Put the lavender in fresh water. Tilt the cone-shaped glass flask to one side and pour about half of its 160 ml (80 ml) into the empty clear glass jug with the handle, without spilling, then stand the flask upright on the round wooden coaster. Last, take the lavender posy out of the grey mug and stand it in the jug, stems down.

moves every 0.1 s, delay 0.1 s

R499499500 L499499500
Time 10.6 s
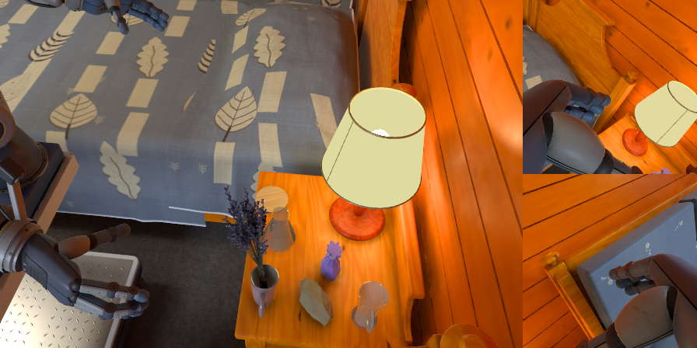C549 R461621320586537536538501408080t513490603i518589604m503590605r489590602e353556353 L446613441572536440445475420081t513510603i518411604m503411605r489410602e340559401

R501503501500499500500
R505509503
R510518507500497500500
R516527509500495499500
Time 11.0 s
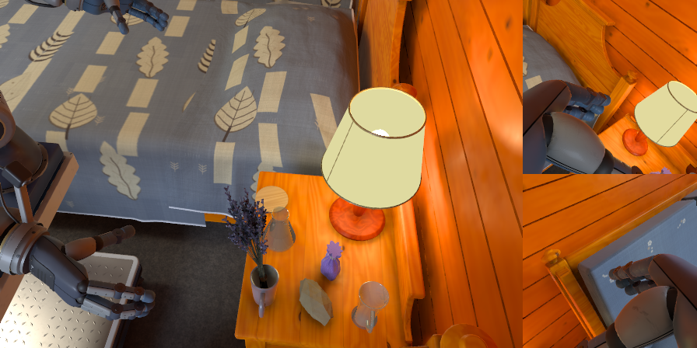C549 R464625321585537538540501409080t513490603i518589604m503590605r489590602e357556349 L446613441571536440445475420081t513510603i518411604m503411605r489410602e340559401

R521535511501493499500
R524541513501493499500
R524544515500493499500
R523545518500493499500
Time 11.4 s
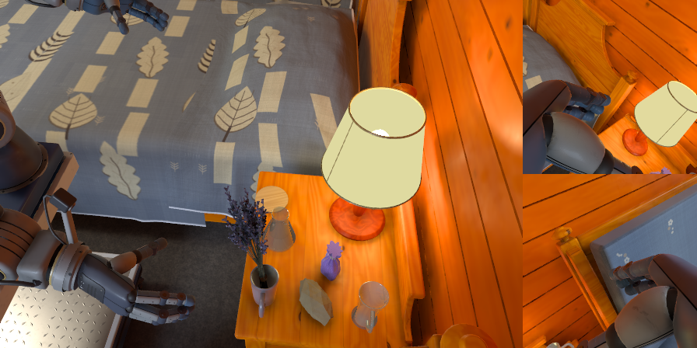C549 R474642327581535546549501413080t513490603i518589604m503590605r489590602e379560333 L446613441571536440445475420081t513510603i518411604m503411605r489410602e340559401

R520545520501493499500
R516546522501494499500
R510545525501495499500
R505545528501496499500
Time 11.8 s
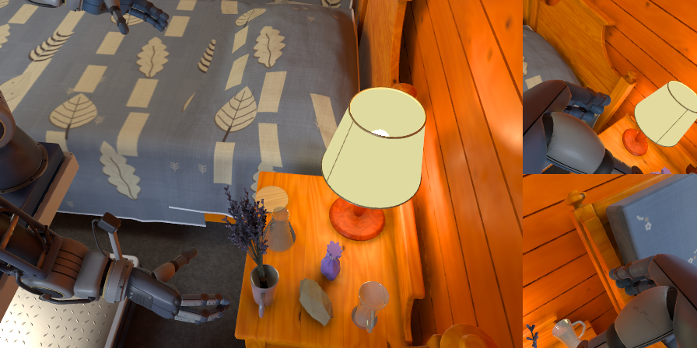C549 R481662336577534554557501418080t513490603i518589604m503590605r489590602e402573323 L446613441571536440445475420081t513510603i518411604m503411605r489410602e340559401

R500544530501497499500
R496543532501498498500
R494541534501498498500
R493541534
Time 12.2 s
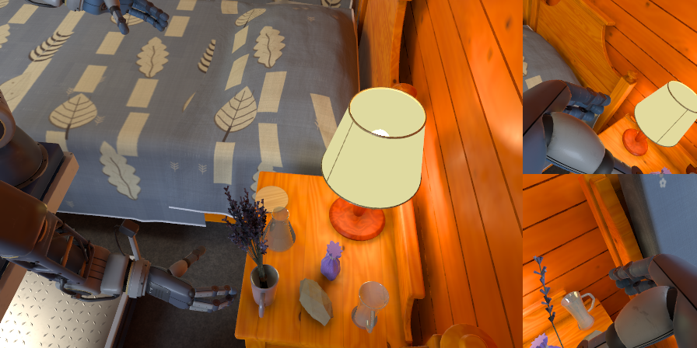C549 R480680350576531557560501420080t513490603i518589604m503590605r489590602e422591322 L446613441571536440445475420081t513510603i518411604m503411605r489410602e340559401

R492541534501499499500
R492541534501498499500
R492541534501498498500
R492541534
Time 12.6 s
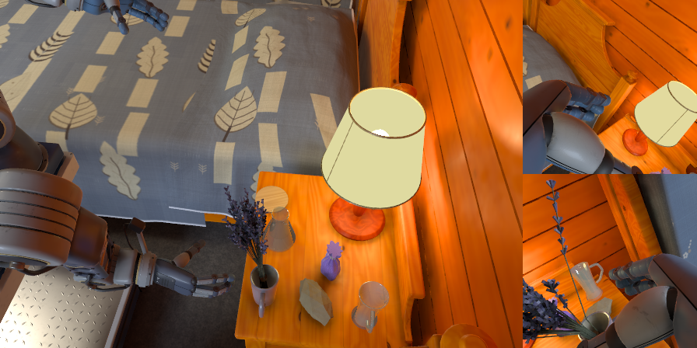C549 R477698364575529559562501422080t513490603i518589604m503590605r489590602e437613328 L446613441571536440445475420081t513510603i518411604m503411605r489410602e340559401

R492541534501499499500
R493540534501499499500
R503534535502501497500
R517524537503504496500
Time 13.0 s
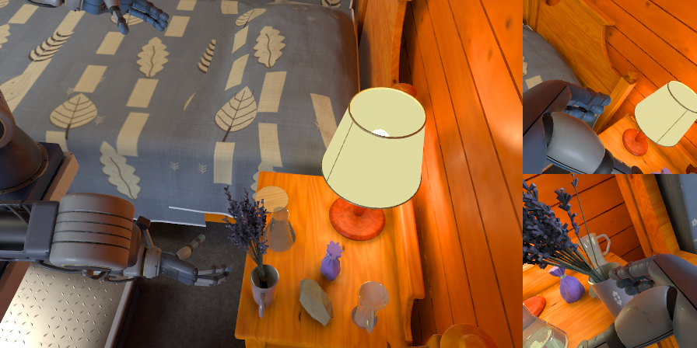C549 R476715379576526560562500422080t513490603i518589604m503590605r489590602e444635339 L446613441571536440445475420081t513510603i518411604m503411605r489410602e340559401

R529511533503506496500
R534500525503507496500
R530494517502506496500
R521494511501504497500
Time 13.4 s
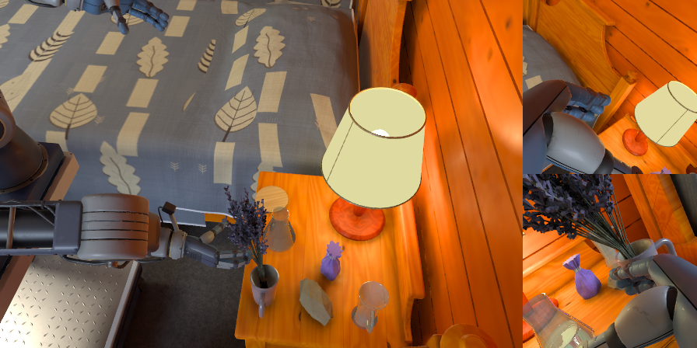C549 R489717390582519554555500416080t513490603i518589604m503590605r489590602e445642347 L446613441571536440445475420081t513510603i518411604m503411605r489410602e340559401

R512496506501503498500
hold
hold
hold
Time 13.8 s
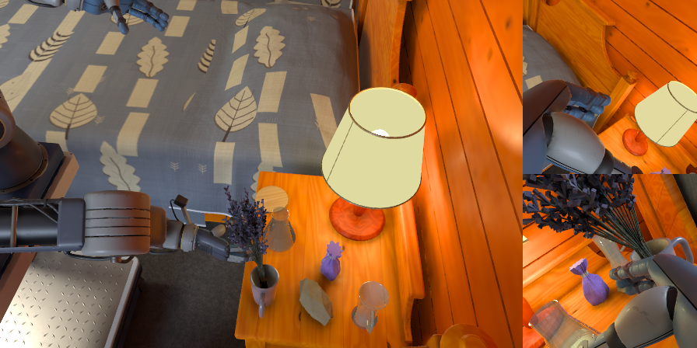C549 R493716392584517552553500415080t513490603i518589604m503590605r489590602e445642348 L446613441571536440445475420081t513510603i518411604m503411605r489410602e340559401

hold
hold
R499498500
hold
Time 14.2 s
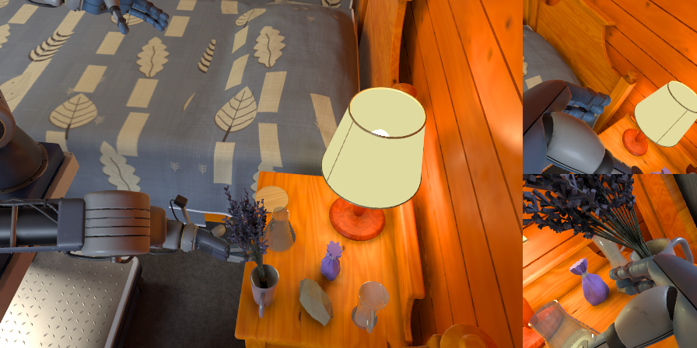C549 R492716392584517552553500415080t513490603i518589604m503590605r489590602e445642348 L446613441571536440445475420081t513510603i518411604m503411605r489410602e340559401

R499498500
hold
hold
R504502503t500505501i500495501m500495500r500495500
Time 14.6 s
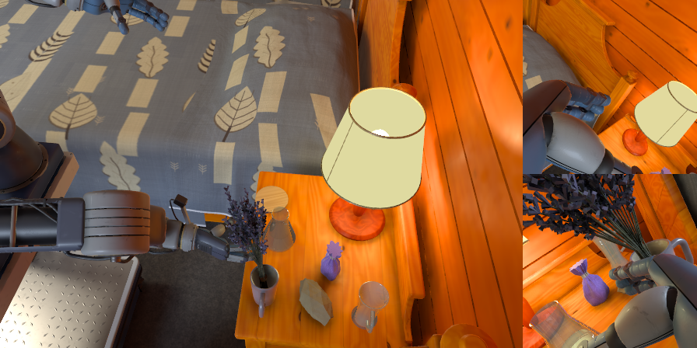C549 R492716392584517552553500415080t513490603i518589604m503590605r489590602e445642348 L446613441571536440445475420081t513510603i518411604m503411605r489410602e340559401

R511505507
R519509513i500494501m500495500r500495500
R526511518t500503501i500499500m500499500r500496500
R531511521t500509501i500496500m500498500
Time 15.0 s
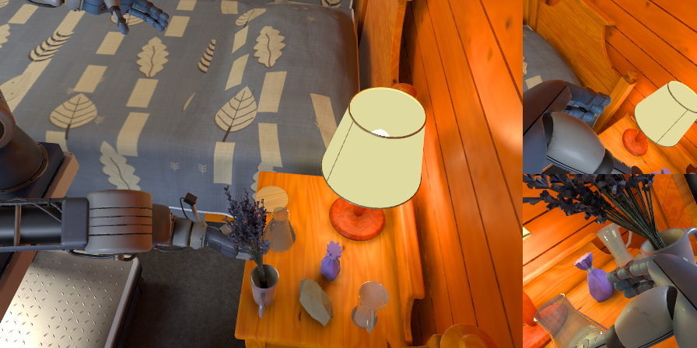C549 R500720397584517552553500415076t513495604i518583606m503584605r490584602e445646352 L446613441571536440445475420081t513510603i518411604m503411605r489410602e340559401

R533509521t500502500i500499500m500497500
R530507520t500506501i500497501m500498500
R526505517t500497499i500501500
R520503513
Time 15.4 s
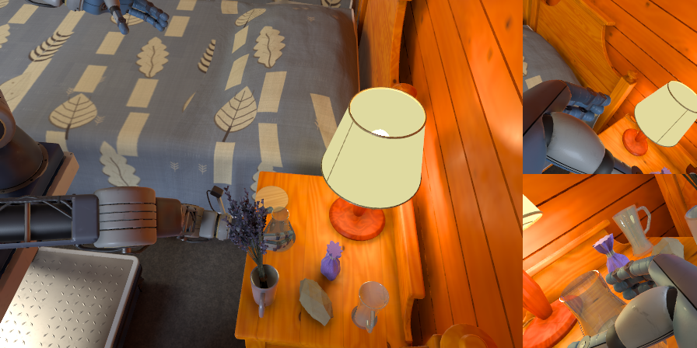C549 R514723405584517552552500415069t513500605i518581606m503582605r490582602e444653359 L446613441571536440445475420081t513510603i518411604m503411605r489410602e340559401

R513502509
R506500504
hold
R500499500
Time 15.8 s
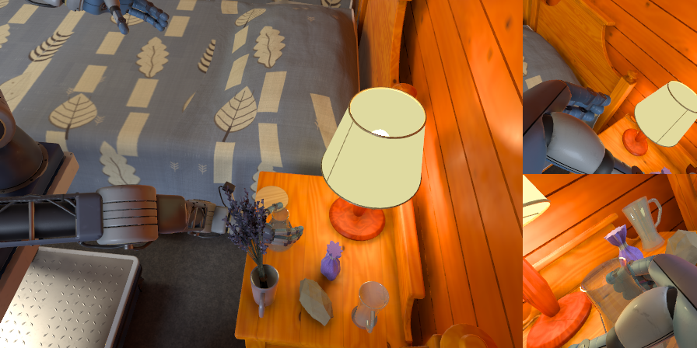C549 R517724408584517552553500415072t513497604i518582606m503582605r490582602e444655361 L446613441571536440445475420081t513510603i518411604m503411605r489410602e340559401

hold
R499499500t500506500i500496500m500495500r500495500
hold
Rt500506500i500496500m500495500r500495500
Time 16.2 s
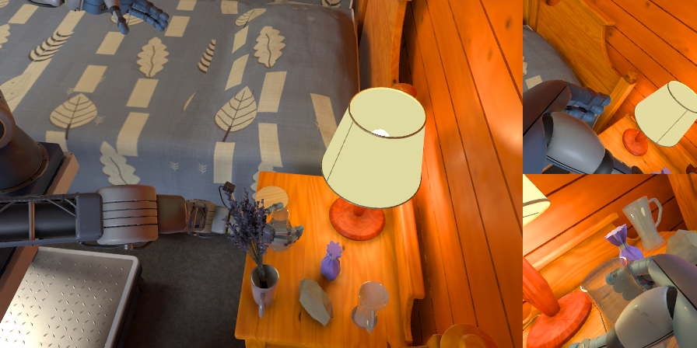C549 R517724408584517552553500415065t513501604i518578606m503579605r490578602e444655361 L446613441571536440445475420081t513510603i518411604m503411605r489410602e340559401

Rt500505500i500496500m500495500r500495500
Rt500505500i500496500m500495500r500495500
Rt500505500i500496500m500495500r500495500
Rt500505500i500496500m500495500r500495500
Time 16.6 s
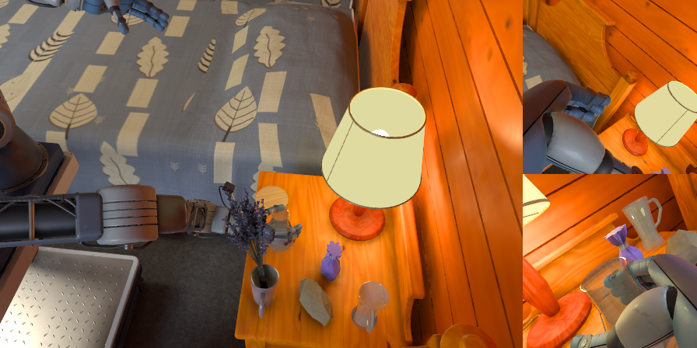C549 R517724408584517552553500415054t513507604i518574606m504573605r490573602e444655361 L446613441571536440445475420081t513510603i518411604m503411605r489410602e340559401

Rt500505500i500496500m500495500r500495500
Rt500505500i500496500m500495500r500495500
Rt500504500i500496500m500495500r500495500
Rt500504500i500496500m500495500r500495500
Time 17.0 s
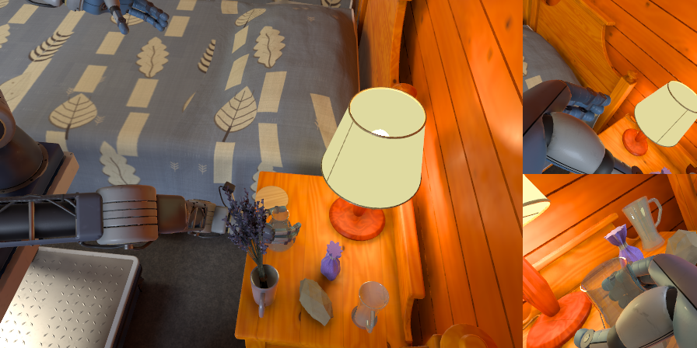C549 R517724408584517552553500415043t513512604i517569606m504567605r490567602e444655361 L446613441571536440445475420081t513510603i518411604m503411605r489410602e340559401

Rt500504500i500495500m500495500r500495500
Rt500504500i500495500m500495500r500499500
Rt500504500i500495500m500495500r500501500
Rt500504500i500494500m500495500r500501500
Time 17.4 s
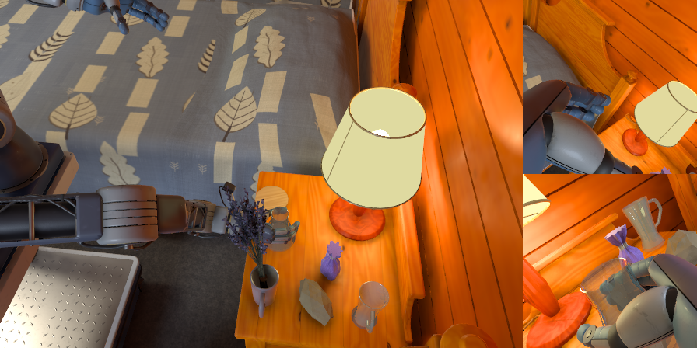C549 R517724408584517552553500415032t513517604i517563606m504561605r490565602e444655361 L446613441571536440445475420081t513510603i518411604m503411605r489410602e340559401

Rt500504500i500494500m500495500
Rt500504500i500494500m500495500
Rt500499500i500494500m500495500
Ri500494500m500495500
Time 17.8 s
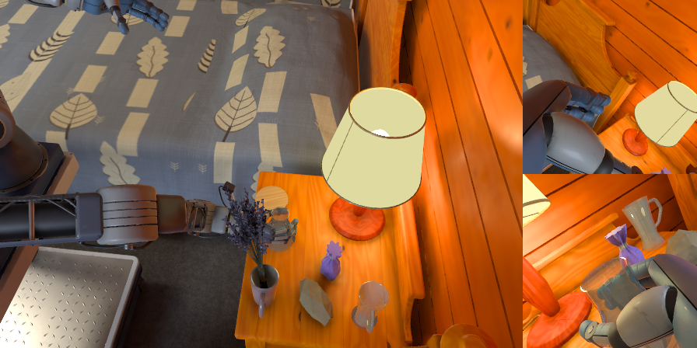C549 R517724408584517552553500415023t513520605i517556606m504555605r490565602e444655361 L446613441571536440445475420081t513510603i518411604m503411605r489410602e340559401

Ri500494500m500495500
Ri500494500m500495500
Ri500499500m500495500
Rm500495500
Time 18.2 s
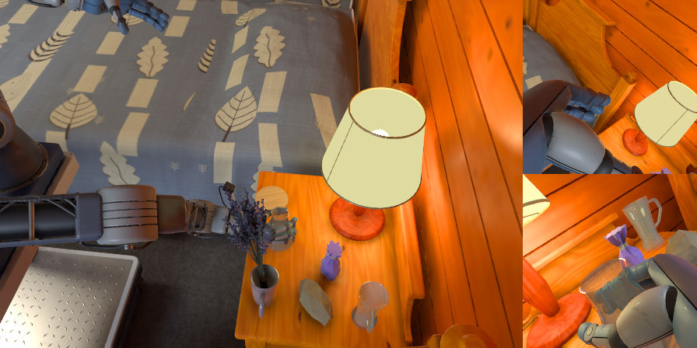C549 R518724407584517552553500415021t513517605i518551606m504549606r490565602e444655361 L446613441571536440445475420081t513510603i518411604m503411605r489410602e340559401

Rt500506499i500494498m500499499r500499500
Rt501519495i499487495m500496497r500497499
Rt503529490i499482493m500492495r500496499
Rt503530489i499483493m500491496r500495499
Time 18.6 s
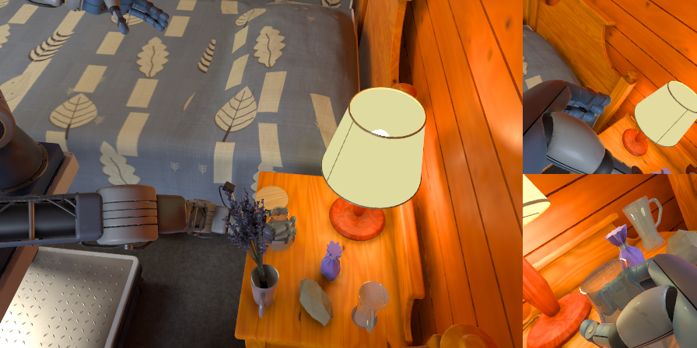C549 R517724408584517552553500415010t513524603i517547604m503548604r490563602e444655361 L446613441571536440445475420081t513510603i518411604m503411605r489410602e340559401

Rt502525491m500491496
Rt501521493i500484493m501492496r500496500
hold
Rt501522492i501485494
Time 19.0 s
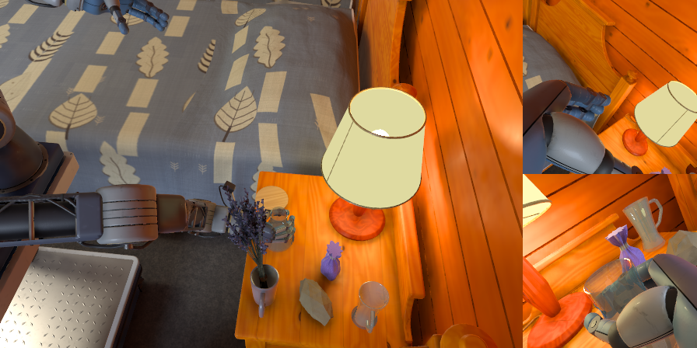C549 R518724408584517552553500415006t514526602i517545603m504545603r490560602e444655361 L446613441571536440445475420081t513510603i518411604m503411605r489410602e340559401

R499499499
R499494499i500487494m500495498r500497499
R497489498
R491486492499499500500i502487495m500497499r500497500
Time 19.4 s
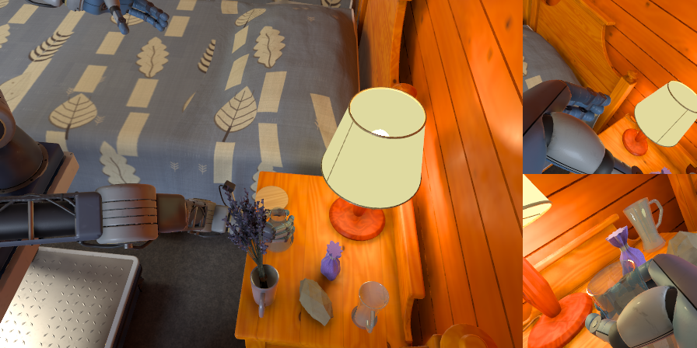C549 R517722407584517552553500415000t513530601i515542602m504541602r490557601e444653361 L446613441571536440445475420081t513510603i518411604m503411605r489410602e340559401

R483489485498499500500
R472495476496498499500t501517494r500496500
R464500469495497499500
R460503464495497499500
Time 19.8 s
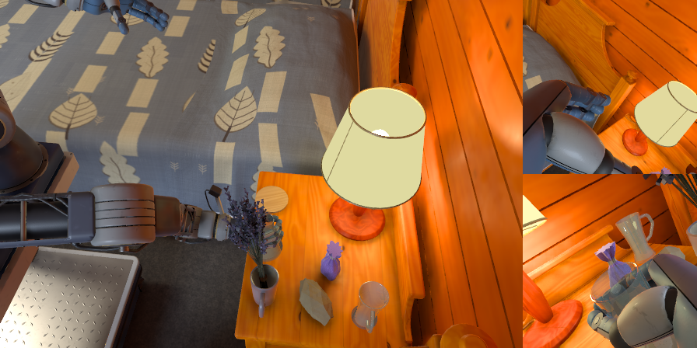C549 R506720398582520553555495417000t513530602i515541602m504541602r490556602e445646354 L446613441571536440445475420081t513510603i518411604m503411605r489410602e340559401

R459504463495497499500
R459503462495497499500t501518493i502491496m500498499r500496499
R460502460494497498500
R466500456493497498500
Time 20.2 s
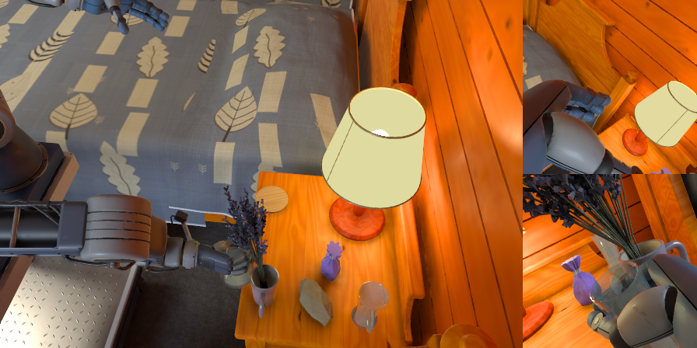C549 R489722382580523555559488420000t513530602i517541602m504540601r490556601e445644345 L446613441571536440445475420081t513510603i518411604m503411605r489410602e340559401

R474496452491497498500i500494498
R487491449489498498500i499496499m500498499
R500487447489498498500
R512483449489498498500
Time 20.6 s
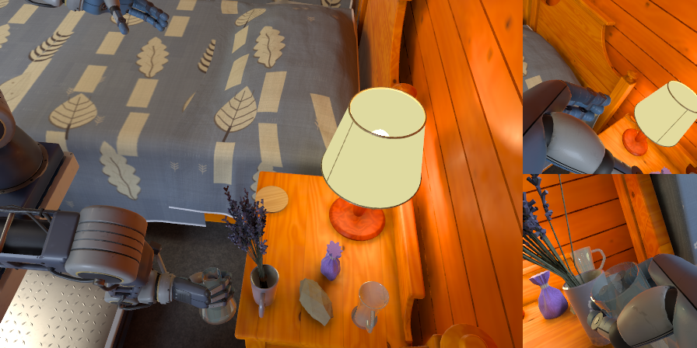C549 R483719360579528555561475425000t513530601i518542603m504540601r490556601e444638335 L446613441571536440445475420081t513510603i518411604m503411605r489410602e340559401

R521481452488498498500t501517493i499492497r500496499
R530480458487499497500
R537481464487499497500
R545482474488500498500
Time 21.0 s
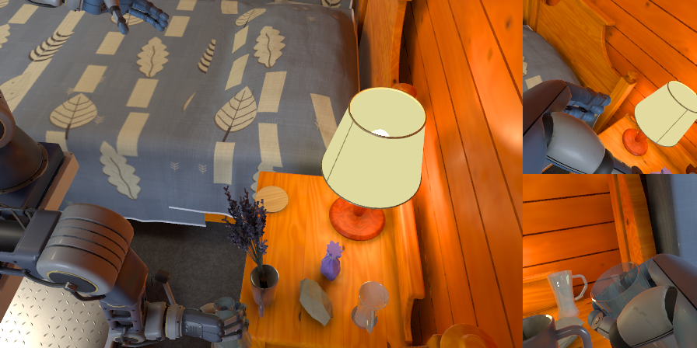C549 R495712342579535551562460432000t513530601i517542603m504540601r490555601e442629329 L446613441571536440445475420081t513510603i518411604m503411605r489410602e340559401

R550484482489500498500
R553487492489500498500t501516494m500498498e502498513
R554489499490501499500
R555491504491501499500
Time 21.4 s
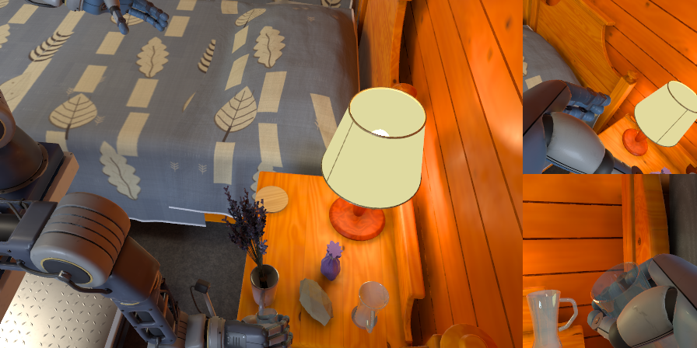C549 R517707337580540545561448439000t513530601i517542603m504539600r490555601e442627333 L446613441571536440445475420081t513510603i518411604m503411605r489410602e340559401

R555491504491501498500
R555491505490501498500
R554491506490501499500
R554492505491501499500
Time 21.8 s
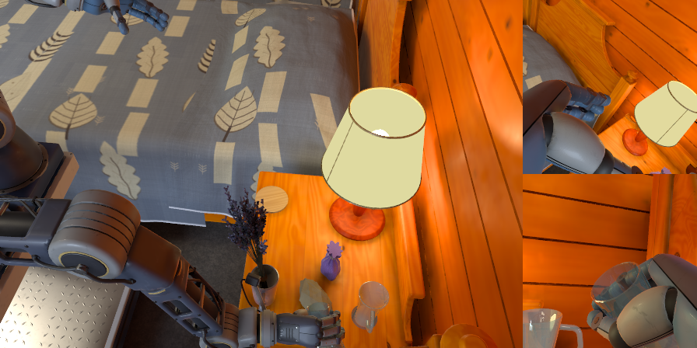C549 R541704338581544539559439446000t513530601i517542603m504539600r490554601e444634338 L446613441571536440445475420081t513510603i518411604m503411605r489410602e340559401

R553492505491501499500
R546493504492501499500
R538493504494501499500t500516494i500493497r500496499
R527495503495501499500
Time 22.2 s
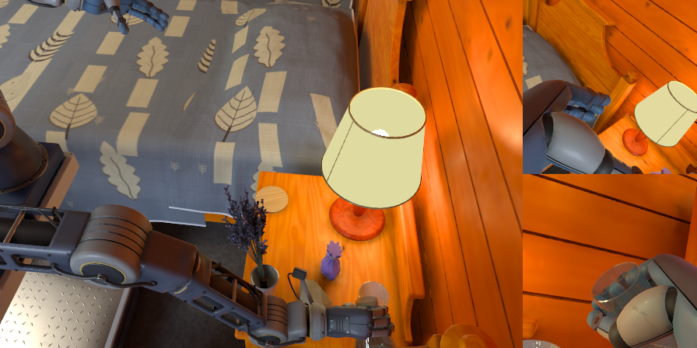C549 R562702340582546534557433453000t513530601i517542603m504539600r490554601e445649340 L446613441571536440445475420081t513510603i518411604m503411605r489410602e340559401

R517497503
R508498502i500494498
R502498501499500500500
hold
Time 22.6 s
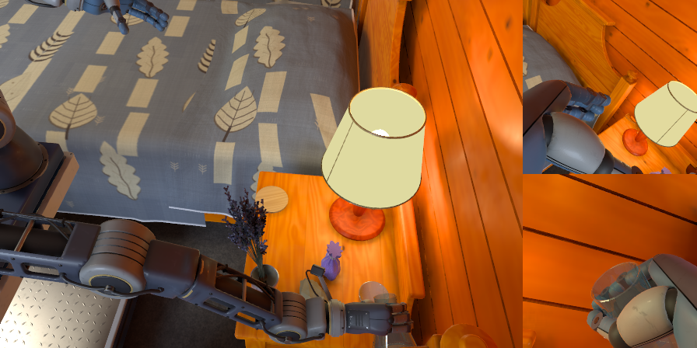C549 R567701340582547532557431455000t513530601i517542603m504539600r489554600e444656341 L446613441571536440445475420081t513510603i518411604m503411605r489410602e340559401

hold
R500500502498501500500
R501501504496501500500
R503502506493501499500t499516495r501496498
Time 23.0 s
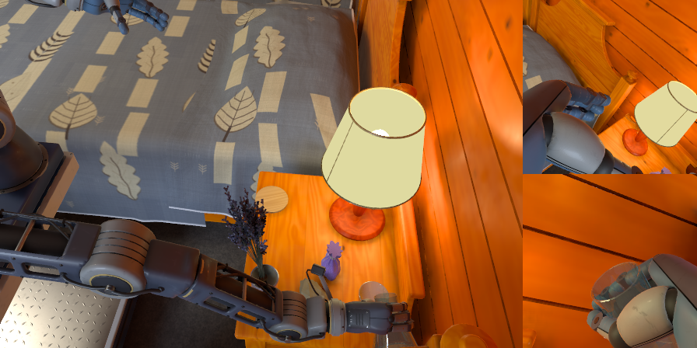C549 R567702341582548530557430456000t513530601i517542603m504539600r489554600e444657342 L446613441571536440445475420081t513510603i518411604m503411605r489410602e340559401

R503502507491501499500
R502503507491501499500
R501502504491501499500
R499502502491501499500t500517494i500494498m500498499r500498500
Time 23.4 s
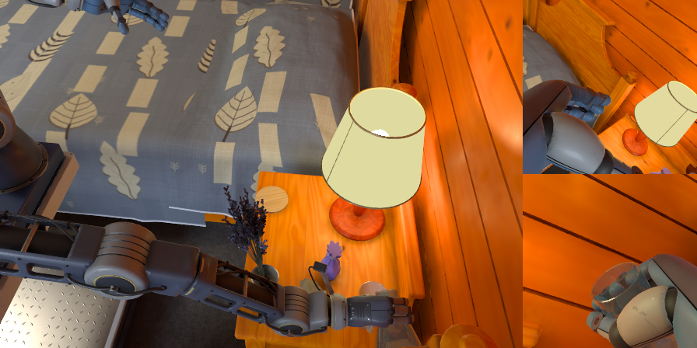C549 R568704343584550523555424464000t512529602i517542603m504539600r490553599e444663344 L446613441571536440445475420081t513510603i518411604m503411605r489410602e340559401

R499501502491500499500
R499501502492500499500t504523490i500485494m500498502r500501502
R499501501494500499500
R499499501496500499500
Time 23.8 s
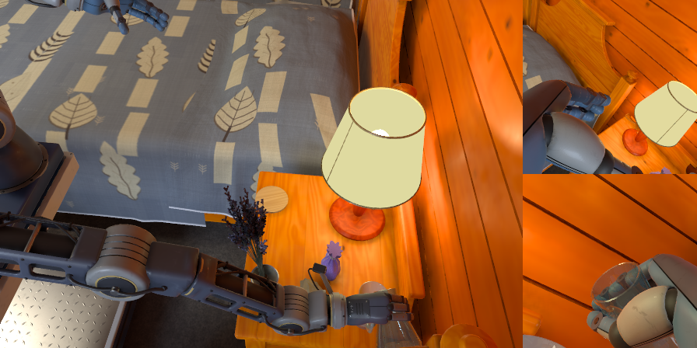C549 R568705344584551517554420473000t514530601i516542603m504539602r490554601e443666344 L446613441571536440445475420081t513510603i518411604m503411605r489410602e340559401

R499499500496500500500t502523490i500485493m500497498r500498500
R499498500496500500500
R499498500496500499500
R499498500496500499500
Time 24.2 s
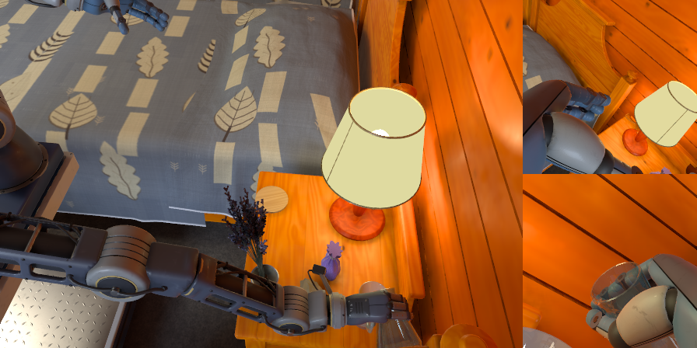C549 R568705344585551515553418477000t514530601i517541603m504538601r490554601e443666345 L446613441571536440445475420081t513510603i518411604m503411605r489410602e340559401

R499498500496500499500r500497499
R499497500496500499500
R499498500496500500500
R499498500496500500500
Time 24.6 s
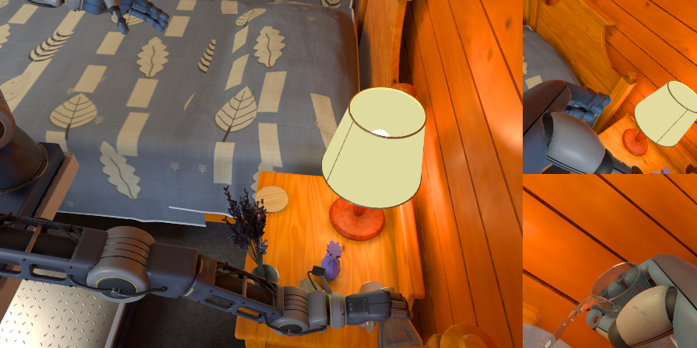C549 R568705343585551512552417481000t514530601i517541603m504538601r490553601e443667345 L446613441571536440445475420081t513510603i518411604m503411605r489410602e340559401

R499498501496500500500
R499499501496500499500
R499498500496500499500
R498499499496500500500
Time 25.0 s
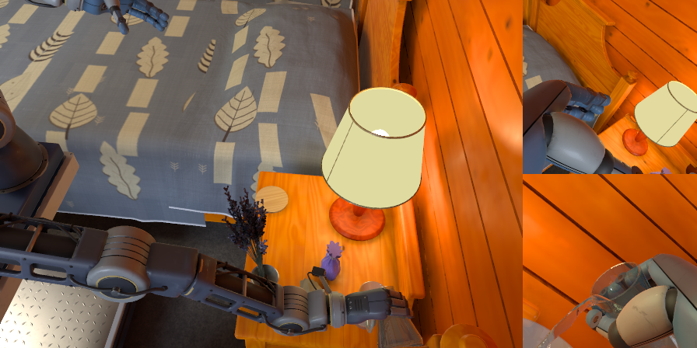C549 R568705344586550509551415486000t514530601i517541603m504538601r490553601e443667345 L446613441571536440445475420081t513510603i518411604m503411605r489410602e340559401

R499498500497500500500
hold
R499498500499500500500
hold
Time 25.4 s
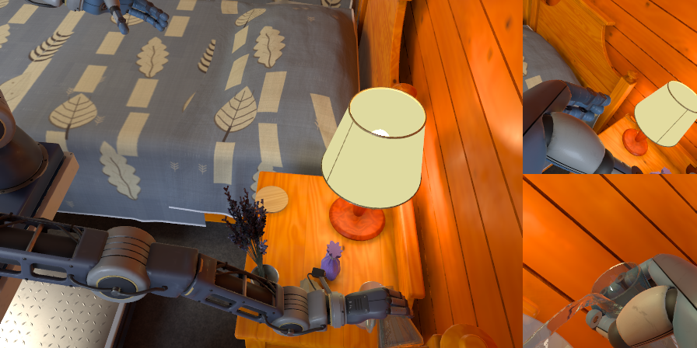C549 R568705344586551508551415488000t514529601i517541603m504538601r490553601e443667345 L446613441571536440445475420081t513510603i518411604m503411605r489410602e340559401

hold
hold
hold
hold
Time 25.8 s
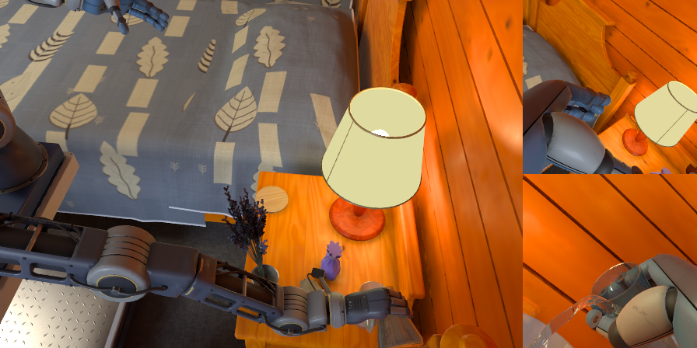C549 R568705344586551508551415488000t514530601i517541603m504538601r490553601e443667345 L446613441571536440445475420081t513510603i518411604m503411605r489410602e340559401

hold
hold
hold
hold
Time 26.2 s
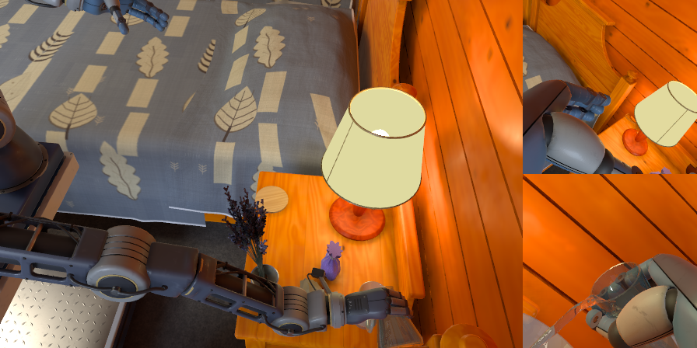C549 R568705344586551508551415488000t514530601i517541603m504538601r490553601e443667345 L446613441571536440445475420081t513510603i518411604m503411605r489410602e340559401

hold
hold
hold
hold
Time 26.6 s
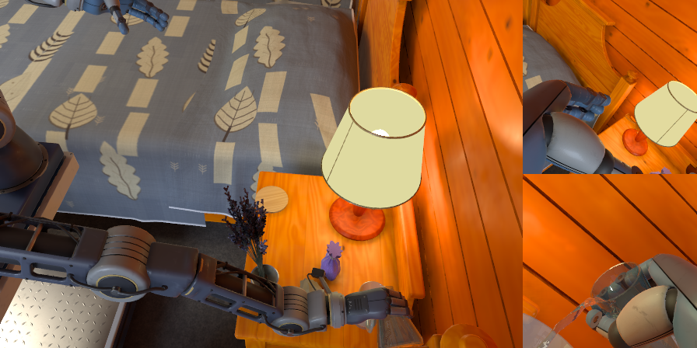C549 R568705344586551508551415488000t514530601i517541603m504538601r490553601e443667345 L446613441571536440445475420081t513510603i518411604m503411605r489410602e340559401

hold
hold
R499499500499500500500
R499499500497500500500
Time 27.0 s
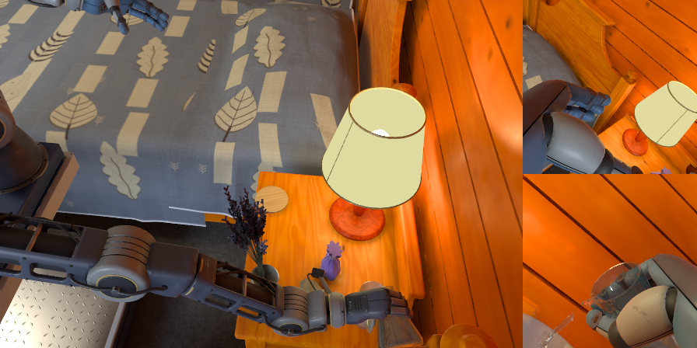C549 R568705344586551508551415488000t514530601i517541603m504538601r490553601e443667345 L446613441571536440445475420081t513510603i518411604m503411605r489410602e340559401

R499498500497500499500
R499497500497500499500
R499498500497500500500
R499498500497500500500
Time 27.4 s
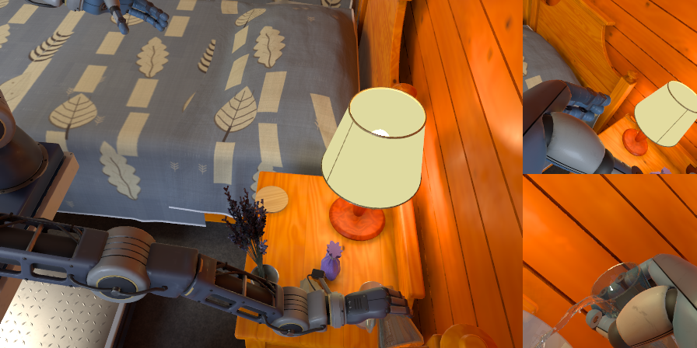C549 R568705343586550506551414492000t514530601i517541603m504538601r490553601e443667345 L446613441571536440445475420081t513510603i518411604m503411605r489410602e340559401

R499498500497500499500
R499497500497500499500
R499498500497500500500
R499497501497500500500
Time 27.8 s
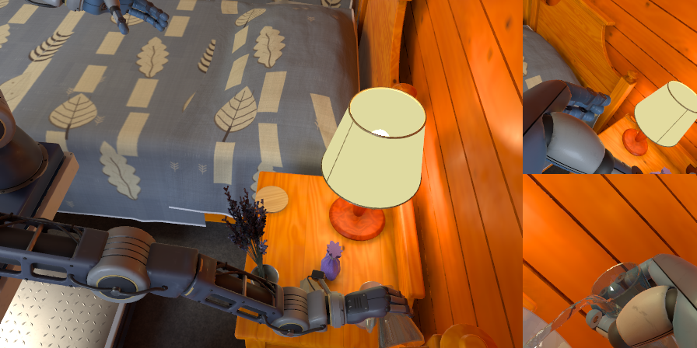C549 R568704343587550504550413495000t514530601i517541603m504538601r490553601e443667345 L446613441571536440445475420081t513510603i518411604m503411605r489410602e340559401

R499498500497500500500
R499497500497500499500
hold
R499498500499500500500
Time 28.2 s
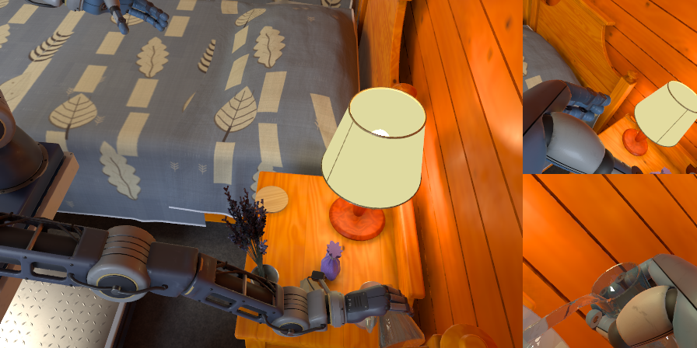C549 R568704343587549502549413498000t514530601i517541603m504538601r490553601e443667345 L446613441571536440445475420081t513510603i518411604m503411605r489410602e340559401

hold
hold
hold
hold
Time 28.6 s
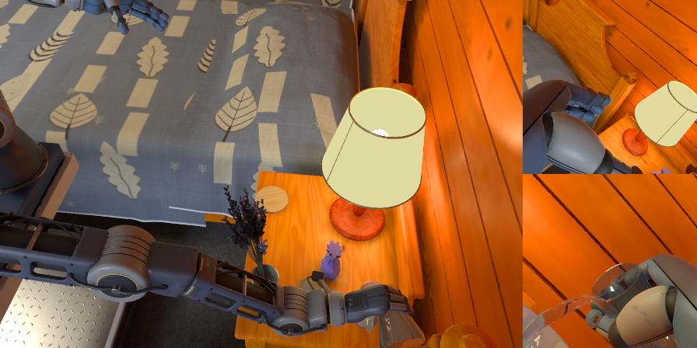C549 R568704343587549502549413498000t514530601i517541603m504538601r490553601e443667345 L446613441571536440445475420081t513510603i518411604m503411605r489410602e340559401

R499498500499500500500
hold
hold
hold
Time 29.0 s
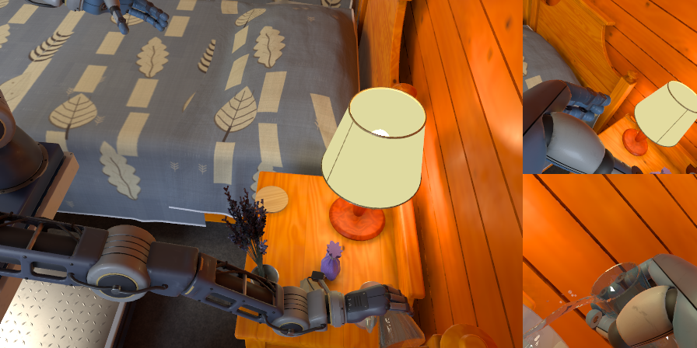C549 R568704343587549501549413499000t514530601i517541603m504538601r490553601e443667345 L446613441571536440445475420081t513510603i518411604m503411605r489410602e340559401

hold
hold
hold
R499499500502500500500
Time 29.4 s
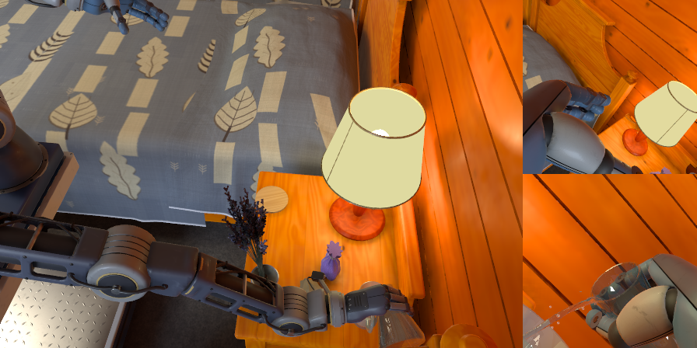C549 R568704343587549501549413499000t514530601i517541603m504538601r490553601e443667345 L446613441571536440445475420081t513510603i518411604m503411605r489410602e340559401

R499499500504500501500
R499499500507500501500
R499499500510500502500
R499500499514500503500
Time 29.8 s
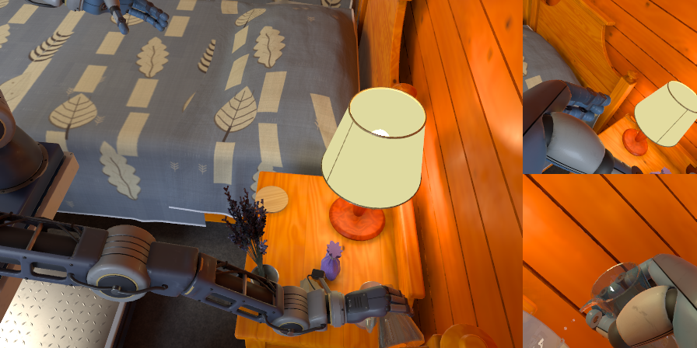C549 R568705344586551507551415490000t514530601i517541603m504538601r490553601e443667345 L446613441571536440445475420081t513510603i518411604m503411605r489410602e340559401

R499498499516500503500
R499497499518500503500
R499495498518500503500
R498490496518500503500
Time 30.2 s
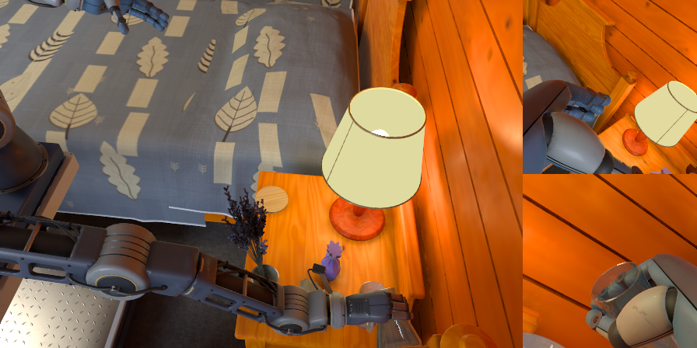C549 R568704343584551520554422469000t514530601i517541603m504538601r490553601e444663344 L446613441571536440445475420081t513510603i518411604m503411605r489410602e340559401

R496483495517499503500
R489472498513497503500
R482464501509496502500
R477457503507495502500e497432499
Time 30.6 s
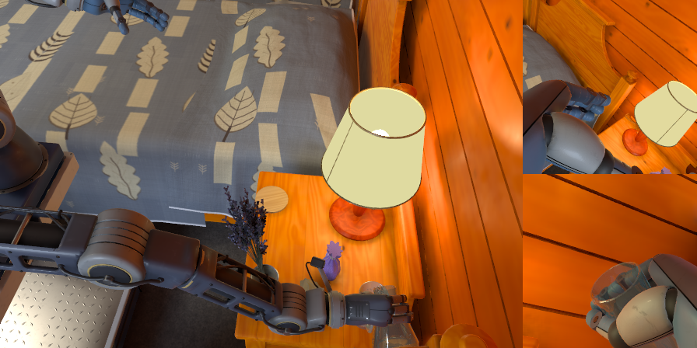C549 R564693343581548533558432456000t514530601i517541603m504538601r490553601e445643342 L446613441571536440445475420081t513510603i518411604m503411605r489410602e340559401

R474455503506495502500
R472452504505494502500
R472452506505494502500
R472452510506494503500
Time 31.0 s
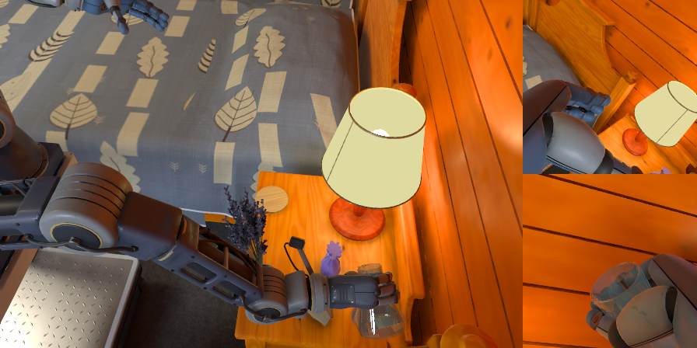C549 R553674345577547543564438454000t514530601i517541603m504538601r490553601e440617341 L446613441571536440445475420081t513510603i518411604m503411605r489410602e340559401

R473454516508494503500
R474457523509494503500
R476462531510495504500
R478469538511496505500
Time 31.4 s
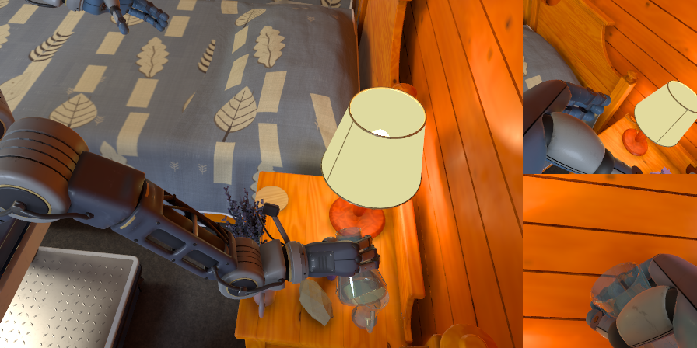C549 R542657355571544555570447452000t514530601i517541603m504538601r490553601e431598341 L446613441571536440445475420081t513510603i518411604m503411605r489410602e340559401

R481476545512497505500
R484483549513498505500
R487488552512498505500
R489492553512499505500
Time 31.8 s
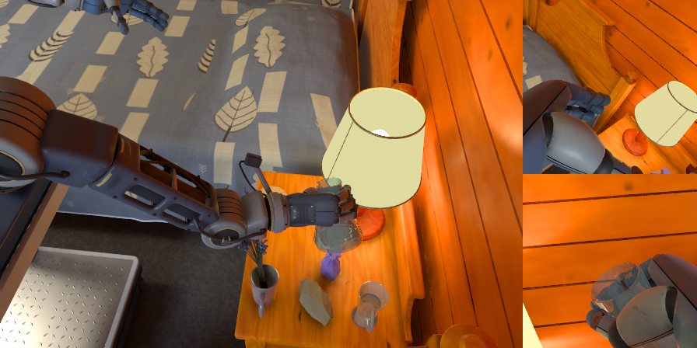C549 R535649376566537565575462446000t514530601i517541603m504538601r490553601e426590347 L446613441571536440445475420081t513510603i518411604m503411605r489410602e340559401

R489497554512500505500e497498525
R488502553512500505500e499502527
R487508552511500505500
R487515550511501504500
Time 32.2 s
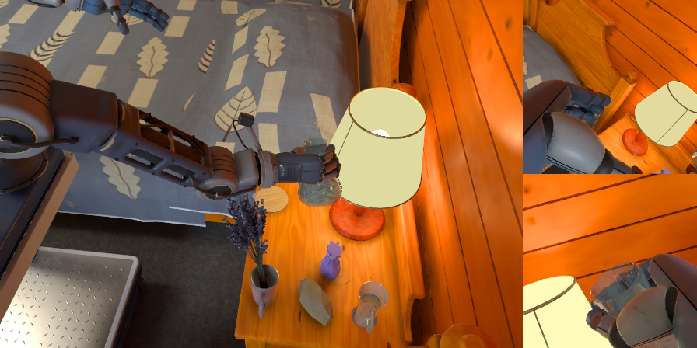C549 R530650398563530571577478441000t514530601i517541603m504538601r490553601e425590358 L446613441571536440445475420081t513510603i518411604m503411605r489410602e340559401

R487523548510502504500
R487530543509502504500
R487536538507503503500
R487541533506504502500
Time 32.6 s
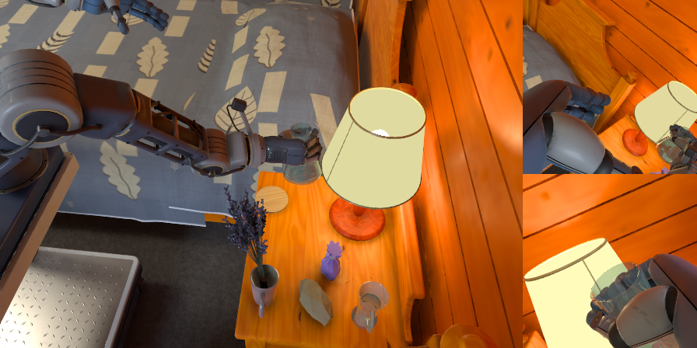C549 R526662417564524573576491436000t514530601i517541603m504538601r490553601e429598368 L446613441571536440445475420081t513510603i518411604m503411605r489410602e340559401

R487545528505504502500
R488548524504504502500
R488548523504504502500
R488549522504504502500
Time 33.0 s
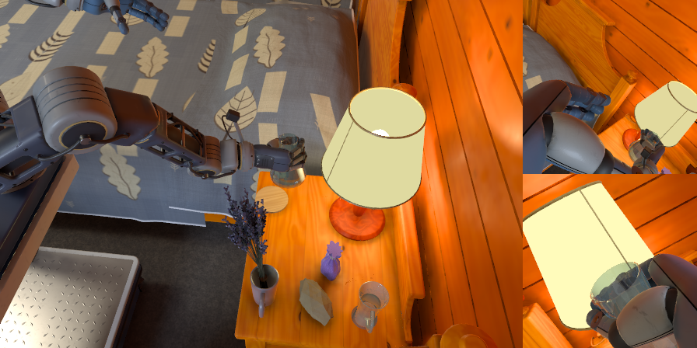C549 R521683428568521570572497431000t514530601i517541603m504538601r490553601e433614378 L446613441571536440445475420081t513510603i518411604m503411605r489410602e340559401

R488549521503504501500
R488548521503504501500
R489547520503504502500
R490542517503503502500
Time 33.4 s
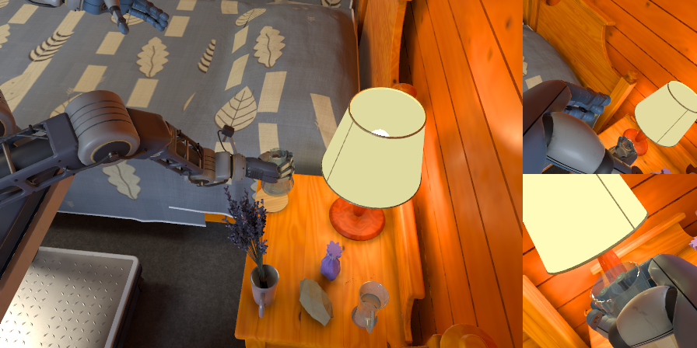C549 R516704437572519567568503427000t514530601i517541603m504538601r490553601e435632387 L446613441571536440445475420081t513510603i518411604m503411605r489410602e340559401

R492536513502502501500
R496529507
R498523503
R499516500
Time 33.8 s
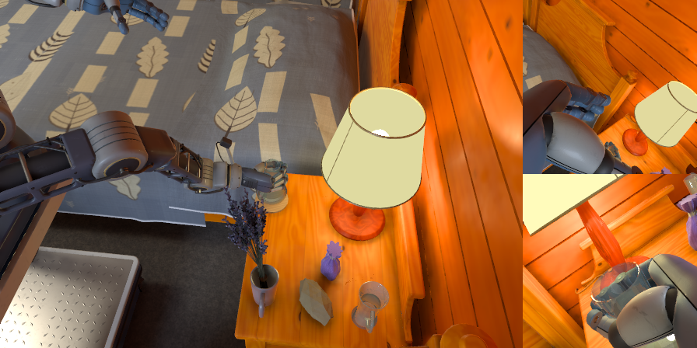C549 R515717441573518566567504426000t514530601i517541603m504538601r490553601e434646391 L446613441571536440445475420081t513510603i518411604m503411605r489410602e340559401

R499512499
R499507499
hold
hold
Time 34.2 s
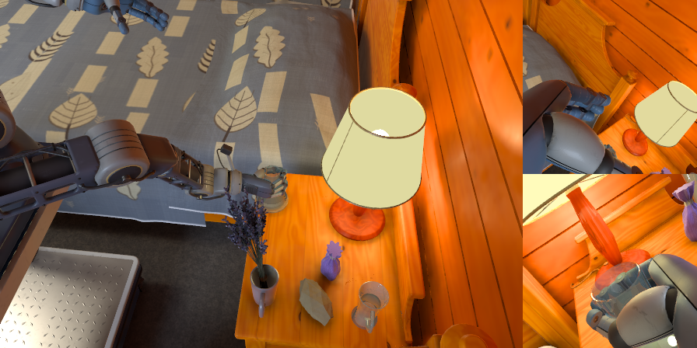C549 R515721441573518566567504426000t515530601i517541603m504538601r490553601e434649391 L446613441571536440445475420081t513510603i518411604m503411605r489410602e340559401

R499501500500500500500t501520492i499488495m500498500r500499500
Rt501511497i499493498m500499500
Rt499500500i500500499m500501500r500501500
Rt500498500i501502500m500503500r500502500
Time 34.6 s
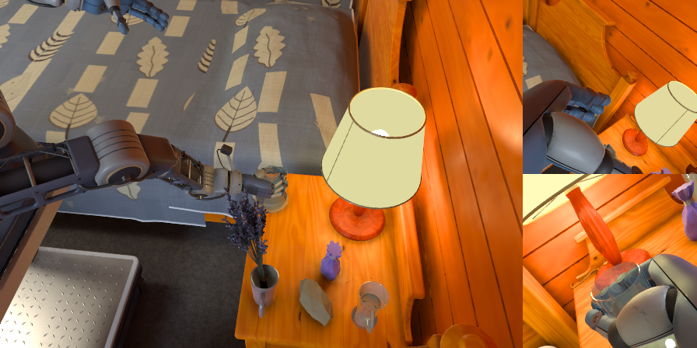C549 R515721441573518566567504426000t515528602i517543604m504538602r490553601e434649391 L446613441571536440445475420081t513510603i518411604m503411605r489410602e340559401

Rt500497500i501505501m500504501r500503500
Rt499489501i500514501m500515502r500512501
Rt498474502i501529501m500531503r500523501
Rt498466501i500535501m500537503r500532501
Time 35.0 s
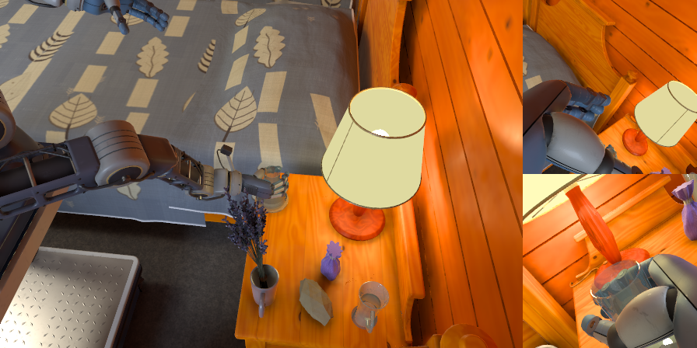C549 R514722441573518566567505426027t514516604i518557605m504554604r490565602e434650391 L446613441571536440445475420081t513510603i518411604m503411605r489410602e340559401

Ri500529500m500533501r500521501
Rt499487499r499511499
R498498499t499496499i500507498m499511499r499505499
R493496495i500504499
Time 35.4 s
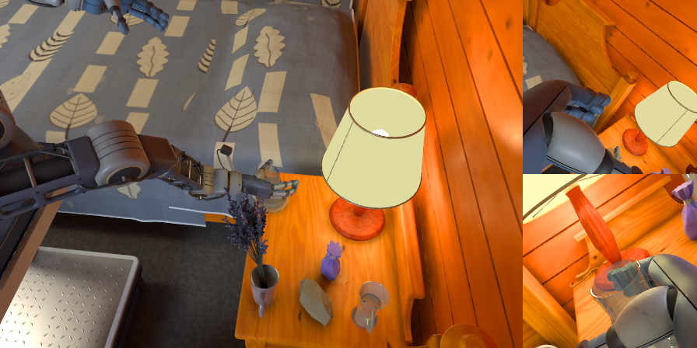C549 R514721441573518566567504426080t513490603i518587605m504587605r490588602e434649391 L446613441571536440445475420081t513510603i518411604m503411605r489410602e340559401

R487494488t500499500
R480492481
R474492475m500501500
R471491471499502500500
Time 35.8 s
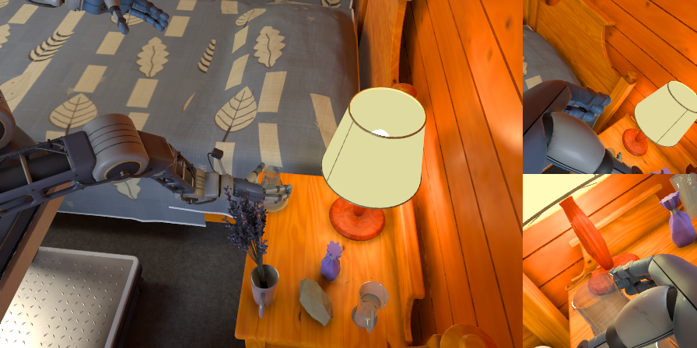C549 R506719433573518566567504426080t513489603i518589604m503589605r489590602e435641388 L446613441571536440445475420081t513510603i518411604m503411605r489410602e340559401

R470492467498504499500
R471495462495508498500
R473498457492511497500e499494501
R474499454491512497500e500496499
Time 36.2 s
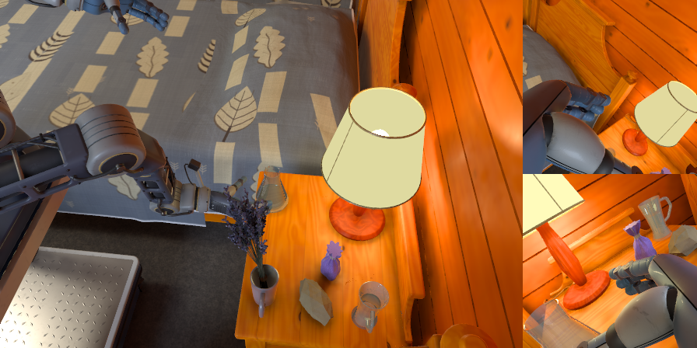C549 R494717417580521557559498419080t513489603i518589604m503590605r489590602e436635386 L446613441571536440445475420081t513510603i518411604m503411605r489410602e340559401

R474499454492511497500e502500496
R475499453494509497500
R477498452496507498500
R479496450498504499500
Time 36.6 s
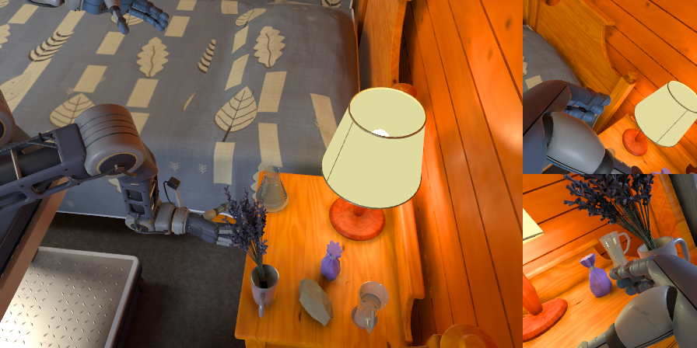C549 R484717397587523544547488413080t513489603i518589604m503590605r489590602e437634382 L446613441571536440445475420081t513510603i518411604m503411605r489410602e340559401

R483493451498503499500
R492487451497504499500
R501481453495506498500
R508479460494508498500
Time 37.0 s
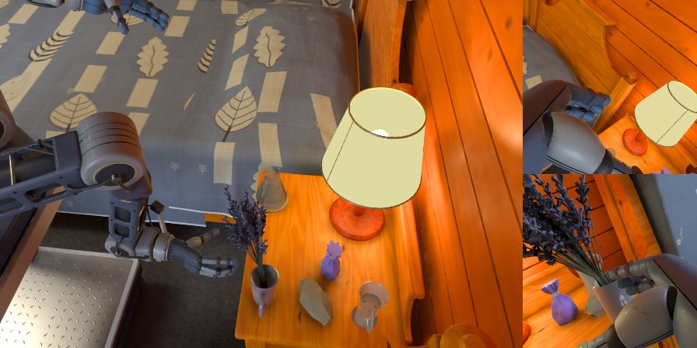C549 R481712376590523538542483411080t513489603i518589604m503590605r489590602e440629374 L446613441571536440445475420081t513510603i518411604m503411605r489410602e340559401

R511480468494508498500
R509485478496506498500
R506490486497503499500
R503495493
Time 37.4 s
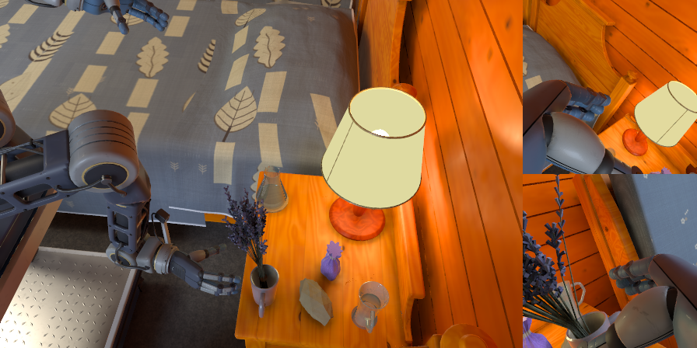C549 R485706365593524528534476409080t513489603i518589604m503590605r489590602e440624369 L446613441571536440445475420081t513510603i518411604m503411605r489410602e340559401

R500497498500501500500
hold
hold
hold
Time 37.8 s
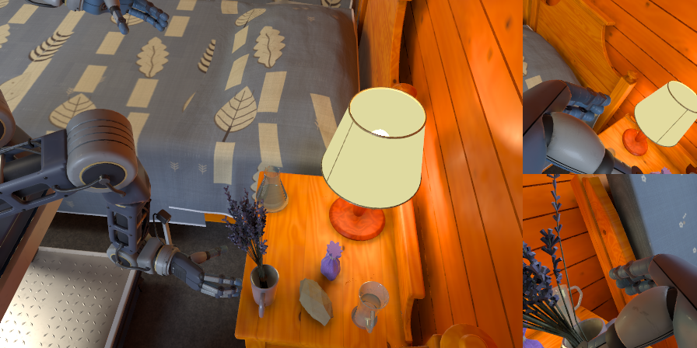C549 R485705365593524528533476409080t513489603i518589604m503590605r489590602e440623369 L446613441571536440445475420081t513510603i518411604m503411605r489410602e340559401

hold
R500499501
hold
hold
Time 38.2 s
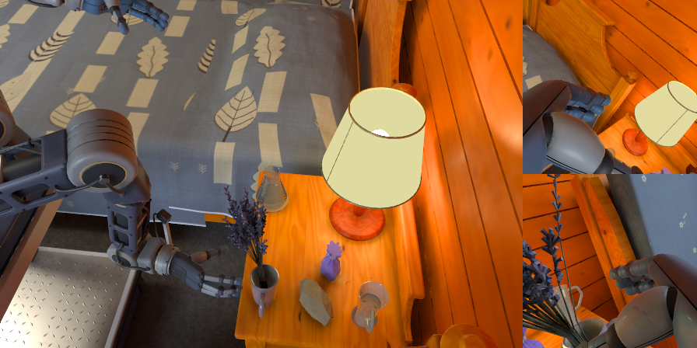C549 R485705365593524528533476409080t513489603i518589604m503590605r489590602e440623369 L446613441571536440445475420081t513510603i518411604m503411605r489410602e340559401

hold
hold
hold
hold
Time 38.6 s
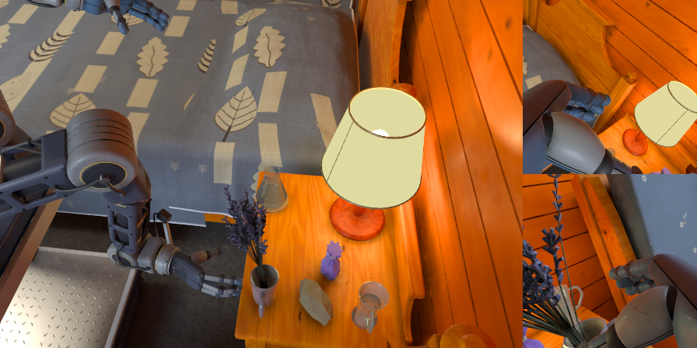C549 R485705365593524528533476409080t513489603i518589604m503590605r489590602e440623369 L446613441571536440445475420081t513510603i518411604m503411605r489410602e340559401

hold
hold
hold
hold
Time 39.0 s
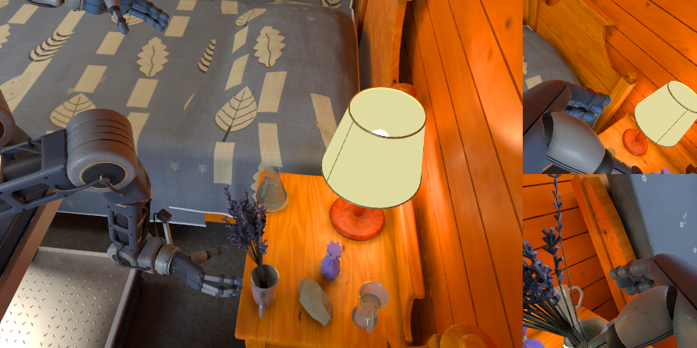C549 R485705365593524528533476409080t513489603i518589604m503590605r489590602e440623369 L446613441571536440445475420081t513510603i518411604m503411605r489410602e340559401

hold
hold
hold
hold
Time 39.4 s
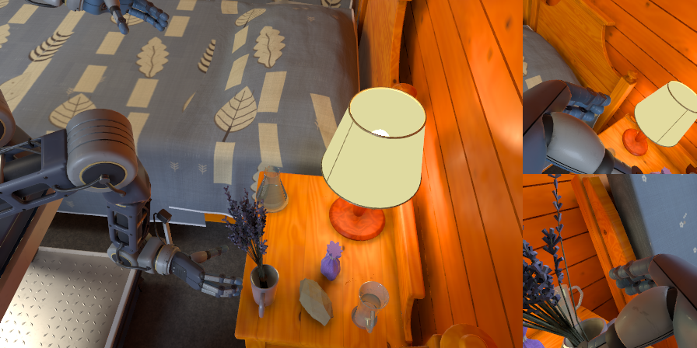C549 R485705365593524528533476409080t513489603i518589604m503590605r489590602e440623369 L446613441571536440445475420081t513510603i518411604m503411605r489410602e340559401

hold
hold
hold
hold
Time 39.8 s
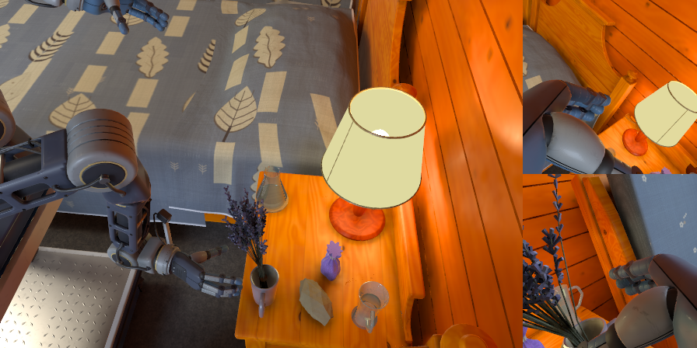C549 R485705365593524528533476409080t513489603i518589604m503590605r489590602e440623369 L446613441571536440445475420081t513510603i518411604m503411605r489410602e340559401

hold
hold
hold
hold
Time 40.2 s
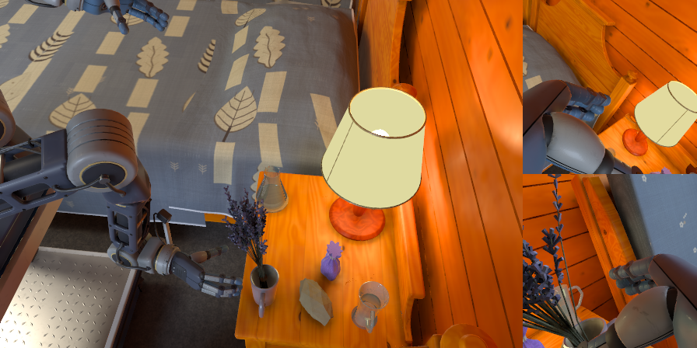C549 R485705365593524528533476409080t513489603i518589604m503590605r489590602e440623369 L446613441571536440445475420081t513510603i518411604m503411605r489410602e340559401

hold
hold
hold
hold
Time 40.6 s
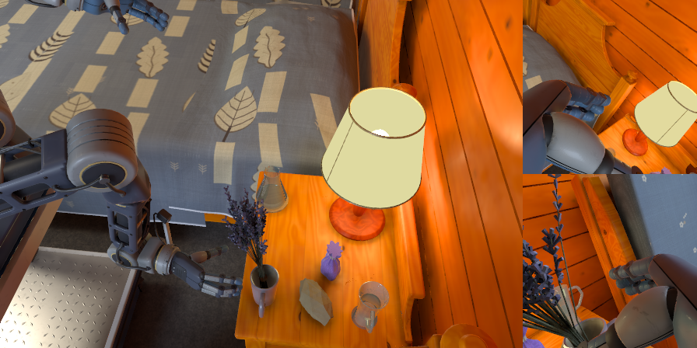C549 R485705365593524528533476409080t513489603i518589604m503590605r489590602e440623369 L446613441571536440445475420081t513510603i518411604m503411605r489410602e340559401

hold
hold
Rr500498500
Ri501500500m501500500r500479500
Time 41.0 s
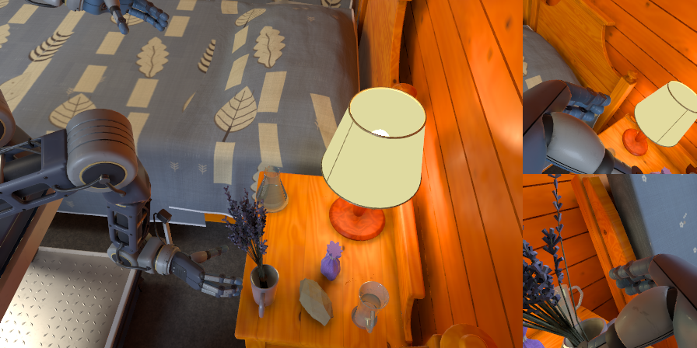C549 R485705365593524528533476409080t513489603i518589604m503590605r489590602e440623369 L446613441571536440445475420081t513510603i518411604m503411605r489410602e340559401

Ri502500500m502500500r501453487
Rr502450465
Rr502468457
Rr502488469
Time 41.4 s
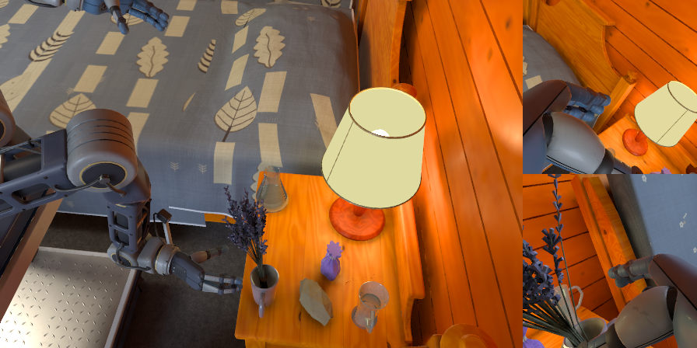C549 R485705365593524528533476409080t513489603i520589604m505590605r491535571e440623369 L446613441571536440445475420081t513510603i518411604m503411605r489410602e340559401

Rr501498488
Rr500499495
R500500501t500506501i500491501m500492500r500500496
R505501502t500512501i500486501m500488500
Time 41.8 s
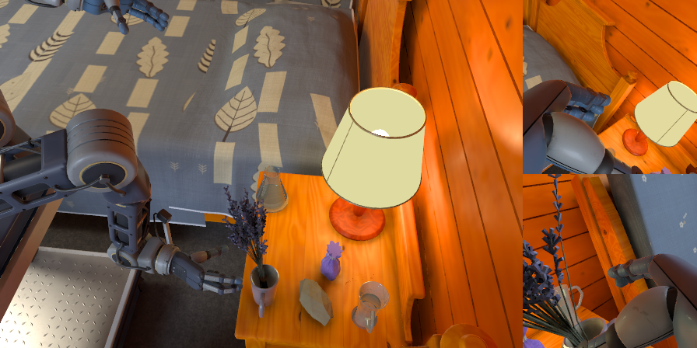C549 R485705365593524528533476409080t513491604i520587605m505588605r492533557e440624369 L446613441571536440445475420081t513510603i518411604m503411605r489410602e340559401

R512503504t500508501i500493501m500488500
R521505506t500505500i500495500m500495500
R527507508t500501500i500499500m501500500
R529507509t500510501i500494500m500497500r500500499
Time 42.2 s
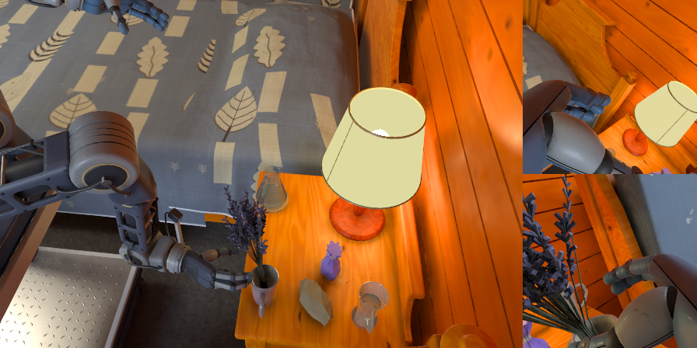C549 R493708367593523527533476409065t513500604i520577605m505578605r492533555e440626369 L446613441571536440445475420081t513510603i518411604m503411605r489410602e340559401

R526506508t500502500i500501500m500499500r500501500
R520504506t500510500i500496500m500494500r500500499
R514502504t500499500i500500499m500499500r500500501
R506501502t500498500i500500499
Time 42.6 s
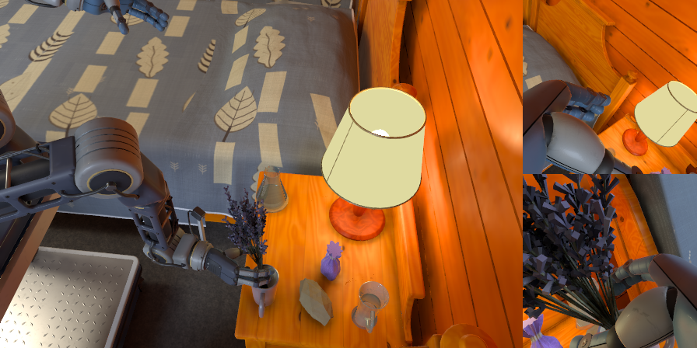C549 R503710370593524527533476409054t513507605i520574605m505574605r492534555e441629370 L446613441571536440445475420081t513510603i518411604m503411605r489410602e340559401

R501499501i500502500m500502500
R499499500
hold
hold
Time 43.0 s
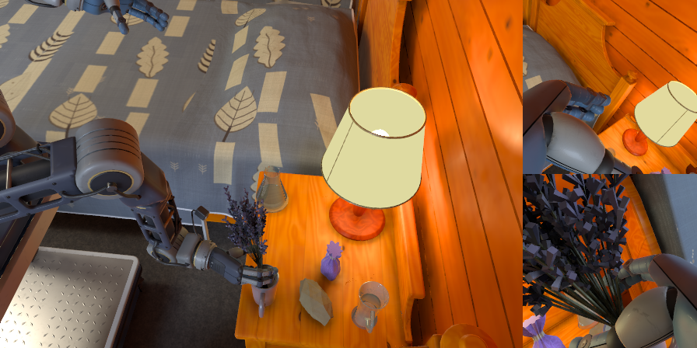C549 R503710370593524528533476409060t513503605i520576605m505575605r492534556e441629370 L446613441571536440445475420081t513510603i518411604m503411605r489410602e340559401

hold
hold
hold
Rt500503500i500495500m500495500
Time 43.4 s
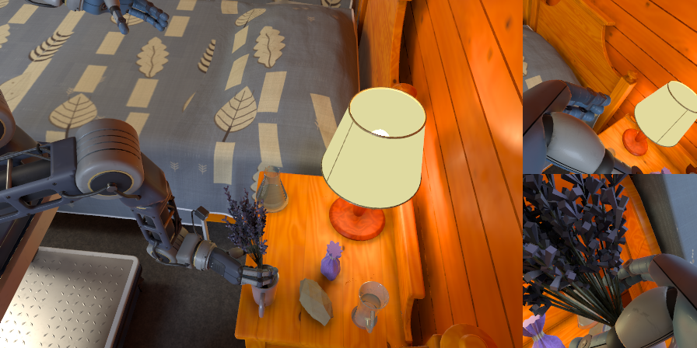C549 R503710370593524528533476409060t513503605i520576605m505575605r492534556e441629370 L446613441571536440445475420081t513510603i518411604m503411605r489410602e340559401

hold
Ri500495500m500495500
Rt500503500i500495500m500495500
Rt500503500i500495500m500495500
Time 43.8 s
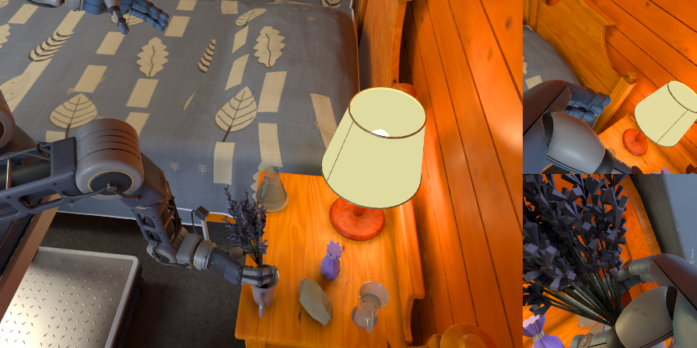C549 R503710370593524528533476409051t513506605i520570605m505570605r492534556e441629370 L446613441571536440445475420081t513510603i518411604m503411605r489410602e340559401

Ri500495500m500495500
Rt500503500i500495500m500495500
Rt500503500i500495500m500495500
Rt500504500i500495500m500495500
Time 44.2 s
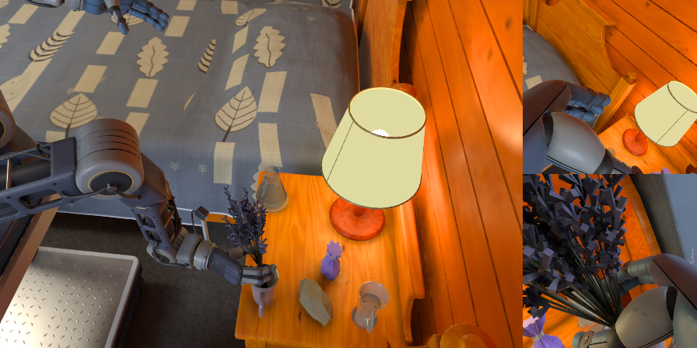C549 R503710370593524528533476409041t513510605i520564605m505563605r492534556e441629370 L446613441571536440445475420081t513510603i518411604m503411605r489410602e340559401

Rt500504500i500501500m500495500
Rt500504500m500495500
Rt500505500m500495500
Rt500506500m500495500
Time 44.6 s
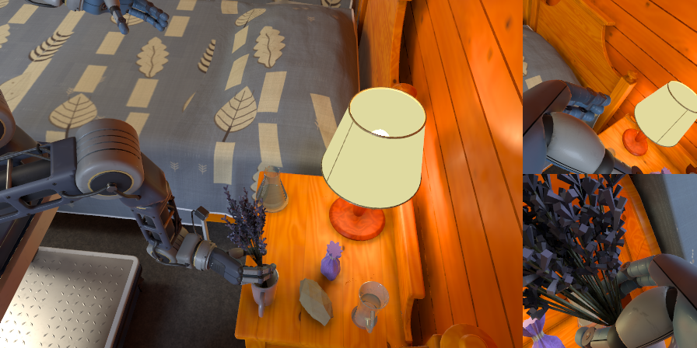C549 R503710370593524528533476409034t513514605i520565605m505557605r492534556e441629370 L446613441571536440445475420081t513510603i518411604m503411605r489410602e340559401

Rt500506500m500495500
Rt500506500m500495500
Rt500506500m500495500
Rt500501500m500495500
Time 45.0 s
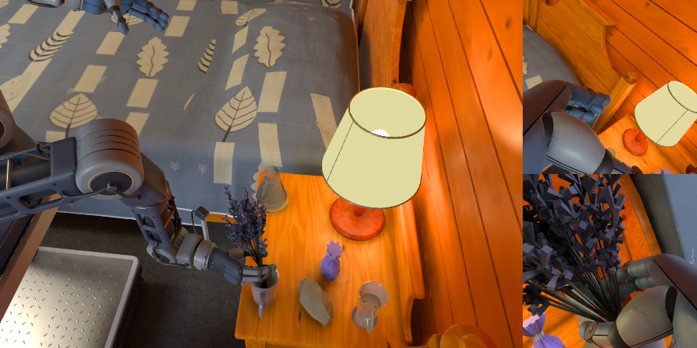C549 R503710370593524528533476409025t513521605i520565605m505551605r492534556e441629370 L446613441571536440445475420081t513510603i518411604m503411605r489410602e340559401

R499499499m500495500
Rm500495500
Rm500495500
Rt500503499m500498499
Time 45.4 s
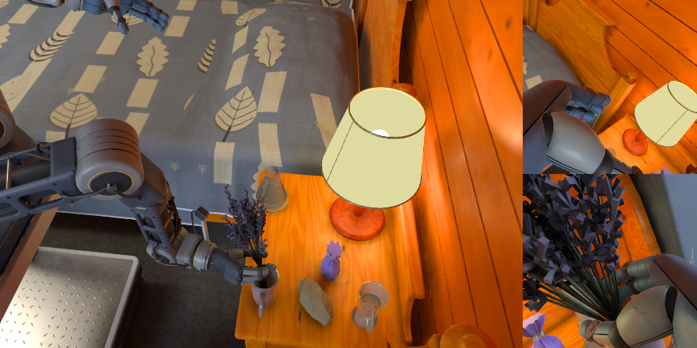C549 R503710370593524528533476409023t513520605i520565605m505546606r492534556e441629369 L446613441571536440445475420081t513510603i518411604m503411605r489410602e340559401

Rt501509498i500496500m500498498r500500499
Rt501512497i500495499m500497497r500500497
Rt500507498i500497499m500497498
Rt500504499i500498499
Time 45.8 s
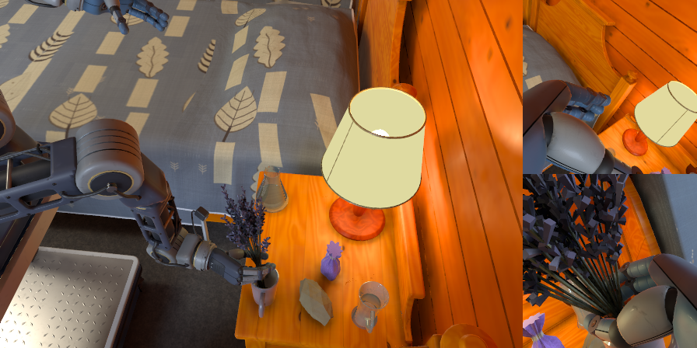C549 R503710370593524528533476409010t513529603i520561605m505543603r492534553e441629370 L446613441571536440445475420081t513510603i518411604m503411605r489410602e340559401

Rt500502500i500499500m500499500r500500498
Rr500500498
Rm500499500r500500498
Rt500502500i500498500m500498500r500500498
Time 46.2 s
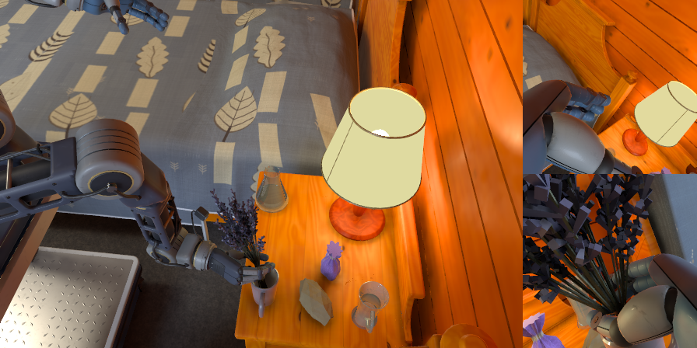C549 R503710370593524528533476409008t513531603i520560605m505542603r492534551e441629370 L446613441571536440445475420081t513510603i518411604m503411605r489410602e340559401

R500497500r500500498
R499492500r500501498
R499485500501500500500t500502500i500499500m500498500
R499475500502500501500i500499500r500501499
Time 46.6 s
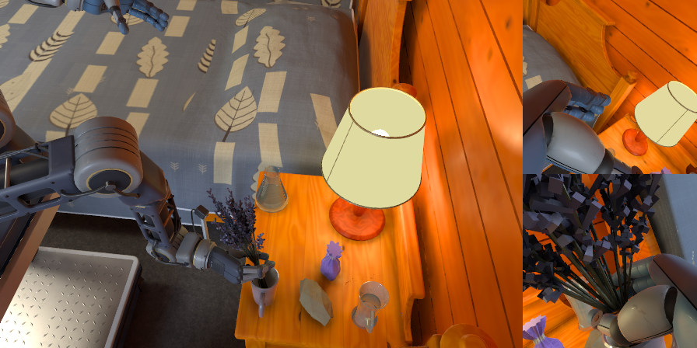C549 R503707370593524528533477409005t513532603i520558605m505541604r492535549e440626369 L446613441571536440445475420081t513510603i518411604m503411605r489410602e340559401

R499467500503500501500i500498500r500501499
R499460500503500501500t500503499m499497499
R500456500504500501500t500504499i500498500
R502453499504500502500t500506499i500498500m499496499r500501499
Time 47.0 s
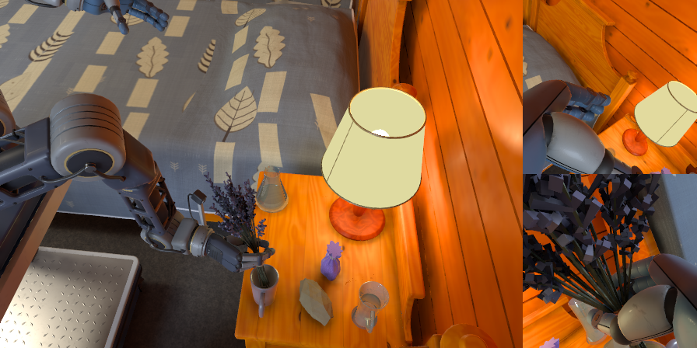C549 R503692370593524529533482408004t513532603i520557605m505540604r492535548e436610366 L446613441571536440445475420081t513510603i518411604m503411605r489410602e340559401

R509457497503500502500t501507498i500497500m500496498
R526472493502499501500
R542487490502498500500t500508497i499496499m500495497
R550495488m499495498
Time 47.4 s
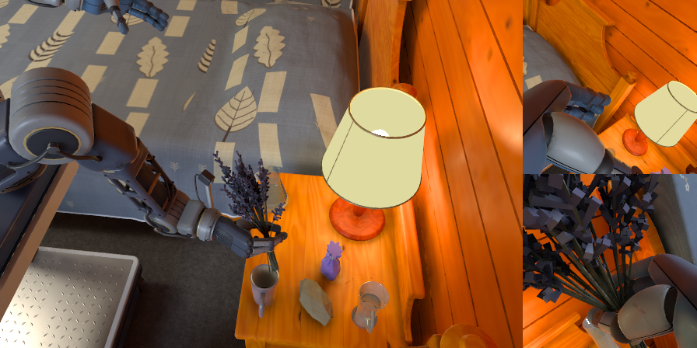C549 R514680368592524531535486407001t514533603i520556605m505540604r492536547e432601361 L446613441571536440445475420081t513510603i518411604m503411605r489410602e340559401

R552496489501499500500t500509497m499494498
R552497489500498501500t500510497i500497500m499493497
R552498488500498501500t500511496i500496500m500492496
R551498488501498500500i500496499
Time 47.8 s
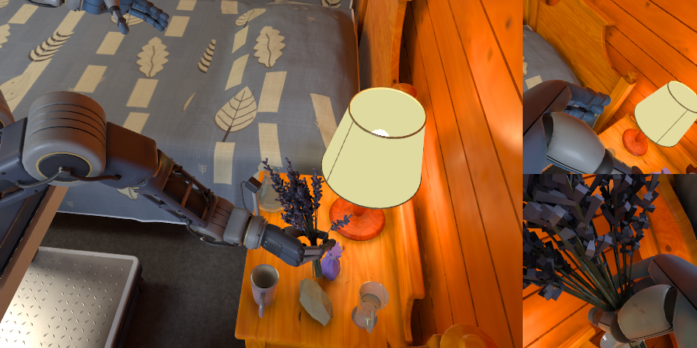C549 R536679363591525533537487408000t513534603i519555605m503539604r492536547e437609357 L446613441571536440445475420081t513510603i518411604m503411605r489410602e340559401

R549498489
R543497490500499500500
R536498492500499500500
R526498495
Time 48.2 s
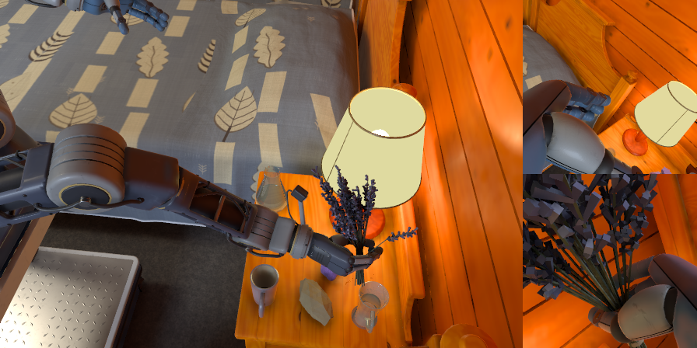C549 R555678359590525535539488409000t513534603i519554604m503538604r492536547e441620354 L446613441571536440445475420081t513510603i518411604m503411605r489410602e340559401

R516499496
R507499498t499509497i500499500
Rt499506498i500500501m502494497
hold
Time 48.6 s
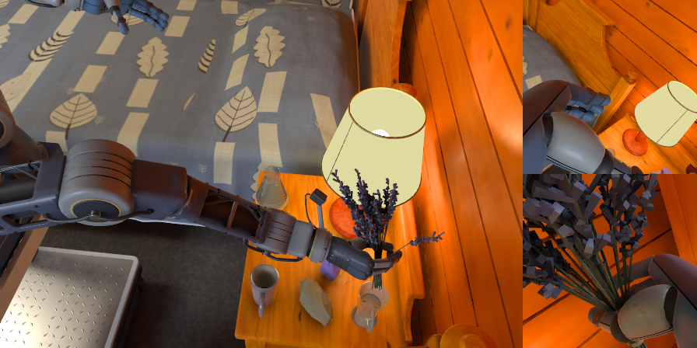C549 R560678358590525535539488409000t513534603i519555604m504539604r492537547e442624354 L446613441571536440445475420081t513510603i518411604m503411605r489410602e340559401

Rt498506498m500495497
Rt498508498i500496499m498495498
R499501500499500501500
R499505500497500502500i500497499m500494497
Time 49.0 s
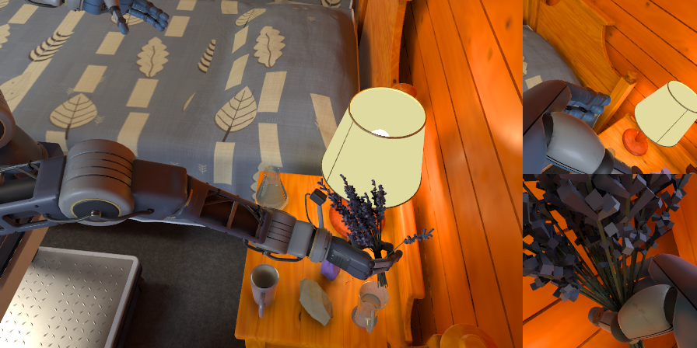C549 R560678358590525535539487409000t513534603i519553604m504538605r492537547e442624354 L446613441571536440445475420081t513510603i518411604m503411605r489410602e340559401

R500514500i500499500m500493496
R500523500498500501500
R499527500498500500500
R498526501497500498500
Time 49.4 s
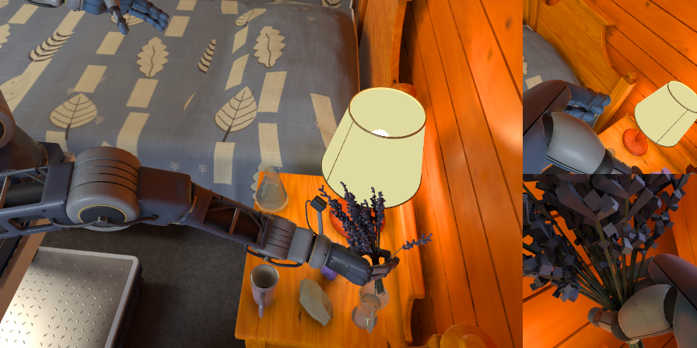C549 R560687358590528534539485409000t513534603i519553605m504538605r492537547e444631355 L446613441571536440445475420081t513510603i518411604m503411605r489410602e340559401

R498524502496500497500
R497521503496500497500
R497516503495500497500
R497512503495500497500
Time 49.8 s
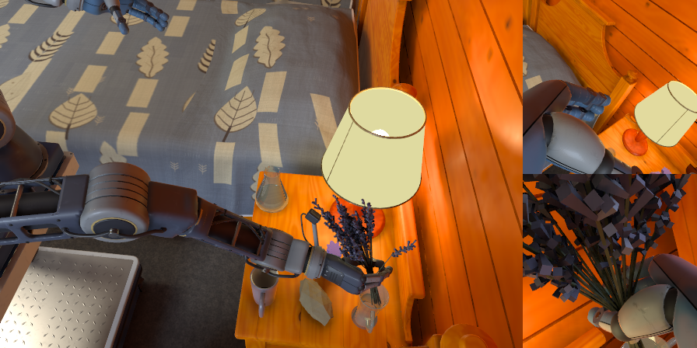C549 R559696359591526532538477411000t513534603i519553605m504538605r492537547e445641356 L446613441571536440445475420081t513510603i518411604m503411605r489410602e340559401

R497510503495500497500
R497509503495500497500
R497508503495500497500
R498507503496500498500
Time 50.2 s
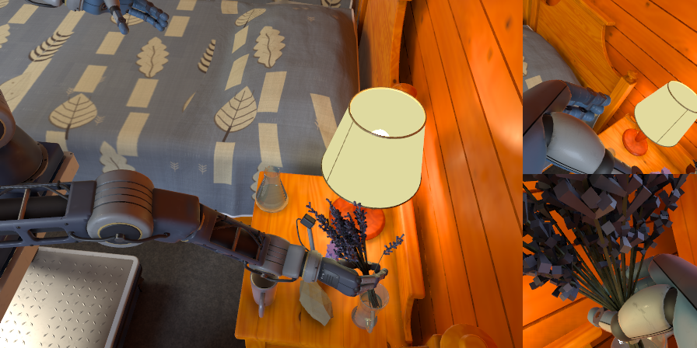C549 R558701360592525531537469413000t513534603i519553605m504538605r492536547e445647358 L446613441571536440445475420081t513510603i518411604m503411605r489410602e340559401

R499503501
hold
R499499499500500499500
R499499500
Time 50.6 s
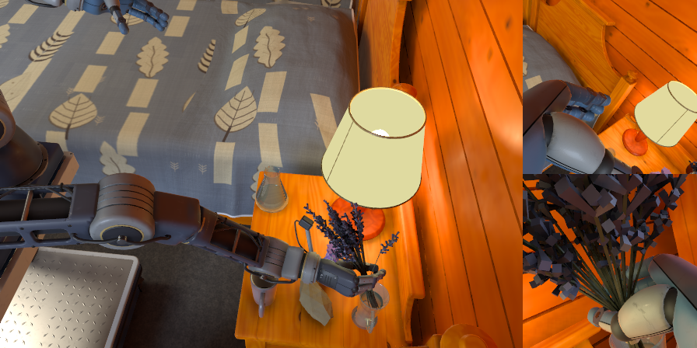C549 R558702360592525530537467413000t513534603i519553605m504538605r492536547e445649359 L446613441571536440445475420081t513510603i518411604m503411605r489410602e340559401

hold
hold
Rt498508497i500499500m500493496
Rt499504499m500497498
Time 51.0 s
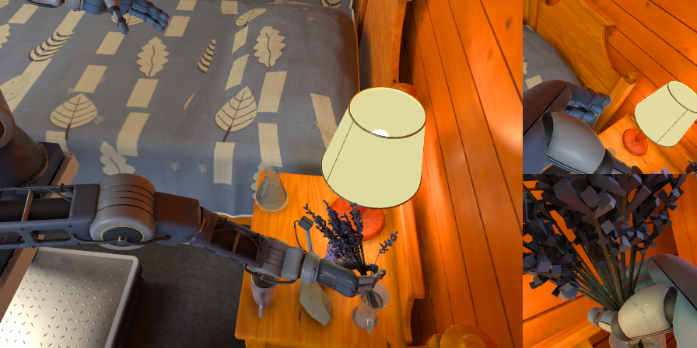C549 R558702360592524530537467413000t513534603i519553605m504538605r492536547e445649359 L446613441571536440445475420081t513510603i518411604m503411605r489410602e340559401

Rt500499500i500501500m500501500
Rt500497500i500502500m500502500
Rt500496500i500504500m500504500
Rt499488500i500513500m499519500r500499502
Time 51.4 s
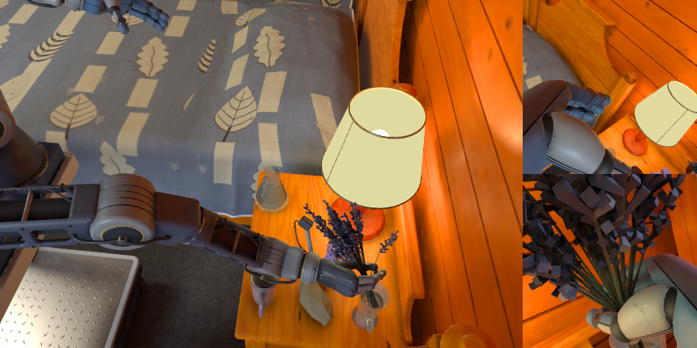C549 R558702360592524530537467413004t513531604i519556605m504540605r492536547e445649359 L446613441571536440445475420081t513510603i518411604m503411605r489410602e340559401

Rt499475500i500524500m499533500r500499505
Rt500474501i500521501m500527501
Ri501512500m501520500r500499505
Rt500491500i501500500r500499504
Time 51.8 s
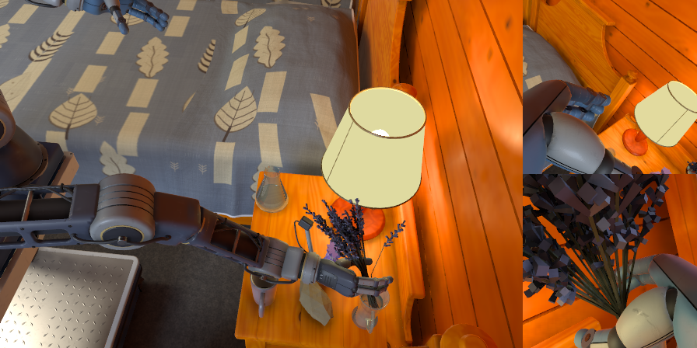C549 R558702360592524530537467413057t513505605i519579606m504571606r492535552e445649359 L446613441571536440445475420081t513510603i518411604m503411605r489410602e340559401

Rm501505500r500499503
Ri500498500m501502500
hold
hold
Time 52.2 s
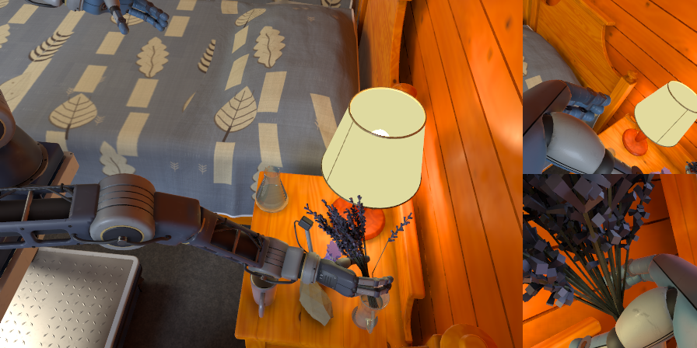C549 R558702360592524530537467413061t512502605i520576605m505576605r492534555e445649359 L446613441571536440445475420081t513510603i518411604m503411605r489410602e340559401

R495498498
R489498496
R482498494
R476498492
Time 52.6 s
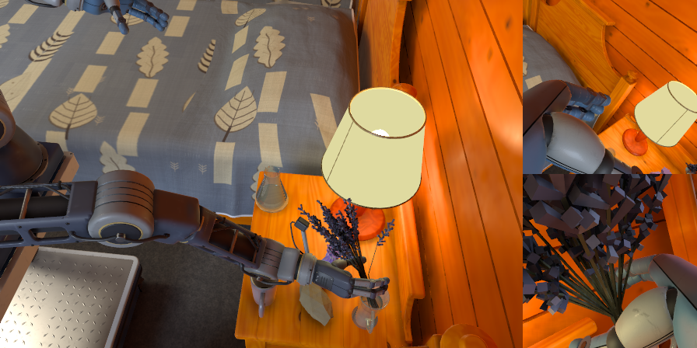C549 R554702359592524530537467413061t512502605i520576605m505576605r492534555e445644358 L446613441571536440445475420081t513510603i518411604m503411605r489410602e340559401

R472498491
R471498491e498478501
R467498489
R462498488
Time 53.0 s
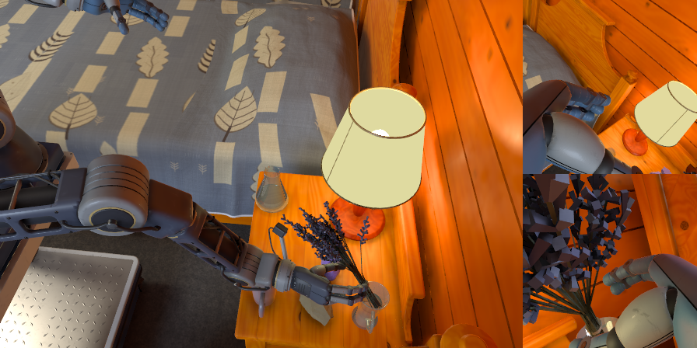C549 R541702355592524530537467413061t512502605i520576605m505576605r492534555e444634358 L446613441571536440445475420081t513510603i518411604m503411605r489410602e340559401

R458498486
R458498487
R463498488
R470499490
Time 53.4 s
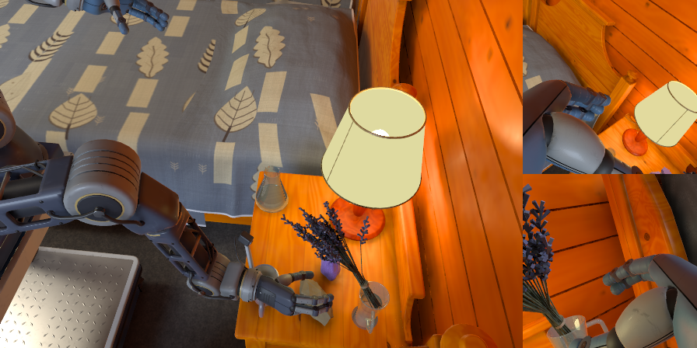C549 R524701349592524530537467413061t512502605i520576605m505576605r492534555e443626356 L446613441571536440445475420081t513510603i518411604m503411605r489410602e340559401

R478499493
R485498495
R492498497
hold
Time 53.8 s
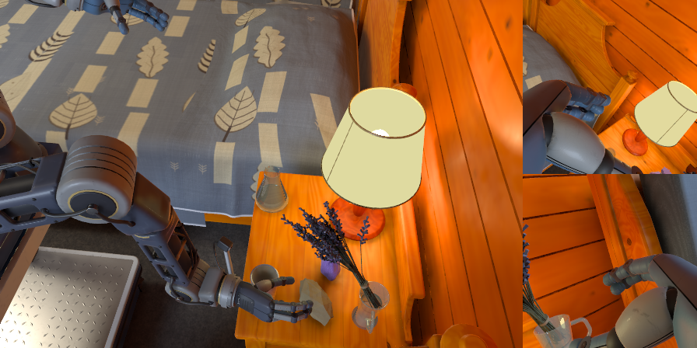C549 R518701347592524530537467413061t512502605i520576605m505576605r492534555e442623355 L446613441571536440445475420081t513510603i518411604m503411605r489410602e340559401

hold
hold
hold
R502499500500498500500t500494500i500506500m500506500
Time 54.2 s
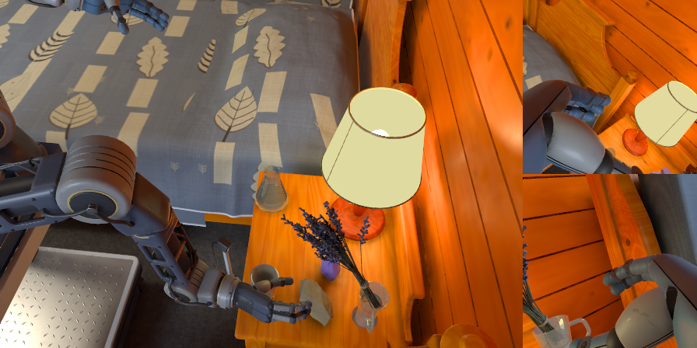C549 R518701347592524530537467413061t512502605i520576605m505576605r492534555e442623355 L446613441571536440445475420081t513510603i518411604m503411605r489410602e340559401

R504499499500496500500t500487499i500510500m500513500
R508499498500493499500
R511499497500490498500i500506499
R515498496499487498500i500503499
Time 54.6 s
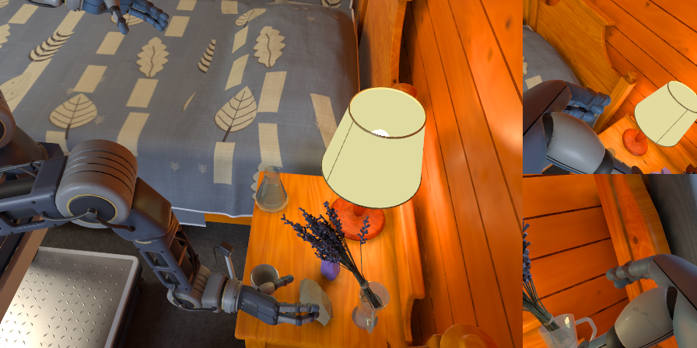C549 R521701347589523539545467417080t512490603i520587605m505589606r492534555e443625352 L446613441571536440445475420081t513510603i518411604m503411605r489410602e340559401

R518498495499485498500
R519498494500484498500
R519498495500484498500
R520497495499484497500
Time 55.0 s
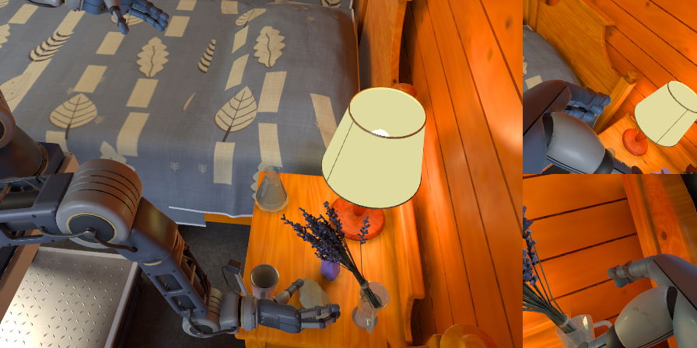C549 R529700345579521558561464429080t512489603i520589604m505589605r492534555e444630346 L446613441571536440445475420081t513510603i518411604m503411605r489410602e340559401

R520498496499483497500
R521498499500485498500
R522498505500487499500
R523498515499492499500
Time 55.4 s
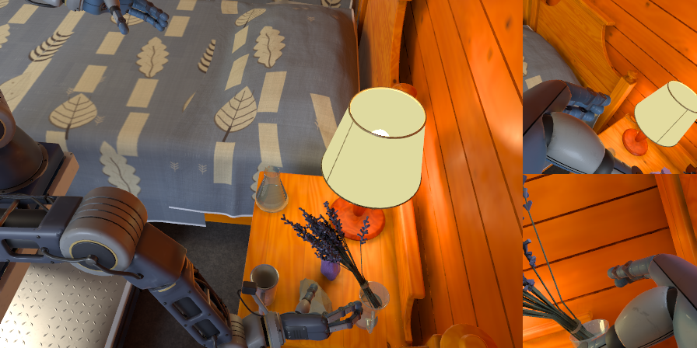C549 R538700346565519574574462445080t512489603i520589604m505589605r492534555e445638340 L446613441571536440445475420081t513510603i518411604m503411605r489410602e340559401

R522499521499497499500
R518498523e502513513
R515498519500500500500e501511512 Le501500500
R513499517
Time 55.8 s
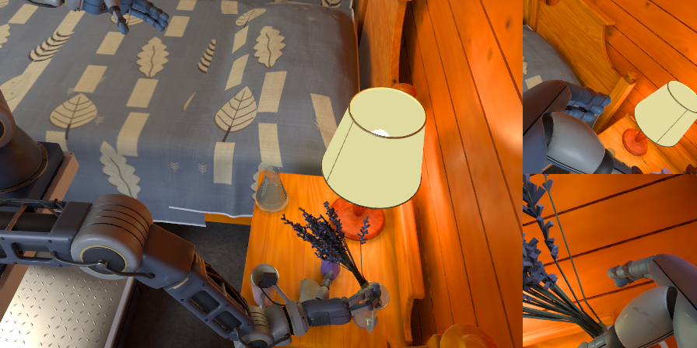C549 R547700354562519576576461448080t512489603i520589604m505589605r492534555e445644344 L446613441571536440445475420081t513510603i518411604m503411605r489410602e340559401

R512500515
R510498513
R507499510
R504498507
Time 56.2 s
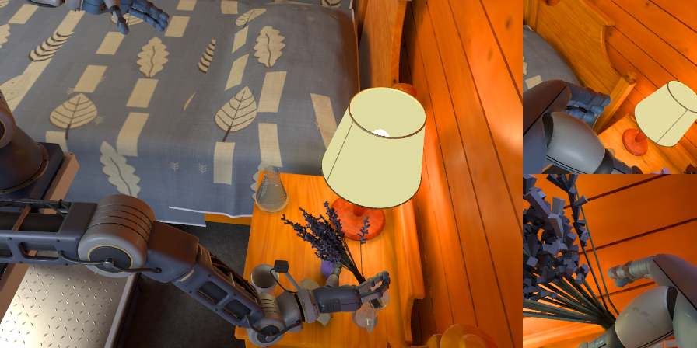C549 R551700360562519576576461448080t512489603i520589604m505589605r492534555e445648347 L446613441571536440445475420081t513510603i518411604m503411605r489410602e340559401

hold
hold
hold
Rt500509501i500495501m500495500
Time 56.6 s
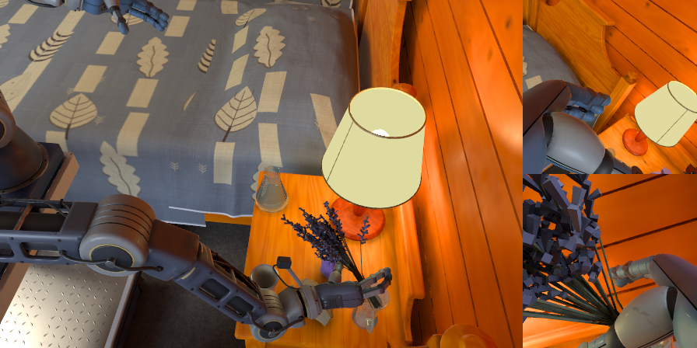C549 R552700361562519576576461448080t512489603i520589604m505589605r492534555e445648347 L446613441571536440445475420081t513510603i518411604m503411605r489410602e340559401

Ri500495501
Rt500508501i500495501
Rt500506500i500500499m500495500
Rt500506500i500502499
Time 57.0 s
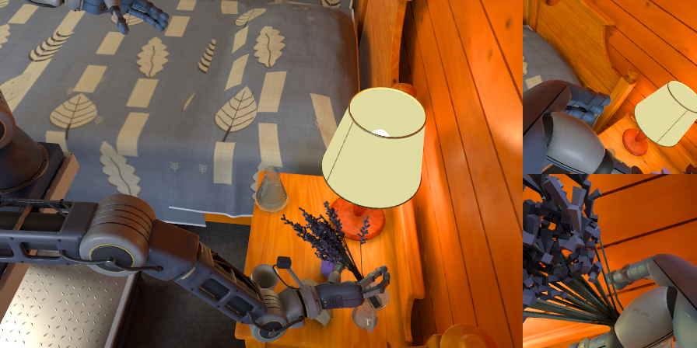C549 R552700361562519576576461448070t513499604i520579607m505584605r492534555e445648347 L446613441571536440445475420081t513510603i518411604m503411605r489410602e340559401

Rt500505500i500503498m500495500
Rt500506500i500503498m500495500
Rt500506500i500504498m500495500
Rt500505500i501508498m500495500
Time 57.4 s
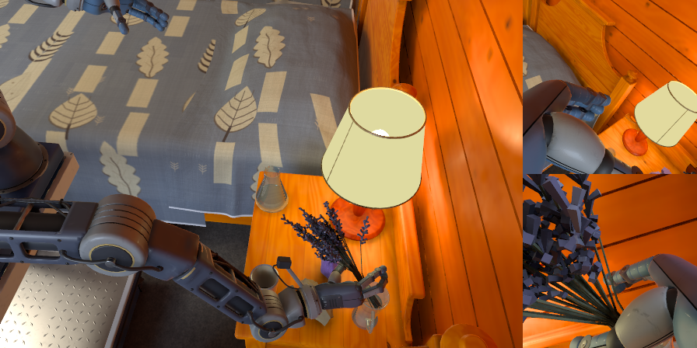C549 R552700361562519576576461448059t513506604i519579607m505577605r492534555e445648347 L446613441571536440445475420081t513510603i518411604m503411605r489410602e340559401

Rt500505500m500495500
Rt500504500m500495500
Rt500504500i500503499m500495500
Rt500504500m500495500
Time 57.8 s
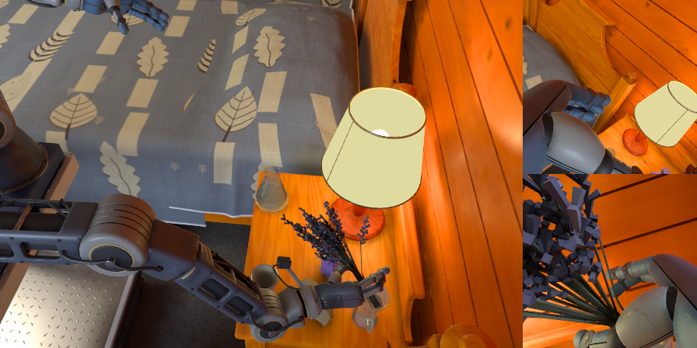C549 R552700361562519576576461448055t513511604i520587605m505571605r492534555e445648347 L446613441571536440445475420081t513510603i518411604m503411605r489410602e340559401

Rm500495500
Rt500503500m500495500
Rt500503500m500495500
Rm500495500
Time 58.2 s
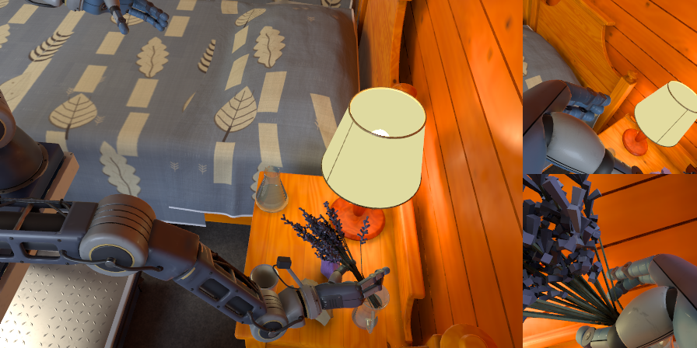C549 R552700361562519576576461448048t513515604i520586605m505565605r492534555e445648347 L446613441571536440445475420081t513510603i518411604m503411605r489410602e340559401

Rt500502500m500495500
Rt500497500m500495500
Rm500495500
Rm500495500
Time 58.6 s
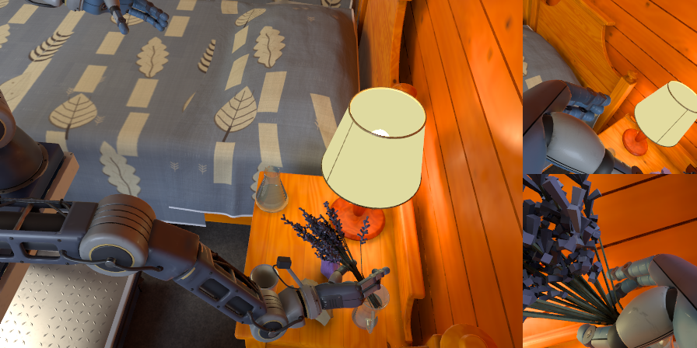C549 R552700361562519576576461448046t513514604i520586605m505559605r492534555e445648347 L446613441571536440445475420081t513510603i518411604m503411605r489410602e340559401

Rm500495500
Rt500499500m500495500
Rm500494500
Rm500494500
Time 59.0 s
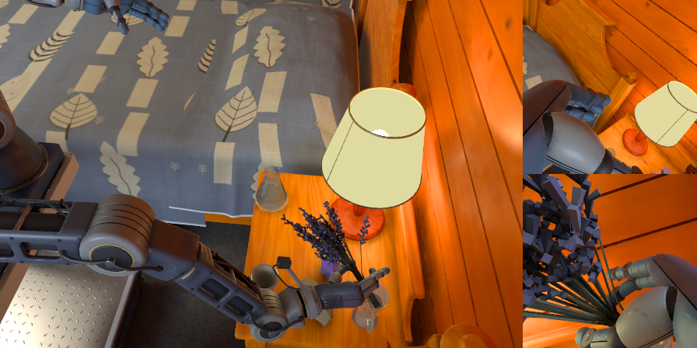C549 R552700361562519576576461448044t513513604i520586605m505553606r492534555e445648347 L446613441571536440445475420081t513510603i518411604m503411605r489410602e340559401

Rm500494500
Rm500494500
Rm500494500
Rm500494500
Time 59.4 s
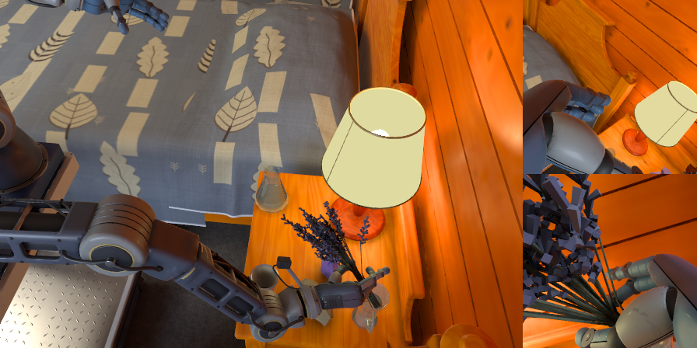C549 R552700361562519576576461448041t513512604i520586605m505545606r492534555e445648347 L446613441571536440445475420081t513510603i518411604m503411605r489410602e340559401

Rt500505500i500498501m500498499
Rt500504500i500497500m500498499
Rt500505500i500496500
Rt500504500i500497499m500499500
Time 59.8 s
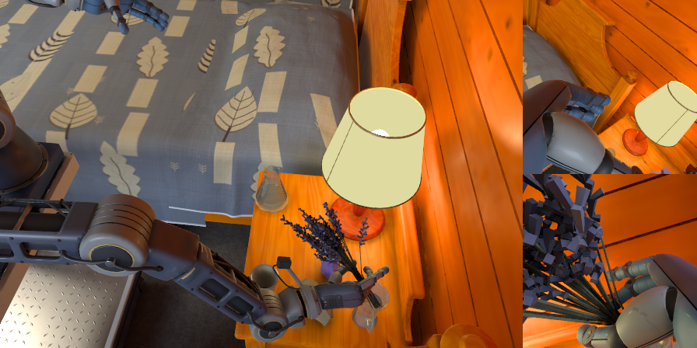C549 R552700361562519576576461448033t513516604i520583606m505542605r492534555e445648347 L446613441571536440445475420081t513510603i518411604m503411605r489410602e340559401

Rt500504500i500496500
Rt500504500i500495500
Rt500504500i500495500
Rt500504500i500496500
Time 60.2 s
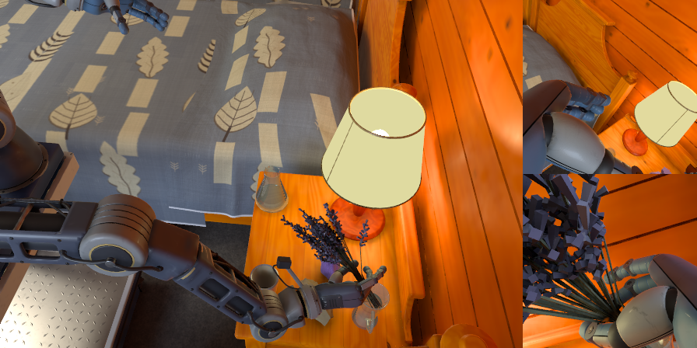C549 R552700361562519576576461448026t513521605i520577605m505542605r492534555e445648347 L446613441571536440445475420081t513510603i518411604m503411605r489410602e340559401

Rt500504500i500495500
Rt500504500i500495500
Rt500504500i500495500
Rt500504500i500495500
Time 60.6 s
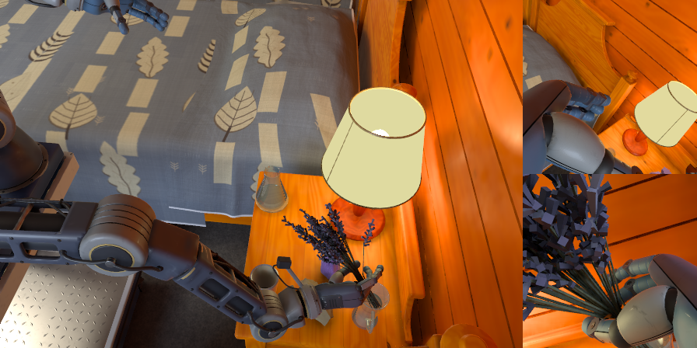C549 R552700361562519576576461448019t513525605i520571605m505542605r492534555e445648347 L446613441571536440445475420081t513510603i518411604m503411605r489410602e340559401

Rt500499500i500495500
Ri500495500
Ri500495500
Ri500495500
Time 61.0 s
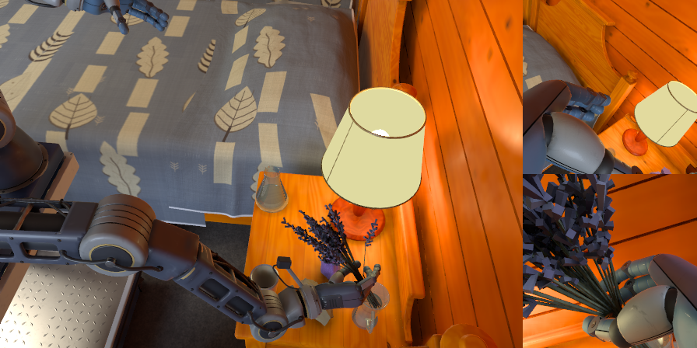C549 R552700361562519576576461448017t512524605i520565605m505542605r492534555e445648347 L446613441571536440445475420081t513510603i518411604m503411605r489410602e340559401

Ri500495500
Ri500495500
Ri500495500
Ri500495500
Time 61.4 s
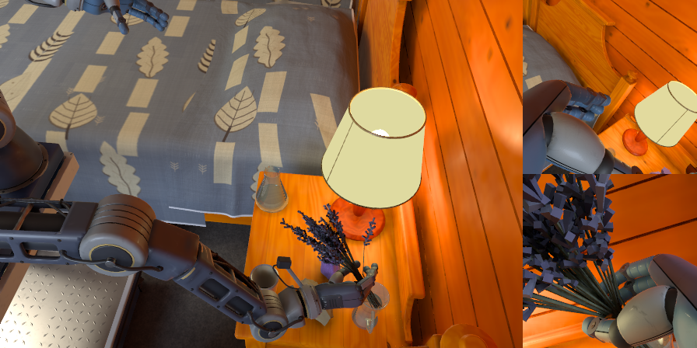C549 R552700361562519576576461448014t512524605i520559605m505542605r492534555e445648347 L446613441571536440445475420081t513510603i518411604m503411605r489410602e340559401

Ri500495500
Ri500495500
Ri500495500
Ri500495500
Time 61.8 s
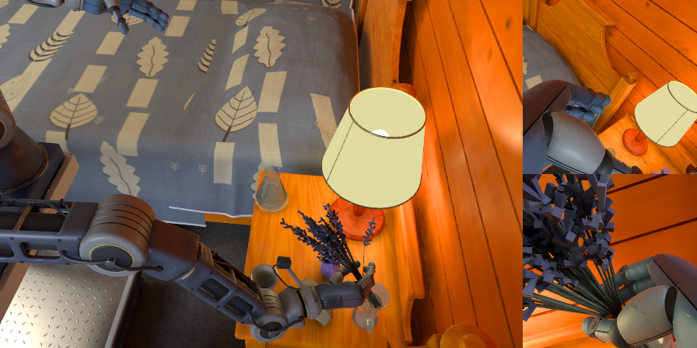C549 R552700361562519576576461448011t512524605i520553605m505542605r492534555e445648347 L446613441571536440445475420081t513510603i518411604m503411605r489410602e340559401

Ri500495500
Ri500494500
R500499499501500501500i500494500
R501500499501500502500t500505499i500499499m500499499
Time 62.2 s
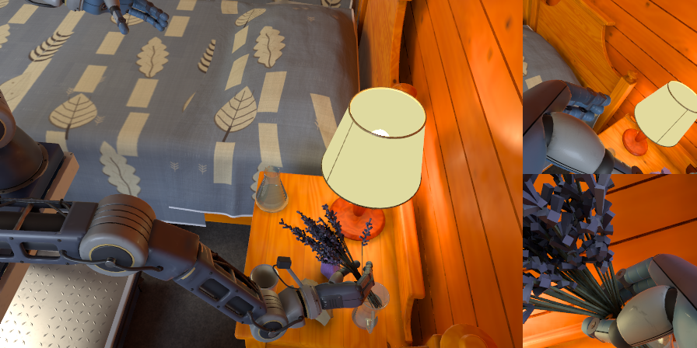C549 R552700361562519576576462447009t513523605i520548606m505542605r492534555e445648347 L446613441571536440445475420081t513510603i518411604m503411605r489410602e340559401

R502500498502500503500t501512497i499498498m500497498r500500499
R502501498502500504500t502517495i499496497m500494497r500500498
R503501498502500505500t501513496
R503501498502500505500t500508498r500500498
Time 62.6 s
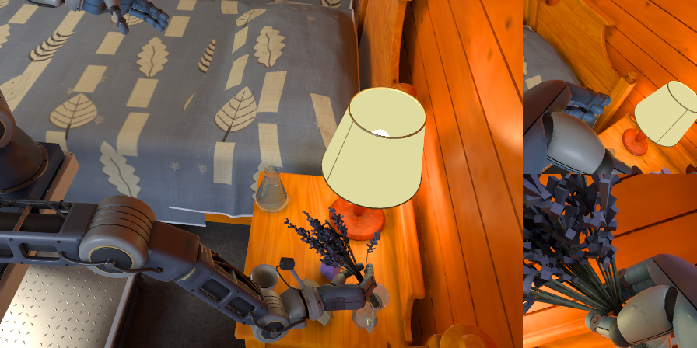C549 R553701360561521576578468446000t514530603i519546604m506540604r492534553e445648346 L446613441571536440445475420081t513510603i518411604m503411605r489410602e340559401

R503501498502500505500t499506499r500500498
R502500498502500504500i500498500r500500498
R502499499r500500498
R501499499501500501500
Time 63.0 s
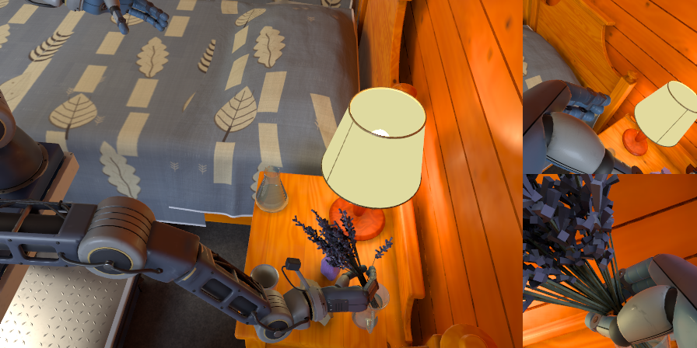C549 R554701359560522577580473446001t513529604i520545604m506539604r492535551e445648346 L446613441571536440445475420081t513510603i518411604m503411605r489410602e340559401

Rt500509497r500500498
Rt500511496i499497499m498496497r500500498
Rt500512496i499496499m498495497
R499499500t500506499i500498500m499497499
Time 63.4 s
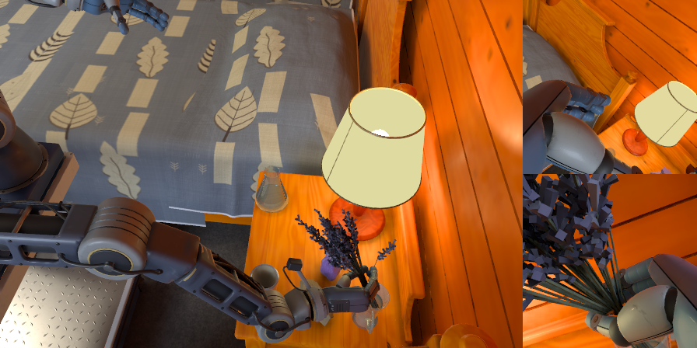C549 R555702359560522577580474446000t513530603i519545604m504539603r492535549e445648345 L446613441571536440445475420081t513510603i518411604m503411605r489410602e340559401

Rt500499500i501500500m501500500r500500501
Rt500497500i500502500m502502500
Rt500496500i500504500m502504500
Rt500490500i500511500m502517500r500500502
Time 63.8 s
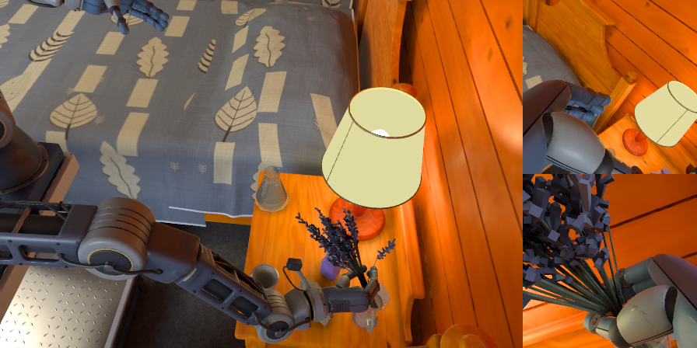C549 R554702359560522577580474445005t513526604i520547604m506541604r492535549e445648345 L446613441571536440445475420081t513510603i518411604m503411605r489410602e340559401

Rt500477501i500524501m501526501r500499504
Rt500469500i500529501m500536501r500499505
Rt500474500i500526501m499528502
Rt499486499m499521500
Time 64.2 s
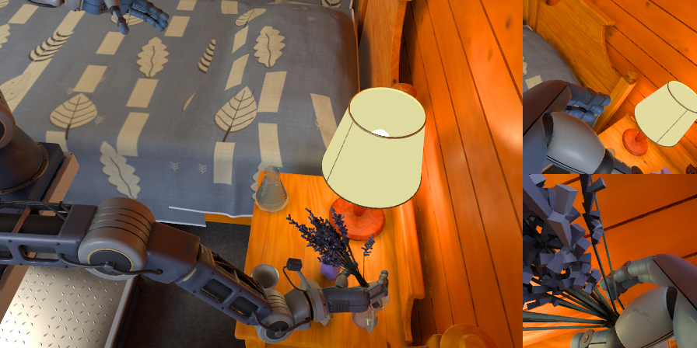C549 R554702359560522577580474446067t513497605i520577606m507576606r492534554e445648345 L446613441571536440445475420081t513510603i518411604m503411605r489410602e340559401

Ri500508499r500500501
Rm499505499
Rm499501500
Ri500501500
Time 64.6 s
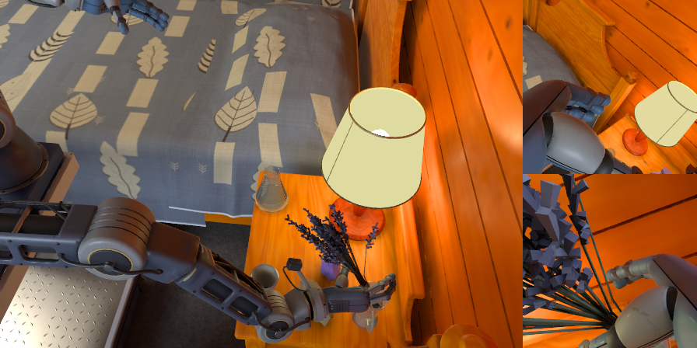C549 R554702359560522577580474446080t512493604i520585605m506586605r492534555e445648345 L446613441571536440445475420081t513510603i518411604m503411605r489410602e340559401

hold
hold
hold
R497498501498500498500t500507501i500496500m500496500
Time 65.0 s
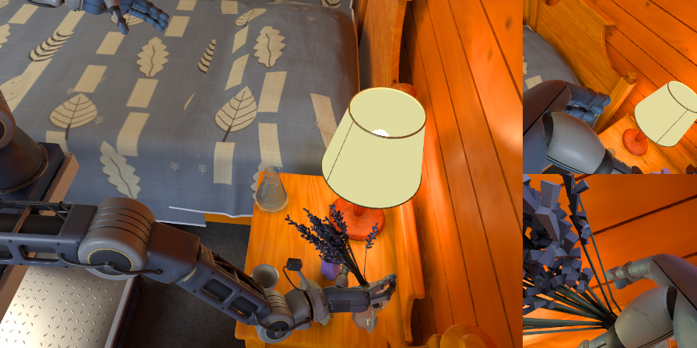C549 R554702359560522577580474446080t512493604i520586605m505586605r492534555e445648345 L446613441571536440445475420081t513510603i518411604m503411605r489410602e340559401

R496498502496500496500
R495498503495500494500i500497500m500496500
R493498503494500492500t500503500i500497500m500495500
R492498503493500492500t500502500i500496500
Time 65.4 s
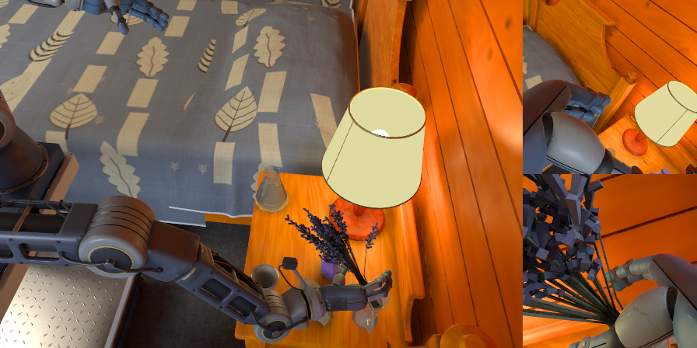C549 R553701360562523575577464448069t512500605i520581606m505581605r492534555e445648347 L446613441571536440445475420081t513510603i518411604m503411605r489410602e340559401

R493498503493500492500t500502500m500495500
R494498503495500493500t500502500i500497500m500495500
R495499503496500495500t500502500i500496500m500495500
Rt500502500m500495500
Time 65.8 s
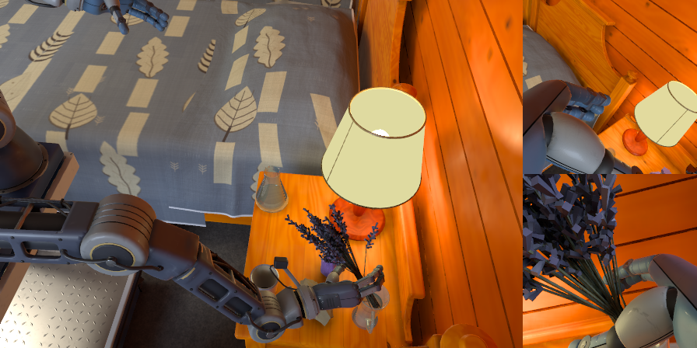C549 R550701361564523573573453451061t512502605i520576606m505575605r492534555e445649348 L446613441571536440445475420081t513510603i518411604m503411605r489410602e340559401

Rt500502500i500497500m500495500
Rt500502500i500497500m500495500
Rt500502500i500497500m500495500
Rt500502500i500496500m500495500
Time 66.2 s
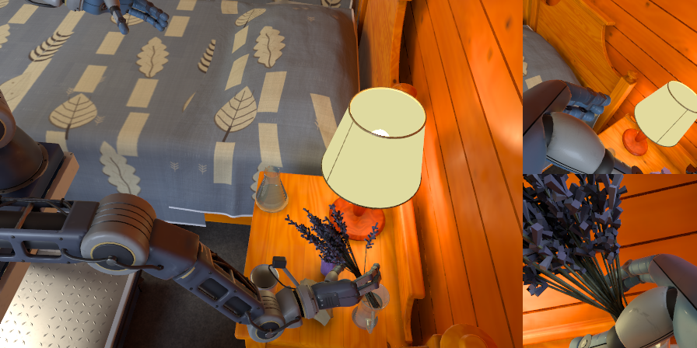C549 R550701361564523573573452451054t512504605i520572606m505569605r492534555e445649348 L446613441571536440445475420081t513510603i518411604m503411605r489410602e340559401

Rt500502500i500496500m500495500
Rt500502500i500496500m500495500
Rt500502500i500496500m500495500
Rt500503500i500495500m500495500
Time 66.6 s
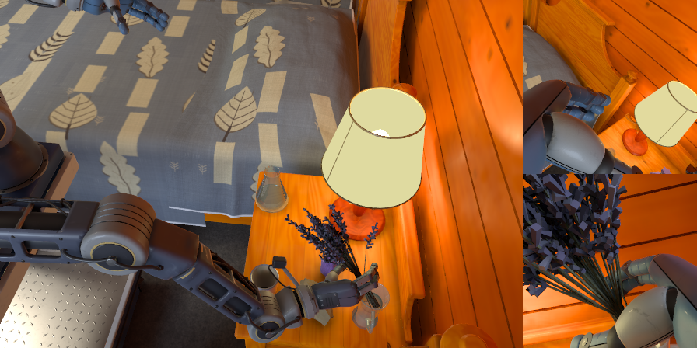C549 R550701361564523573573452451046t512506605i520568606m505563605r492534555e445649348 L446613441571536440445475420081t513510603i518411604m503411605r489410602e340559401

Ri500495500m500495500
Rt500503500i500495500m500495500
Rt500503500i500494500m500494500
Rt500504500i500499500m500494500
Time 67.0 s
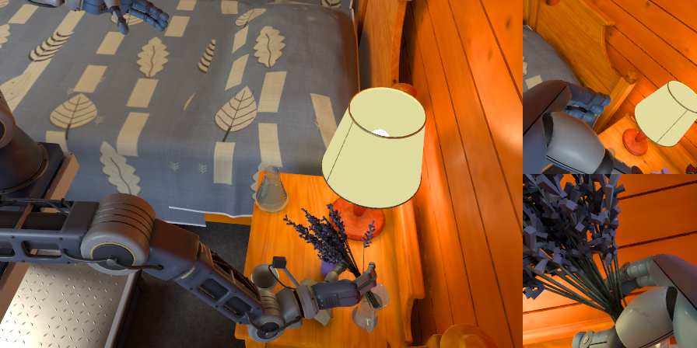C549 R550701361564523573573452451037t512509605i520562606m505556606r492534555e445649348 L446613441571536440445475420081t513510603i518411604m503411605r489410602e340559401

Rt500504500m500494500
Rt500505500m500494500
Rt500506500m500494500
Rt500506500m500494500
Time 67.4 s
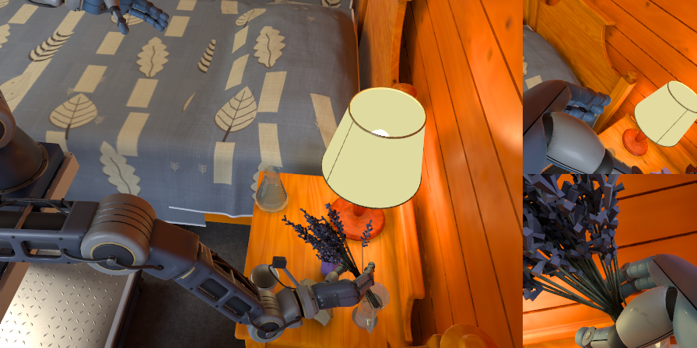C549 R550701361564523573573452451028t512515605i520562606m505549606r492534555e445649348 L446613441571536440445475420081t513510603i518411604m503411605r489410602e340559401

Rt500507500m500494500
Rt500507499m500500499
Rt500507500
Rt500506499
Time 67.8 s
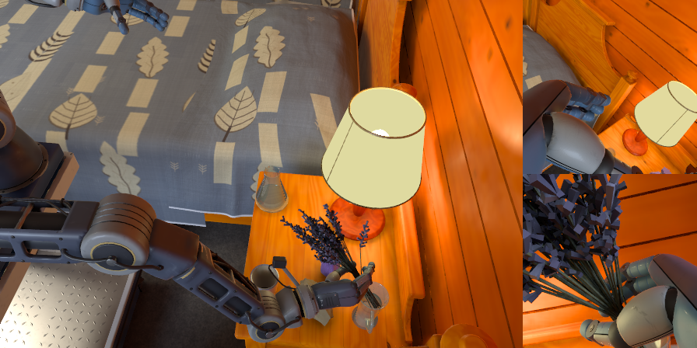C549 R550701361564523573573452451019t513523605i520562606m505547605r492534555e445649348 L446613441571536440445475420081t513510603i518411604m503411605r489410602e340559401

Rt500505500
Rt500505500
Rt500504500
Rt500504500
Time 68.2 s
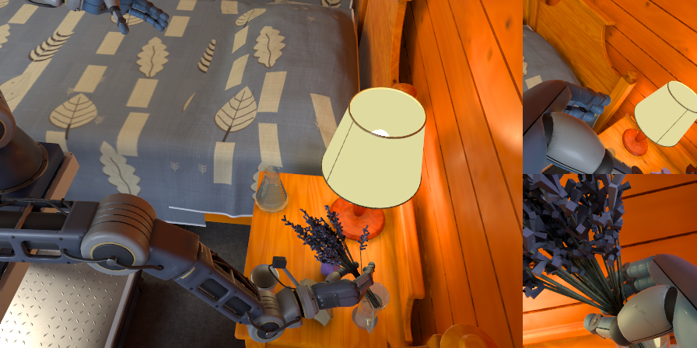C549 R550701361564523573573452451014t513529605i520562606m505548605r492534555e445649348 L446613441571536440445475420081t513510603i518411604m503411605r489410602e340559401

Rt500505500
hold
Rt500502500i500498500
R500500499t500504498i500495499m500497499
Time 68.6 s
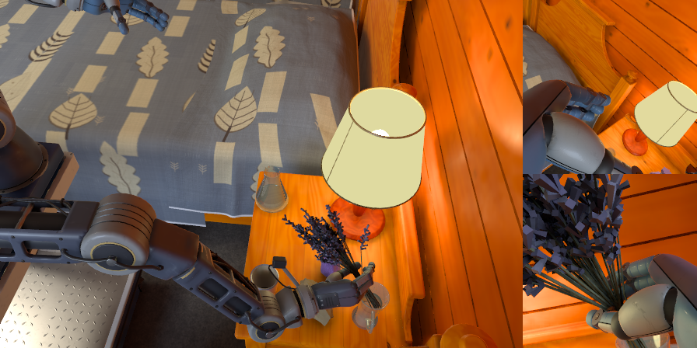C549 R550701361564523573573452451011t513532605i520563606m505548605r492534555e445649348 L446613441571536440445475420081t513510603i518411604m503411605r489410602e340559401

R501501499501500502500t501508497i499493499m500495498r500500498
R502501498502500503500t501511495i499493498m500494497
R503501498502500504500i500496499r500500497
R503502498502500504500t500508497m499495498
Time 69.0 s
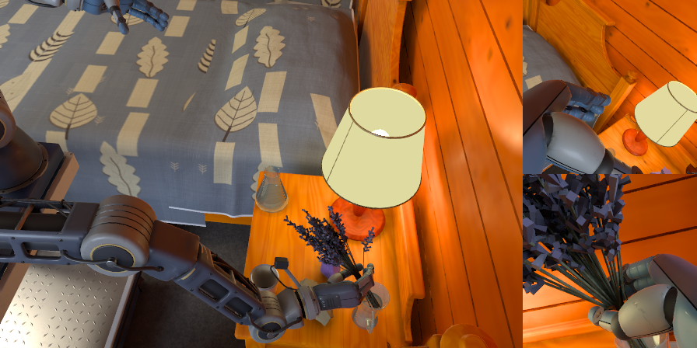C549 R551702361563524574575456450002t514536603i519556604m506546604r492534553e445649347 L446613441571536440445475420081t513510603i518411604m503411605r489410602e340559401

R503502498502500503500r500500498
Rt499506498r500500498
Rt499508497m500495498r500500498
Rt499510496i500497499m500494497r500500498
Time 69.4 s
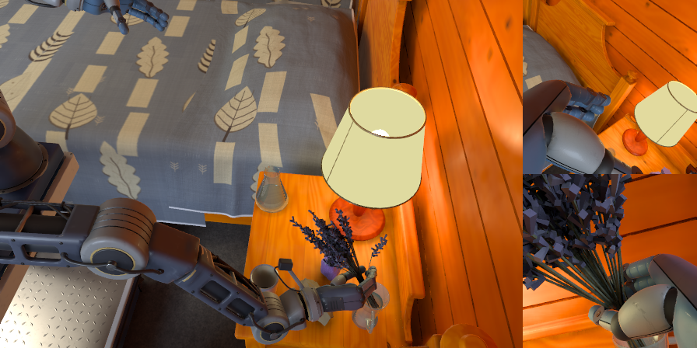C549 R552703360562524575576459450003t514536603i520557604m505545604r492534550e445650347 L446613441571536440445475420081t513510603i518411604m503411605r489410602e340559401

Rt500511496i500496500r500500498
Rr500501498
R499500500t499511496
R498502500499500498500
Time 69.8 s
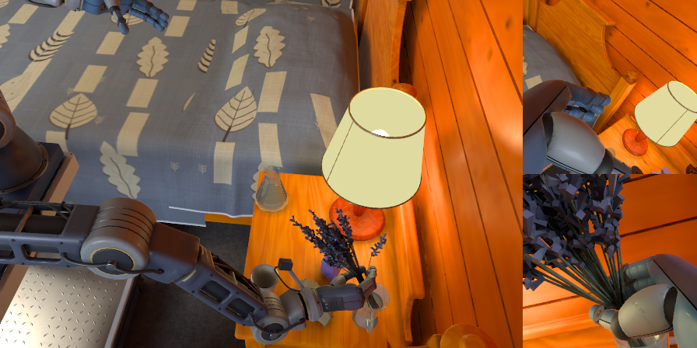C549 R552703360562524575576459450002t514536603i520557605m505545604r492535548e445650347 L446613441571536440445475420081t513510603i518411604m503411605r489410602e340559401

R498502500498500498500r500501499
R499502500
hold
hold
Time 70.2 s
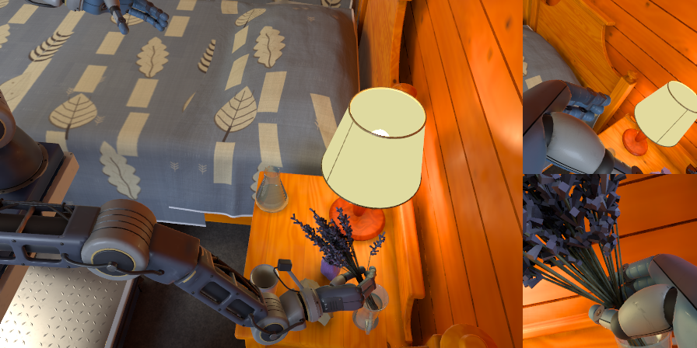C549 R552703361563524574575457450002t514536603i520557605m505544604r492536547e445651347 L446613441571536440445475420081t513510603i518411604m503411605r489410602e340559401

Rt498509496
Rt499504499i500498500m500498499
Rt500499500i500501500m500501500
Rt500498500i500503500m500503500
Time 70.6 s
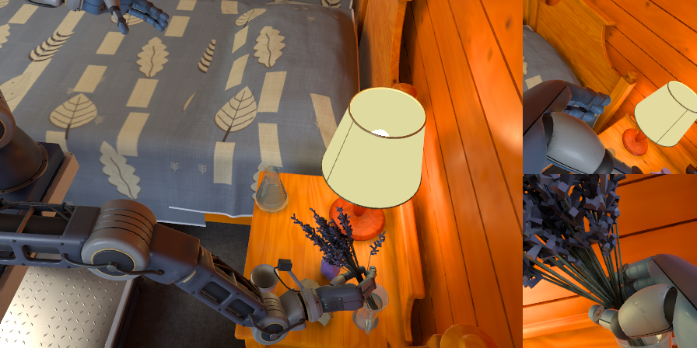C549 R552703360563524574575457450004t514535603i520557605m505545604r492536547e445651347 L446613441571536440445475420081t513510603i518411604m503411605r489410602e340559401

Rt500496500i500505500m500504500
Rt499483501i500514500m500516500r500499503
Rt499470501i500528499m500531499r500499504
Rt499466501i500534495m499541498r500499505
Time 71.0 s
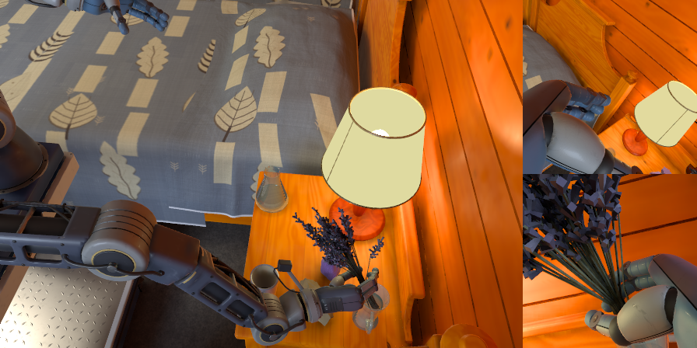C549 R552704360563524574575457450034t514520604i520573606m505561605r492535550e445651347 L446613441571536440445475420081t513510603i518411604m503411605r489410602e340559401

Ri500519498m500528500r500499505
Rt499484499i500503500m500511500r500499504
Ri500493503m500500501
hold
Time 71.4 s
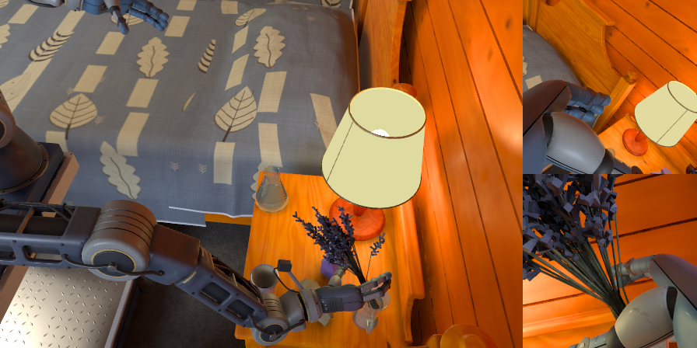C549 R552704360563524574575457450080t513494604i520590604m505587605r492534555e445651347 L446613441571536440445475420081t513510603i518411604m503411605r489410602e340559401

hold
hold
R496498496
R492498492
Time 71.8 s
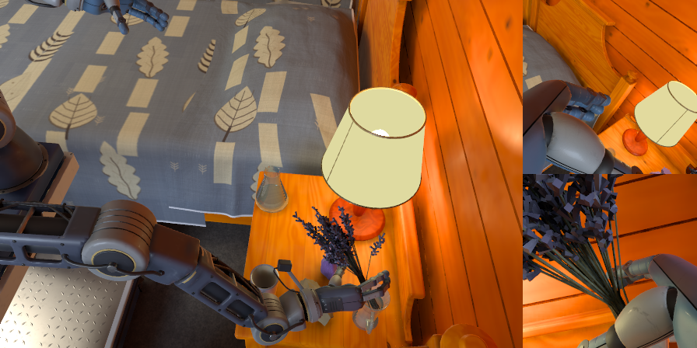C549 R552704360563524574575457450080t512492604i520586605m505587605r492534555e445651347 L446613441571536440445475420081t513510603i518411604m503411605r489410602e340559401

R487498486
R484498482
R481497479e499485495
R478497479
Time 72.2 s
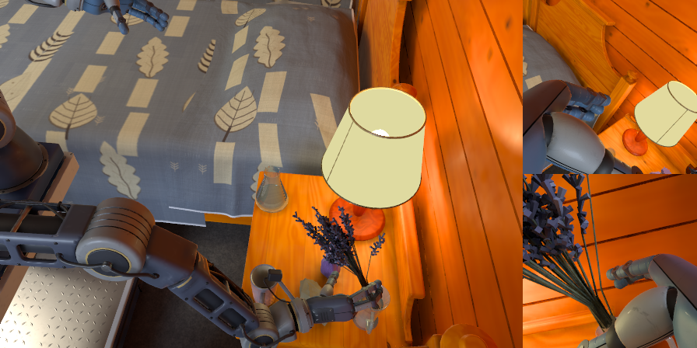C549 R545703353563524574575457450080t512492604i520586605m505587605r492534555e445645344 L446613441571536440445475420081t513510603i518411604m503411605r489410602e340559401

R474497478
R471496477
R472496480
R476496483
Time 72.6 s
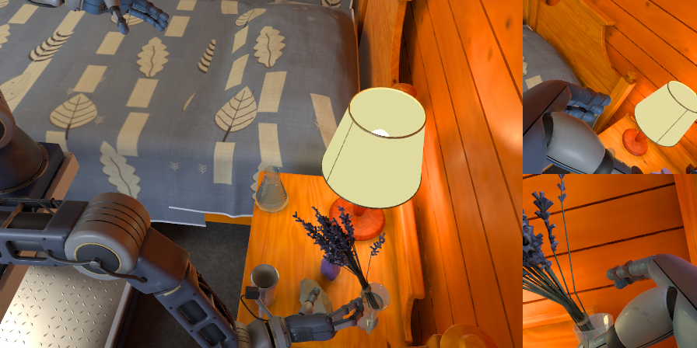C549 R534702344563524574575457450080t512492604i520586605m505587605r492534555e445638340 L446613441571536440445475420081t513510603i518411604m503411605r489410602e340559401

R482497488
R488498491
R494499496
hold
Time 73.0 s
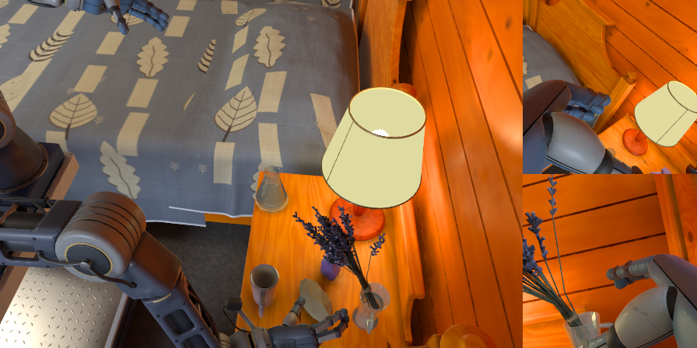C549 R529702340563524574575457450080t512492604i520586605m505587605r492534555e444635338 L446613441571536440445475420081t513510603i518411604m503411605r489410602e340559401

hold
R499499500
hold
hold
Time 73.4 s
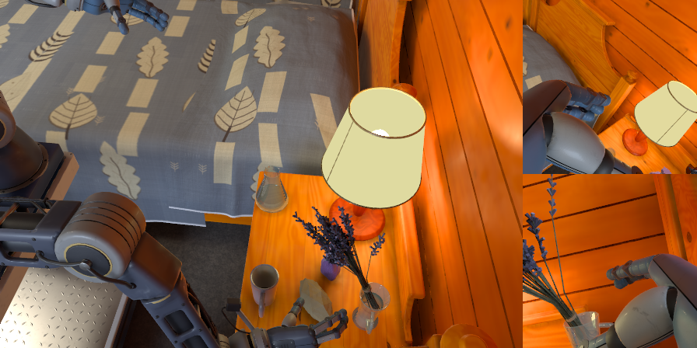C549 R529702340563524574575457450080t512492604i520586605m505587605r492534555e444635338 L446613441571536440445475420081t513510603i518411604m503411605r489410602e340559401

hold
hold
hold
hold
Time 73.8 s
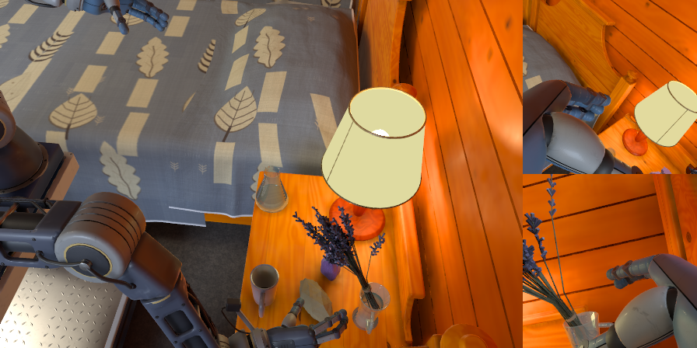C549 R529702340563524574575457450080t512492604i520586605m505587605r492534555e444635338 L446613441571536440445475420081t513510603i518411604m503411605r489410602e340559401

hold
hold
hold
hold
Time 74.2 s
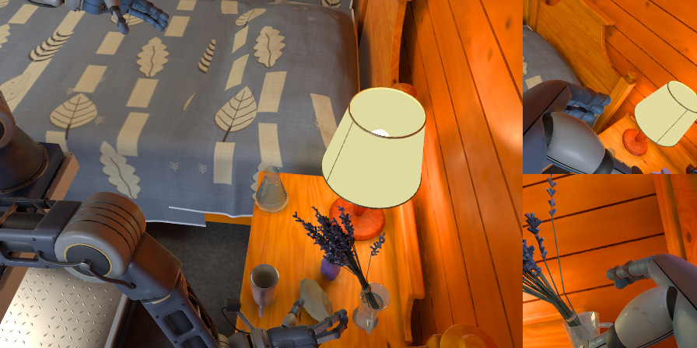C549 R529702340563524574575457450080t512492604i520586605m505587605r492534555e444635338 L446613441571536440445475420081t513510603i518411604m503411605r489410602e340559401

hold
hold
hold
hold
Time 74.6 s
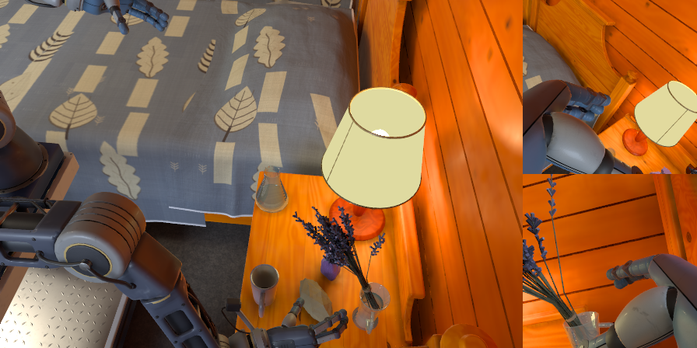C549 R529702340563524574575457450080t512492604i520586605m505587605r492534555e444635338 L446613441571536440445475420081t513510603i518411604m503411605r489410602e340559401

done
